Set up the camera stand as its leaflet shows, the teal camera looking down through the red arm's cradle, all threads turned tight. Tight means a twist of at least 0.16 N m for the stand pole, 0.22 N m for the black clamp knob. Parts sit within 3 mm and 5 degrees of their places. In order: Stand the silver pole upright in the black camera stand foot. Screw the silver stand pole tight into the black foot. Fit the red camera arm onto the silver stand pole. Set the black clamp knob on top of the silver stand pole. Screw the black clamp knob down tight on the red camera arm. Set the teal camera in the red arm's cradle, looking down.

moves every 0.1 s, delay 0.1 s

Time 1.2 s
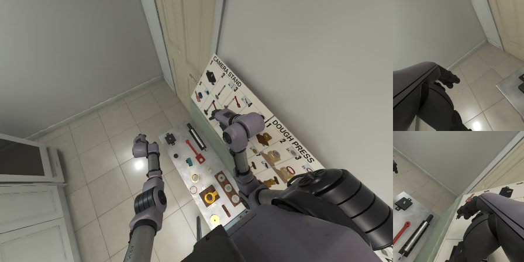C569 R529649317500600500446500584096t515488623i526605624m505606625r484606622l460602603e561652239 L414723315500600500554500416096t515512623i526395624m505394625r484394622l460398603e461635234

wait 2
Rr501490501l500498501
Rr504458494l505476507
Rr505437467l511447495
Rr503450447l512441467
Rr501480458l507463454
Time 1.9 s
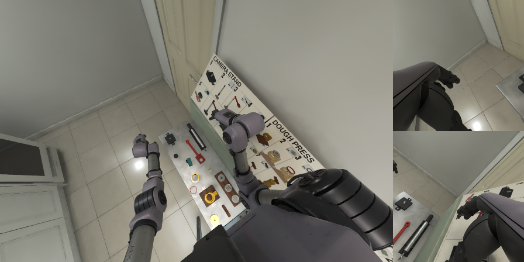C569 R529649317500600500446500584096t515488623i526605624m505606625r488561613l466573609e561652239 L414723315500600500554500416096t515512623i526395624m505394625r484394622l460398603e461635234

Rr500498478l501491467
Rr500500492l499502486
Rr500500496l500501494
B501502500
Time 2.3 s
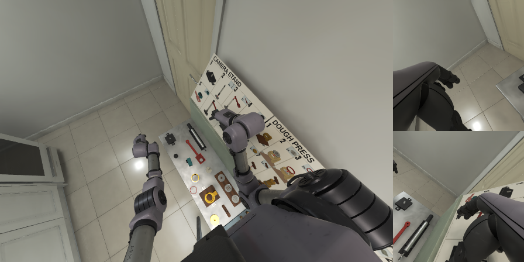C569 R529649317500600500446500584096t515488623i526605624m505606625r489540568l473538563e561652239 L414723315500600500554500416096t515512623i526395624m505394625r484394622l460398603e461635234

B505508500
B510516500
B515523500
B520531500
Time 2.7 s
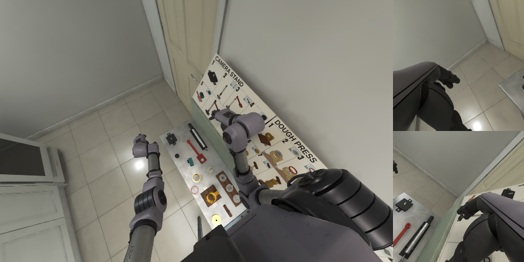C569 R523652315500600500447500584096t515488623i526605624m505606625r489540566l473537560e552655237 L408726315500600500553500415096t515512623i526395624m505394625r484394622l460398603e452638233

B524537500
B527543500
B530548500
B534552500
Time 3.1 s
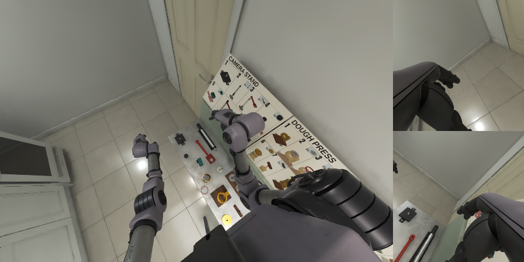C569 R523653310500600500447500585096t515488623i526605624m505606625r489540566l473537560e553656231 L408727311500600500553500415096t515512623i526395624m505394625r484394622l460398603e453639229

B536555499
B537557499
B536557500
B536557500
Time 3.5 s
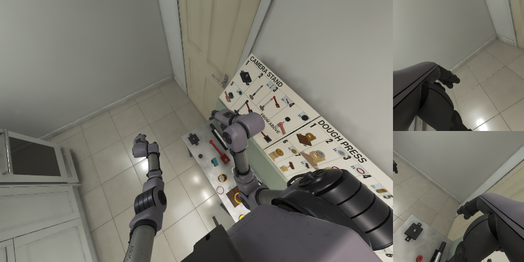C569 R522651309500600500447500585096t515488623i526605624m505606625r489540566l473537560e553653230 L407724309500600500553500415096t515512623i526395624m505394625r484394622l460398603e452636227

B535555500
B534553500
B532550500
B529546500
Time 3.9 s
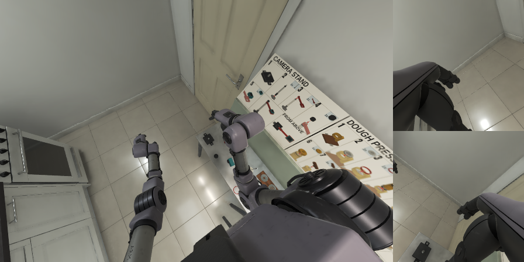C569 R526649313500600500447500585096t515488623i526605624m505606625r489540566l473537560e557651235 L411722313500600500553500415096t515512623i526395624m505394625r484394622l460398603e457634231

B525539500
B521532500
B517526500
B512519500
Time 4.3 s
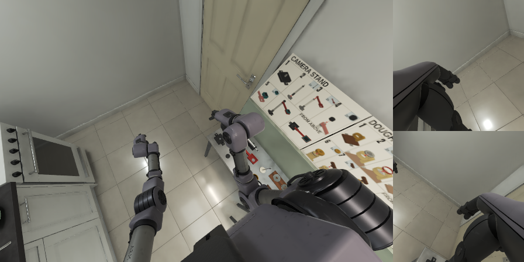C569 R525647313500600500447500585096t515488623i526605624m505606625r489540566l473537560e556650235 L410721313500600500553500415096t515512623i526395624m505394625r484394622l460398603e455633231

B507512500
hold
hold
hold
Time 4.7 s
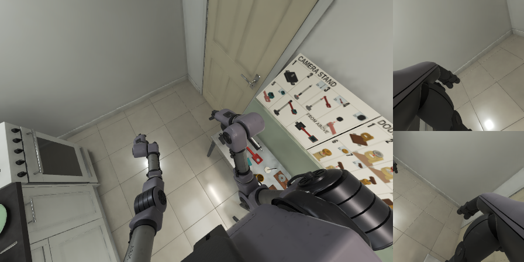C568 R525643316500600500446500584096t515488623i526605624m505606625r489540566l473537560e556646238 L410717315500600500554500416096t515512623i526395624m505394625r484394622l460398603e456629233

hold
hold
hold
R502506502498504500500t500502501i500498501m500498500
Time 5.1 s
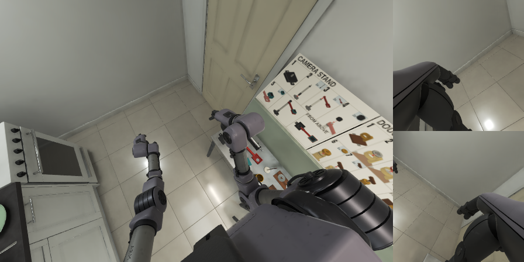C568 R525643316500600500446500584096t515488623i526605624m505606625r489540566l473537560e556646238 L410717315500600500554500416096t515512623i526395624m505394625r484394622l460398603e456629233

R504514505496509500500t500505501i499495501m500494500
R508524509494515499500t500508501i499492501m500491500
R512534513492521498500t500510501i499491500m500490500
R517541514492526498500t500510500i499490500m500490500
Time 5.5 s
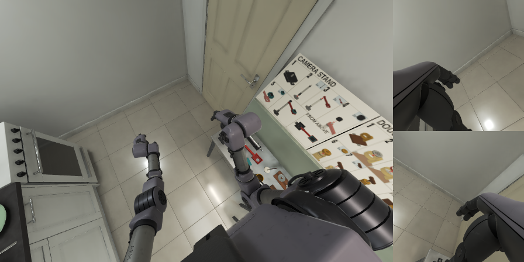C568 R527649318500600494458505591092t515493624i525599626m505600625r489540566l473537560e559646238 L410717315500600500554500416096t515512623i526395624m505394625r484394622l460398603e456629233

R520545514494528497500t500510500i499490500m500490500
R525546513496528496500t500503500i500499500m500498500
R528545513498528496500t500516500i499492500m500491499r500500498l500500498
R533545512500528495500t500503500i500498500m500498500r500500499l500500499
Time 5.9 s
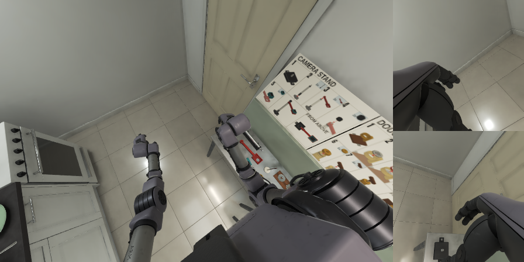C568 R536669324500599483498517599070t515504624i524589626m505589625r489540566l473537560e568646238 L410717315500600500554500416096t515512623i526395624m505394625r484394622l460398603e456629233

R535544509502527495500t500501500i500497500m500497500r500500501
R539543508504527494500r500500501l500500501
R543541507505526494500
R547539505507524494500
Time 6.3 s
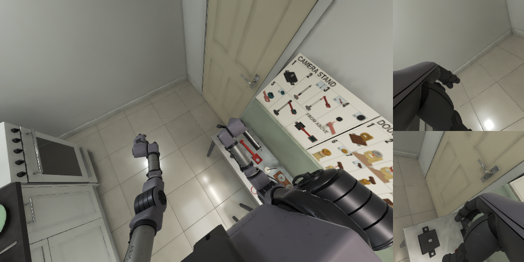C568 R551688328500599485539514591062t515509625i524585626m505586625r489540566l473537559e576645239 L410717315500600500554500416096t515512623i526395624m505394625r484394622l460398603e456629233

R548536504508522494500
R550534502510521493500
R550529501511519493500
R549525499510517494500
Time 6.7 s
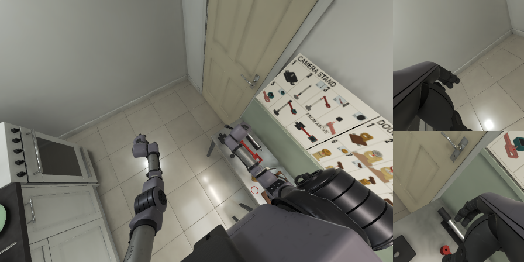C568 R573704331505600496569499573063t515508625i524585626m505586625r489540566l473537560e585643240 L410717315500600500554500416096t515512623i526395624m505394625r484394622l460398603e456629233

R547521498510514495500
R536515498508510496500
R523509498505506497500
R511504500503503498500
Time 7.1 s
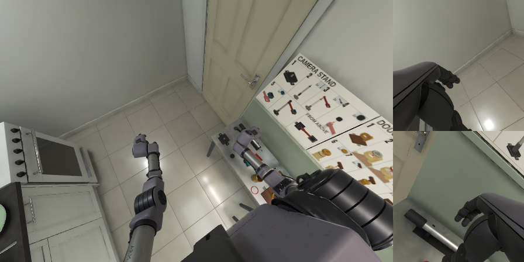C568 R592713331513599507582485556063t515508625i524585626m505586625r489540566l473537560e592640241 L410717315500600500554500416096t515512623i526395624m505394625r484394622l460398603e456629233

hold
hold
hold
R503507502m500498500
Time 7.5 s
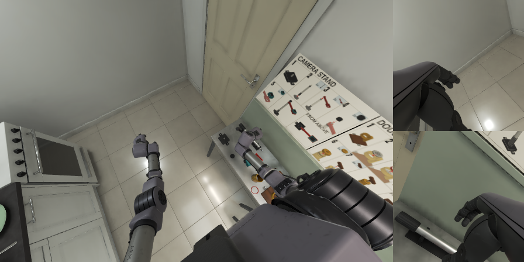C568 R595714331515598510583482553063t515508625i524585626m505586625r489540566l473537560e592640241 L410717315500600500554500416096t515512623i526395624m505394625r484394622l460398603e456629233

R507515505t500504500i500496500m500495500
R512524510m500495500
R515533513i500496500m500495500
R516536513t500503500i500496500m500495500
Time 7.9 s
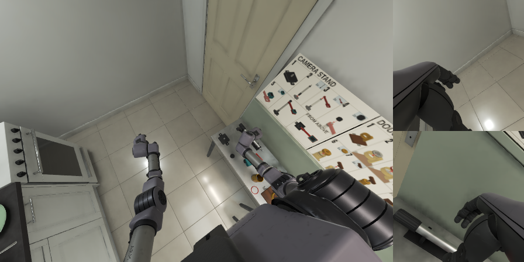C568 R600725335515598509583482553055t515511625i524582626m505580625r489540566l473537560e589641248 L410717315500600500554500416096t515512623i526395624m505394625r484394622l460398603e456629233

R513534510t500504500i500495500m500495500
R509530506i500495500m500495500
R503525502t500504500i499494500m500495500
R500517499t500504500i499494500m500495500
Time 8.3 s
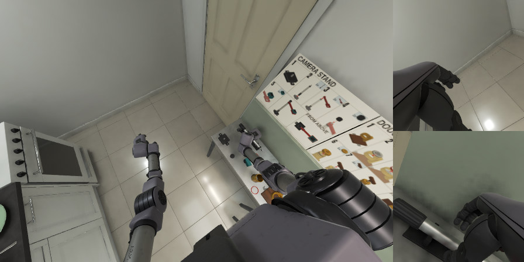C568 R604738338515598510583482553044t515515625i523575626m505574625r489540566l473537560e581642259 L410717315500600500554500416096t515512623i526395624m505394625r484394622l460398603e456629233

R499511499t500504500i499494500m500495500
R500505500t500505500i499494500m500495500
Rt500505500i499493500m500495500
Rt500506500i499493500m500495500
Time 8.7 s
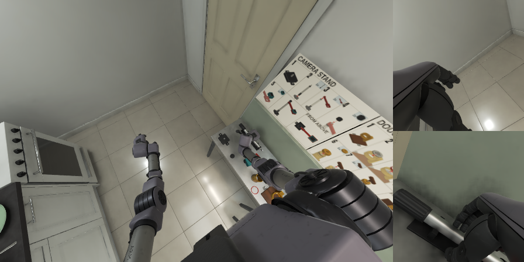C568 R604741337515598510583482553031t515521625i522567626m505567625r489540566l473537560e578642261 L410717315500600500554500416096t515512623i526395624m505394625r484394622l460398603e456629233

Rt500506499i499493499m500495500
Rt500506499i499493499m500495500
Rt500505500i500498500m500495500
Rm500501500
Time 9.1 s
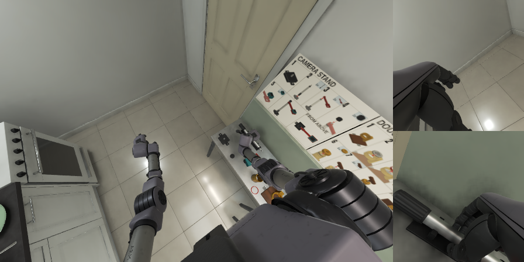C568 R604741338515598510583482553020t515527624i522562626m505563626r489540566l473537560e578642261 L410717315500600500554500416096t515512623i526395624m505394625r484394622l460398603e456629233

Rt500499500i500497499m500499499
Rt501512496i499490497m500492496r500500499l500500499
Rt502526490i499483494m500485493r500500497l500500497
Rt504535484i498479491m500481491
Rr500500497l500500497
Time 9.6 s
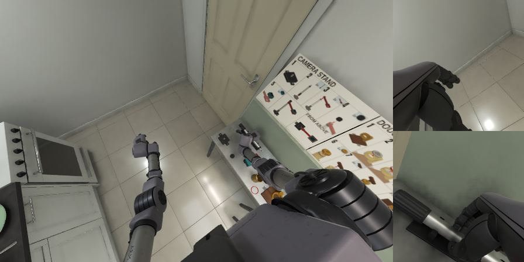C568 R604741338515598510583482553016t515531623i522561626m505562625r489540564l473537558e578642261 L410717315500600500554500416096t515512623i526395624m505394625r484394622l460398603e456629233

Rt504533485i498479491r500500497l500500498
Rm500482491l500500498
R499499500r500500497l500500498
R499496500
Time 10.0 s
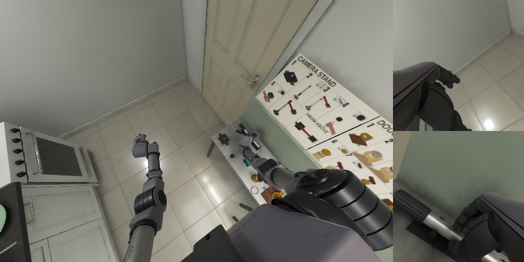C568 R604741338515598510583482553015t515531623i522561625m505561625r489540561l473537555e578642261 L410717315500600500554500416096t515512623i526395624m505394625r484394622l460398603e456629233

R498491499r500501497l500501498
R497482499
R497475498500499499500
R495472498499496496500m500482492r500501498l500501499
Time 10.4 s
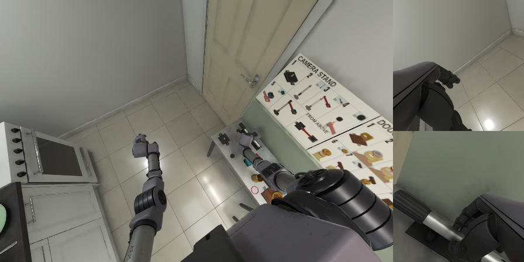C568 R603736337515598510583482553015t515531624i522561625m505561625r488541558l473538553e582642257 L410717315500600500554500416096t515512623i526395624m505394625r484394622l460398603e456629233

R492473498497493492500
R489477500497489487500
R487481501496485482500m500482491r500501500l500501499
R484482501495483478500
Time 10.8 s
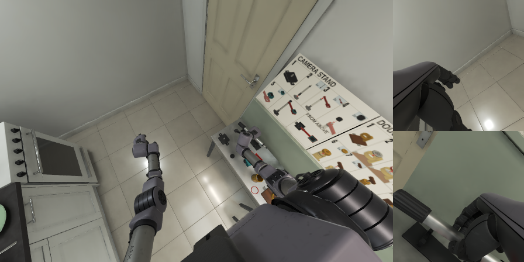C568 R600725337528595509571473564015t515531624i522561625m505561625r488542556l472539552e586642250 L410717315500600500554500416096t515512623i526395624m505394625r484394622l460398603e456629233

R482482503495482476500
R481483503496482477500
R480485503496481478500
R479487503495481478500
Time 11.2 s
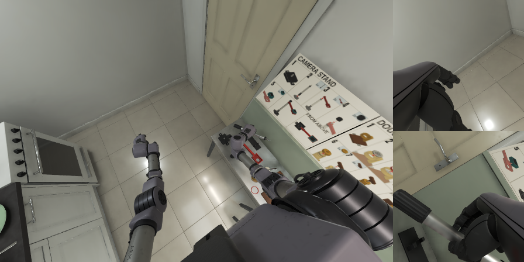C568 R592715338560578516533457584015t515531624i522560625m505561625r488543556l472540551e580644246 L410717315500600500554500416096t515512623i526395624m505394625r484394622l460398603e456629233

R478489503494481478500
R476490503495480478500
R475491501495481478500
R473492499494481477500
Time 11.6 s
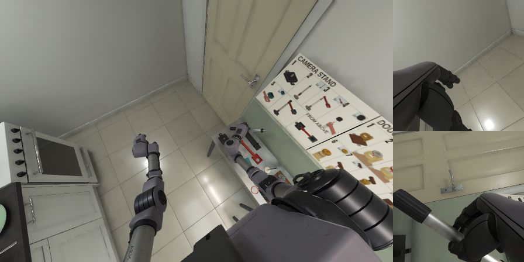C568 R582710339577556530493460592015t515531624i522560625m505561625r488543556l472540551e577645244 L410717315500600500554500416096t515512623i526395624m505394625r484394622l460398603e456629233

R472493499495481477500
R470494498496481477500
R469495496496482477500
R469497494496482476500
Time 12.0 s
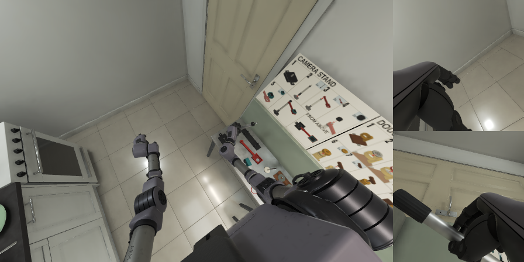C568 R570706339582533547460474588015t515531624i522560625m505561625r488543556l472540551e575645242 L410717315500600500554500416096t515512623i526395624m505394625r484394622l460398603e456629233

R470499491497483477500t505534485i498480492
R471503488497483478500
R473506485497484480500
R482506487498488486500
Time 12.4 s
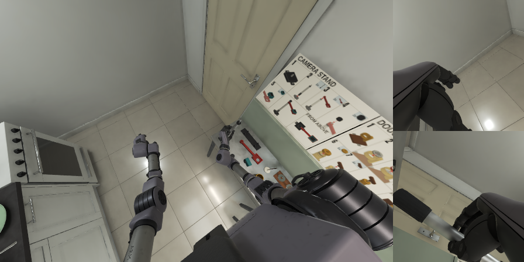C568 R557705335574507567433497574015t516531624i522561625m505560625r488543556l472540551e573645239 L410717315500600500554500416096t515512623i526395624m505394625r484394622l460398603e456629233

R489506490499492492500
R496503495499496496500
R499501499
hold
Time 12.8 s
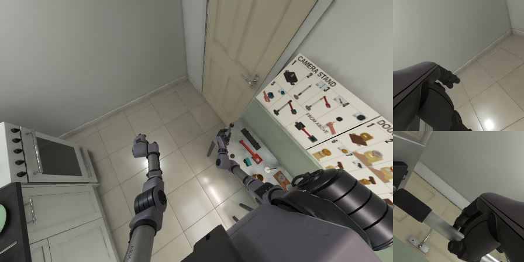C568 R552707332567500574426507567015t516531624i522561626m505560625r488543556l472540551e573645237 L410717315500600500554500416096t515512623i526395624m505394625r484394622l460398603e456629233

hold
hold
hold
R500501500501500501500
R500502500
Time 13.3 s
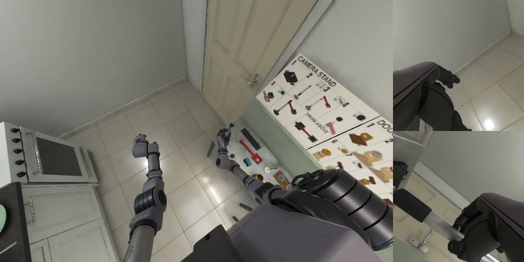C568 R552707332567500574426506567015t516531624i522561626m505560625r488543556l472540551e573645237 L410717315500600500554500416096t515512623i526395624m505394625r484394622l460398603e456629233

R500502500501500502500
R500502500502500502500
hold
hold
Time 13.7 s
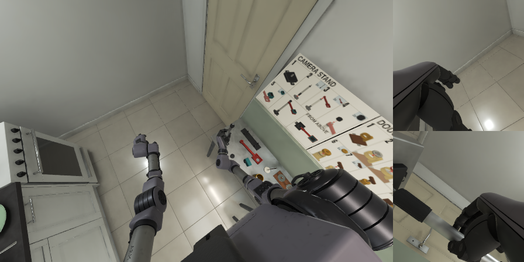C568 R552708332567500574426503567015t516531624i522561626m505560625r488543556l472540551e572645238 L410717315500600500554500416096t515512623i526395624m505394625r484394622l460398603e456629233

hold
hold
R500500500
R500502500
R500503500
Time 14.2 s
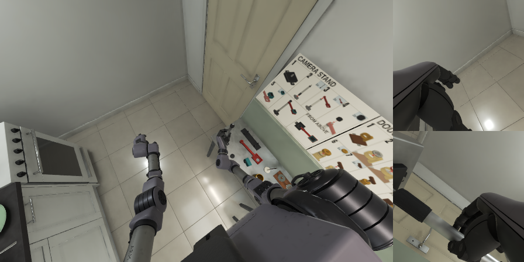C568 R552708332567500574426503567015t516531624i522561626m505560625r488543556l472540551e572645239 L410717315500600500554500416096t515512623i526395624m505394625r484394622l460398603e456629233

R500504500
R500504500
R500505500
R500505500
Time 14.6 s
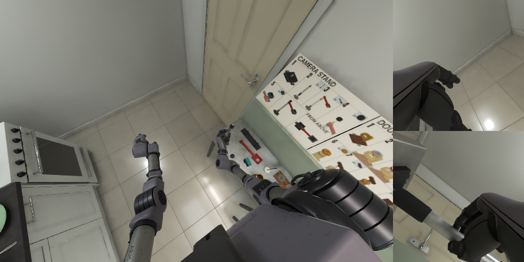C568 R552710332567500574426503567015t516531624i522561626m505560625r488543556l472540551e570646241 L410717315500600500554500416096t515512623i526395624m505394625r484394622l460398603e456629233

R500505500
R500504500
R500504500
hold
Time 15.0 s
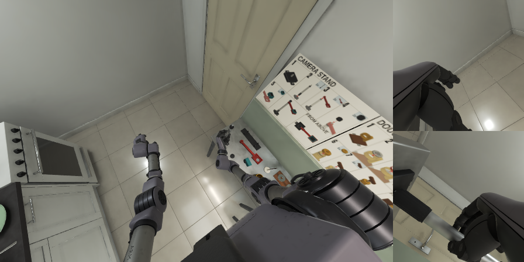C568 R552712332567500574426503567015t515530624i522560625m505560625r488543556l472540551e569646242 L410717315500600500554500416096t515512623i526395624m505394625r484394622l460398603e456629233

R500499500
hold
hold
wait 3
Rt502525491i499486495m500488494
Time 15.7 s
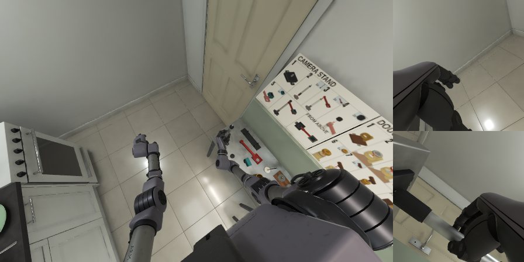C568 R552712332567500574426503567016t516530624i522561626m505560625r488543556l472540551e569646242 L410717315500600500554500416096t515512623i526395624m505394625r484394622l460398603e456629233

Rt500508498i500496499m500496499
Rt500499500i500501500m500501500
hold
Ri500501500
R499500500t500500499m500501500
R497500497t500497500i500503500m500503500
R493500492t500494500i501507500m500508500r500499503l500499503
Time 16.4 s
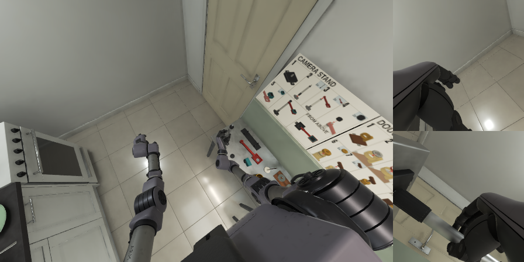C568 R552712332567500574426503567021t516527624i522563626m505563625r488543556l472540551e569646242 L410717315500600500554500416096t515512623i526395624m505394625r484394622l460398603e456629233

R488501487t499491500i501510499m500510499r500499505l500499504
R486501484t499491500i501511499m500511500r500499505l500499504
R488500486t500491500i501511500m500510500r500499505l500499504
R492500490t500493500i501509500m500508500r500499505l500499504
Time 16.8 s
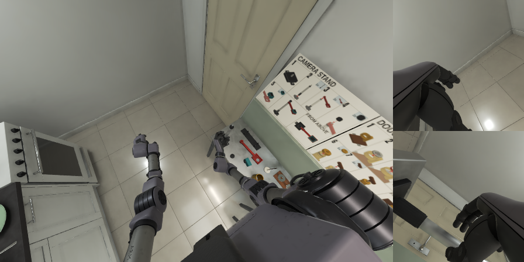C568 R547712327567500574426503567039t515519624i523573625m505573625r488542561l473539555e567646239 L410717315500600500554500416096t515512623i526395624m505394625r484394622l460398603e456629233

R495500495m500505500r500499504
Ri500502500l500499502
hold
hold
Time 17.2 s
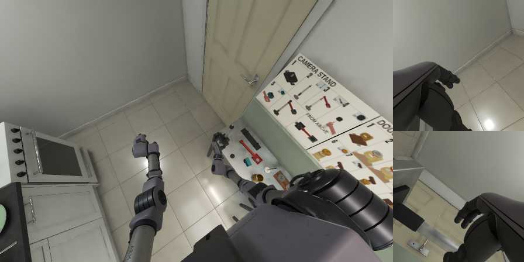C568 R545712324567500574426503567054t515512624i524581625m505581625r489540566l473537559e565646237 L410717315500600500554500416096t515512623i526395624m505394625r484394622l460398603e456629233

hold
Rt500498501i500504501m500502501r500499501
Rt500490501i501511501m500508501r500498513l500499506
Rt500482501i501515501m500517501r500507537l500501527
Rt500480498i502519498m500521499r497544553l496525546
Rt500486498m500517499r495561540l489555539
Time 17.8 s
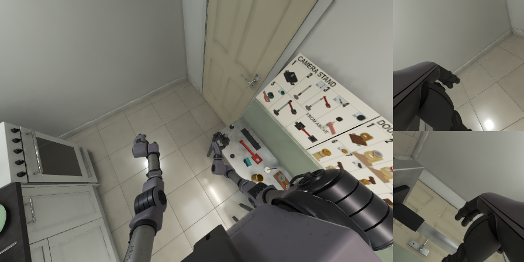C568 R545712324567500574426503567075t515502625i525593627m505590626r489538583l474535570e565646237 L410717315500600500554500416096t515512623i526395624m505394625r484394622l460398603e456629233

Rm500509499r496550516l488558516
Rr498523500l493534497
Rr499512498l497512495
Rl499507497
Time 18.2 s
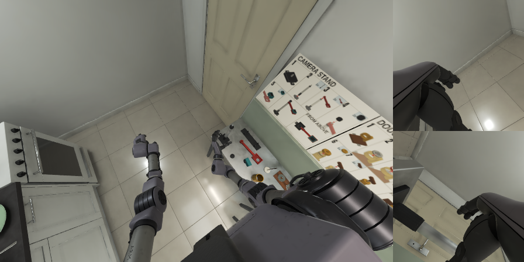C568 R545712324567500574426503567096t515488623i526605624m505606625r485599623l462594607e565646237 L410717315500600500554500416096t515512623i526395624m505394625r484394622l460398603e456629233

R499498500500500502500t500508501i499494501m500496500r500498499l501496502
R498493501499501504500t500511501i499491501m500493500r501492500l502491503
R497486502498503509500t500513501i499489501m500490500r501489500l502489503
R495477502497505514500t500511500i499490500m500490500r501490500l501496501
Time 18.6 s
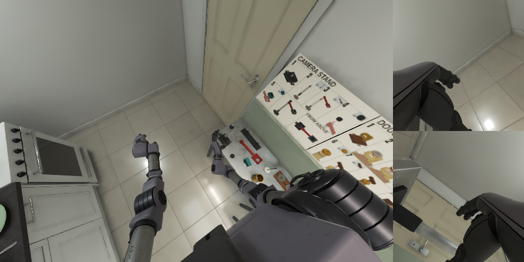C568 R544710325568504573427500568087t515497624i525597626m505601625r485598622l464587610e567646233 L410717315500600500554500416096t515512623i526395624m505394625r484394622l460398603e456629233

R492468501496505519500t500511500i499490500m500490500r501489500l500499499
R491461500496503521500t500506500i499490500m500490500r501489500l500501498
R493454500497502523500t500506500i500496500m500489500r500496500
R496450501499502524500t500504500i500496500m500495500r500496500
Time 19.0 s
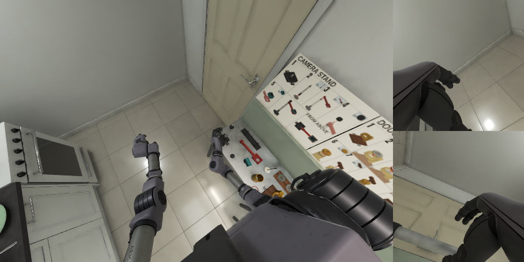C568 R541696325568529568434484573063t515508624i524585626m505588625r486584622l465582611e570643220 L410717315500600500554500416096t515512623i526395624m505394625r484394622l460398603e456629233

R505452504501503523500i500497500m500495500l500500499
R518459509501505522500t501509500i500495500m500498500l500499500
R530468515501508522500t500501500i500499500m500499500
R537476520500510521500m500499500
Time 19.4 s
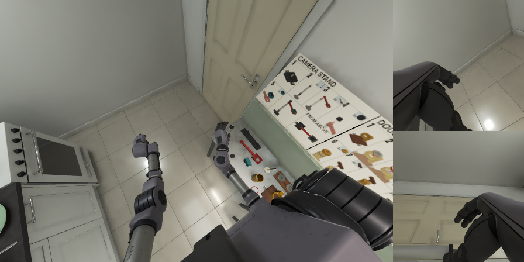C568 R544680326558550564445466576053t515513624i524581626m505582625r486582622l465582609e574640214 L410717315500600500554500416096t515512623i526395624m505394625r484394622l460398603e456629234

R538484520498511521500
R535488518497511521500
R529490516495510520500
R522492515494508519500
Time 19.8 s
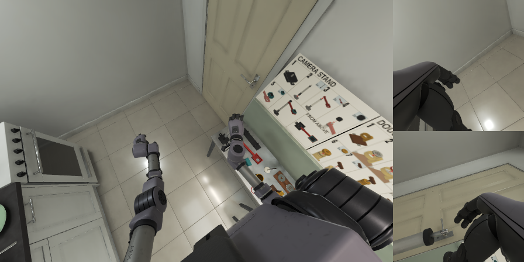C568 R559672334546570554472454584054t515513624i524581626m505581625r486582622l465582609e588639220 L410717315500600500554500416096t515512623i526395624m505394625r484394622l460398603e456629233

R516494513492508519500
R509496509489507518500
R500499505486505516500
R493501501483504514500
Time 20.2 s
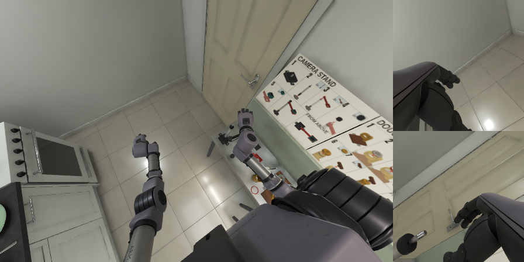C568 R565670339527588540494460592054t515513624i524581626m505581625r486582622l465582609e598637229 L410717315500600500554500416096t515512623i526395624m505394625r484394622l460398603e456629233

R486502495482501513500
R480503491481497513500
R480506489483495510500
R482510490486495508500
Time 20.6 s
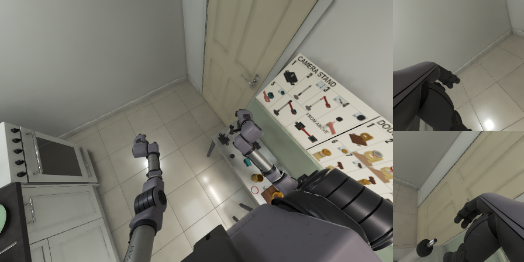C568 R557672336506599511500489599054t515513624i524581626m505581625r486582622l465582609e599637238 L410717315500600500554500416096t515512623i526395624m505394625r484394622l460398603e456629233

R487516493491496505500
R494521497496498502500
R499521499
R500516499
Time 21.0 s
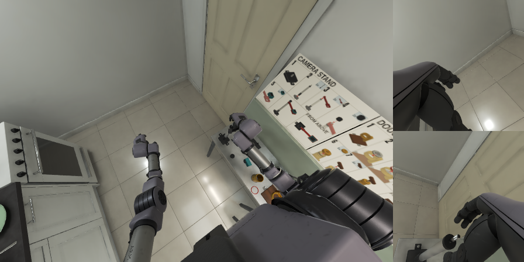C568 R553678333500600500495500600054t515513624i524581626m505581625r486582622l465582609e597638239 L410717315500600500554500416096t515512623i526395624m505394625r484394622l460398603e456629233

R501509500
hold
R500500500
hold
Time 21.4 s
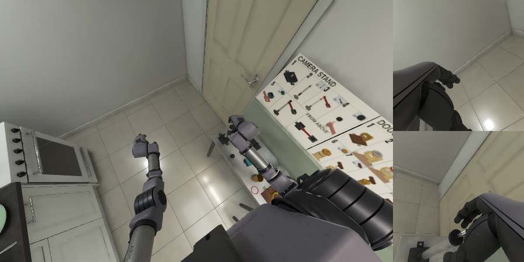C568 R553683333500600500495500600054t515513624i524581626m505581625r486582622l465582609e595639237 L410717315500600500554500416096t515512623i526395624m505394625r484394622l460398603e456629233

hold
R484500498
R469500494
R468500484
R482500477
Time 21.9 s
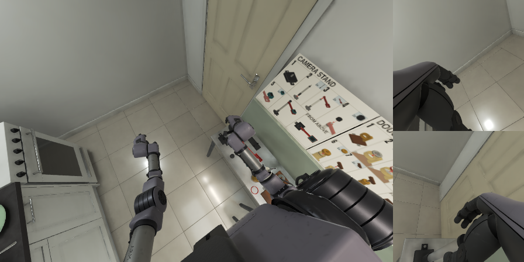C568 R546683331500600500495500600054t515513624i524581626m505581625r486582622l465582609e585642235 L410717315500600500554500416096t515512623i526395624m505394625r484394622l460398603e456629233

R511501482
R537500493
R553501500
R550501503r501490500
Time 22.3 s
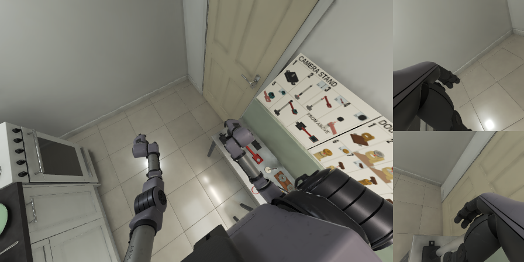C568 R548683325499600501494499600054t515513624i524581626m505582626r485591622l465582609e588641228 L409717315500600500554500416096t515512623i526395624m505394625r484394622l460398603e456629233

R524502513m500490499
R490501522i499491500m500498500
R462500517i500498500
R453500502
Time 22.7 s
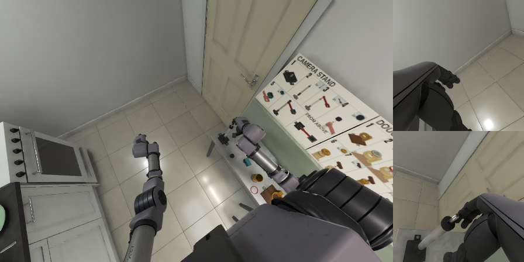C568 R557683331500600500495500600054t515512624i524581626m505581625r486581622l465582609e602635237 L410717315500600500554500416096t515512623i526395624m505394625r484394622l460398603e456629233

R461500484
R480500476
R510500481
R537500494
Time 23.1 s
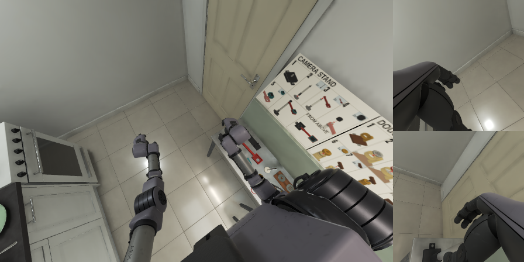C568 R542683325500600500496500600054t515512624i524581626m505581626r486581622l465582609e581643227 L410717315500600500554500416096t515512623i526395624m505394625r484394622l460398603e456629233

R553501500r500498499
R552502502
R524503513m500490499r500497500
R491501523i499490500m500498499r500499500
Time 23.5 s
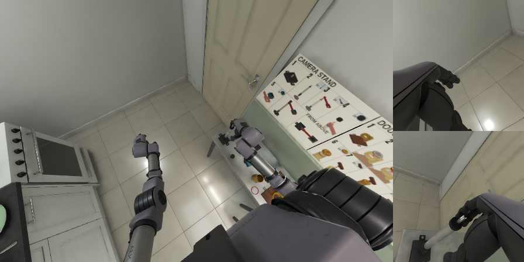C568 R558683326500600501494499600059t515512624i524589625m505583626r486582621l465582609e604634232 L410717315500600500554500416096t515512623i526395624m505394625r484394622l460398603e456629233

R462499517i500498500
R453500501m500501500
R462500484i500501500r500501500
R479500476
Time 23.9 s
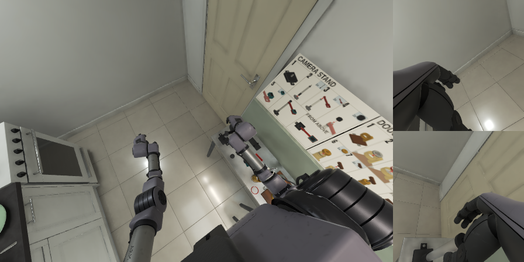C568 R547683331500600500495500600053t515512624i524580626m505581625r486581622l465582609e586642235 L410717315500600500554500416096t515512623i526395624m505394625r484394622l460398603e456629233

R510501482
R537500494
R553501500r500497500
R551501502r501489500
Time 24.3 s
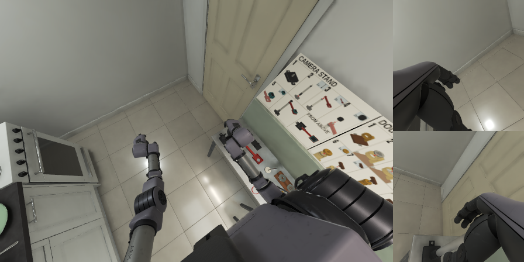C568 R547683325499600501494499600054t515512624i524581626m505582625r485591622l465582609e588641228 L409717315500600500554500416096t515512623i526395624m505394625r484394622l460398603e456629233

R523502513m500490499r500497500
R490501523i499491500m500498500
R462500518i500498500
R454500501
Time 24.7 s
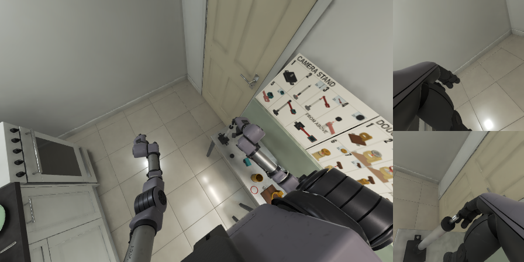C568 R557683331500600500495500600054t515512624i524581626m505581625r486581622l465582609e602635237 L410717315500600500554500416096t515512623i526395624m505394625r484394622l460398603e456629233

R462500484
R480500476
R510501481
R536501492
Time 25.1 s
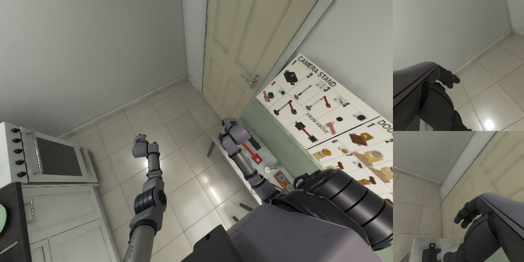C568 R542683325500600500496500600054t515512624i524581626m505581625r486581622l465582609e581643227 L410717315500600500554500416096t515512623i526395624m505394625r484394622l460398603e456629233

R553501500
R551501503r501489500
R525502513m500490499
R491501523i499490500r500499500
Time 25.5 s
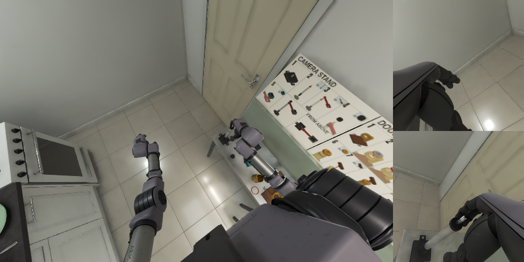C568 R558683326500600501494499600059t515512624i524589625m505583626r486582622l465582609e604634232 L410717315500600500554500416096t515512623i526395624m505394625r484394622l460398603e456629233

R462500517i500498500m500499500r500501500
R453500501m500501500
R462500484i500501500
R480500477
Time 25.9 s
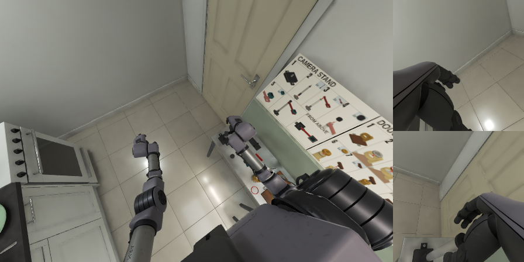C568 R544683330500600500495500600053t515512624i524580626m505581625r486581622l465582609e580643232 L410717315500600500554500416096t515512623i526395624m505394625r484394622l460398603e456629233

R510500481
R537500493
R553501500
R550502503m500499500r501489500
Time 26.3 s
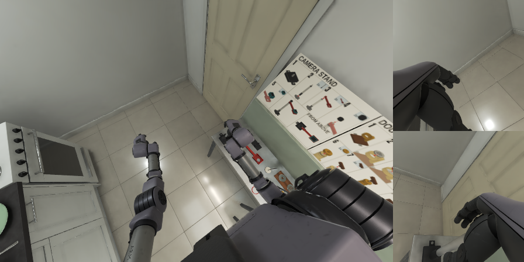C568 R548683325499600501494499600054t515512624i524581626m505583625r485591622l465582609e588641228 L409717315500600500554500416096t515512623i526395624m505394625r484394622l460398603e456629233

R523503513m500490499r500497500
R491501523i499490500m500497500
R463499517i500498500r500501500
R454500501m500501500
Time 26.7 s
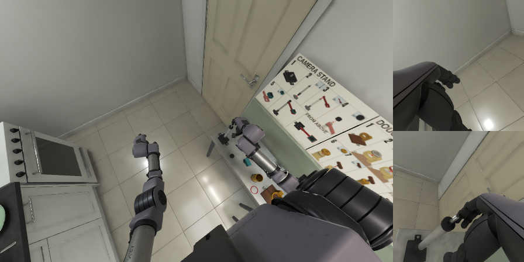C568 R557684331500600500495500600054t515512624i524581625m505581625r486581622l465582609e601636237 L410717315500600500554500416096t515512623i526395624m505394625r484394622l460398603e456629233

R462501484i500501500
R478500476
R510500482
R537500493
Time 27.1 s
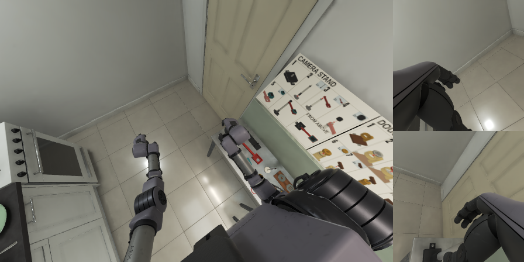C568 R542684325500600500496500600054t515512624i524581625m505581625r486582622l465582609e581642227 L410717315500600500554500416096t515512623i526395624m505394625r484394622l460398603e456629233

R553501500
R550502503r501489500
R524502513m500490499r500497500
R491501522i499491500m500497500
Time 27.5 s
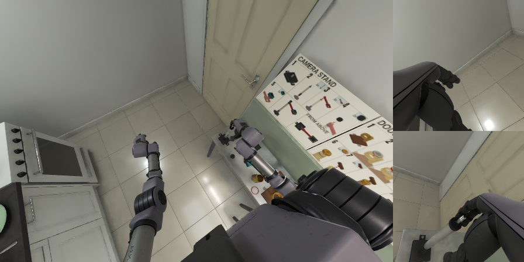C568 R560684326500600500495500600056t515512624i524585625m505582625r486581622l465582609e605633234 L411717315500600500554500416096t515512623i526395624m505394625r484394622l460398603e456629233

R463500517i500498500m500499500
R453500502m500501500
R461500484i500501500
R478500476
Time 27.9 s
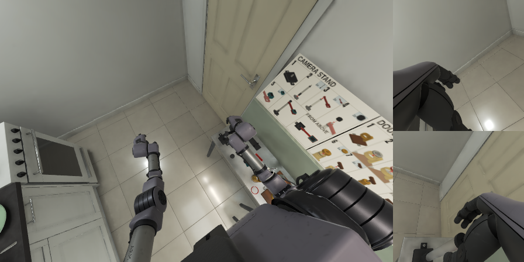C568 R547684331500600500495500600054t515512624i524581625m505581625r486581622l465582609e586642235 L410717315500600500554500416096t515512623i526395624m505394625r484394622l460398603e456629233

R511501482
R537500493
R553501500
R551502503
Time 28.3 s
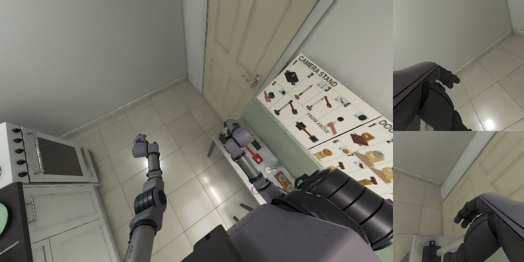C568 R547683325499600501494499600054t515512624i524581625m505582625r485591622l465582609e588641228 L409717315500600500554500416096t515512623i526395624m505394625r484394622l460398603e456629233

R525502513m500489499
R494501523i499490500m500497500
R479500519i500498500
R483500506m500501500
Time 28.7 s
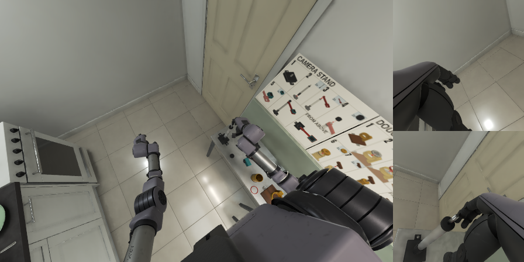C568 R557684331500600500495500600054t515512624i524581625m505581625r486581622l465582609e602635237 L410717315500600500554500416096t515512623i526395624m505394625r484394622l460398603e456629233

R492500499
hold
hold
hold
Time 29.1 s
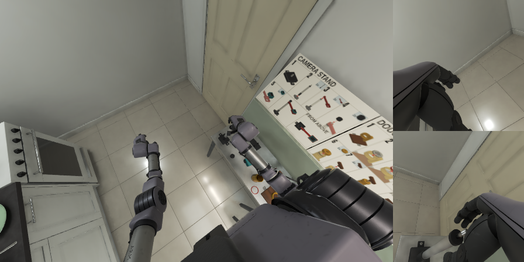C568 R553684332500600500495500600054t515512624i524581625m505581625r486581622l465582609e595639237 L410717315500600500554500416096t515512623i526395624m505394625r484394622l460398603e456629233

R500501500t500502500i500498500m500498500r500498500l501497500
Rt500505500i500495500m500495500r500495500l501494500
Rl501494500
Rt500504500i500495500m500495500r500495500l501494500
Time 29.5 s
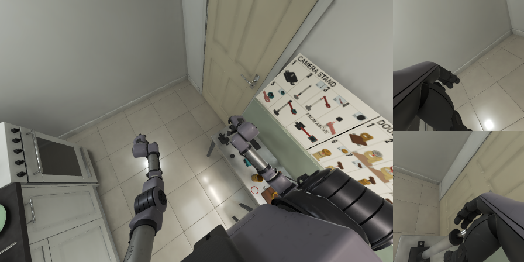C568 R553684332500600500495500600048t515515624i523578625m505578625r486578622l466577609e595639237 L410717315500600500554500416096t515512623i526395624m505394625r484394622l460398603e456629233

Rt500504500i500495500m500495500r500495500l501494500
Rt500504500i500495500m500495500r500494500l501495500
Rt500504500i500495500m500495500r501494500l501495500
Rt500504500i500495500m500495500r501494500l501495500
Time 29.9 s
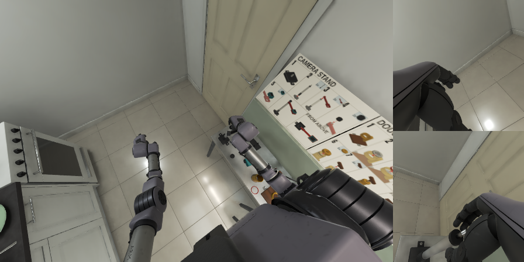C568 R553684332500600500495500600036t515521624i523571625m505571625r487570622l467570609e595639237 L410717315500600500554500416096t515512623i526395624m505394625r484394622l460398603e456629233

Rt500504500i500495500m500495500r501494500l501495500
Rt500504500i500495500m500495500r501494500l501495500
Rt500504500i500495500m500495500r501494500l501496500
Rt500505500i500495500m500495500r501494500l501496500
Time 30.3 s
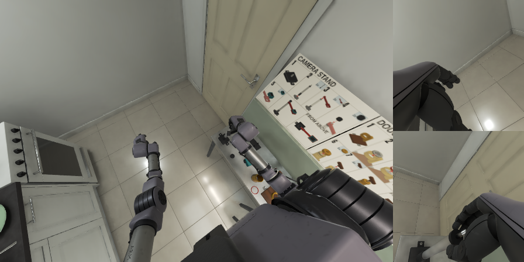C568 R553684332500600500495500600026t515525624i522565625m505566625r488564622l468564609e595639237 L410717315500600500554500416096t515512623i526395624m505394625r484394622l460398603e456629233

Rt500505500i500499500m500495500r501494500l501496500
R501500500t500501500i500498500m500499500r500497499
Rt501515496i499491497m500497498
R500500500t503528489i499484494m500493496l500499500
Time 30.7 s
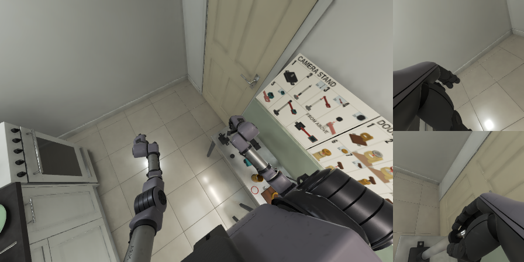C568 R553684332500600500495500600022t515527625i522564626m505564626r488557621l469560609e595639237 L410717315500600500554500416096t515512623i526395624m505394625r484394622l460398603e456629233

Rt504537484i498480492m500490496
R500499500500501500500t504535485m500490496
R500499501500506500500t504535485i498478492m500488496r500499500l500498500
R501499501500512500500m500487495
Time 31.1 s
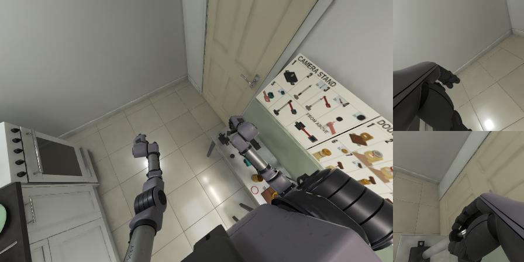C568 R553684332500600500500500600019t514530624i522563625m505564625r488558621l469559609e593640237 L410717315500600500554500416096t515512623i526395624m505394625r484394622l460398603e456629233

R501499501500515500500t505532487i498480493m500489496
R501500501500515500500t507533485i498480492m500488495
R501500500500515499500t508535484i498479492
R501500500499515499500t509535484
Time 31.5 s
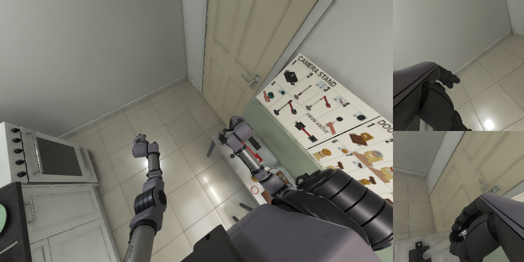C568 R553684332499600500522500598019t511530624i522562626m505564626r488557621l470557609e585642235 L410717315500600500554500416096t515512623i526395624m505394625r484394622l460398603e456629233

Ri498479491
R501500500500503500500
Rt511535484m500487494
hold
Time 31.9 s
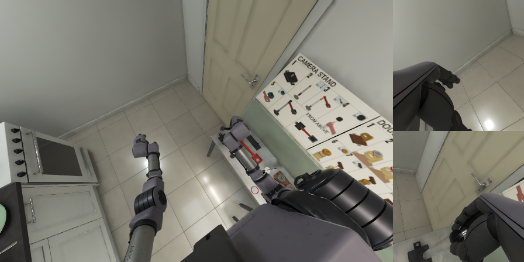C568 R552684332499600500529500596018t511530624i522562625m505564626r488557621l470557609e582643236 L410717315500600500554500416096t515512623i526395624m505394625r484394622l460398603e456629233

R502500500500501499500
R501500500499506499500
R501500500499510500500
R501500500500512500500t512535484
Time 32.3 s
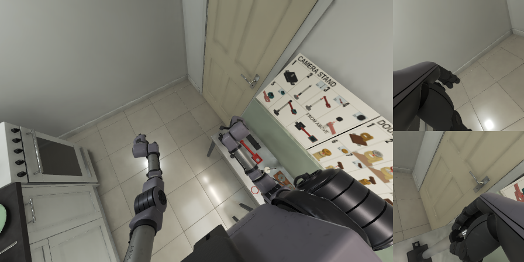C568 R552684332500600500536500593019t511530624i522562625m505564625r488557621l470557609e580644236 L410717315500600500554500416096t515512623i526395624m505394625r484394622l460398603e456629233

R501499500500512500500
R502500500500508499500
hold
Rt502532485m500486494
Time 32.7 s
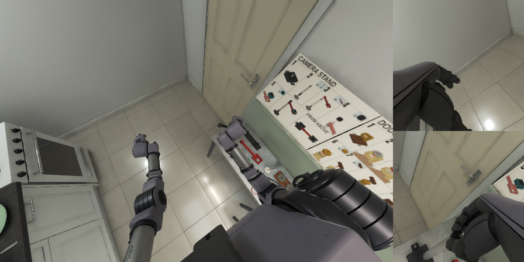C568 R552684333500600501547500588012t524535622i522560625m505564625r488557621l470557609e576645237 L410717315500600500554500416096t515512623i526395624m505394625r484394622l460398603e456629233

Rt496527488m500485494
R503499497499500500500t495518491i499485493m500490496l500501500
Rt494502499i500494497m500498498r499506501l499506501
Rt492479507i501511501m500509500r499514501l497516501
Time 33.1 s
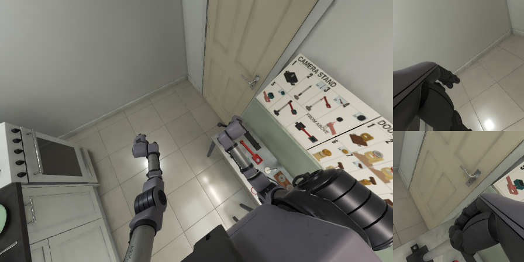C568 R552684333499600501547500588000t527551617i521558624m505562625r488558621l469559609e576645237 L410717315500600500554500416096t515512623i526395624m505394625r484394622l460398603e456629233

R503499495t491466507i502521501m500518500r498518501l496521500
Rt491462507i502522502m500517501r498518500
R503503495t489461504m500511500l498509499
Rt490476500
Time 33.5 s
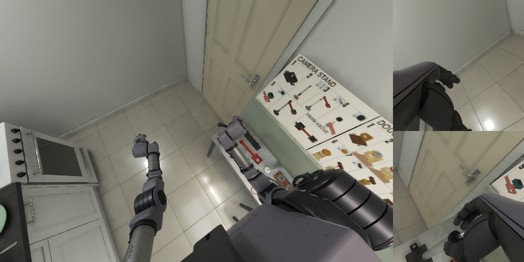C568 R553684332500600500547500588045t520520624i523579626m505579625r486578622l465579610e576645237 L410717315500600500554500416096t515512623i526395624m505394625r484394622l460398603e456629233

Rt496495500m500501500
R500500500500498500500t499505501
R500500500500490500500
R500501500500482500500
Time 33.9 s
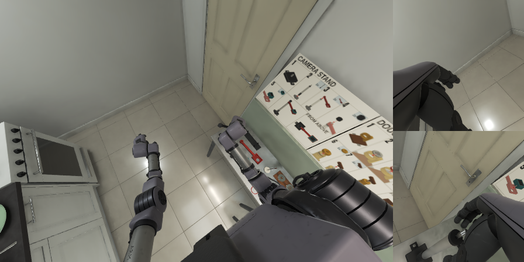C568 R553684332500600500544500590057t514509624i524581626m505581625r486581622l465581609e577644237 L410717315500600500554500416096t515512623i526395624m505394625r484394622l460398603e456629233

R500501500500478500500t501502500
R500500500500477500500
R500500500500477500500
R501499500500478501500
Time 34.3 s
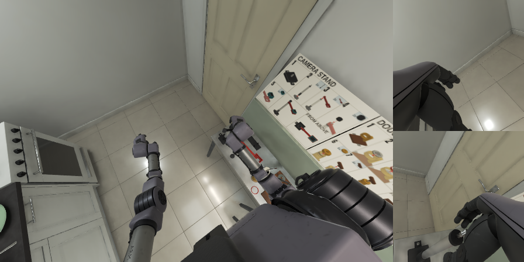C568 R553684332501600500512500599054t515512624i524581626m505581625r486581622l465581609e587642236 L410717315500600500554500416096t515512623i526395624m505394625r484394622l460398603e456629233

R501499500500486501500
R500500500
hold
hold
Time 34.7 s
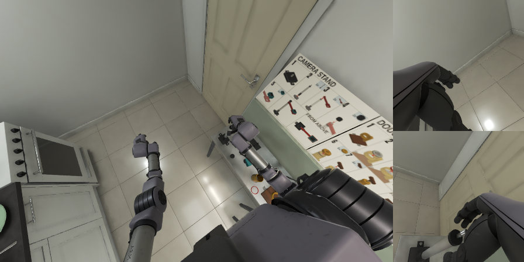C568 R553684332500600500495500600054t515512624i524581626m505581625r486581622l465581609e595639237 L410717315500600500554500416096t515512623i526395624m505394625r484394622l460398603e456629233

R483500498
R468500494
R467500484
R482500476
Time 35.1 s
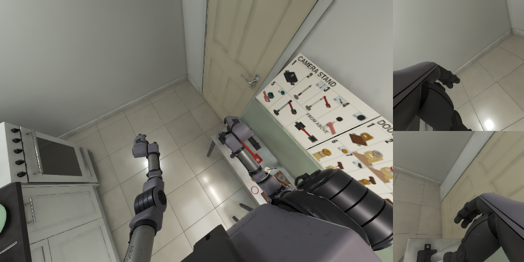C568 R544684330500600500495500600054t515512624i524581626m505581625r486581622l465581609e585642234 L410717315500600500554500416096t515512623i526395624m505394625r484394622l460398603e456629233

R510500481
R536500493
R553501500
R553503502
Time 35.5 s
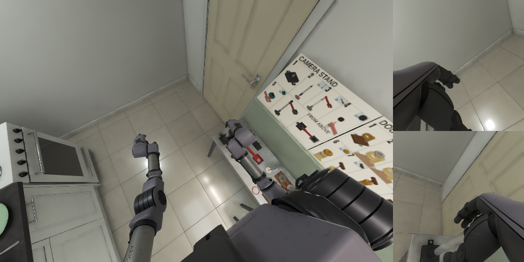C568 R550683325499600501494499600057t515512624i524581626m505588626r486588622l465582609e588641228 L410717316500600500554500416096t515512623i526395624m505394625r484394622l460398603e456629233

R524503513m500489499
R491501523i499489500m500497500
R463499518i500497500
R453499501i500500499m500501500
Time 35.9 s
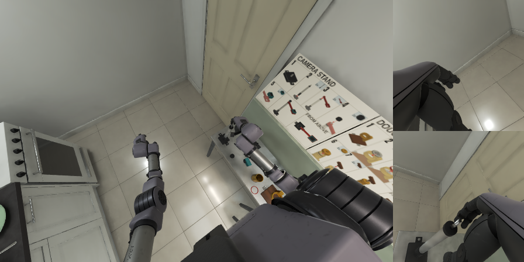C568 R554684332500600500495500600053t515512624i524580626m505581625r486582622l465582609e601636236 L410717315500600500554500416096t515512623i526395624m505394625r484394622l460398603e456629233

R461500484i500501500
R478500476
R510500481
R537501493
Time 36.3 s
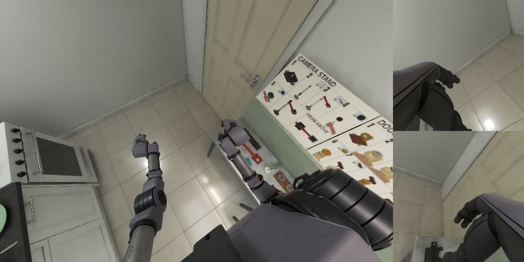C568 R541684325500600500495500600054t515513624i524581626m505581625r486581622l464583609e577643228 L410717315500600500554500416096t515512623i526395624m505394625r484394622l460398603e456629233

R553501500
R553502502
R524502513m500489499
R493501523i499490500m500497500
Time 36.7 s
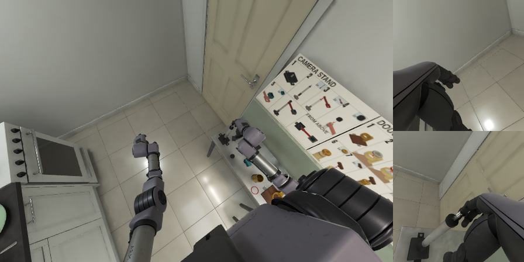C568 R560684326500600500494500600056t515512624i524585626m505582625r486582622l465582609e604634232 L411717315500600500554500416096t515512623i526395624m505394625r484394622l460398603e456629233

R479500519i500498500
R484500506m500501500
R492500499
hold
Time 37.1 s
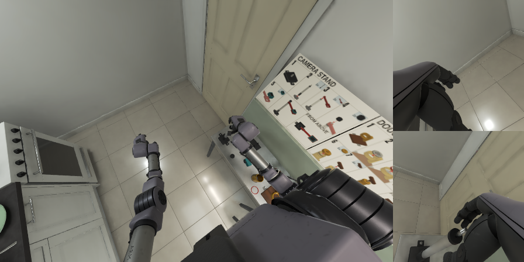C568 R552684332500600500495500600054t515512624i524581626m505581625r486581622l465582609e595639237 L410717315500600500554500416096t515512623i526395624m505394625r484394622l460398603e456629233

hold
hold
R501499501t500502500i500498500m500498500r500498500l500498500
Rt500505500i500495500m500495500r500495500l501495500
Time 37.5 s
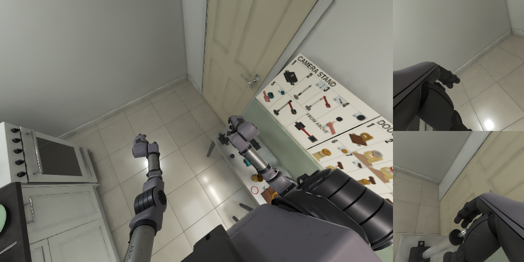C568 R553684332500600500495500600053t515513624i524580626m505581625r486581622l465581609e595639237 L410717315500600500554500416096t515512623i526395624m505394625r484394622l460398603e456629233

Rl501495500
Rt500504500i500495500m500495500r500495500l501495500
R500501500t500504500i499494500m500495500r500495500l501495500
Rt500504500i499494500m500495500r501494500l501495500
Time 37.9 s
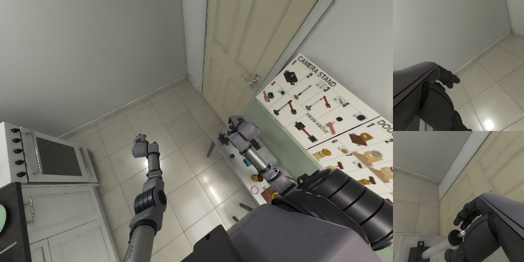C568 R553684332500600500495500600043t515518624i523575626m505575625r487576622l466575609e595639237 L410717315500600500554500416096t515512623i526395624m505394625r484394622l460398603e456629233

Rt500504500i499494500m500495500r501494500l501495500
Rt500504500i499494500m500495500r501494500l501495500
Rt500504500i499494500m500495500r501494500l501495500
Rt500504500i499494500m500495500r501494500l501495500
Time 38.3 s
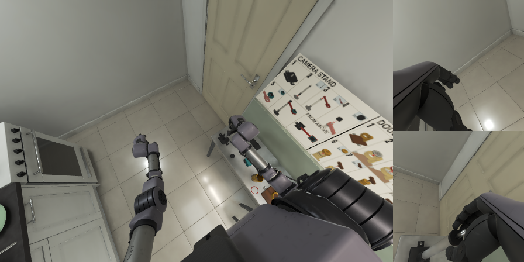C568 R553684332500600500495500600029t515523624i522566626m505568625r487567622l468568609e595639237 L410717315500600500554500416096t515512623i526395624m505394625r484394622l460398603e456629233

Rt500504500i499494500m500495500r501494500l501495500
Rt500505500i500498500m500495500r501494500l501495500
Rt500505500i500499499m500495500r501494499l501495500
Rt499500500m500498500r501494499l501495500
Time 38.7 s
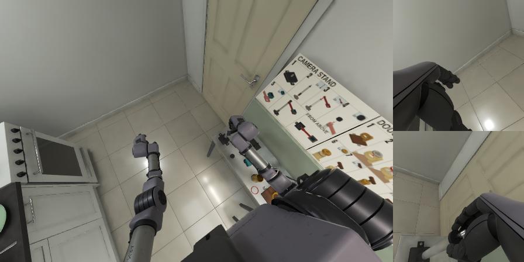C568 R553684332500600500495500600023t515526625i522564626m505563626r488560622l469562609e595639237 L410717315500600500554500416096t515512623i526395624m505394625r484394622l460398603e456629233

Rt501514496i499489497m500497498r500497500l501495500
Rt502525491i499483495m500494497
Rt503528490i499483494m500493496
R500500500500501500500i499482494m500492497r500499500
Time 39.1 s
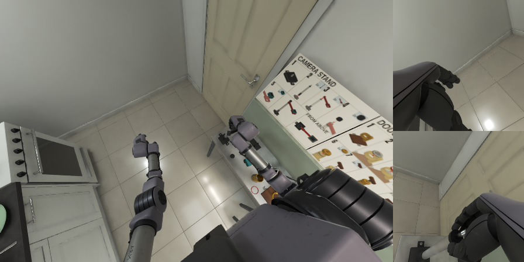C568 R553684332500600500495500600019t515528624i522563626m505563625r488556622l470557609e595639237 L410717315500600500554500416096t515512623i526395624m505394625r484394622l460398603e456629233

R500500500500507500500
R500500500500512500500t504527490i498481493
R500500500500515499500t505528490m500491497
R501500500500515499500t505528489m500490496
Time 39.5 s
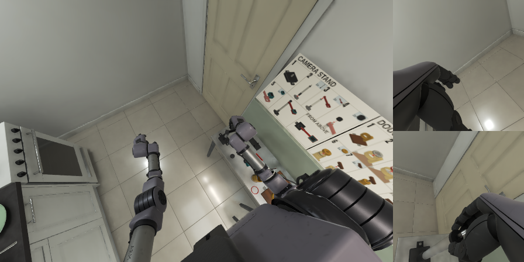C568 R553684332499600500508500600019t513529624i522562626m505563625r489555622l470557609e592640236 L410717315500600500554500416096t515512623i526395624m505394625r484394622l460398603e456629233

R501500500500515500500t507530488i498480493
R502500500500515500500t509534486i498479492m500488495
R502500500500509499500t510536484i498478491m500487494
R502500499499503499500t511536484
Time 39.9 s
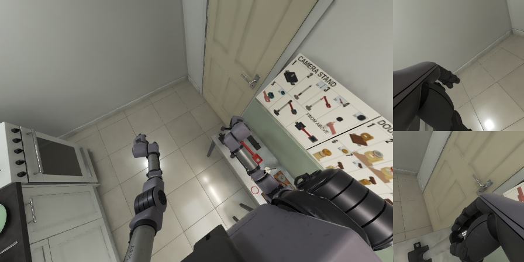C568 R552684333499600501529500596018t510529624i522561626m505564626r489555622l470557609e583643236 L410717315500600500554500416096t515512623i526395624m505394625r484394622l460398603e456629233

hold
Rt512536484
Rt509527491i499483494m500490496
Rt503510498i499494498m500496499
R502499500t499500500i500501500m500501500
Rt500500499r500501500l500501500
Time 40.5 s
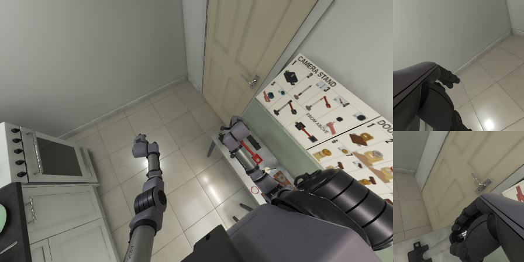C568 R552684333500600500529500596020t510528624i522562626m505564626r489555622l470557609e582643236 L410717315500600500554500416096t515512623i526395624m505394625r484394622l460398603e456629233

Rt500500499m500501500r500502500l500502500
Rt501500500i500500499m500501500r500502500
R501499500t500498500i500502499m500503500r500504500l499503500
R501495500t502495500i501507499m500506500r499508500l499507500
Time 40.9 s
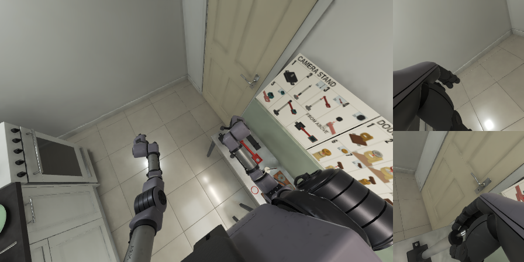C568 R553684332500600500530500595025t510526624i522565626m505566626r488558622l469559609e582643236 L410717315500600500554500416096t515512623i526395624m505394625r484394622l460398603e456629233

R501490500t503493500i501511499m500508499r499514500l497512500
R501482500499500500500t503492501i501511500m500510500r499511500l498511501
R504478499498501499500t503495500i501506500m500506499r499510500l498511500
R513487499496503498500m500502500r499507500l498507500
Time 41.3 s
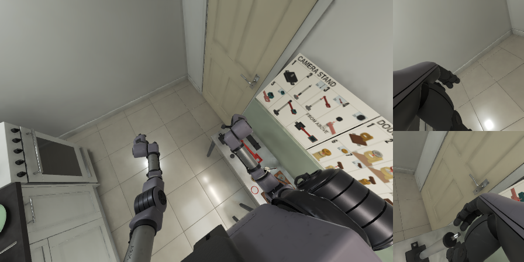C568 R553678332500600499530501595043t513518624i523576625m505576625r487571622l467571610e583643237 L410717315500600500554500416096t515512623i526395624m505394625r484394622l460398603e456629233

R523502499495506498500t501499500
R533520498497511499500
R539534497499515501500
R544539495502517503500
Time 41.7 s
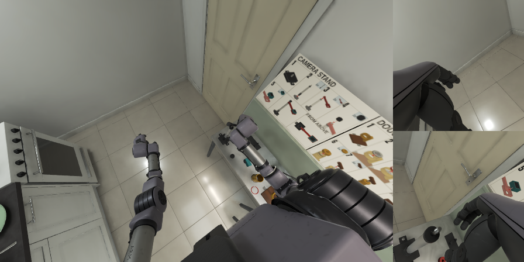C568 R567684331501600493545506589045t515517624i523577625m505577625r487577622l466577610e597638241 L410717315500600500554500416096t515512623i526395624m505394625r484394622l460398603e456629233

R546539495504517503500
R545540495505517503500
R541541496506517503500
R530546496507516503500
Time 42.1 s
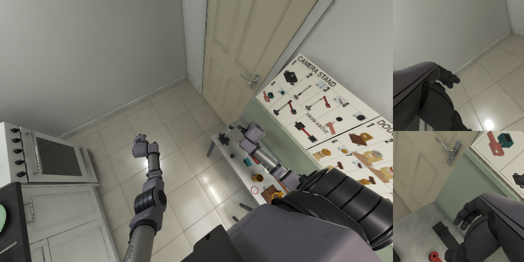C568 R584699330496600500564503577045t515517624i523577625m505576625r487577622l466577610e606633239 L410717315500600500554500416096t515512623i526395624m505394625r484394622l460398603e456629233

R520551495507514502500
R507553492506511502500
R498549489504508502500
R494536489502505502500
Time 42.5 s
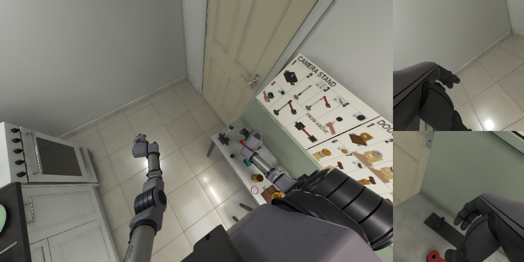C568 R591724327492599510578500562045t515517624i523577625m505576625r487577622l466577610e597638237 L410717315500600500554500416096t515512623i526395624m505394625r484394622l460398603e456629233

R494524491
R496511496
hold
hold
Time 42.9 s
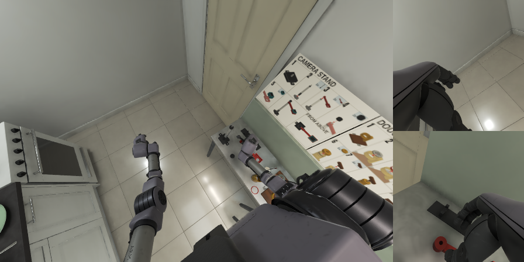C568 R590731324492599511579500561045t515517624i523577625m505576625r487577622l466577610e593640237 L410717315500600500554500416096t515512623i526395624m505394625r484394622l460398603e456629233

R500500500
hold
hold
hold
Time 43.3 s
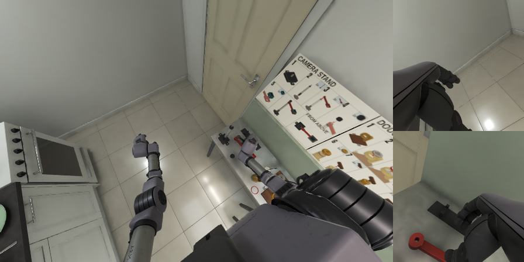C568 R590731324492599511579500561045t515517624i523577625m505576625r487577622l466577610e593640237 L410717315500600500554500416096t515512623i526395624m505394625r484394622l460398603e456629233

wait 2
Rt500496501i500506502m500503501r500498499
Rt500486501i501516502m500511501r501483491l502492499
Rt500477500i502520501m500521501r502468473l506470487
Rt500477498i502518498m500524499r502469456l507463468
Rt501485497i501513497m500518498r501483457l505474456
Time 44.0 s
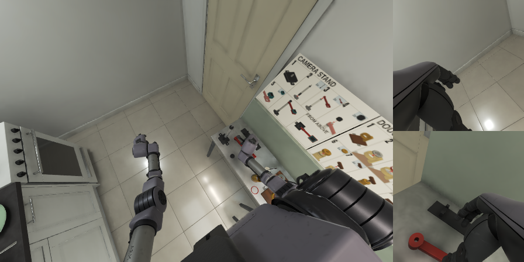C568 R590731324492599511579500561082t514498625i525596627m505593627r489549602l470554602e593640237 L410717315500600500554500416096t515512623i526395624m505394625r484394622l460398603e456629233

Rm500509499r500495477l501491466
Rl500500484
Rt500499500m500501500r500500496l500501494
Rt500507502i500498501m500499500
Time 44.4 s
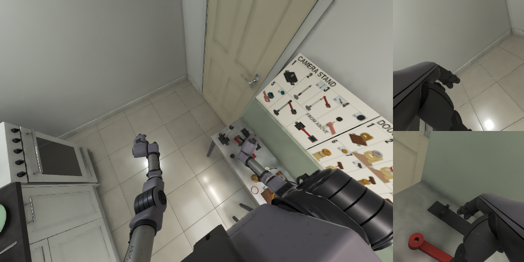C568 R590731324492599511579500561096t515488623i526605624m505606625r489539570l473537561e593640237 L410717315500600500554500416096t515512623i526395624m505394625r484394622l460398603e456629233

R496500503501501502500t500511502i499495501m500495500
R491500506503501504500t500513501i499492501m500492500
R484500510504500506500t500511500i499491500m500490500
R479500513505500508500t500509500i499490500m500490500
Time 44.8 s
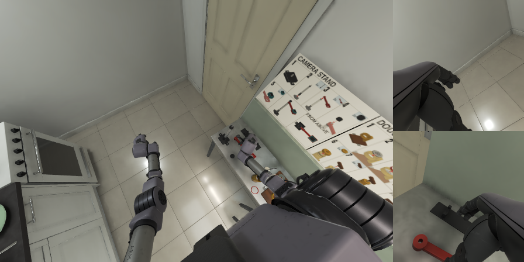C568 R588730326489598513580501560087t515499625i525599626m505601625r489540566l473538559e592640237 L410717315500600500554500416096t515512623i526395624m505394625r484394622l460398603e456629233

R481500512505500507500t500509500i499490500m500489500
R487500508504500505500t499510500i499490500m500489500
R494500504t499505500i499490500m500489500
Rt500503500i499490500m500489500
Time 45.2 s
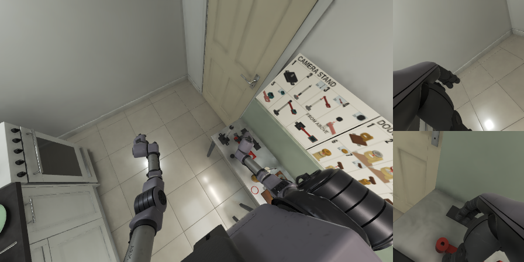C568 R579731331479596520579505561061t515511625i524586626m505587625r489540566l473538559e589641239 L410717315500600500554500416096t515512623i526395624m505394625r484394622l460398603e456629233

Rt500502500i500496500m500495500
Ri500497500m500496500
Rt500503500i500498500
Rt500503499i500497499m500498499
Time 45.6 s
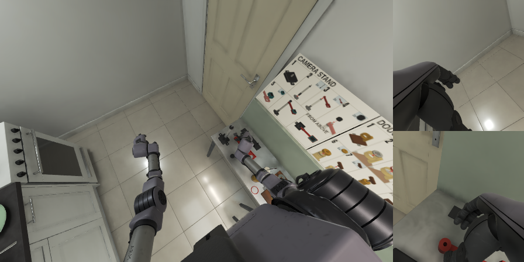C568 R579730331479596520579505561048t515514625i523578626m505577625r489540566l473538559e589641239 L410717315500600500554500416096t515512623i526395624m505394625r484394622l460398603e456629233

R500502500t500501500i500498500m500499500
R500505500t500503500i500496500m500496500
R499511500t500504500i500496500m500496500
R499517500t500505500i499495500m500495500
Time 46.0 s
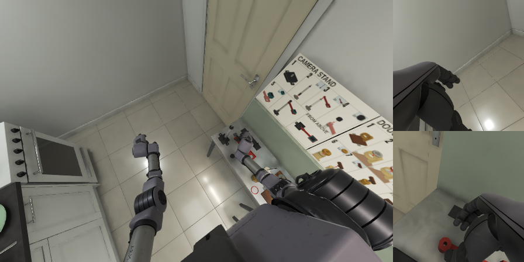C568 R579732331479596520579505561042t515517625i523574625m505574625r489540566l473538559e588642240 L410717315500600500554500416096t515512623i526395624m505394625r484394622l460398603e456629233

R500521500t500505500i500495500m500495500
R501522500t500504500i500495500m500495500
R500519500t500505500i500495500m500495500
R499513499t500505500i500495500m500495500
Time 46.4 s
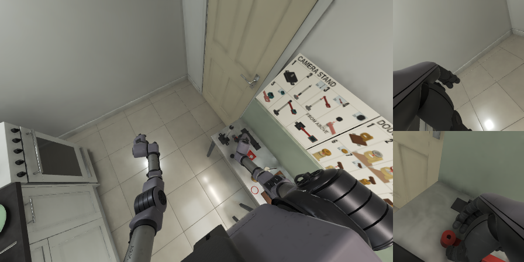C568 R579742331479596520579505561028t515524625i522567625m505567625r489540566l473538559e582643246 L410717315500600500554500416096t515512623i526395624m505394625r484394622l460398603e456629233

R500507499t500505500i500495500m500495500
R501503499t500505500i499495500m500495500
Rt500505500i499495500m500496501
Rt500500499i500499500m500496501
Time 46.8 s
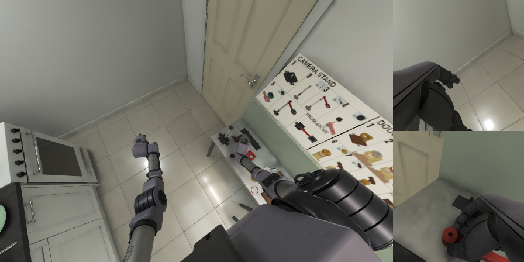C568 R579744331479596520579505561019t515528625i522562626m505561625r489540566l473538559e581644247 L410717315500600500554500416096t515512623i526395624m505394625r484394622l460398603e456629233

Rm500496500
Ri500500499m500496500
Rm500499500
Rt502516496i499491497m500496498r500501499l500500499
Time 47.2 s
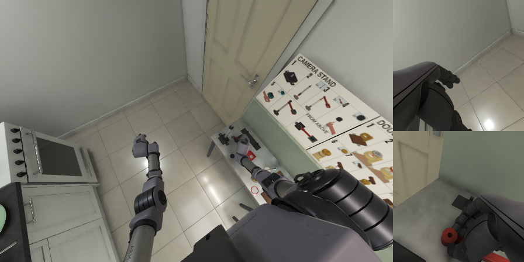C568 R579744331479596520579505561018t515526624i522562625m505557625r489540566l473538559e581644247 L410717315500600500554500416096t515512623i526395624m505394625r484394622l460398603e456629233

Rt503530490i499485495m500490495r500500497l500500497
Rt504537484i498481493m500485492
Rt505533485m500485492r500500497l500500498
Rt505533485i498481493m500484492r500500497l500500498
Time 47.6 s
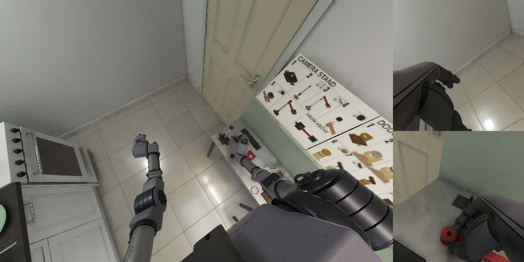C568 R579744331479596520579505561012t514532623i522559625m505556624r489540563l473538556e581644247 L410717315500600500554500416096t515512623i526395624m505394625r484394622l460398603e456629233

Rr500500497l500500498
Ri498481492r500500497l500500498
hold
R500498500r500501497l500501498
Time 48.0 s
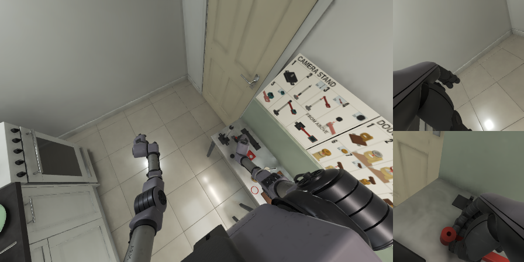C568 R579744331479596520579505561011t514531624i521559625m505556624r489540560l473538554e581644247 L410717315500600500554500416096t515512623i526395624m505394625r484394622l460398603e456629233

R500493500
R503482501501501500500t505531487i499483493m500486492r500501498l500501498
R508470502502503501500t504524491i499487495m500489494r500501498l500501498
R512458501503506502500r500501499
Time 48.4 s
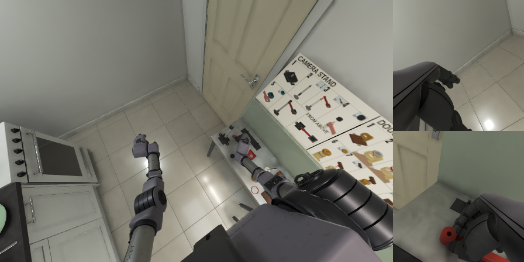C568 R580738332479595522580505559012t514531624i521559625m505556625r488541557l473539552e583643244 L410717315500600500554500416096t515512623i526395624m505394625r484394622l460398603e456629233

R514450499503508503500t504527489i499485494m500487493r500502499l500501499
R512447495503509505500t505531487i499483493m500485492
R508444491502509507500t505534485i499481492m500484491
R499444490501508505500
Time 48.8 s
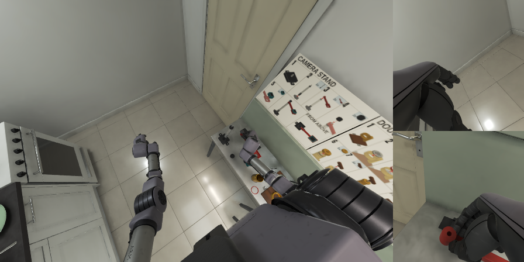C568 R585716330476593529587507549012t515531624i521559625m505556625r488543555l472540551e598637235 L410717315500600500554500416096t515512623i526395624m505394625r484394622l460398603e456629233

R488449496499505501500
R477452507497502495500
R470456519495500489500
R464456525493500486500
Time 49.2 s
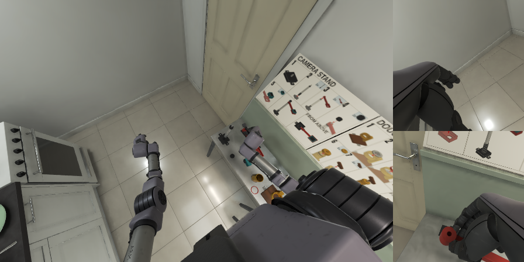C568 R579694330480594528590506544011t514531624i521559625m505556625r488543555l472540551e605633233 L410717315500600500554500416096t515512623i526395624m505394625r484394622l460398603e456629233

R462455523491500486500
R464459516490499489500
R471469506490498494500
R478479498492496497500
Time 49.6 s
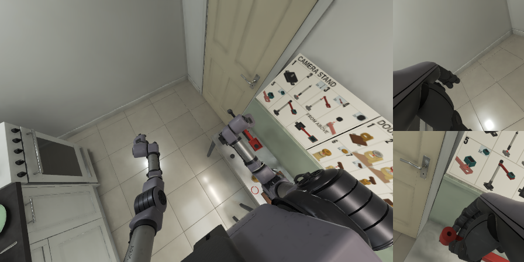C568 R563675338497599514589497546011t514531624i521559625m505556625r488543555l472540551e577645247 L410717315500600500554500416096t515512623i526395624m505394625r484394622l460398603e456629233

R484488491495495500500
R487493487497494501500
R489496487497493501500
R491497489498494502500
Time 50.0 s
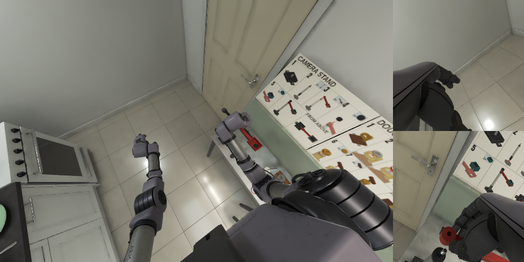C568 R558671333496600508585500552011t514531624i521559625m505556625r488543555l472540551e572645245 L410717315500600500554500416096t515512623i526395624m505394625r484394622l460398603e456629233

R494498492499496502500
R497499495
R499499498499499500500
hold
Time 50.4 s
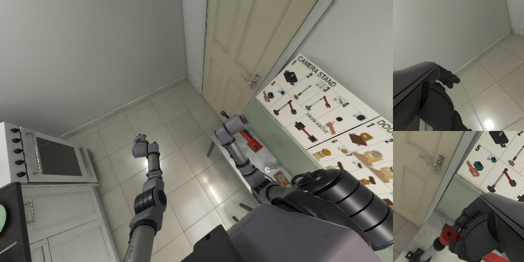C568 R555670330493600506582502557011t514531624i521559625m505556625r488543555l472540551e570646241 L410717315500600500554500416096t515512623i526395624m505394625r484394622l460398603e456629233

hold
hold
R500501500501500500500
R500502500502500500500
R501504499502501500500
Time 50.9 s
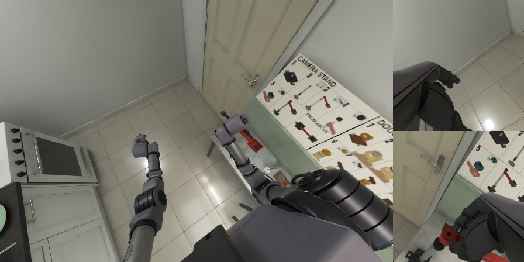C568 R555670330493600506582502557011t514531624i521559625m505556625r488543555l472540551e570646241 L410717315500600500554500416096t515512623i526395624m505394625r484394622l460398603e456629233

R501504499502501500500
R501503500502501500500
R501503500
R500503500
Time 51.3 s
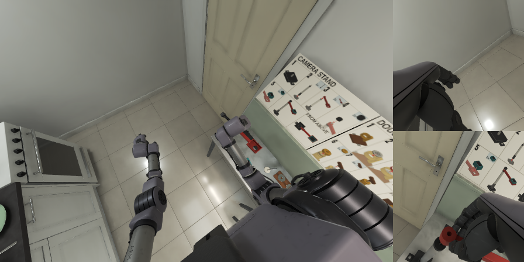C568 R556672330493599510583500556011t514531624i521559625m505556625r488543555l472540551e571646239 L410717315500600500554500416096t515512623i526395624m505394625r484394622l460398603e456629233

R500503500
R500502500t507533485
hold
hold
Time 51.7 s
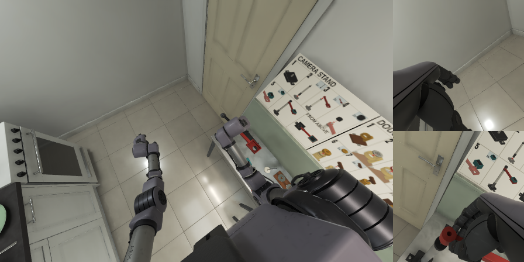C568 R556673330493599510583500556011t515531624i521559625m505556625r488543555l472540551e571646239 L410717315500600500554500416096t515512623i526395624m505394625r484394622l460398603e456629233

R500500500
R500502501500499499500
R499504501
R499505501
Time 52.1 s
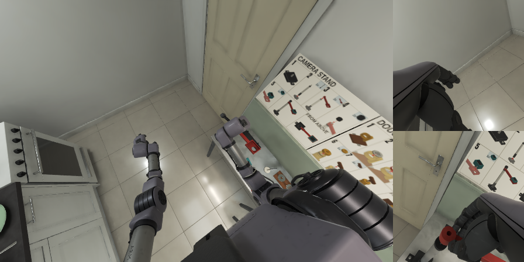C568 R556674330494599510582500557011t515531624i521559625m505556624r488543555l472540551e571646239 L410717315500600500554500416096t515512623i526395624m505394625r484394622l460398603e456629233

R500505501
R500505501
R500505501
R500505500501500500500
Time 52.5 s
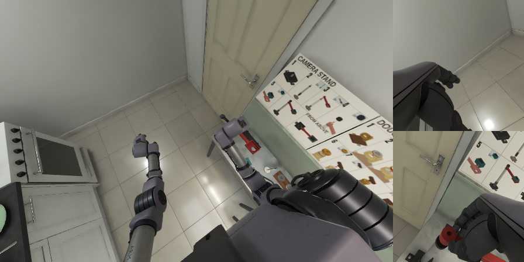C568 R556676330494599510582499557011t515531624i521559625m505556624r488543555l472540551e571645238 L410717315500600500554500416096t515512623i526395624m505394625r484394622l460398603e456629233

R500506500502500501500
R500506499503500502500
R501505499503500503500
R501505500503500502500
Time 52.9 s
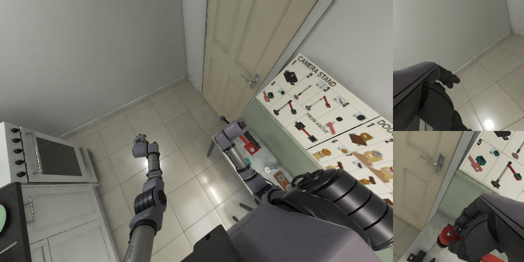C568 R556678330492599513582499557011t515531624i521559625m505556624r488543555l472540551e572645236 L410717315500600500554500416096t515512623i526395624m505394625r484394622l460398603e456629233

R501505500502501501500
hold
R500501500500500500500
Rt504533485i498481491
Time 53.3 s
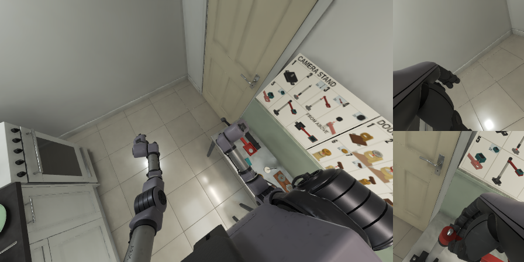C568 R556680330490598516583499556011t515531624i521559625m505556624r488543555l472540551e573645234 L410717315500600500554500416096t515512623i526395624m505394625r484394622l460398603e456629233

hold
R500501500500500500500t503525491i499485494m500488494
R500500500t501509498i500495499m500496498
Rt501500500i500501500m500501500
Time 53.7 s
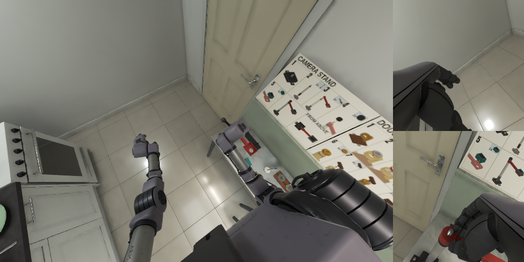C568 R556680330490598516583499556011t515531624i521558625m505556624r488543555l472540551e573645234 L410717315500600500554500416096t515512623i526395624m505394625r484394622l460398603e456629233

Rt501500500
Rt501500500i500501500
Rt501500500i500501500m500501500
R500499500t501498500i500503500m500503500
R500496500t500494500i501508500m500510500r500499503l500499502
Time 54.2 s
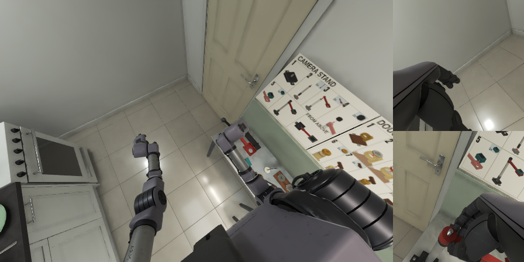C568 R556680330490598516583499556016t515528624i522561625m505558625r488543555l472540551e573645234 L410717315500600500554500416096t515512623i526395624m505394625r484394622l460398603e456629233

R500491501t500491499i501510500m500512500r500497506l500499504
R500483501t500491500i501511500m500513500r500497506l500499505
R500478500t500491500i501510500m500511500r500498506l500499505
R500481500t500490500i501510500m500511500r500500505l500499504
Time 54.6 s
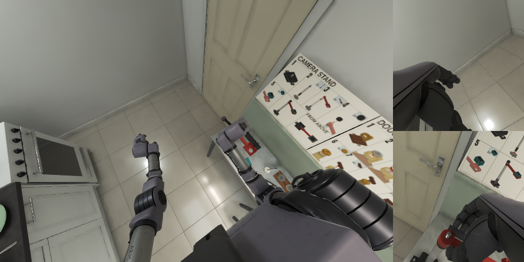C568 R556675330490598516583499556039t515519624i523573625m505572625r489540561l473539555e573645235 L410717315500600500554500416096t515512623i526395624m505394625r484394622l460398603e456629233

R500487500t500493500i501508500m500508500l500499503
R500494500t500497500
hold
R500500500
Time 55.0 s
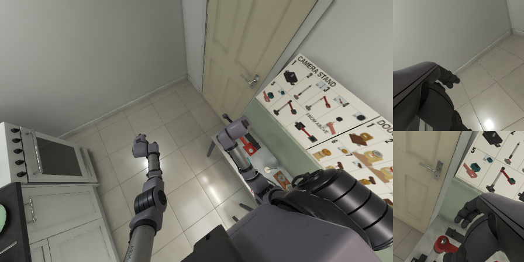C568 R556670330490598516583499556056t515511624i524582625m505582625r489540566l473538559e573645236 L410717315500600500554500416096t515512623i526395624m505394625r484394622l460398603e456629233

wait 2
Rt500497501i500503501m500502501r500499501
Rt500490501i501510501m500508501r500498514l501498506
Rt500483500i502518500m500516501r500507537l500501527
Rt500481498i502517498m500520499r497544553l496525546
Rt500486498i501510498m500516499r495561540l489556539
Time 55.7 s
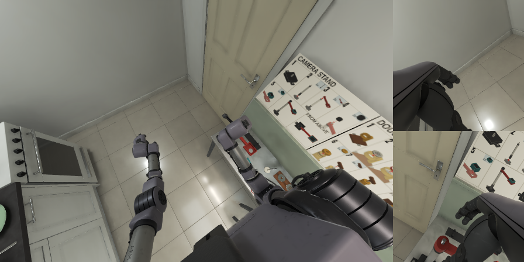C568 R556670330490598516583499556083t515498625i525598626m505595626r489541595l474535579e573645236 L410717315500600500554500416096t515512623i526395624m505394625r484394622l460398603e456629233

Ri501505498r496550516l488557516
Rm500503500r498523500
Ri500502500r499512498l497515494
R499499500500500501500t500502501i499494502m500498500r500503498l502491502
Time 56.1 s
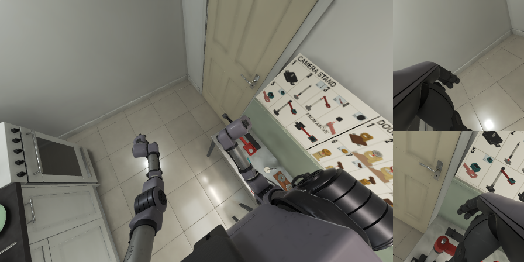C568 R556670330490598516583499556096t515488623i526605624m505607625r485600623l462596606e573645236 L410717315500600500554500416096t515512623i526395624m505394625r484394622l460398603e456629233

R496493498501500503500t500505502i499489502m500494500r500497499l501494503
R492484495502501506500t500508501i499487501m500491500r501491500l501496502
R485473490502502510500t500510501i499490500m500490500r501490500l500499501
R480468487502501513500t500510500i499491499m500490500r501490500l501494501
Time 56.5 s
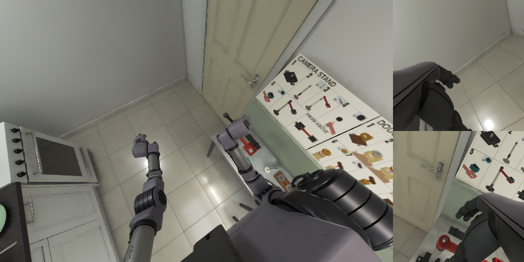C568 R553665328484597518583504555086t515495624i525593626m505599625r485596622l463592608e572645235 L410717315500600500554500416096t515512623i526395624m505394625r484394622l460398603e456629233

R476479489499496513500t500510500i499491500m500490500r501490500l501496501
R472496492495490511500t500511500i500497500m500489500r500495500l501496500
R467517497491483507500t500504500i500497500m500495500r500495500l501496500
R463535500488477504500t500504500m500495500
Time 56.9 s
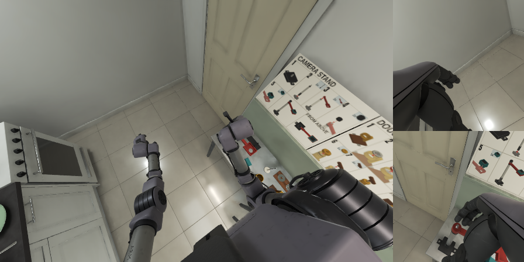C568 R541659324465593511575520563063t515507625i524584626m505586625r486586622l464585609e564646233 L410717315500600500554500416096t515512623i526395624m505394625r484394622l460398603e456629233

R462543498488475504500t499500500i500500499m500499500r500497500
R461546496488474505500t500510500i500496500m500497500
R461547492489474506500t500501500i500499500m500499500
R465544489490476506500t500502500i500498501m500499500
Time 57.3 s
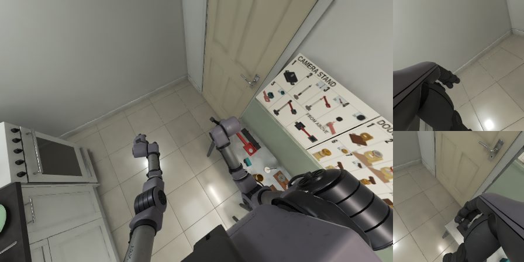C568 R523678321461590480546538581055t515513625i524581625m505583625r486583622l465582609e559646236 L410717315500600500554500416096t515512623i526395624m505394625r484394622l460398603e456629233

R477544487492484503500t500498500i500501500
R494543486495494499500
R517542485500505493500
R535539485504513487500
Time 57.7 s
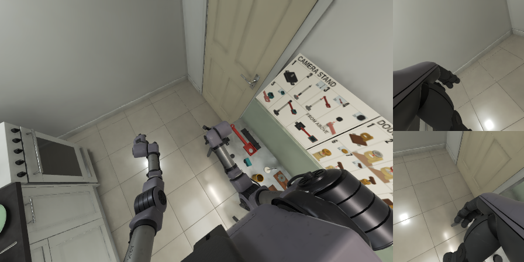C568 R519699314466587465533546583056t515512625i524582625m505583625r486583622l465582609e557646234 L410717315500600500554500416096t515512623i526395624m505394625r484394622l460398603e456629233

R543534484507515484500
R547532481509515483500
R548530477511513483500
R547529475512511483500
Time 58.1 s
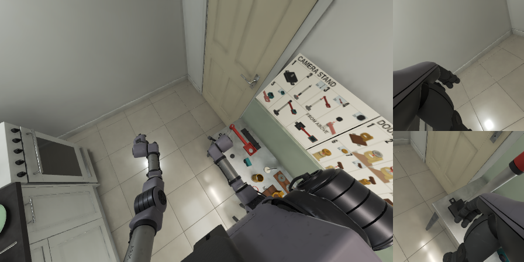C568 R536712308480596480556528578056t515512625i524582625m505583625r486583622l465582609e561644225 L410717315500600500554500416096t515512623i526395624m505394625r484394622l460398603e456629233

R542530477511511486500
R539532481508513490500
R539532486506515493500
R536530492504516495500
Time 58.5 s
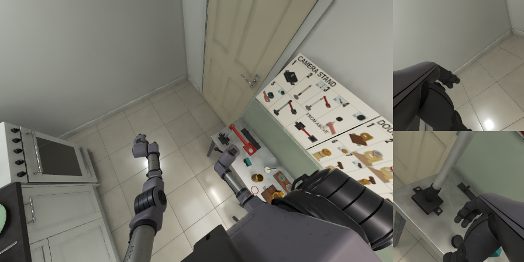C568 R555725299496600495573506568056t515512625i524582625m505583625r486583622l465582609e568642216 L410717315500600500554500416096t515512623i526395624m505394625r484394622l460398603e456629233

R527522496503513497500
R518513499502509498500
R510506499
hold
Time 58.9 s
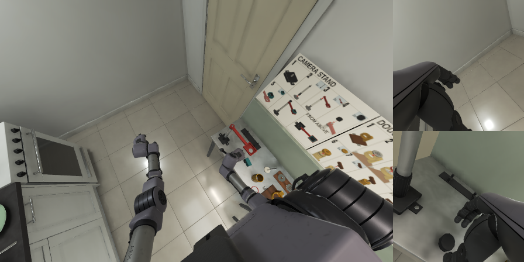C568 R566734298500600500584500554056t515512625i524582625m505583625r486583622l465582609e572643220 L410717315500600500554500416096t515512623i526395624m505394625r484394622l460398603e456629233

R500500499500500500500
hold
R500501500t500501500i500498500m500498500r500498500l500498500
R500504500t500504500i500495500m500495500r500495500l501495500
R499509500m500495500
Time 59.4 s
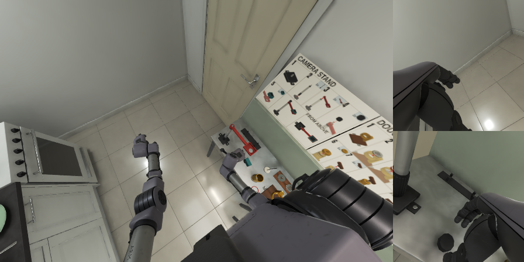C568 R566734298500600500584500554054t515512625i524581625m505581625r486581622l465581609e572643221 L410717315500600500554500416096t515512623i526395624m505394625r484394622l460398603e456629233

R499515500t500504500i500495500m500495500r500495500l501495500
R499518500t500504500i500495500m500495500r500495500l501495500
R500515500t500504500i500495500m500495500r500495500l501495500
R501511500t500505500i500495500m500495500r500495500l501495500
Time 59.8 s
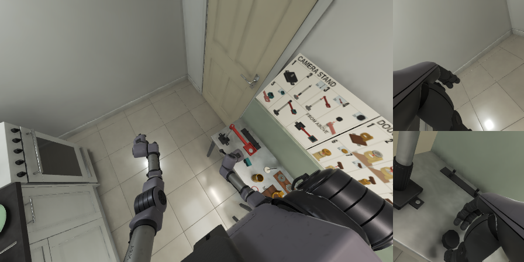C568 R566740298500600500584500554044t515516625i523575625m505576625r487576622l466575609e570644224 L410717315500600500554500416096t515512623i526395624m505394625r484394622l460398603e456629233

R500505500t500505500i500495500m500495500r500495500l501495500
R500501500t500505500i500495500m500495500r500495500l501495500
Rt500505500i500495500m500495500r500495500l501495500
Rt500506500i500495500m500495500r500495500l501495500
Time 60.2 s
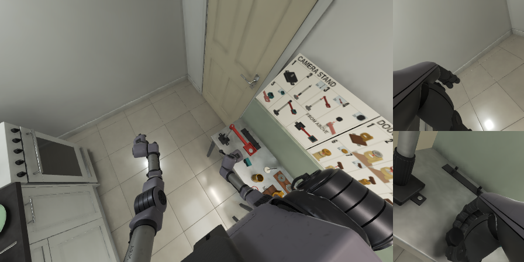C568 R566743298500600500584500554031t515522625i522568625m505568625r487569622l468568609e569644225 L410717315500600500554500416096t515512623i526395624m505394625r484394622l460398603e456629233

Rt500502500i500499500m500499500r501494500l501495500
Rt501516496i499493498m500497498
Rt503530490i499486496m500493497
Rt504538484i498480493m500489496
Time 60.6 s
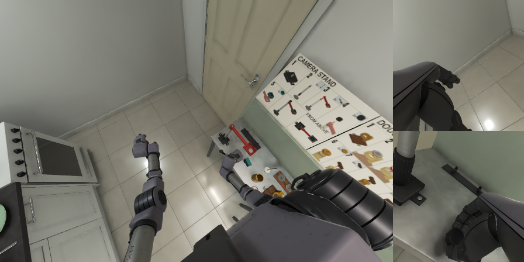C568 R566743298500600500584500554028t515525625i522567626m505568625r488562622l469563609e570644225 L410717315500600500554500416096t515512623i526395624m505394625r484394622l460398603e456629233

Rm500488496
Ri498477492m500485495r500498500l500499500
hold
Rm500484494
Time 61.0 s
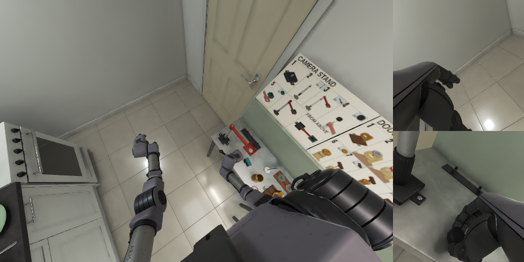C568 R566743298500600500584500554026t514528624i522567626m505569626r488561622l469562609e570644225 L410717315500600500554500416096t515512623i526395624m505394625r484394622l460398603e456629233

hold
R500495500
R499489501
R494482503501502503500
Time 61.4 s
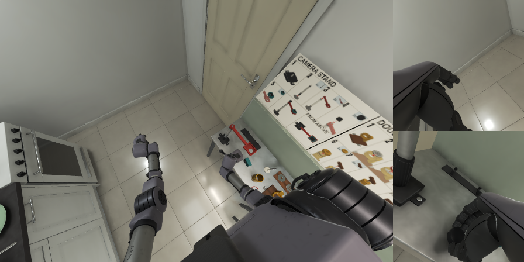C568 R566741298500600500584500554026t514528624i522567626m505569626r488560622l469561609e570644225 L410717315500600500554500416096t515512623i526395624m505394625r484394622l460398603e456629233

R486477507502504508500
R474477512502505514500
R463477517502507519500t507534486
R456477520503508522500
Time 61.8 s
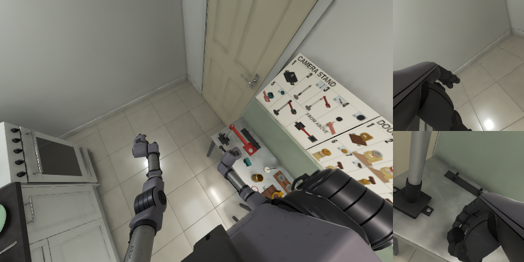C568 R557732302484599503586512549026t514528624i522567626m505569626r488560622l469561609e571643221 L410717315500600500554500416096t515512623i526395624m505394625r484394622l460398603e456629233

R454476521503507524500
R453473520503506525500
R454470519503505525500
R456467518503503524500
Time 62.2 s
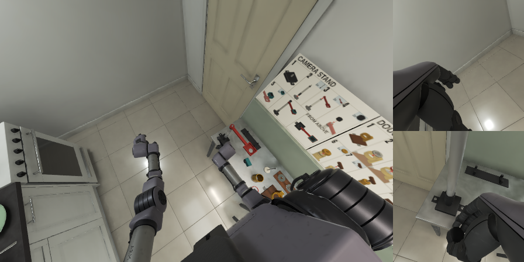C568 R536720311451587511581541541025t516527624i522567626m505568626r488560622l469561609e567644222 L410717315500600500554500416096t515512623i526395624m505394625r484394622l460398603e456629233

R458465518503502523500
R464464517503500520500
R471461518504496518500
R482458522507490513500
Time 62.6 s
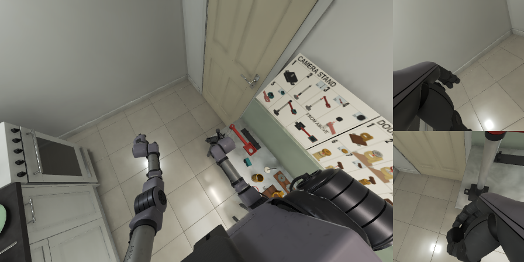C568 R517703319426565515565563542025t516527624i522567626m505568626r488560622l469561609e564644223 L410717315500600500554500416096t515512623i526395624m505394625r484394622l460398603e456629233

R494457524510483506500
R503457523512478501500t503535486
R506456522514475498500
R505457518514474496500
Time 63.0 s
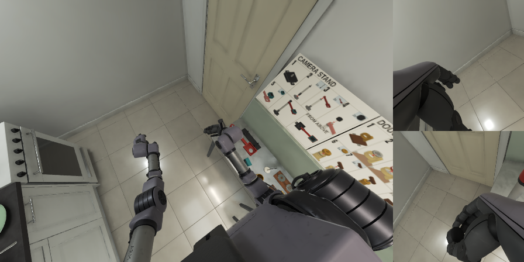C568 R514684328419558503545559567025t515527624i522567626m505568626r488560622l469561609e572645231 L410717315500600500554500416096t515512623i526395624m505394625r484394622l460398603e456629233

R503458513514474495500
R502459508514474495500
R502462503513475494500
R507471501513477491500
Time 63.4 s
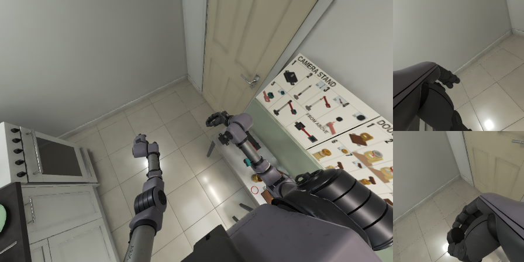C568 R516666332426565485517540590026t514527624i522567626m505568626r488560622l469561609e586642244 L410717315500600500554500416096t515512623i526395624m505394625r484394622l460398603e456629233

R514483500513480488500t506535485
R524499500512487483500
R534511501512493478500
R541516500512495475500
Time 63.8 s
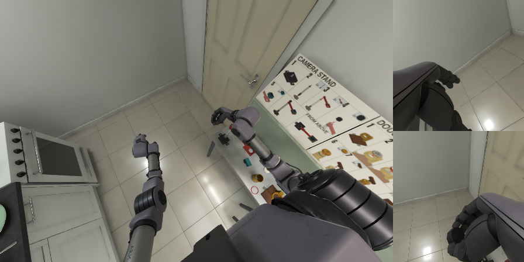C568 R525662333448584483499519598025t514527624i522567626m505568626r488560622l469561609e595638251 L410717315500600500554500416096t515512623i526395624m505394625r484394622l460398603e456629233

R544517499511496474500
R544514499510497473500
R540510498508497475500
R528506497506498482500
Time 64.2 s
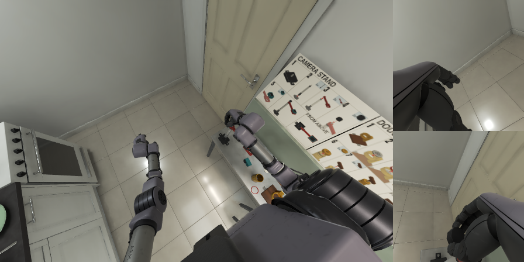C568 R545668333485599495497504600025t514527624i522567626m505568626r488560622l469561609e599637245 L410717315500600500554500416096t515512623i526395624m505394625r484394622l460398603e456629233

R519504498504499488500
R509502499502499494500
R503500500
R500500500500500499500
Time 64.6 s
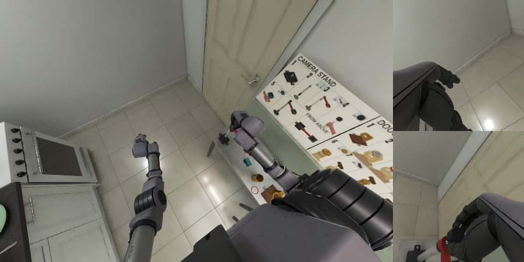C568 R553670332500600500495500600025t514527624i522567626m505568626r488560622l469561609e600637241 L410717315500600500554500416096t515512623i526395624m505394625r484394622l460398603e456629233

hold
R500500500
Rt507535486m500484493
R500501500
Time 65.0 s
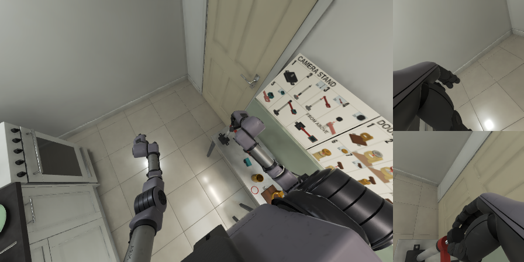C568 R553670332500600500495500600025t515527624i522567626m505568626r488560622l469561609e600637241 L410717315500600500554500416096t515512623i526395624m505394625r484394622l460398603e456629233

R499503500
R499504499
R500504499
R500504500t503535485m500486494
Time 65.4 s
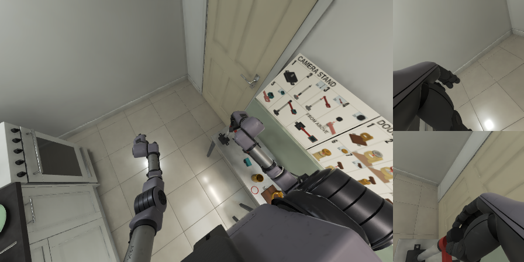C568 R552671332501600500495500600025t517527624i522567626m505567625r488560622l469561609e599637241 L410717315500600500554500416096t515512623i526395624m505394625r484394622l460398603e456629233

R500505500
R500505500
R500505500
R500505500
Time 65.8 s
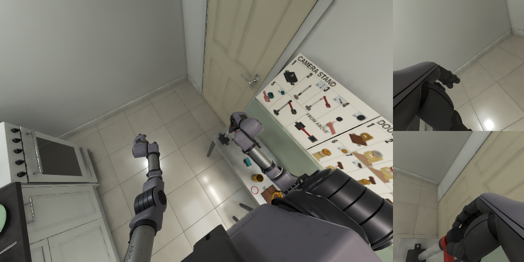C568 R553673332501600500495500600025t516527624i522567626m505567625r488560622l469561609e598638240 L410717315500600500554500416096t515512623i526395624m505394625r484394622l460398603e456629233

R500505500
hold
hold
hold
Rt501519495i499489497m500493498
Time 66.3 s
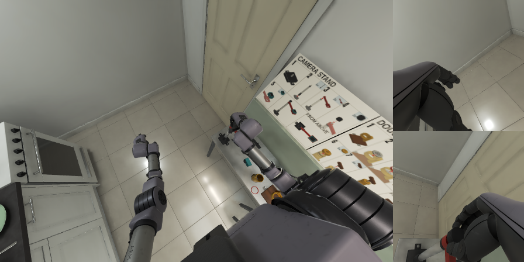C568 R552674332500600501495499600025t516527624i522566625m505567625r488560622l469561609e598638239 L410717315500600500554500416096t515512623i526395624m505394625r484394622l460398603e456629233

R500500499t500499500i500499500m500499500
Ri500501500m500501500r500501500l500501500
hold
Rt500500499i500500499m500501500r500502500l500502500
R500500500i500501500r500502500l500502500
Rt500495500i500504500m500504500r500505500l499505500
Rt500491500i501508500m500509500r499510500l498509500
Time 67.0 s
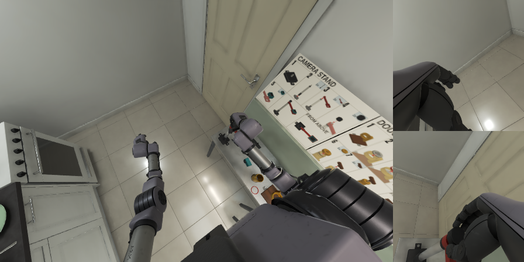C568 R552674332500600500495500600031t516524624i522569625m505570625r488562622l468564609e598638239 L410717315500600500554500416096t515512623i526395624m505394625r484394622l460398603e456629233

Rt499490501i501510500m500512500r499512500l498512500
R497500500t499491500i501510500m500511500r499515500l497512500
R484499499m500506500r499512500l498509500
R471498497m500501500l499507500
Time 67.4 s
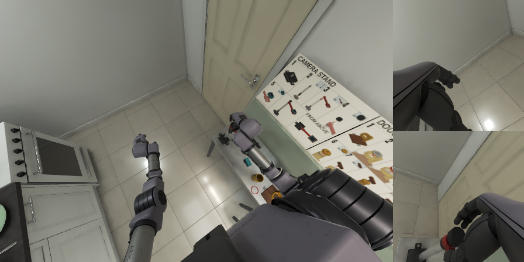C568 R552674332500600500495500600052t515514625i523580625m505582625r487575622l466576610e597638239 L410717315500600500554500416096t515512623i526395624m505394625r484394622l460398603e456629233

R469498489500501501500
R481499483
R510501486
R537501495
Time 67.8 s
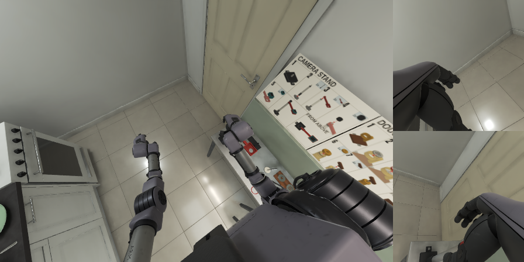C568 R542674327499600500496500600056t515511624i524583625m505583625r486583622l464583610e582643231 L410717315500600500554500416096t515512623i526395624m505394625r484394622l460398603e456629233

R552501501r500497500
R547501503r501493500
R522501510i500495500m500494499r500498500
R489500517
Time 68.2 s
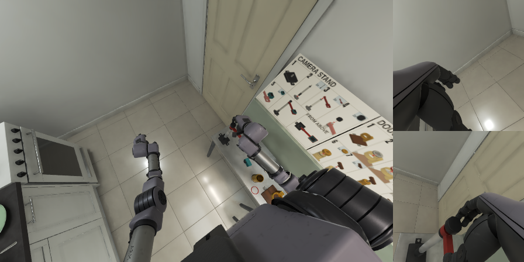C568 R559674327500600500495500600059t515511624i524587625m505584625r486583622l464583610e609631237 L410717315500600500554500416096t515512623i526395624m505394625r484394622l460398603e456629233

R463500512
R453500500m500501500
R460500488
R479500482
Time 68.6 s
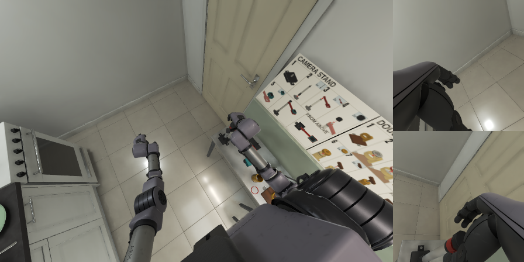C568 R544674331499600500496500600056t515511624i524582625m505582625r486582622l464583610e581643234 L410717315500600500554500416096t515512623i526395624m505394625r484394622l460398603e456629233

R511500487
R537501495
R552501501
R548501503m500497500r501493499
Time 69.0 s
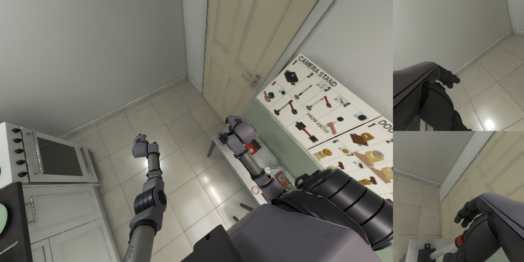C568 R548674327499600501495499600057t515511624i524582625m505585625r486588622l464583610e590640232 L410717315500600500554500416096t515512623i526395624m505394625r484394622l460398603e456629233

R521501510m500494500r500499500
R490500517i499494500m500498500
R463500512i500499500
R454500500
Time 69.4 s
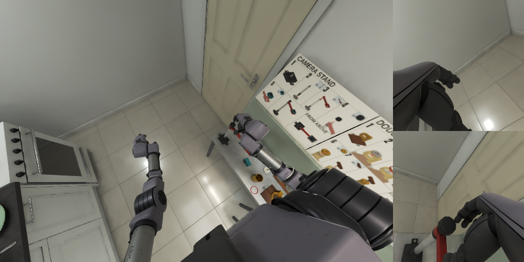C568 R557674331500600500496500600056t515511624i524582625m505582625r486582622l464583610e606633240 L410717315500600500554500416096t515512623i526395624m505394625r484394622l460398603e456629233

R460500488i500501500
R478500482m500501500
R510501486
R538501495
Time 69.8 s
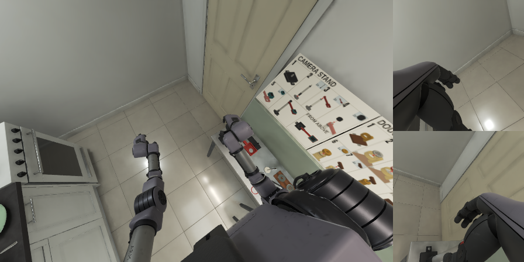C568 R541674327500600500496500600056t515511624i524582625m505582625r486583622l464583610e577644231 L410717315500600500554500416096t515512623i526395624m505394625r484394622l460398603e456629233

R552500501
R548501503m500497500r501493499
R522501510m500493499r500498500
R489500517i500495500m500498500
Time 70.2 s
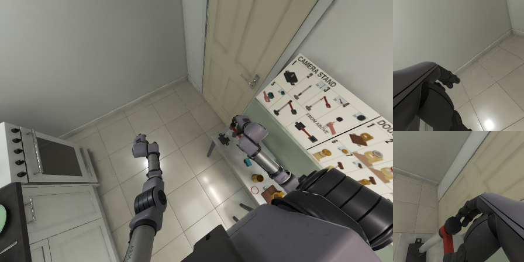C568 R559674327500600501495499600059t515511624i524586625m505584625r486582622l464583610e609631237 L410717315500600500554500416096t515512623i526395624m505394625r484394622l460398603e456629233

R463500512i500499500r500501500
R454500500m500501500
R460501488
R478500482
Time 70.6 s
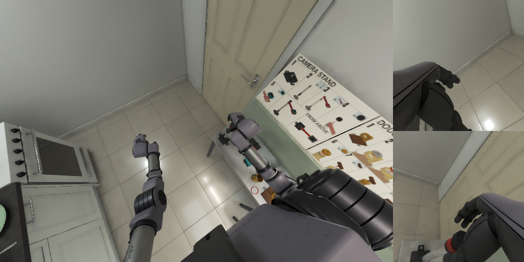C568 R544674331499600500496500600056t515511624i524582625m505582625r486583622l464583610e581643234 L410717315500600500554500416096t515512623i526395624m505394625r484394622l460398603e456629233

R511500487
R537500495
R552501501
R549501503r501493500
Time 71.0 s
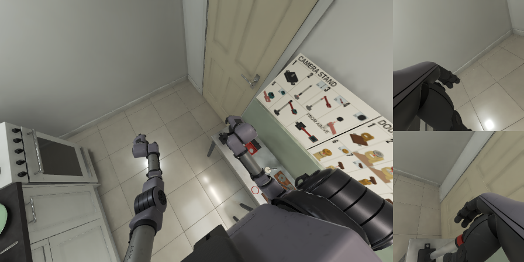C568 R548674327499600501495499600057t515511624i524582625m505585625r485589622l464583610e590641232 L410717315500600500554500416096t515512623i526395624m505394625r484394622l460398603e456629233

R521501510m500494500r500498500
R488500517i500495500m500498500
R463500512i500499500
R454500500
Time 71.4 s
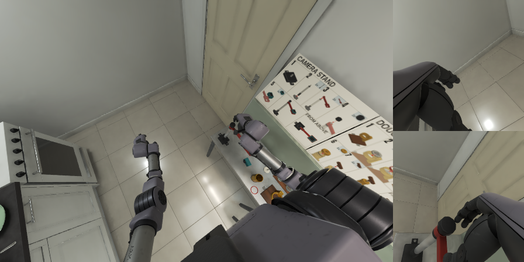C568 R557674331500600500496500600056t515511624i524582625m505582625r486582622l464583610e605633240 L410717315500600500554500416096t515512623i526395624m505394625r484394622l460398603e456629233

R461500488m500501500
R479500482
R510501486
R537501495
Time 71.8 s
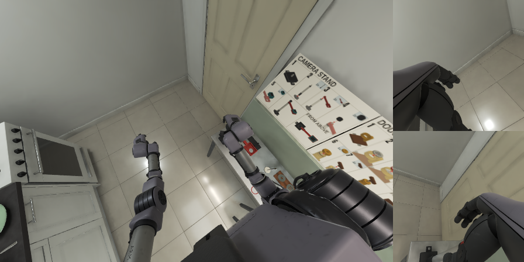C568 R542674327500600500496500600056t515511624i524582625m505582625r486582622l464583610e581643231 L410717315500600500554500416096t515512623i526395624m505394625r484394622l460398603e456629233

R553501501
R548501503r501493500
R522501510m500494499r500499500
R489500517i500495500m500498500
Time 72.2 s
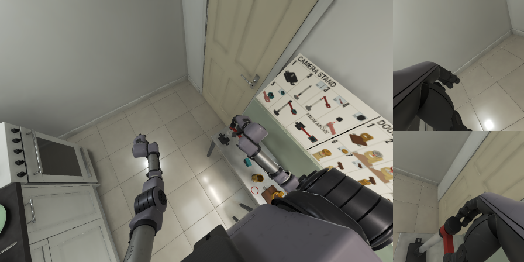C568 R560674328500600500495500600058t515511624i524584625m505583625r486582622l464583610e610631239 L411717315500600500554500416096t515512623i526395624m505394625r484394622l460398603e456629233

R463500512i500499500
R454500500
R461500488
R478500482
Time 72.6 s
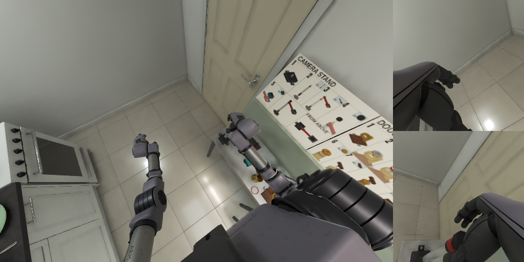C568 R547674331499600500496500600056t515511624i524582625m505582625r486582622l464583610e588642237 L410717315500600500554500416096t515512623i526395624m505394625r484394622l460398603e456629233

R510501486
R537500494
R552500501m500501500
R549501503m500498500r501493500
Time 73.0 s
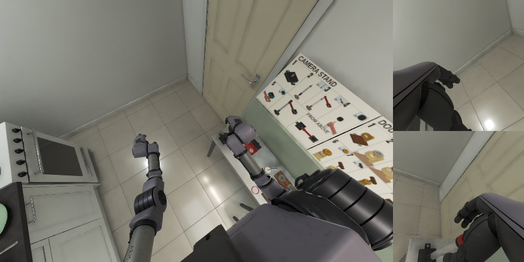C568 R548674327499600501495499600057t515511624i524582625m505584625r485589622l464583610e590641232 L410717315500600500554500416096t515512623i526395624m505394625r484394622l460398603e456629233

R521502510m500494499r500498500
R491500517i500495500m500498500
R479500513i500499500
R484500505
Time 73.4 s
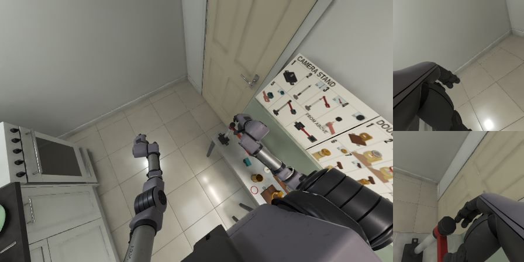C568 R557674331500600500496500600056t515511624i524582625m505582625r486582622l464583610e606633240 L410717315500600500554500416096t515512623i526395624m505394625r484394622l460398603e456629233

R492500500m500501500r500501500
hold
hold
hold
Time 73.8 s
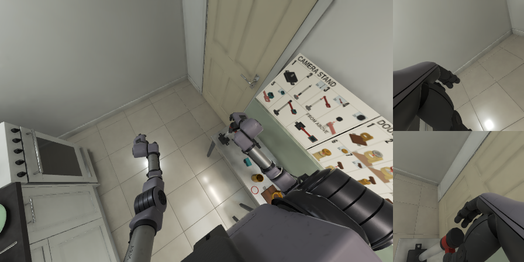C568 R553674332500600500496500600056t515511624i524582625m505582625r486583622l464583610e598638239 L410717315500600500554500416096t515512623i526395624m505394625r484394622l460398603e456629233

R484500498
R469500495
R467500488
R482500483
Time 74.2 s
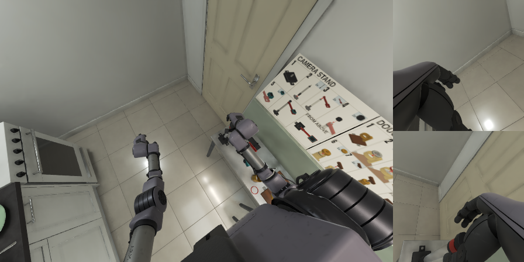C568 R546674331499600500496500600056t515511624i524582625m505583625r486583622l464583610e586642237 L410717315500600500554500416096t515512623i526395624m505394625r484394622l460398603e456629233

R511501487
R537501495
R552500501r500497500
R548501503499500499500m500497500r501493500
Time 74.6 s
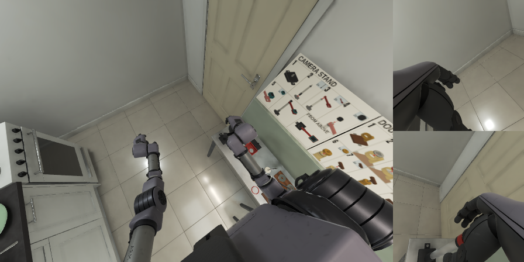C568 R551674327500600501495499600059t515511624i524582625m505589626r486586622l464583610e600636234 L410717316500600500554500416096t515512623i526395624m505394625r484394622l460398603e456629234

R522501510m500494499r500498500
R490500517i499495500m500498500
R463500512i500499500
R453500500
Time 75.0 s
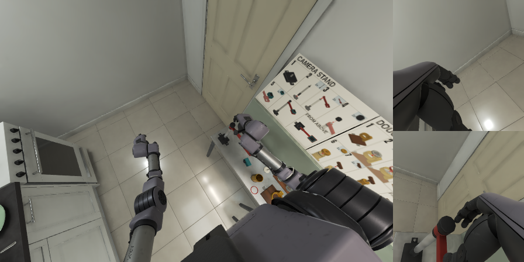C568 R557675331500600500495500600056t515511624i524582625m505582625r486582622l464583610e606633240 L410717315500600500554500416096t515512623i526395624m505394625r484394622l460398603e456629233

R459500488
R478500482
R511500487m500501500
R537501495
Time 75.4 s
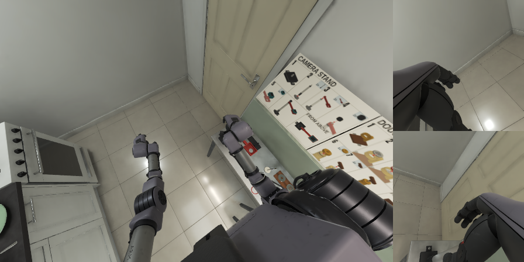C568 R541675327500600500495500600056t515511624i524582625m505582625r486582622l464583610e578644232 L410717315500600500554500416096t515512623i526395624m505394625r484394622l460398603e456629233

R553501501
R549501503m500497500r501493500
R521501510r500499500
R489500517i499495500
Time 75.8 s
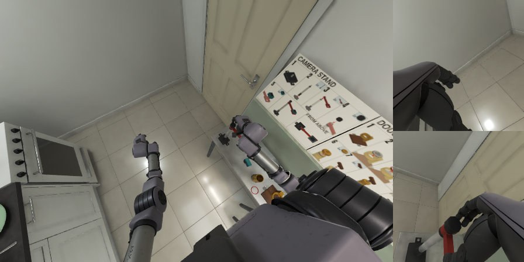C568 R559675327501600500495500600059t515511624i524586625m505584626r486582622l464583610e609631237 L410717315500600500554500416096t515512623i526395624m505394625r484394622l460398603e456629233

R462500512i500499500
R454500500
R460500488
R479500482
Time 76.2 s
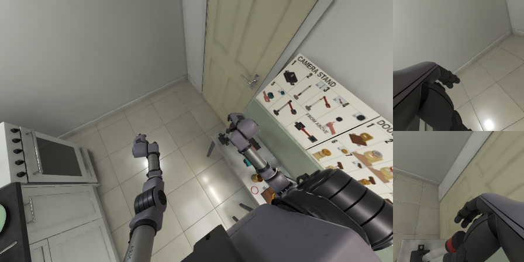C568 R544675331500600500495500600056t515511624i524582625m505582626r486582622l464583610e581643234 L410717315500600500554500416096t515512623i526395624m505394625r484394622l460398603e456629233

R511500487
R537501494
R552501501
R549501503r501493500
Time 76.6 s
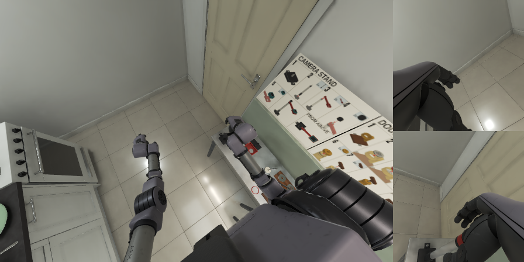C568 R551675327500600501495499600059t515511624i524582625m505589626r486585622l464583610e600636234 L410717316500600500554500416096t515512623i526395624m505394625r484394622l460398603e456629234

R521501510m500494499r500498500
R488500517i500495500m500499499
R462500512i500499500r500501500
R454500500m500501500
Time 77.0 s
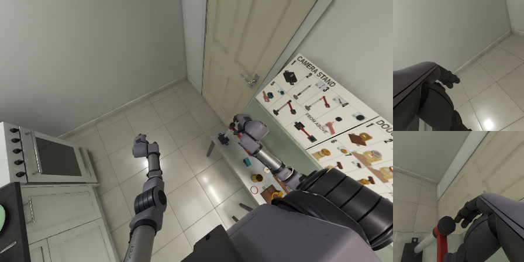C568 R557675331500600500495500600056t515511624i524582625m505582625r486582622l464583610e605634240 L410717315500600500554500416096t515512623i526395624m505394625r484394622l460398603e456629233

R460500488
R479500483
R510500486
R537500494
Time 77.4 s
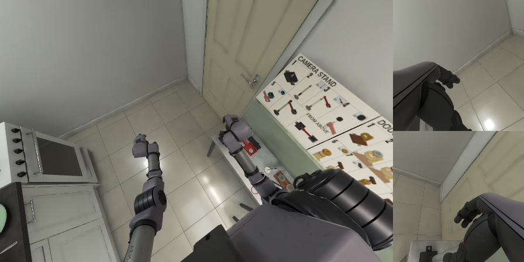C568 R541675328500600500495500600056t515511624i524582625m505582625r486583622l464583610e578644232 L410717315500600500554500416096t515512623i526395624m505394625r484394622l460398603e456629233

R552501501r500497500
R550501503r501492500
R521501510m500494500r500498500
R489500517i499494500m500498500
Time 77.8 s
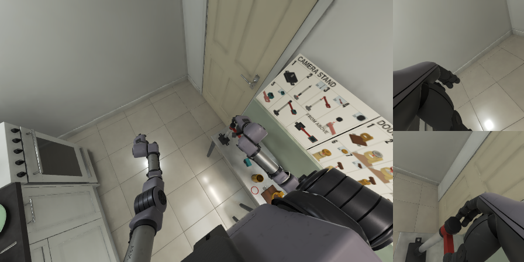C568 R560675328501600500495500600058t515511624i524584625m505583625r486582622l464583610e610631238 L411717315500600500554500416096t515512623i526395624m505394625r484394622l460398603e456629233

R463500512i500499500
R455500500
R461500488i500501500m500501500
R478500482
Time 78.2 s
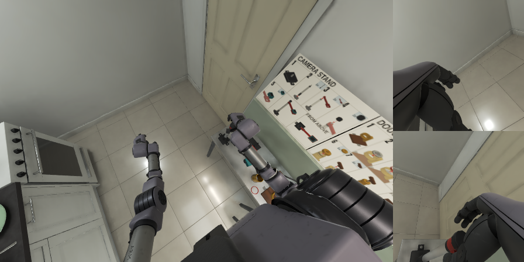C568 R547675331500600500495500600056t515511624i524581625m505582625r486582622l464583610e588642237 L410717315500600500554500416096t515512623i526395624m505394625r484394622l460398603e456629233

R510501487
R537501495
R552500501
R549501503m500498500r501493500
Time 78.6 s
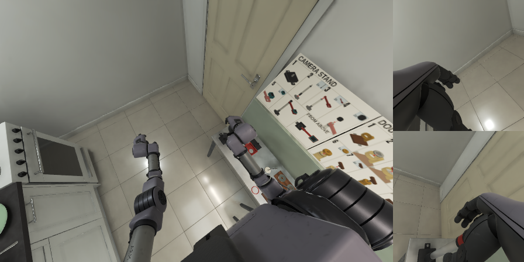C568 R551675327500600501495499600059t515511624i524582625m505589626r486585622l464583610e600636234 L410717316500600500554500416096t515512623i526395624m505394625r484394622l460398603e456629234

R521501510m500494499r500499500
R493500517i499494500m500498500
R479500513i500499500
R483500504
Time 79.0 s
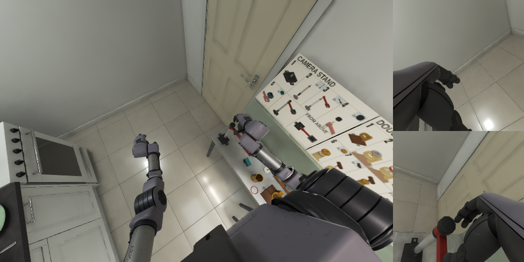C568 R557675331500600500495500600056t515511624i524582625m505582625r486582622l464583610e606633240 L410717315500600500554500416096t515512623i526395624m505394625r484394622l460398603e456629233

R492500500
Rm500501500
R500500500
hold
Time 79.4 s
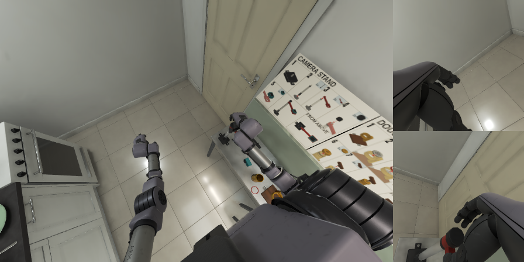C568 R553675332500600500495500600056t515511624i524582625m505582625r486583622l464583610e598638239 L410717315500600500554500416096t515512623i526395624m505394625r484394622l460398603e456629233

R500500500500499500500t500502500i500498500m500498500r500498500l500499500
R500501501500494500500t500505500i500495500m500495500r500495500l501496500
R500501500500490501500t500505500m500495500
R501500500500493501500t500505500i500495500m500495500r500495500l501496500
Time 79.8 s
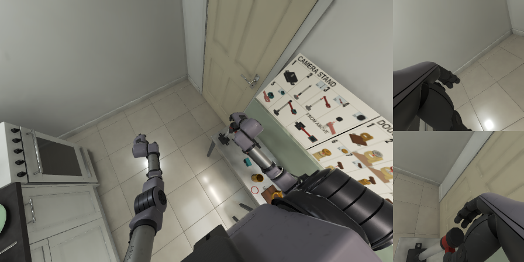C568 R553675332500600500491500600052t515513624i523580625m505580625r486580622l465581610e599637240 L410717315500600500554500416096t515512623i526395624m505394625r484394622l460398603e456629233

Rt500504500i500495500m500495500r500495500l501496500
R500499500t500504500i500495500m500495500r500495500l501496500
Rt500503500i500495500m500495500r500495500l501496500
Rt500504500i500495500m500495500r500495500l501496500
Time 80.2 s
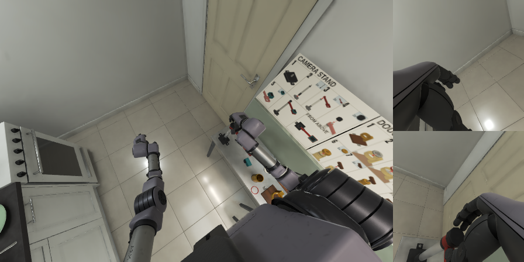C568 R553675332499600500485500599040t515519624i523573625m505574625r487574622l466576610e603635241 L410717315500600500554500416096t515512623i526395624m505394625r484394622l460398603e456629233

Ri500495500m500495500r500495500l501496500
Rt500504500i500495500m500495500r500494500l501496500
Rt500504500i500498500m500495500r500495500l501495500
Rt500504500i500501500m500499500r500494500l501495500
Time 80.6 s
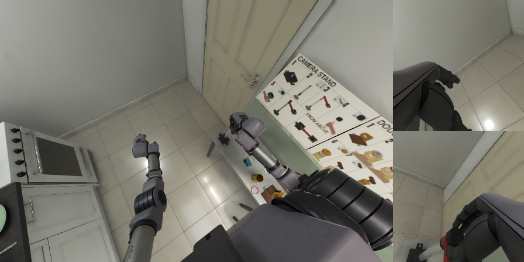C568 R553675332499600500485500599031t515522624i522568626m505568625r487567622l467571610e603635241 L410717315500600500554500416096t515512623i526395624m505394625r484394622l460398603e456629233

Rt501512497i499493498m500497498l501493500
Rt502523493i499486496m500494497
Rm500493497
Rt502523493i499485496m500492498
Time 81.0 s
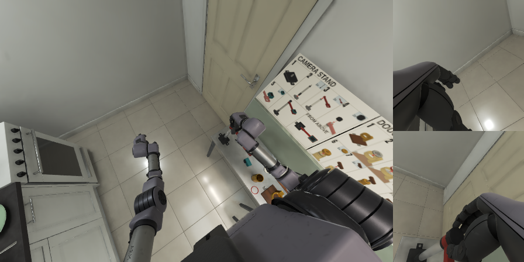C568 R553675332499600500485500599027t515525624i522568625m505567625r488562622l468564610e603635241 L410717315500600500554500416096t515512623i526395624m505394625r484394622l460398603e456629233

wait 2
Rm500492497
R499500500500506500500
R499500500500512500500
R499500500500514500500
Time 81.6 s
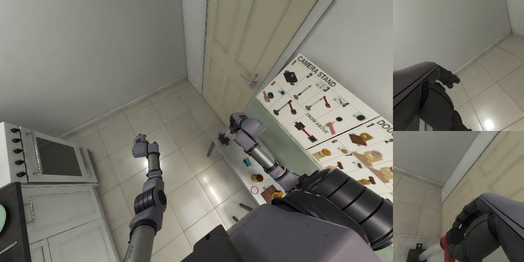C568 R553675332499600500492500600026t514526624i522567625m505567625r488562622l469563610e601636240 L410717315500600500554500416096t515512623i526395624m505394625r484394622l460398603e456629233

R500500500500515499500t506527491i499484495m500491497
R500500500500515499500t507530489i499482494m500490496
R500500500500515500500t508533487i498480493m500488496
R501500500500515500500m500488495
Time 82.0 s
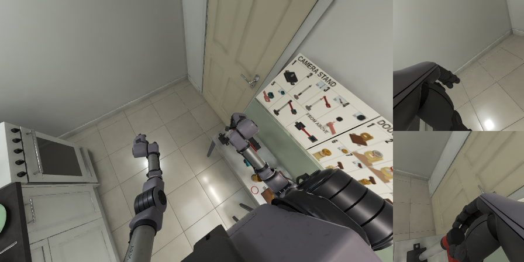C568 R553675332500600500514500599026t512526624i522567625m505567625r488562622l469563610e591641238 L410717315500600500554500416096t515512623i526395624m505394625r484394622l460398603e456629233

R501500501500514500500t509533487
R501499500500509499500
R501499500
hold
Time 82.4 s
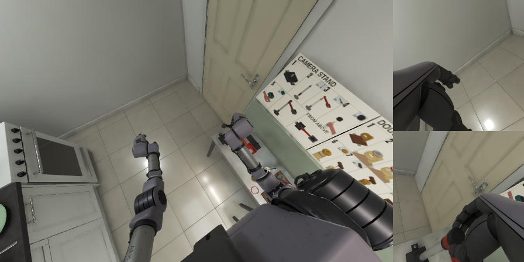C568 R552675332500600500530500595026t512527624i522567625m505568625r488562622l469563610e584643238 L410717315500600500554500416096t515512623i526395624m505394625r484394622l460398603e456629233

R501500500500500500500t510533487
hold
R501499500500501500500
R502499500500506500500
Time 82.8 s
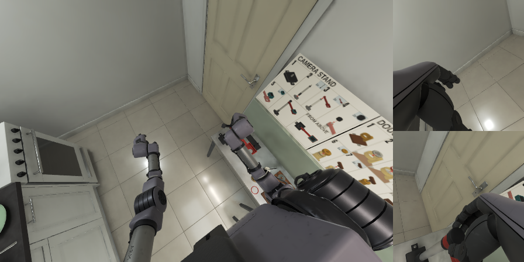C568 R552675332500600500530500596026t513527624i522567625m505568625r488562622l469563610e583643238 L410717315500600500554500416096t515512623i526395624m505394625r484394622l460398603e456629233

R502499501500511499500
R502499501500513499500
R502499500500513500500
R502499500500513500500
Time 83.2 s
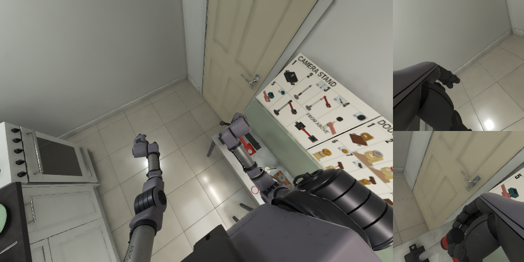C568 R553675332500600500543500590026t514526624i522567625m505567625r488562622l469563610e579644238 L410717315500600500554500416096t515512623i526395624m505394625r484394622l460398603e456629233

R502499500500514499500
R502499500500514499500t510533486
R502499500500512499500
R502499500500508500500
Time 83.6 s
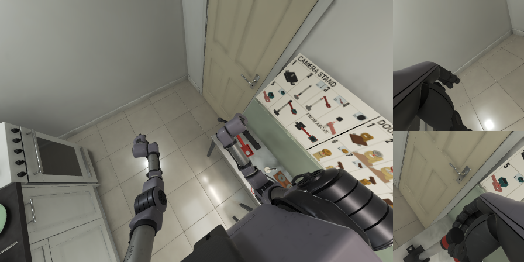C568 R553675332500600500560500580026t514526624i522567625m505567625r488562622l469563610e573645240 L410717315500600500554500416096t515512623i526395624m505394625r484394622l460398603e456629233

hold
hold
R501499500500501499500
hold
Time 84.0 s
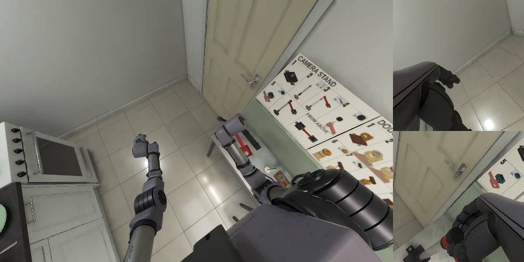C568 R553675332499600500563501578026t515526624i522567625m505567625r488562622l469563610e571646241 L410717315500600500554500416096t515512623i526395624m505394625r484394622l460398603e456629233

hold
R502498500t506525492i499484495m500491497
Rt502509498i499495499m500497499
Rt500499500i500501500m500501500
Rr500501500l500501500
Ri500501500m500501500r500502500l500502500
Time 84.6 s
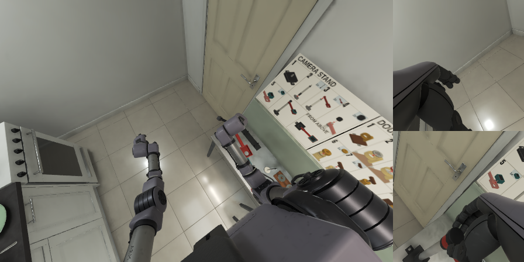C568 R553675332500600500563500578029t515525624i522568626m505568625r488562622l469563610e571646241 L410717315500600500554500416096t515512623i526395624m505394625r484394622l460398603e456629233

R500499501t500501500m500501500r500502500
Rt500499500i500502500m500503500r500504500l499503500
R500500500500499500500t500494500i501506500m500506500r499508500l498508500
R500500500500490500500t501491500i501509500m500509500r499510500l498511500
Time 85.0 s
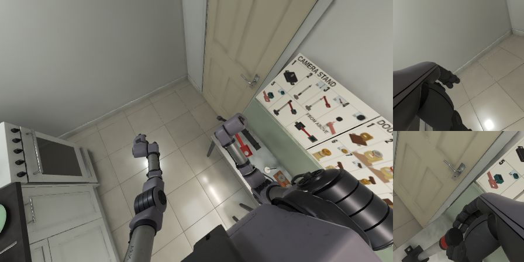C568 R553675332500600500563500577032t515523624i522570626m505570625r488564622l468565610e571646241 L410717315500600500554500416096t515512623i526395624m505394625r484394622l460398603e456629233

R500501500500481500500t501490500i501510500m500511500r499511500l497512500
R501501500500477500500t500493500i501508500m500509500r499512500l498511500
R500500500500475501500i500504500m500504500
R500500500500476501500
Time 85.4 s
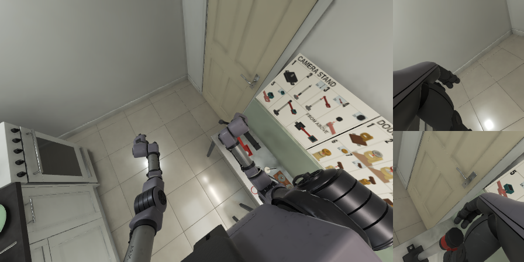C568 R553675332501600500544500590054t515513624i524581626m505582625r486578622l465579610e578644239 L410717315500600500554500416096t515512623i526395624m505394625r484394622l460398603e456629233

R500500500500477500500
R500500500500476500500
R500500500500478501500
R500499500500486501500
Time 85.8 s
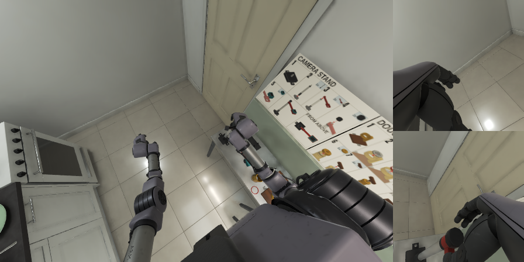C568 R553675332501600500508500600056t515511624i524582626m505583625r486582622l465582610e592640239 L410717315500600500554500416096t515512623i526395624m505394625r484394622l460398603e456629233

hold
hold
hold
R501501500500495500500t500504500i500499500m500498500r500498500
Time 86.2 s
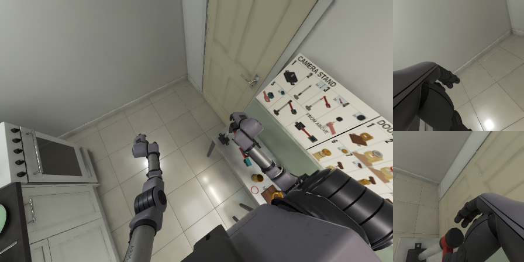C568 R553675332500600500495500600056t515511624i524582626m505583625r486582622l465582610e599637240 L410717315500600500554500416096t515512623i526395624m505394625r484394622l460398603e456629233

R500502499500490500500t500507500i500496500m500495500r500495500l501497500
R500500500500492501500i500495500m500495500
Rt500505500i500495500m500495500r500495500l501497500
R500499500t500504500i499494500m500495500r500495500l501497500
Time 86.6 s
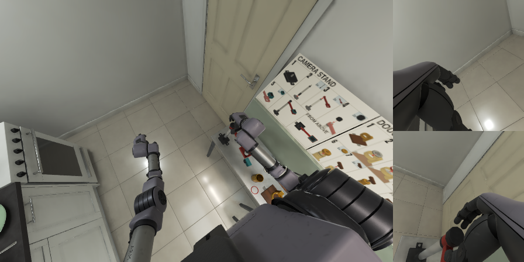C568 R553675332500600500485500599047t515517624i523579626m505578625r486578622l465580610e603635241 L410717315500600500554500416096t515512623i526395624m505394625r484394622l460398603e456629233

Ri499494500m500495500r500495500l501497500
Rt500503500i499494500m500495500r500495500l501497500
Rt500503500i499494500m500495500r500494500l501497500
Rt500504500i499494500m500495500r500494500l501497500
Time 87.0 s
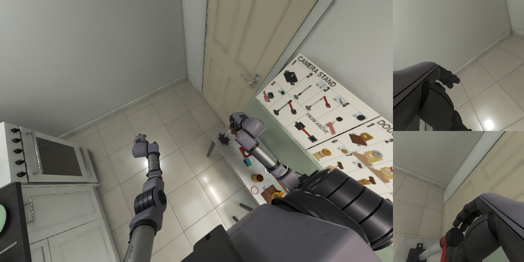C568 R553675332499600500485500599036t515521624i523571626m505572625r487572622l466576610e604635241 L410717315500600500554500416096t515512623i526395624m505394625r484394622l460398603e456629233

Rt500504500i499493500m500495500r501494500l501497500
Rt500501500i500499499m500495500r501494500l501497500
Rt500499500m500494500r501494500l501496500
Rt501514497i499489497m500497498r500495500l501494500
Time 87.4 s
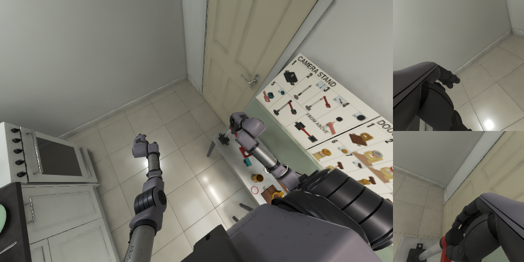C568 R553675332499600500485500599030t515523625i522568626m505567626r488565622l467573610e604635241 L410717315500600500554500416096t515512623i526395624m505394625r484394622l460398603e456629233

Rt502528492i498482496m500494497l502492500
Rt504537486i498478493m500491496l502491500
R500500500500501500500t503528490i499482494m500492497
R500500500500506500500t504525492
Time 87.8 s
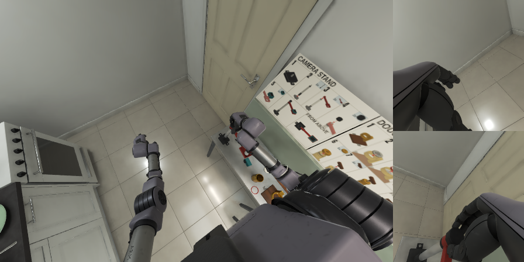C568 R553675332499600500485500599026t514526624i522567626m505566625r488560622l469562610e603635241 L410717315500600500554500416096t515512623i526395624m505394625r484394622l460398603e456629233

R500499500500512500500t504524492m500492497
R500500500500515499500t505527491i498481494
R501500500500515499500t506530489i498480493m500490496
R501500500500515500500t507534487i498478492m500489496
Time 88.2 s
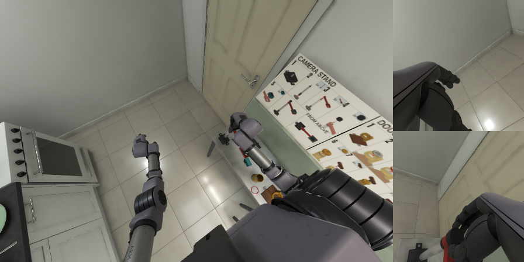C568 R553675332500600499503501600026t512526624i522566626m505567626r488560622l469560610e594639239 L410717315500600500554500416096t515512623i526395624m505394625r484394622l460398603e456629233

R501500500500515500500t509535486i498477492m500488495
R501500500500515499500t511535486
R501499501501515499500t512534486
R501499501501510500500
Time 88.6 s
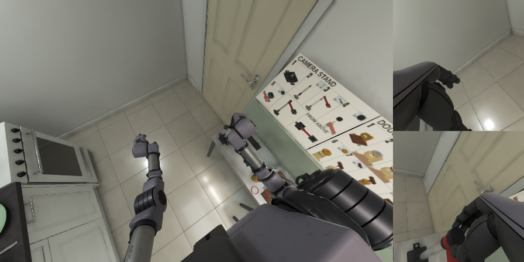C568 R553675332499600499522501598025t509527623i522566626m505567625r488560622l469560610e587642238 L410717315500600500554500416096t515512623i526395624m505394625r484394622l460398603e456629233

hold
Rt514534486i498477491
hold
Rt512526491i498482494m500491496
Rt504509498i499494498m500497499
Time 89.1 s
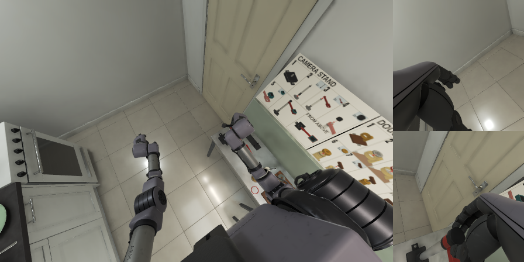C568 R553675332499600500529501596025t509527623i522566626m505567625r488560622l469560610e584643238 L410717315500600500554500416096t515512623i526395624m505394625r484394622l460398603e456629233

R501498500t499500500i500501500m500501500
R501498500t500499500r500501500l500501500
Rm500501500r500502500l500502500
Rt501500500i500500499m500501500r500502500
R500499500t501498500i500502500m500503500r500504500l499503500
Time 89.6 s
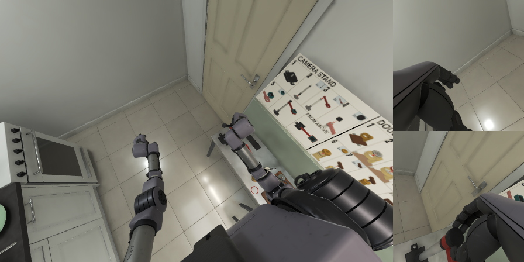C568 R553675332499600500530500595030t508524624i522569626m505569626r488561622l469562610e584643238 L410717315500600500554500416096t515512623i526395624m505394625r484394622l460398603e456629233

R500496500t502495500i501507500m500506500r499508500l499507500
R500492500t505492500i501509499m500509499r499510500l498509500
R500485501t504491501i501509500m500510500r499511500l497514500
R500481500t503491501i501509500m500510500r499512500l497512500
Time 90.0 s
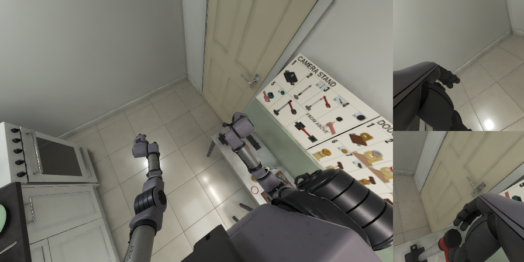C568 R553672332499600500530500595044t512518624i523576625m505576625r487570622l467570610e584643238 L410717315500600500554500416096t515512623i526395624m505394625r484394622l460398603e456629233

R500483500t502490500i501509500m500511500r499513500l497514499
R500488500t501490500i501509500m500511500r499514500l498510500
R500494500t501489500i501510500m500511500r499513500l498509499
Rt500490500i501510500m500509500r499511500l499507498
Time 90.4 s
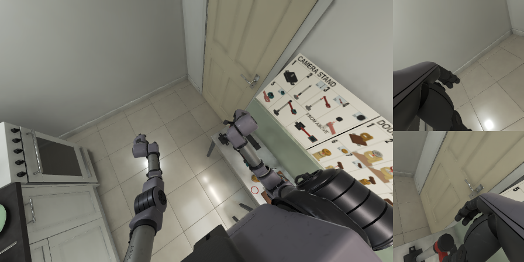C568 R553666332499600500530500595069t514506624i524588626m505590625r486587622l463587609e585643241 L410717315500600500554500416096t515512623i526395624m505394625r484394622l460398603e456629233

R500500500m500505500l499507498
Rt500497500m500501500
hold
Rt500499500i500501500m500494499r500499500
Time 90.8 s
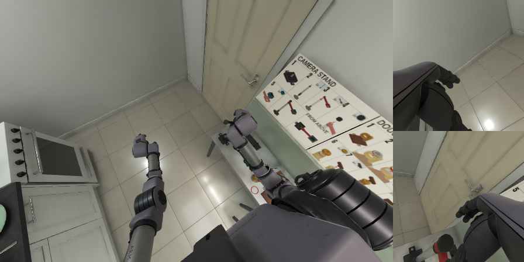C568 R553665332499600500530500595084t514497624i525596626m505597625r485596622l462594607e585643241 L410717315500600500554500416096t515512623i526395624m505394625r484394622l460398603e456629233

Rt500496500i500504500m500473492r502482497l502493503
Rt501493499i501507499m500453471r504456482l507468502
Rt501492499i501506499m500458455r504450458l511445482
Rr502468452l509453456
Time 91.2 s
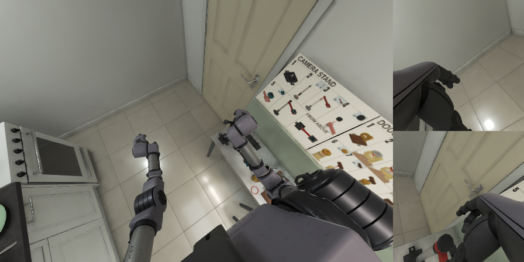C568 R553665332499600500530500595071t515490624i526603625m505549596r488551602l469558607e585643241 L410717315500600500554500416096t515512623i526395624m505394625r484394622l460398603e456629233

Ri500502500m500494482r500488468l504479454
Rm500498493l500500475
Rm500500495r500500494l500501492
Rm500500497l500500497
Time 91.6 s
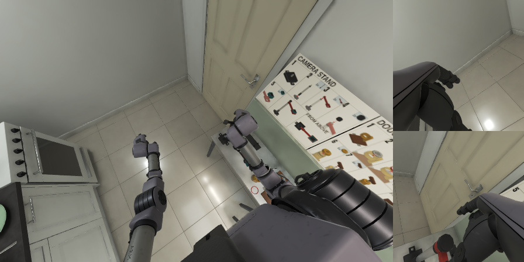C568 R553665332499600500530500595071t515488623i526604625m505543576r489539570l473538562e585643241 L410717315500600500554500416096t515512623i526395624m505394625r484394622l460398603e456629233

B505501496
B514504488
B525506479
B535508471
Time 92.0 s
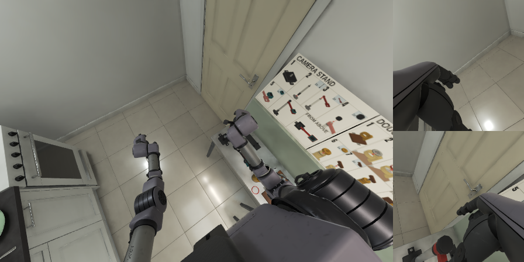C569 R556673330499600500532500595071t515488623i526603625m505543575r489540566l473537560e587650238 L412724315500600500553500415096t515512623i526395624m505394625r484394622l460398603e458636231

B543510464
B551512457
B556512453
B561513448
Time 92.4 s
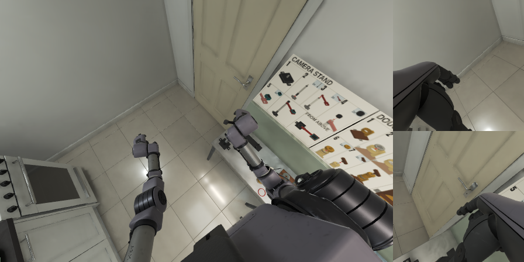C569 R554677335499600500534500594071t515488623i526603625m505543575r489540566l473537560e582655242 L411729323500600500551500414096t515512623i526395624m505394625r484394622l460398603e453640240

B564513446
B564514446
R500500500 B563514446
B563513446
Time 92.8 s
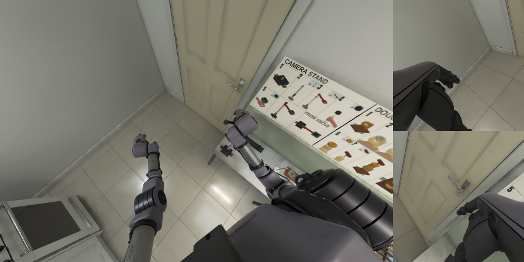C569 R556674330499600500536500593071t515488623i526603625m505543575r489540566l473537560e582651237 L413726322500600500548500412096t515512623i526395624m505394625r484394622l460398603e454637238

R500499501500500499500 B558512451
B553512455
B546510461
B539509467
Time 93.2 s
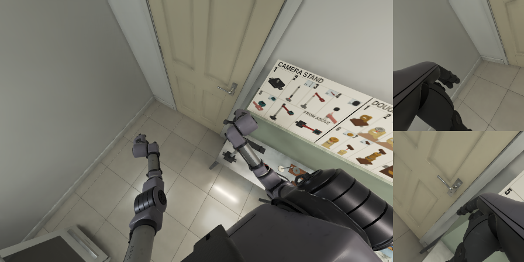C568 R560668335500600500531500595071t515488623i526603625m505543575r489540566l473537560e592646242 L417720318500600500553500415096t515512623i526395624m505394625r484394622l460398603e464631234

B530507474
B520505482
B510503491
hold
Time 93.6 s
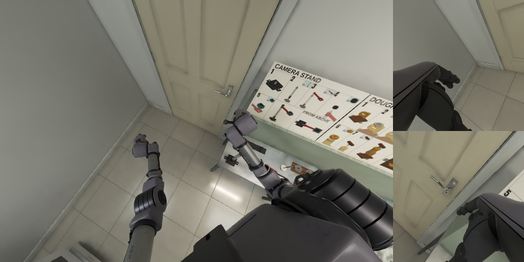C568 R557667332500600500530500595071t515488623i526603625m505543575r489540566l473537560e589645240 L414719314500600500554500416096t515512623i526395624m505394625r484394622l460398603e461630232

R500501499
hold
hold
hold
R503507499497503500500t500506501i500499500
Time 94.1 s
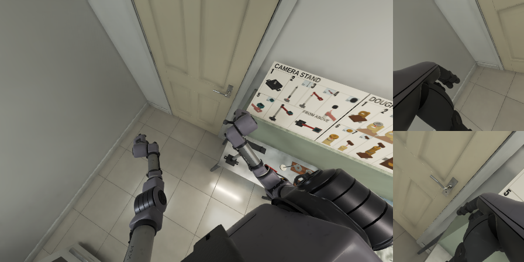C569 R557673333500600500529500596071t515488623i526603625m505543575r489540566l473537560e589650242 L415724314500600500555500416096t515512623i526395624m505394625r484394622l460398603e461636233

R508515498493506499500t500509501i500495500
R515524496488511498500i500496500
R521533493484516497500i500500499
R526536491483519497500i500503498
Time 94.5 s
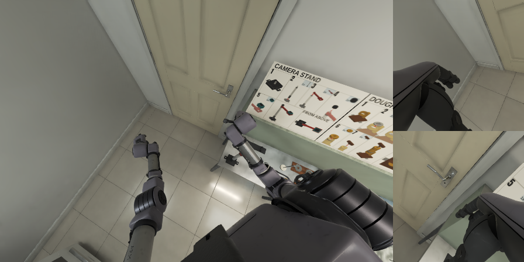C569 R561679331501599490538509592058t515496624i525595627m505543575r489540566l473537560e590650245 L414724314500600500555500416096t515512623i526395624m505394625r484394622l460398603e461636233

R529536488483521497500
R530537484486522498500t500501500i501506498
R530540480488524499500t500511501i500498500m500500499r500500499l500500499
R532541476490525500500t499500500i501507498m500500499r500499500
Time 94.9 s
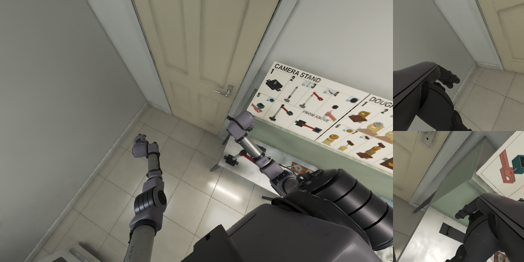C569 R574697324496593464568529567057t515498624i525595627m505543574r489540566l473537560e598647251 L414724315500600500555500416096t515512623i526395624m505394625r484394622l460398603e461636233

R533538474492526501500t500498500i501505498m500501500r500499500
R535536472493528499500t500495500i501506498m500500501r500500501
R535532471493528498500i500503498r500501500
R536528470494528496500i500504498
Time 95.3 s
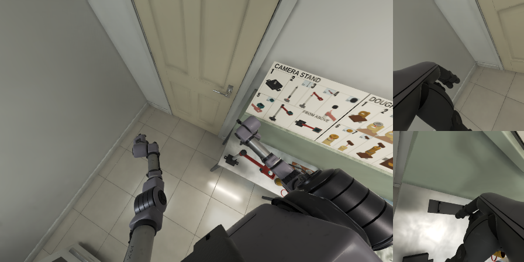C569 R589714312479588458589535529056t515498624i525594628m505544574r489540566l473537559e608642250 L415724314500600500555500416096t515512623i526395624m505394625r484394622l460398603e461636233

R537523471495527495500
R538520470495527493500t500502500
R538517471495527492500t500518501i499491501m500500497r500500498l500500499
R537513471496527491500t501533499i498475501r500500497l500500497
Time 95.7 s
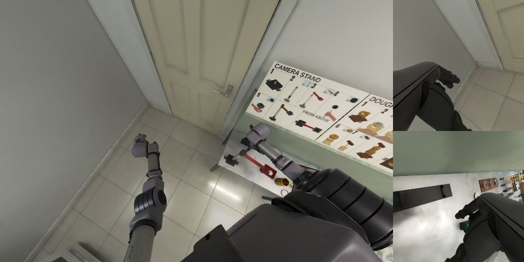C569 R603723301470587461595529493056t515498625i525594628m505544575r489540566l473537559e614638249 L415724314500600500555500416096t515512623i526395624m505394625r484394622l460398603e461636233

R538510471496527490500t502538496i497467498m500500497r500500497
R537509472495526489500t500483499i502522496m500500502r500500502l500500502
R536509472493525489500i503532497 L500500500
R529509474492522490500i503528497
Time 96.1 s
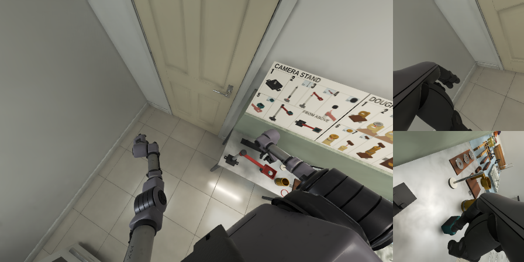C569 R620729288469589468587513452014t516527624i522568629m505544572r489540564l473537557e621633249 L415724314500600500555500416096t515512623i526395624m505394625r484394622l460398603e461636233

R523510475490520491500t500521498i498478497
R514508480491515494500t500525499i498475497
R506505487493509496500t500517499i499485497
R502503494t500498499i500504498
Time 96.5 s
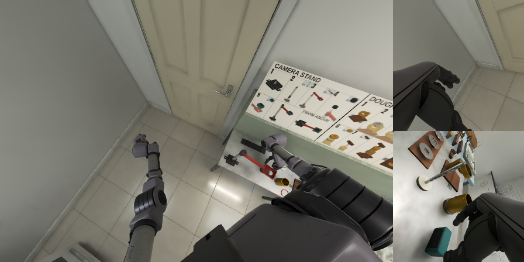C569 R630733277470589465568494427018t515523625i522568626m505544574r489540566l473537560e618635253 L415724314500600500555500416096t515512623i526395624m505394625r484394622l460398603e461636233

Rt500492500i501510500
Rt500489500i501510500
Rt500489500i501511500
Rt500489500i501511500
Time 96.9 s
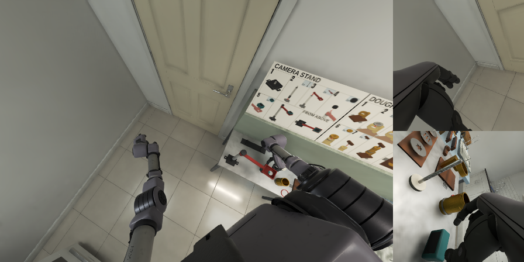C569 R631733276471588463567492426030t515516624i523578626m505544574r489540566l473537560e617635253 L415724314500600500555500416096t515512623i526395624m505394625r484394622l460398603e461636233

Rt500489500i501511500
Rt500489500i501510500
Rt500492500i501507500
hold
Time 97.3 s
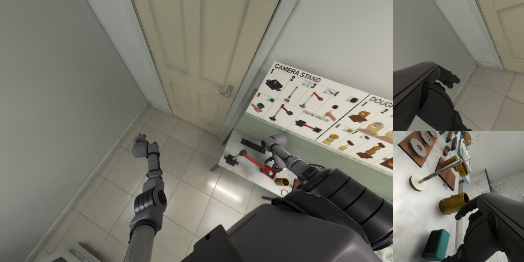C569 R631733276471588463567492427051t515502625i525592626m505544574r489540566l473537560e617635253 L415724314500600500555500416096t515512623i526395624m505394625r484394622l460398603e461636233

hold
R499504499
R498509498
R497516496
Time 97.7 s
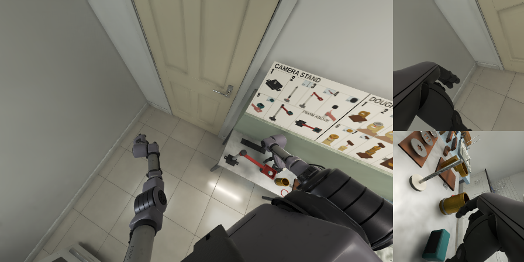C569 R631734276471588464567492427057t515497624i525595626m505544574r489540566l473537560e617636254 L415724314500600500555500416096t515512623i526395624m505394625r484394622l460398603e461636233

R497520495
R495522494
R495521494
R495516495
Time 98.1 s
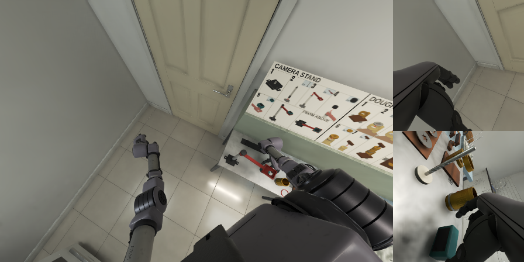C569 R629743273470588463567492426057t515497624i525595626m505544574r489540566l473537560e605642258 L415724314500600500555500416096t515512623i526395624m505394625r484394622l460398603e461636233

R497509497
hold
R500501500
hold
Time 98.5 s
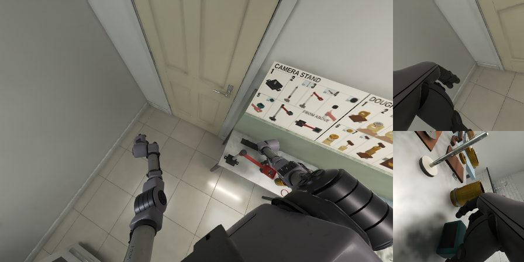C569 R628747272471588463567492427057t515497624i525595626m505544574r489540566l473537560e602643259 L415724314500600500555500416096t515512623i526395624m505394625r484394622l460398603e461636233

hold
Rt500502500i500498500
Rt500505500i499495500
hold
Rt500504500i500495500
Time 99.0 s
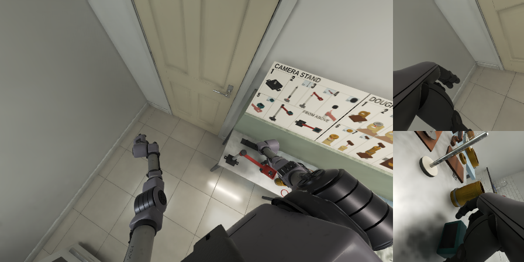C569 R628747272471588463567492427052t515501625i525592626m505544574r489540566l473537560e602643259 L415724314500600500555500416096t515512623i526395624m505394625r484394622l460398603e461636233

Rt500504500i500495500
Rt500504500i500495500
Rt500504500i500495500
Rt500504500i500495500
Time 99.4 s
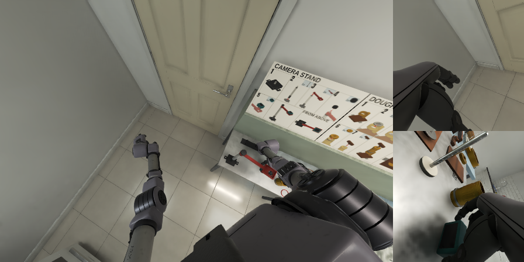C569 R628747272471588463567492427044t515506624i524586626m505544574r489540566l473537560e602643259 L415724314500600500555500416096t515512623i526395624m505394625r484394622l460398603e461636233

Rt500504500i500495500
Ri500495500
Rt500503500i500495500
Ri500499500
Rt500507500i499492499m500500499r500500499l500500499
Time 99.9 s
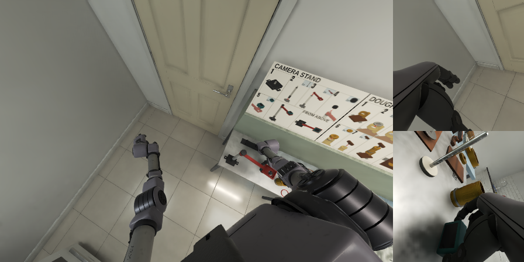C569 R628747272471588463567492427037t515509625i523580626m505544574r489540566l473537560e602643259 L415724314500600500555500416096t515512623i526395624m505394625r484394622l460398603e461636233

Rt501522497i498478495m500500497r500500497l500500498
Rt502535492i497465489l500500497
Rt504538491i497464488m500500497r500500497
Rt505539490i497462487m500500497r500500497l500500498
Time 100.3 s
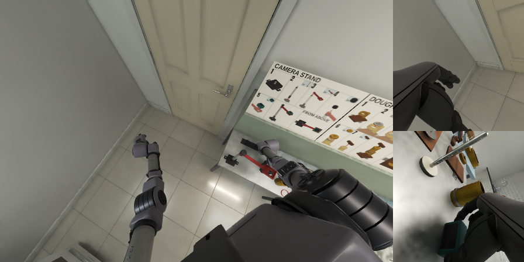C569 R628747272471588463567492427034t513512624i523578625m505544572r489541563l473537557e602643259 L415724314500600500555500416096t515512623i526395624m505394625r484394622l460398603e461636233

Rt507539490m500500497l500500498
Ri497461486m500500497r500500497l500500498
Rm500500497l500500498
Rm500500497r500501497l500501498
R500499500
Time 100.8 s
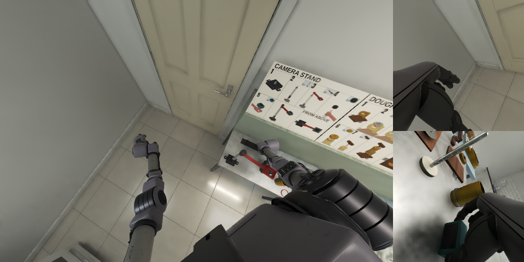C569 R628747272471588463567492427034t512512624i523578625m505544567r489541559l473537554e602643259 L415724314500600500555500416096t515512623i526395624m505394625r484394622l460398603e461636233

R501496501m500500497r500501498l500501498
R502490502
R502481504t508539489m500501498r500501498l500501498
R499475506501500500500
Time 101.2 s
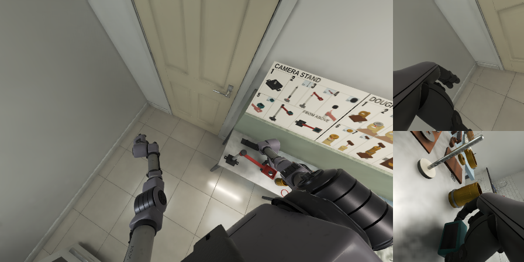C569 R628744273471589464567492427034t512512624i523578625m505544563r488542557l473539552e605642257 L415724314500600500555500416096t515512623i526395624m505394625r484394622l460398603e461636233

R488474509504500501500
R476475512507498503500
R466477514508496507500
R462480515508495510500
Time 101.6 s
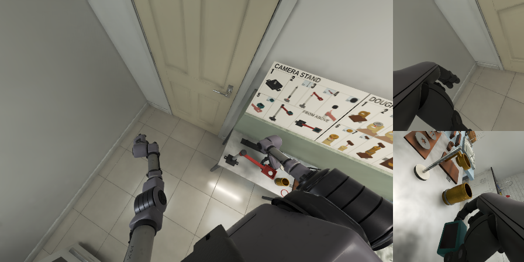C569 R621733278470590470569499428034t514512624i523578625m505545563r488543555l472539551e618636249 L415724314500600500555500416096t515512623i526395624m505394625r484394622l460398603e461636233

R468481516506491515500
R478482516503486519500
R488481517502482521500
R492481517501479523500
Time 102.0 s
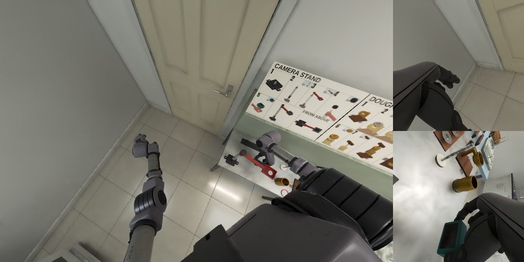C569 R607723285452582468579524444034t514512624i523578625m505545563r488543555l472539551e626628250 L415724314500600500555500416096t515512623i526395624m505394625r484394622l460398603e461636233

R493480516500478523500
R493480515500478522500
R492478514501478523500
R492477512501478522500
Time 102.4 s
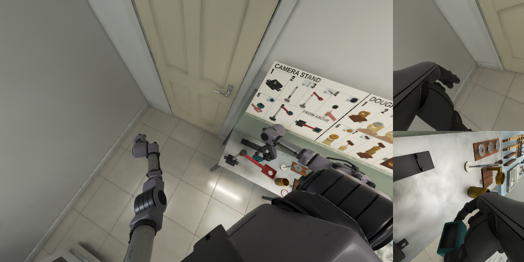C569 R604715290442566452581549469034t514512624i523578625m505545563r488543555l472539551e631622255 L414724314500600500555500416096t515512623i526395624m505394625r484394622l460398603e461636233

R492477510501478521500
R491476509502477522500t508538489l500501500
R491476508502478522500
R491476507502478521500
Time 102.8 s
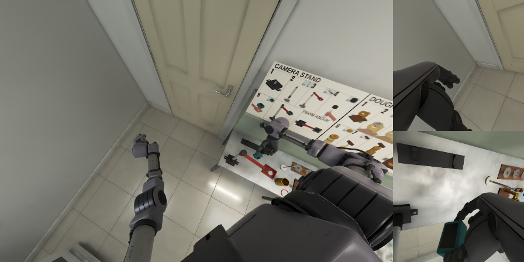C569 R600704293443547433566575496034t515512624i523578625m505545563r488543555l472540551e636613263 L415724314500600500555500416096t515512623i526395624m505394625r484394622l460398603e461636233

R491476506502478521500
R491475505502477521500t505539490
R491474504502478521500
R491475503502478521500
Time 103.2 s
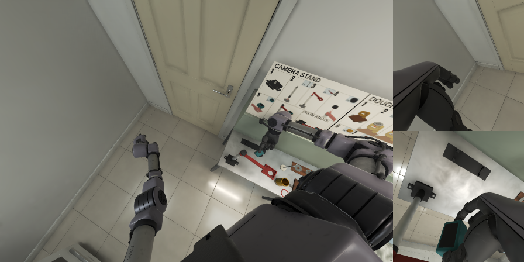C569 R596692295457533416537591517034t516512624i523578625m505545563r488543555l472540551e639604271 L415724314500600500555500416096t515512623i526395624m505394625r484394622l460398603e461636233

R491475503503478521500
R490475502503478522500
R491475501503478522500
R491476500503478521500
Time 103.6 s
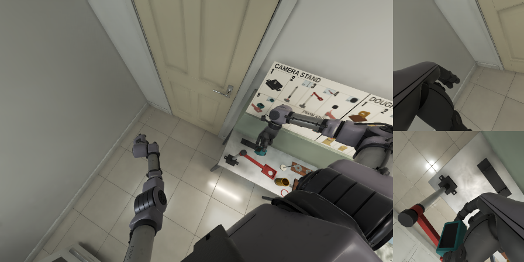C569 R593681295478526406498596527034t516512624i523578625m505545563r488543555l472540551e640594279 L415724314500600500555500416096t515512623i526395624m505394625r484394622l460398603e461636233

R490476499503478522500
R490477498502479522500
R490478498503480522500t505539490
R489477497503479523500
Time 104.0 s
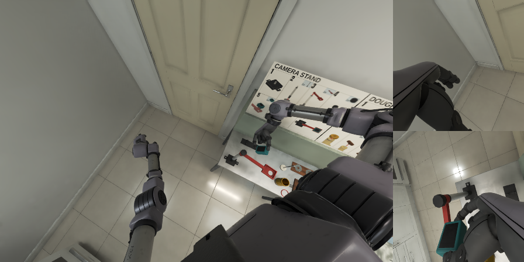C569 R589671295501527404458588524034t516512624i523578625m505545563r488543555l472540551e639584286 L415724314500600500555500416096t515512623i526395624m505394625r484394622l460398603e461636233

R488478496503480523500
R486481495503482523500
R485486495503488524500
R481492493501494526500
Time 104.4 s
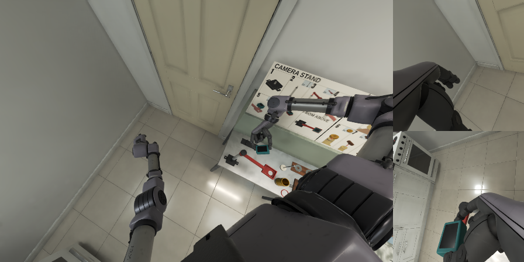C569 R583662292517537409422562510034t515512624i523578625m505545563r488543555l472540551e635574293 L415724314500600500555500416096t515512623i526395624m505394625r484394622l460398603e461636233

R475498492499500528500
R470502491497505528500
R467502492496506528500
R468502494497505526500
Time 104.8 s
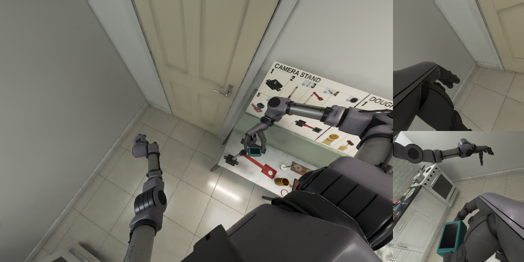C569 R570661289498537407404524512034t515512624i523578625m505545563r488543555l472540551e638593282 L415724314500600500555500416096t515512623i526395624m505394625r484394622l460398603e461636233

R476501495498504519500
R485500497499502511500
R493500499500501505500
hold
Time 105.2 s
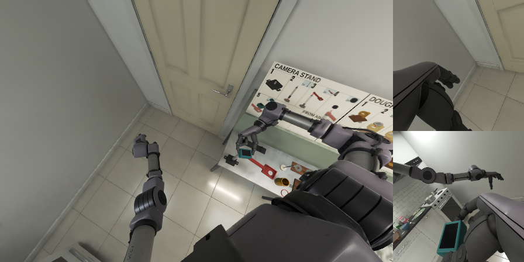C569 R562662287488534407401505515034t515512624i523578625m505545563r488543555l472540551e636603277 L415724314500600500555500416096t515512623i526395624m505394625r484394622l460398603e461636233

hold
hold
B499500498
B493500488
B484501471
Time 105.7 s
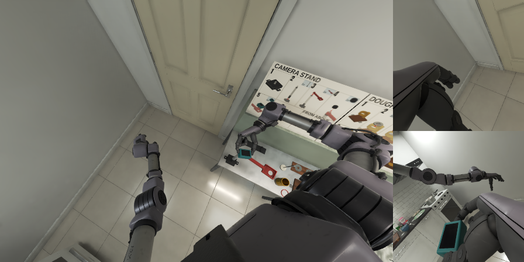C569 R562662287487534407401504515034t515512624i523578625m505545563r488543555l472540551e636604277 L415724315500600500554500416096t515512623i526395624m505394625r484394622l460398603e461636233

B475502455
B469502444
B467503441
B470503445
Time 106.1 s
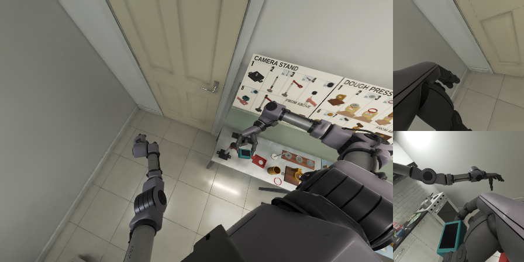C569 R560665280484534408402504519034t515512624i523578625m505545563r488543555l472540551e633608267 L413728313500600500551500414096t515512623i526395624m505394625r484394622l460398603e457639230

B477502458
B487501476
hold
hold
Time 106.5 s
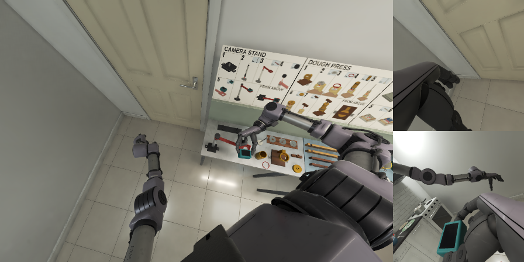C568 R559660287486534407401504517034t515512624i523578625m505545563r488543555l472540551e633602276 L412723315500600500554500416096t515512623i526395624m505394625r484394622l460398603e458634234

hold
hold
hold
hold
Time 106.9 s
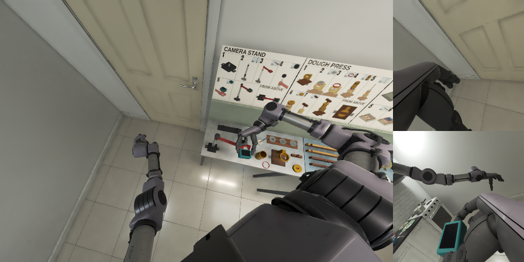C568 R558660288487534407401504516034t515512624i523578625m505545563r488543555l472540551e632603277 L411723315500600500554500416096t515512623i526395624m505394625r484394622l460398603e458634234

R503506505502503499500
R506513510504507498500
R512520517506512497500
R517525522508515496500
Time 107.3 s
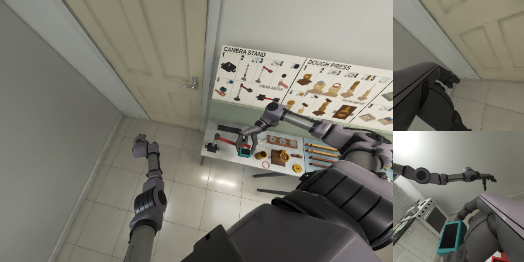C568 R560664291481538410403506523034t515512624i523578625m505545563r488543555l472540551e633602277 L411723315500600500554500416096t515512623i526395624m505394625r484394622l460398603e458634234

R520526522509514494500
R519523519509512494500
R515517514507508495500
R510510509505505497500
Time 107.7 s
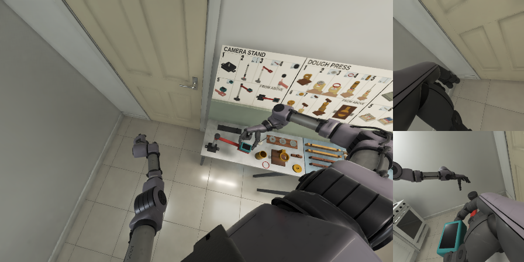C568 R567676300467551421410508543034t515512624i523578625m505545563r488543555l472540551e635598277 L411723315500600500554500416096t515512623i526395624m505394625r484394622l460398603e458634234

R505505505
hold
hold
hold
hold
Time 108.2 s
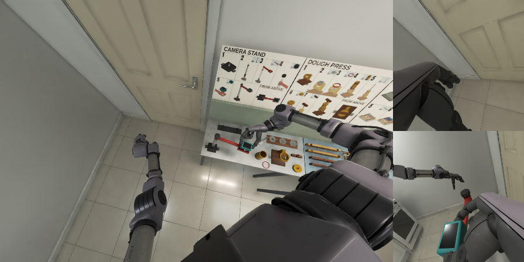C568 R569678302466554423412509546034t515512624i523578625m505545563r488543555l472540551e635597277 L411723315500600500554500416096t515512623i526395624m505394625r484394622l460398603e458634234

hold
hold
R499500500
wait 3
R500501500
R500503500500500499500
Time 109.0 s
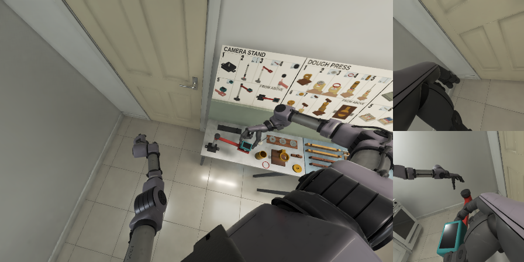C568 R569678302466554423412509546034t515512624i523578625m505545563r488543555l472540551e635597277 L411723315500600500554500416096t515512623i526395624m505394625r484394622l460398603e458634234

R500504501
R500505501500500499500
R501505500
R500505499
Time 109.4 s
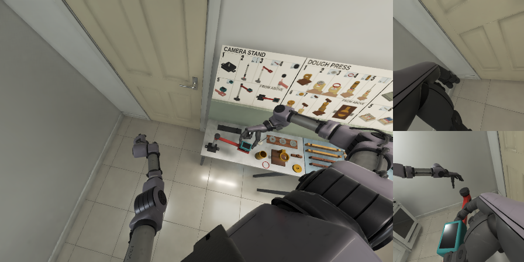C568 R569680302466555423412510546034t515512624i523578625m505545563r488543555l472540551e634600276 L411723315500600500554500416096t515512623i526395624m505394625r484394622l460398603e458634234

R500505499
R501503498
R501501498499500500500
R501502500496500499500
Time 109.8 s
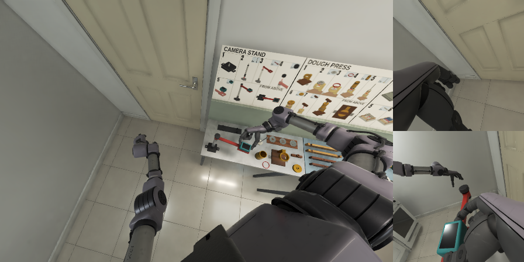C568 R569681302466554423412510546034t515512624i523578625m505545563r488543555l472540551e634602274 L411723315500600500554500416096t515512623i526395624m505394625r484394622l460398603e458634234

R499504502494500498500
R499505503493500498500
R499505503495500499500
R499505501
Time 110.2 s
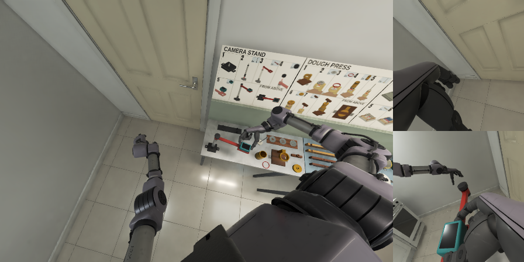C568 R569683302467548419412516545034t515512624i523578625m505545563r488543555l472540551e631609273 L411723315500600500554500416096t515512623i526395624m505394625r484394622l460398603e458634234

R500504501499499500500
R501502503500498500500
R501501505500497500500
R501500506500496499500
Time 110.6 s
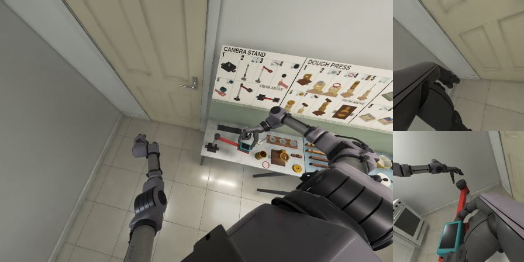C568 R569684303469547417411516543034t515512624i523577625m505545563r488543555l472540551e628612273 L411723315500600500554500416096t515512623i526395624m505394625r484394622l460398603e458634234

R501500506500496499500
R501500507500496500500
R501500507500496500500
R501500506500496500500
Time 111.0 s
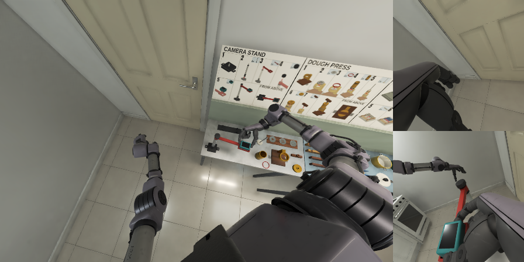C568 R570685305474547416409517538035t515512624i523577625m505545563r488543555l472540551e626615274 L411723315500600500554500416096t515512623i526395624m505394625r484394622l460398603e458634234

R501500506500496500500
R501500506500496500500
R501500506500496500500
R500500506500496500500
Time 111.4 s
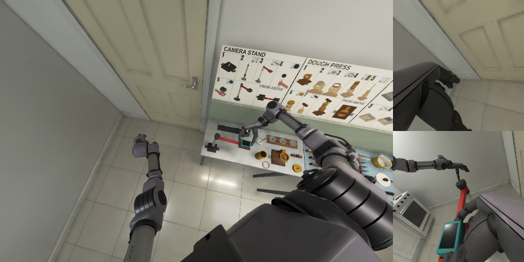C568 R571685308479547414407517532035t515512624i523577625m505545563r488543555l472540551e621619276 L411723315500600500554500416096t515512623i526395624m505394625r484394622l460398603e458634234

R500500506500496500500
hold
hold
hold
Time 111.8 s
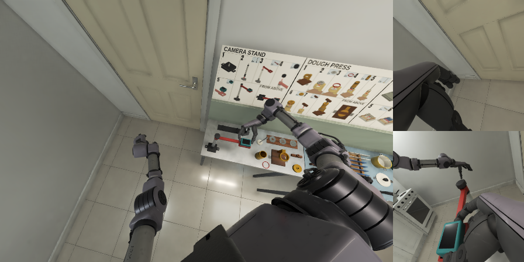C568 R571685310483547413405516528035t515512624i523577625m505545563r488543555l472540551e619620278 L411723315500600500554500416096t515512623i526395624m505394625r484394622l460398603e458634234

Rt504527495i497474493
R500499501t501506500i499494500
Rt500499500i500501500
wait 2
R500499500t501500500i500501500
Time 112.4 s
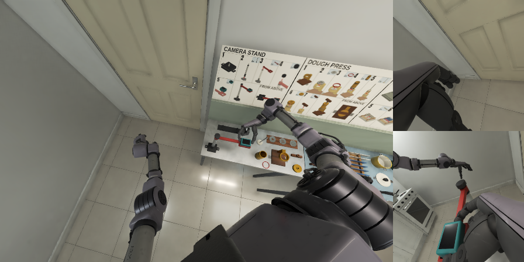C568 R571684310483547413405516528038t515509624i523579625m505545563r488543555l472540551e619620278 L411723315500600500554500416096t515512623i526395624m505394625r484394622l460398603e458634234

R501496501t500497500i500503500
R501493503t501494500i501507500m500499504r500499504l500499503
R501487506t500493500i501509500m500498507r500497506l500499504
R501480507t500496500i501507500m500498507r500497507l500499504
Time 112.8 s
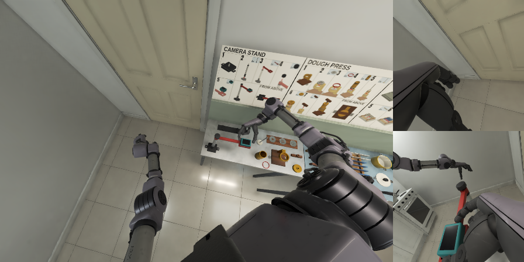C568 R571682311483547413405517528045t515505624i524585626m505544565r488542558l472540553e620619278 L411723315500600500554500416096t515512623i526395624m505394625r484394622l460398603e458634234

R501474510i500503500m500500506r500499506l500499504
R500470513t500501500m500501504l500499504
R497464517m500501503r500501503l500499503
R495460519500500501500l500499502
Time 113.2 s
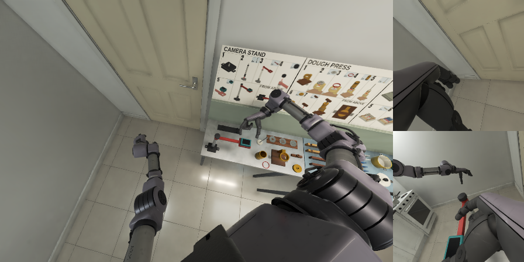C568 R571670316483547414405517528049t515502624i524589626m505543573r489540565l473538558e624612282 L411723315500600500554500416096t515512623i526395624m505394625r484394622l460398603e458634234

R495468515m500500501r500500501
R496478509
R498489504
R500496502
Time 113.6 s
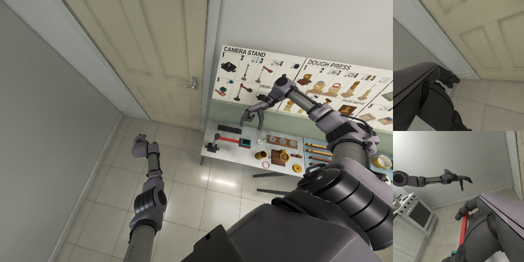C568 R569657322483548414405516528049t515503624i524589626m505543574r489540566l473537559e626603287 L411723315500600500554500416096t515512623i526395624m505394625r484394622l460398603e458634234

R500500500
hold
hold
hold
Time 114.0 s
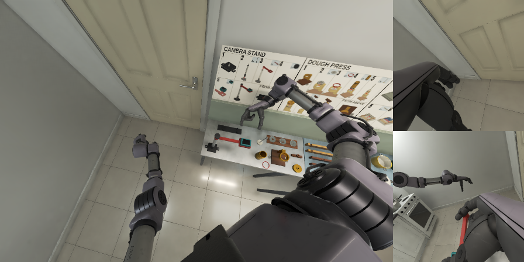C568 R569657322483547414405516528049t515503624i524589626m505543574r489540566l473537559e626603287 L411723315500600500554500416096t515512623i526395624m505394625r484394622l460398603e458634234

hold
hold
hold
hold
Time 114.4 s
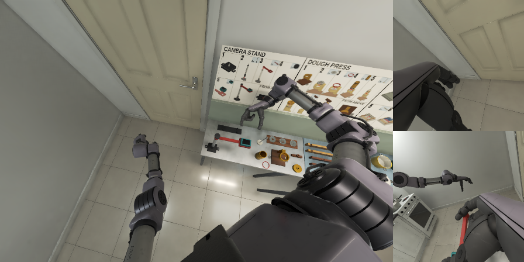C568 R569657322483547414405516528049t515503624i524589626m505543574r489540566l473537559e626603287 L411723315500600500554500416096t515512623i526395624m505394625r484394622l460398603e458634234

hold
hold
hold
hold
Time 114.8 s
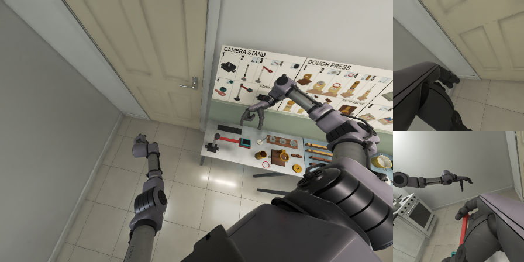C568 R569657322483547414405516528049t515503624i524589626m505543574r489540566l473537559e626603287 L411723315500600500554500416096t515512623i526395624m505394625r484394622l460398603e458634234

done
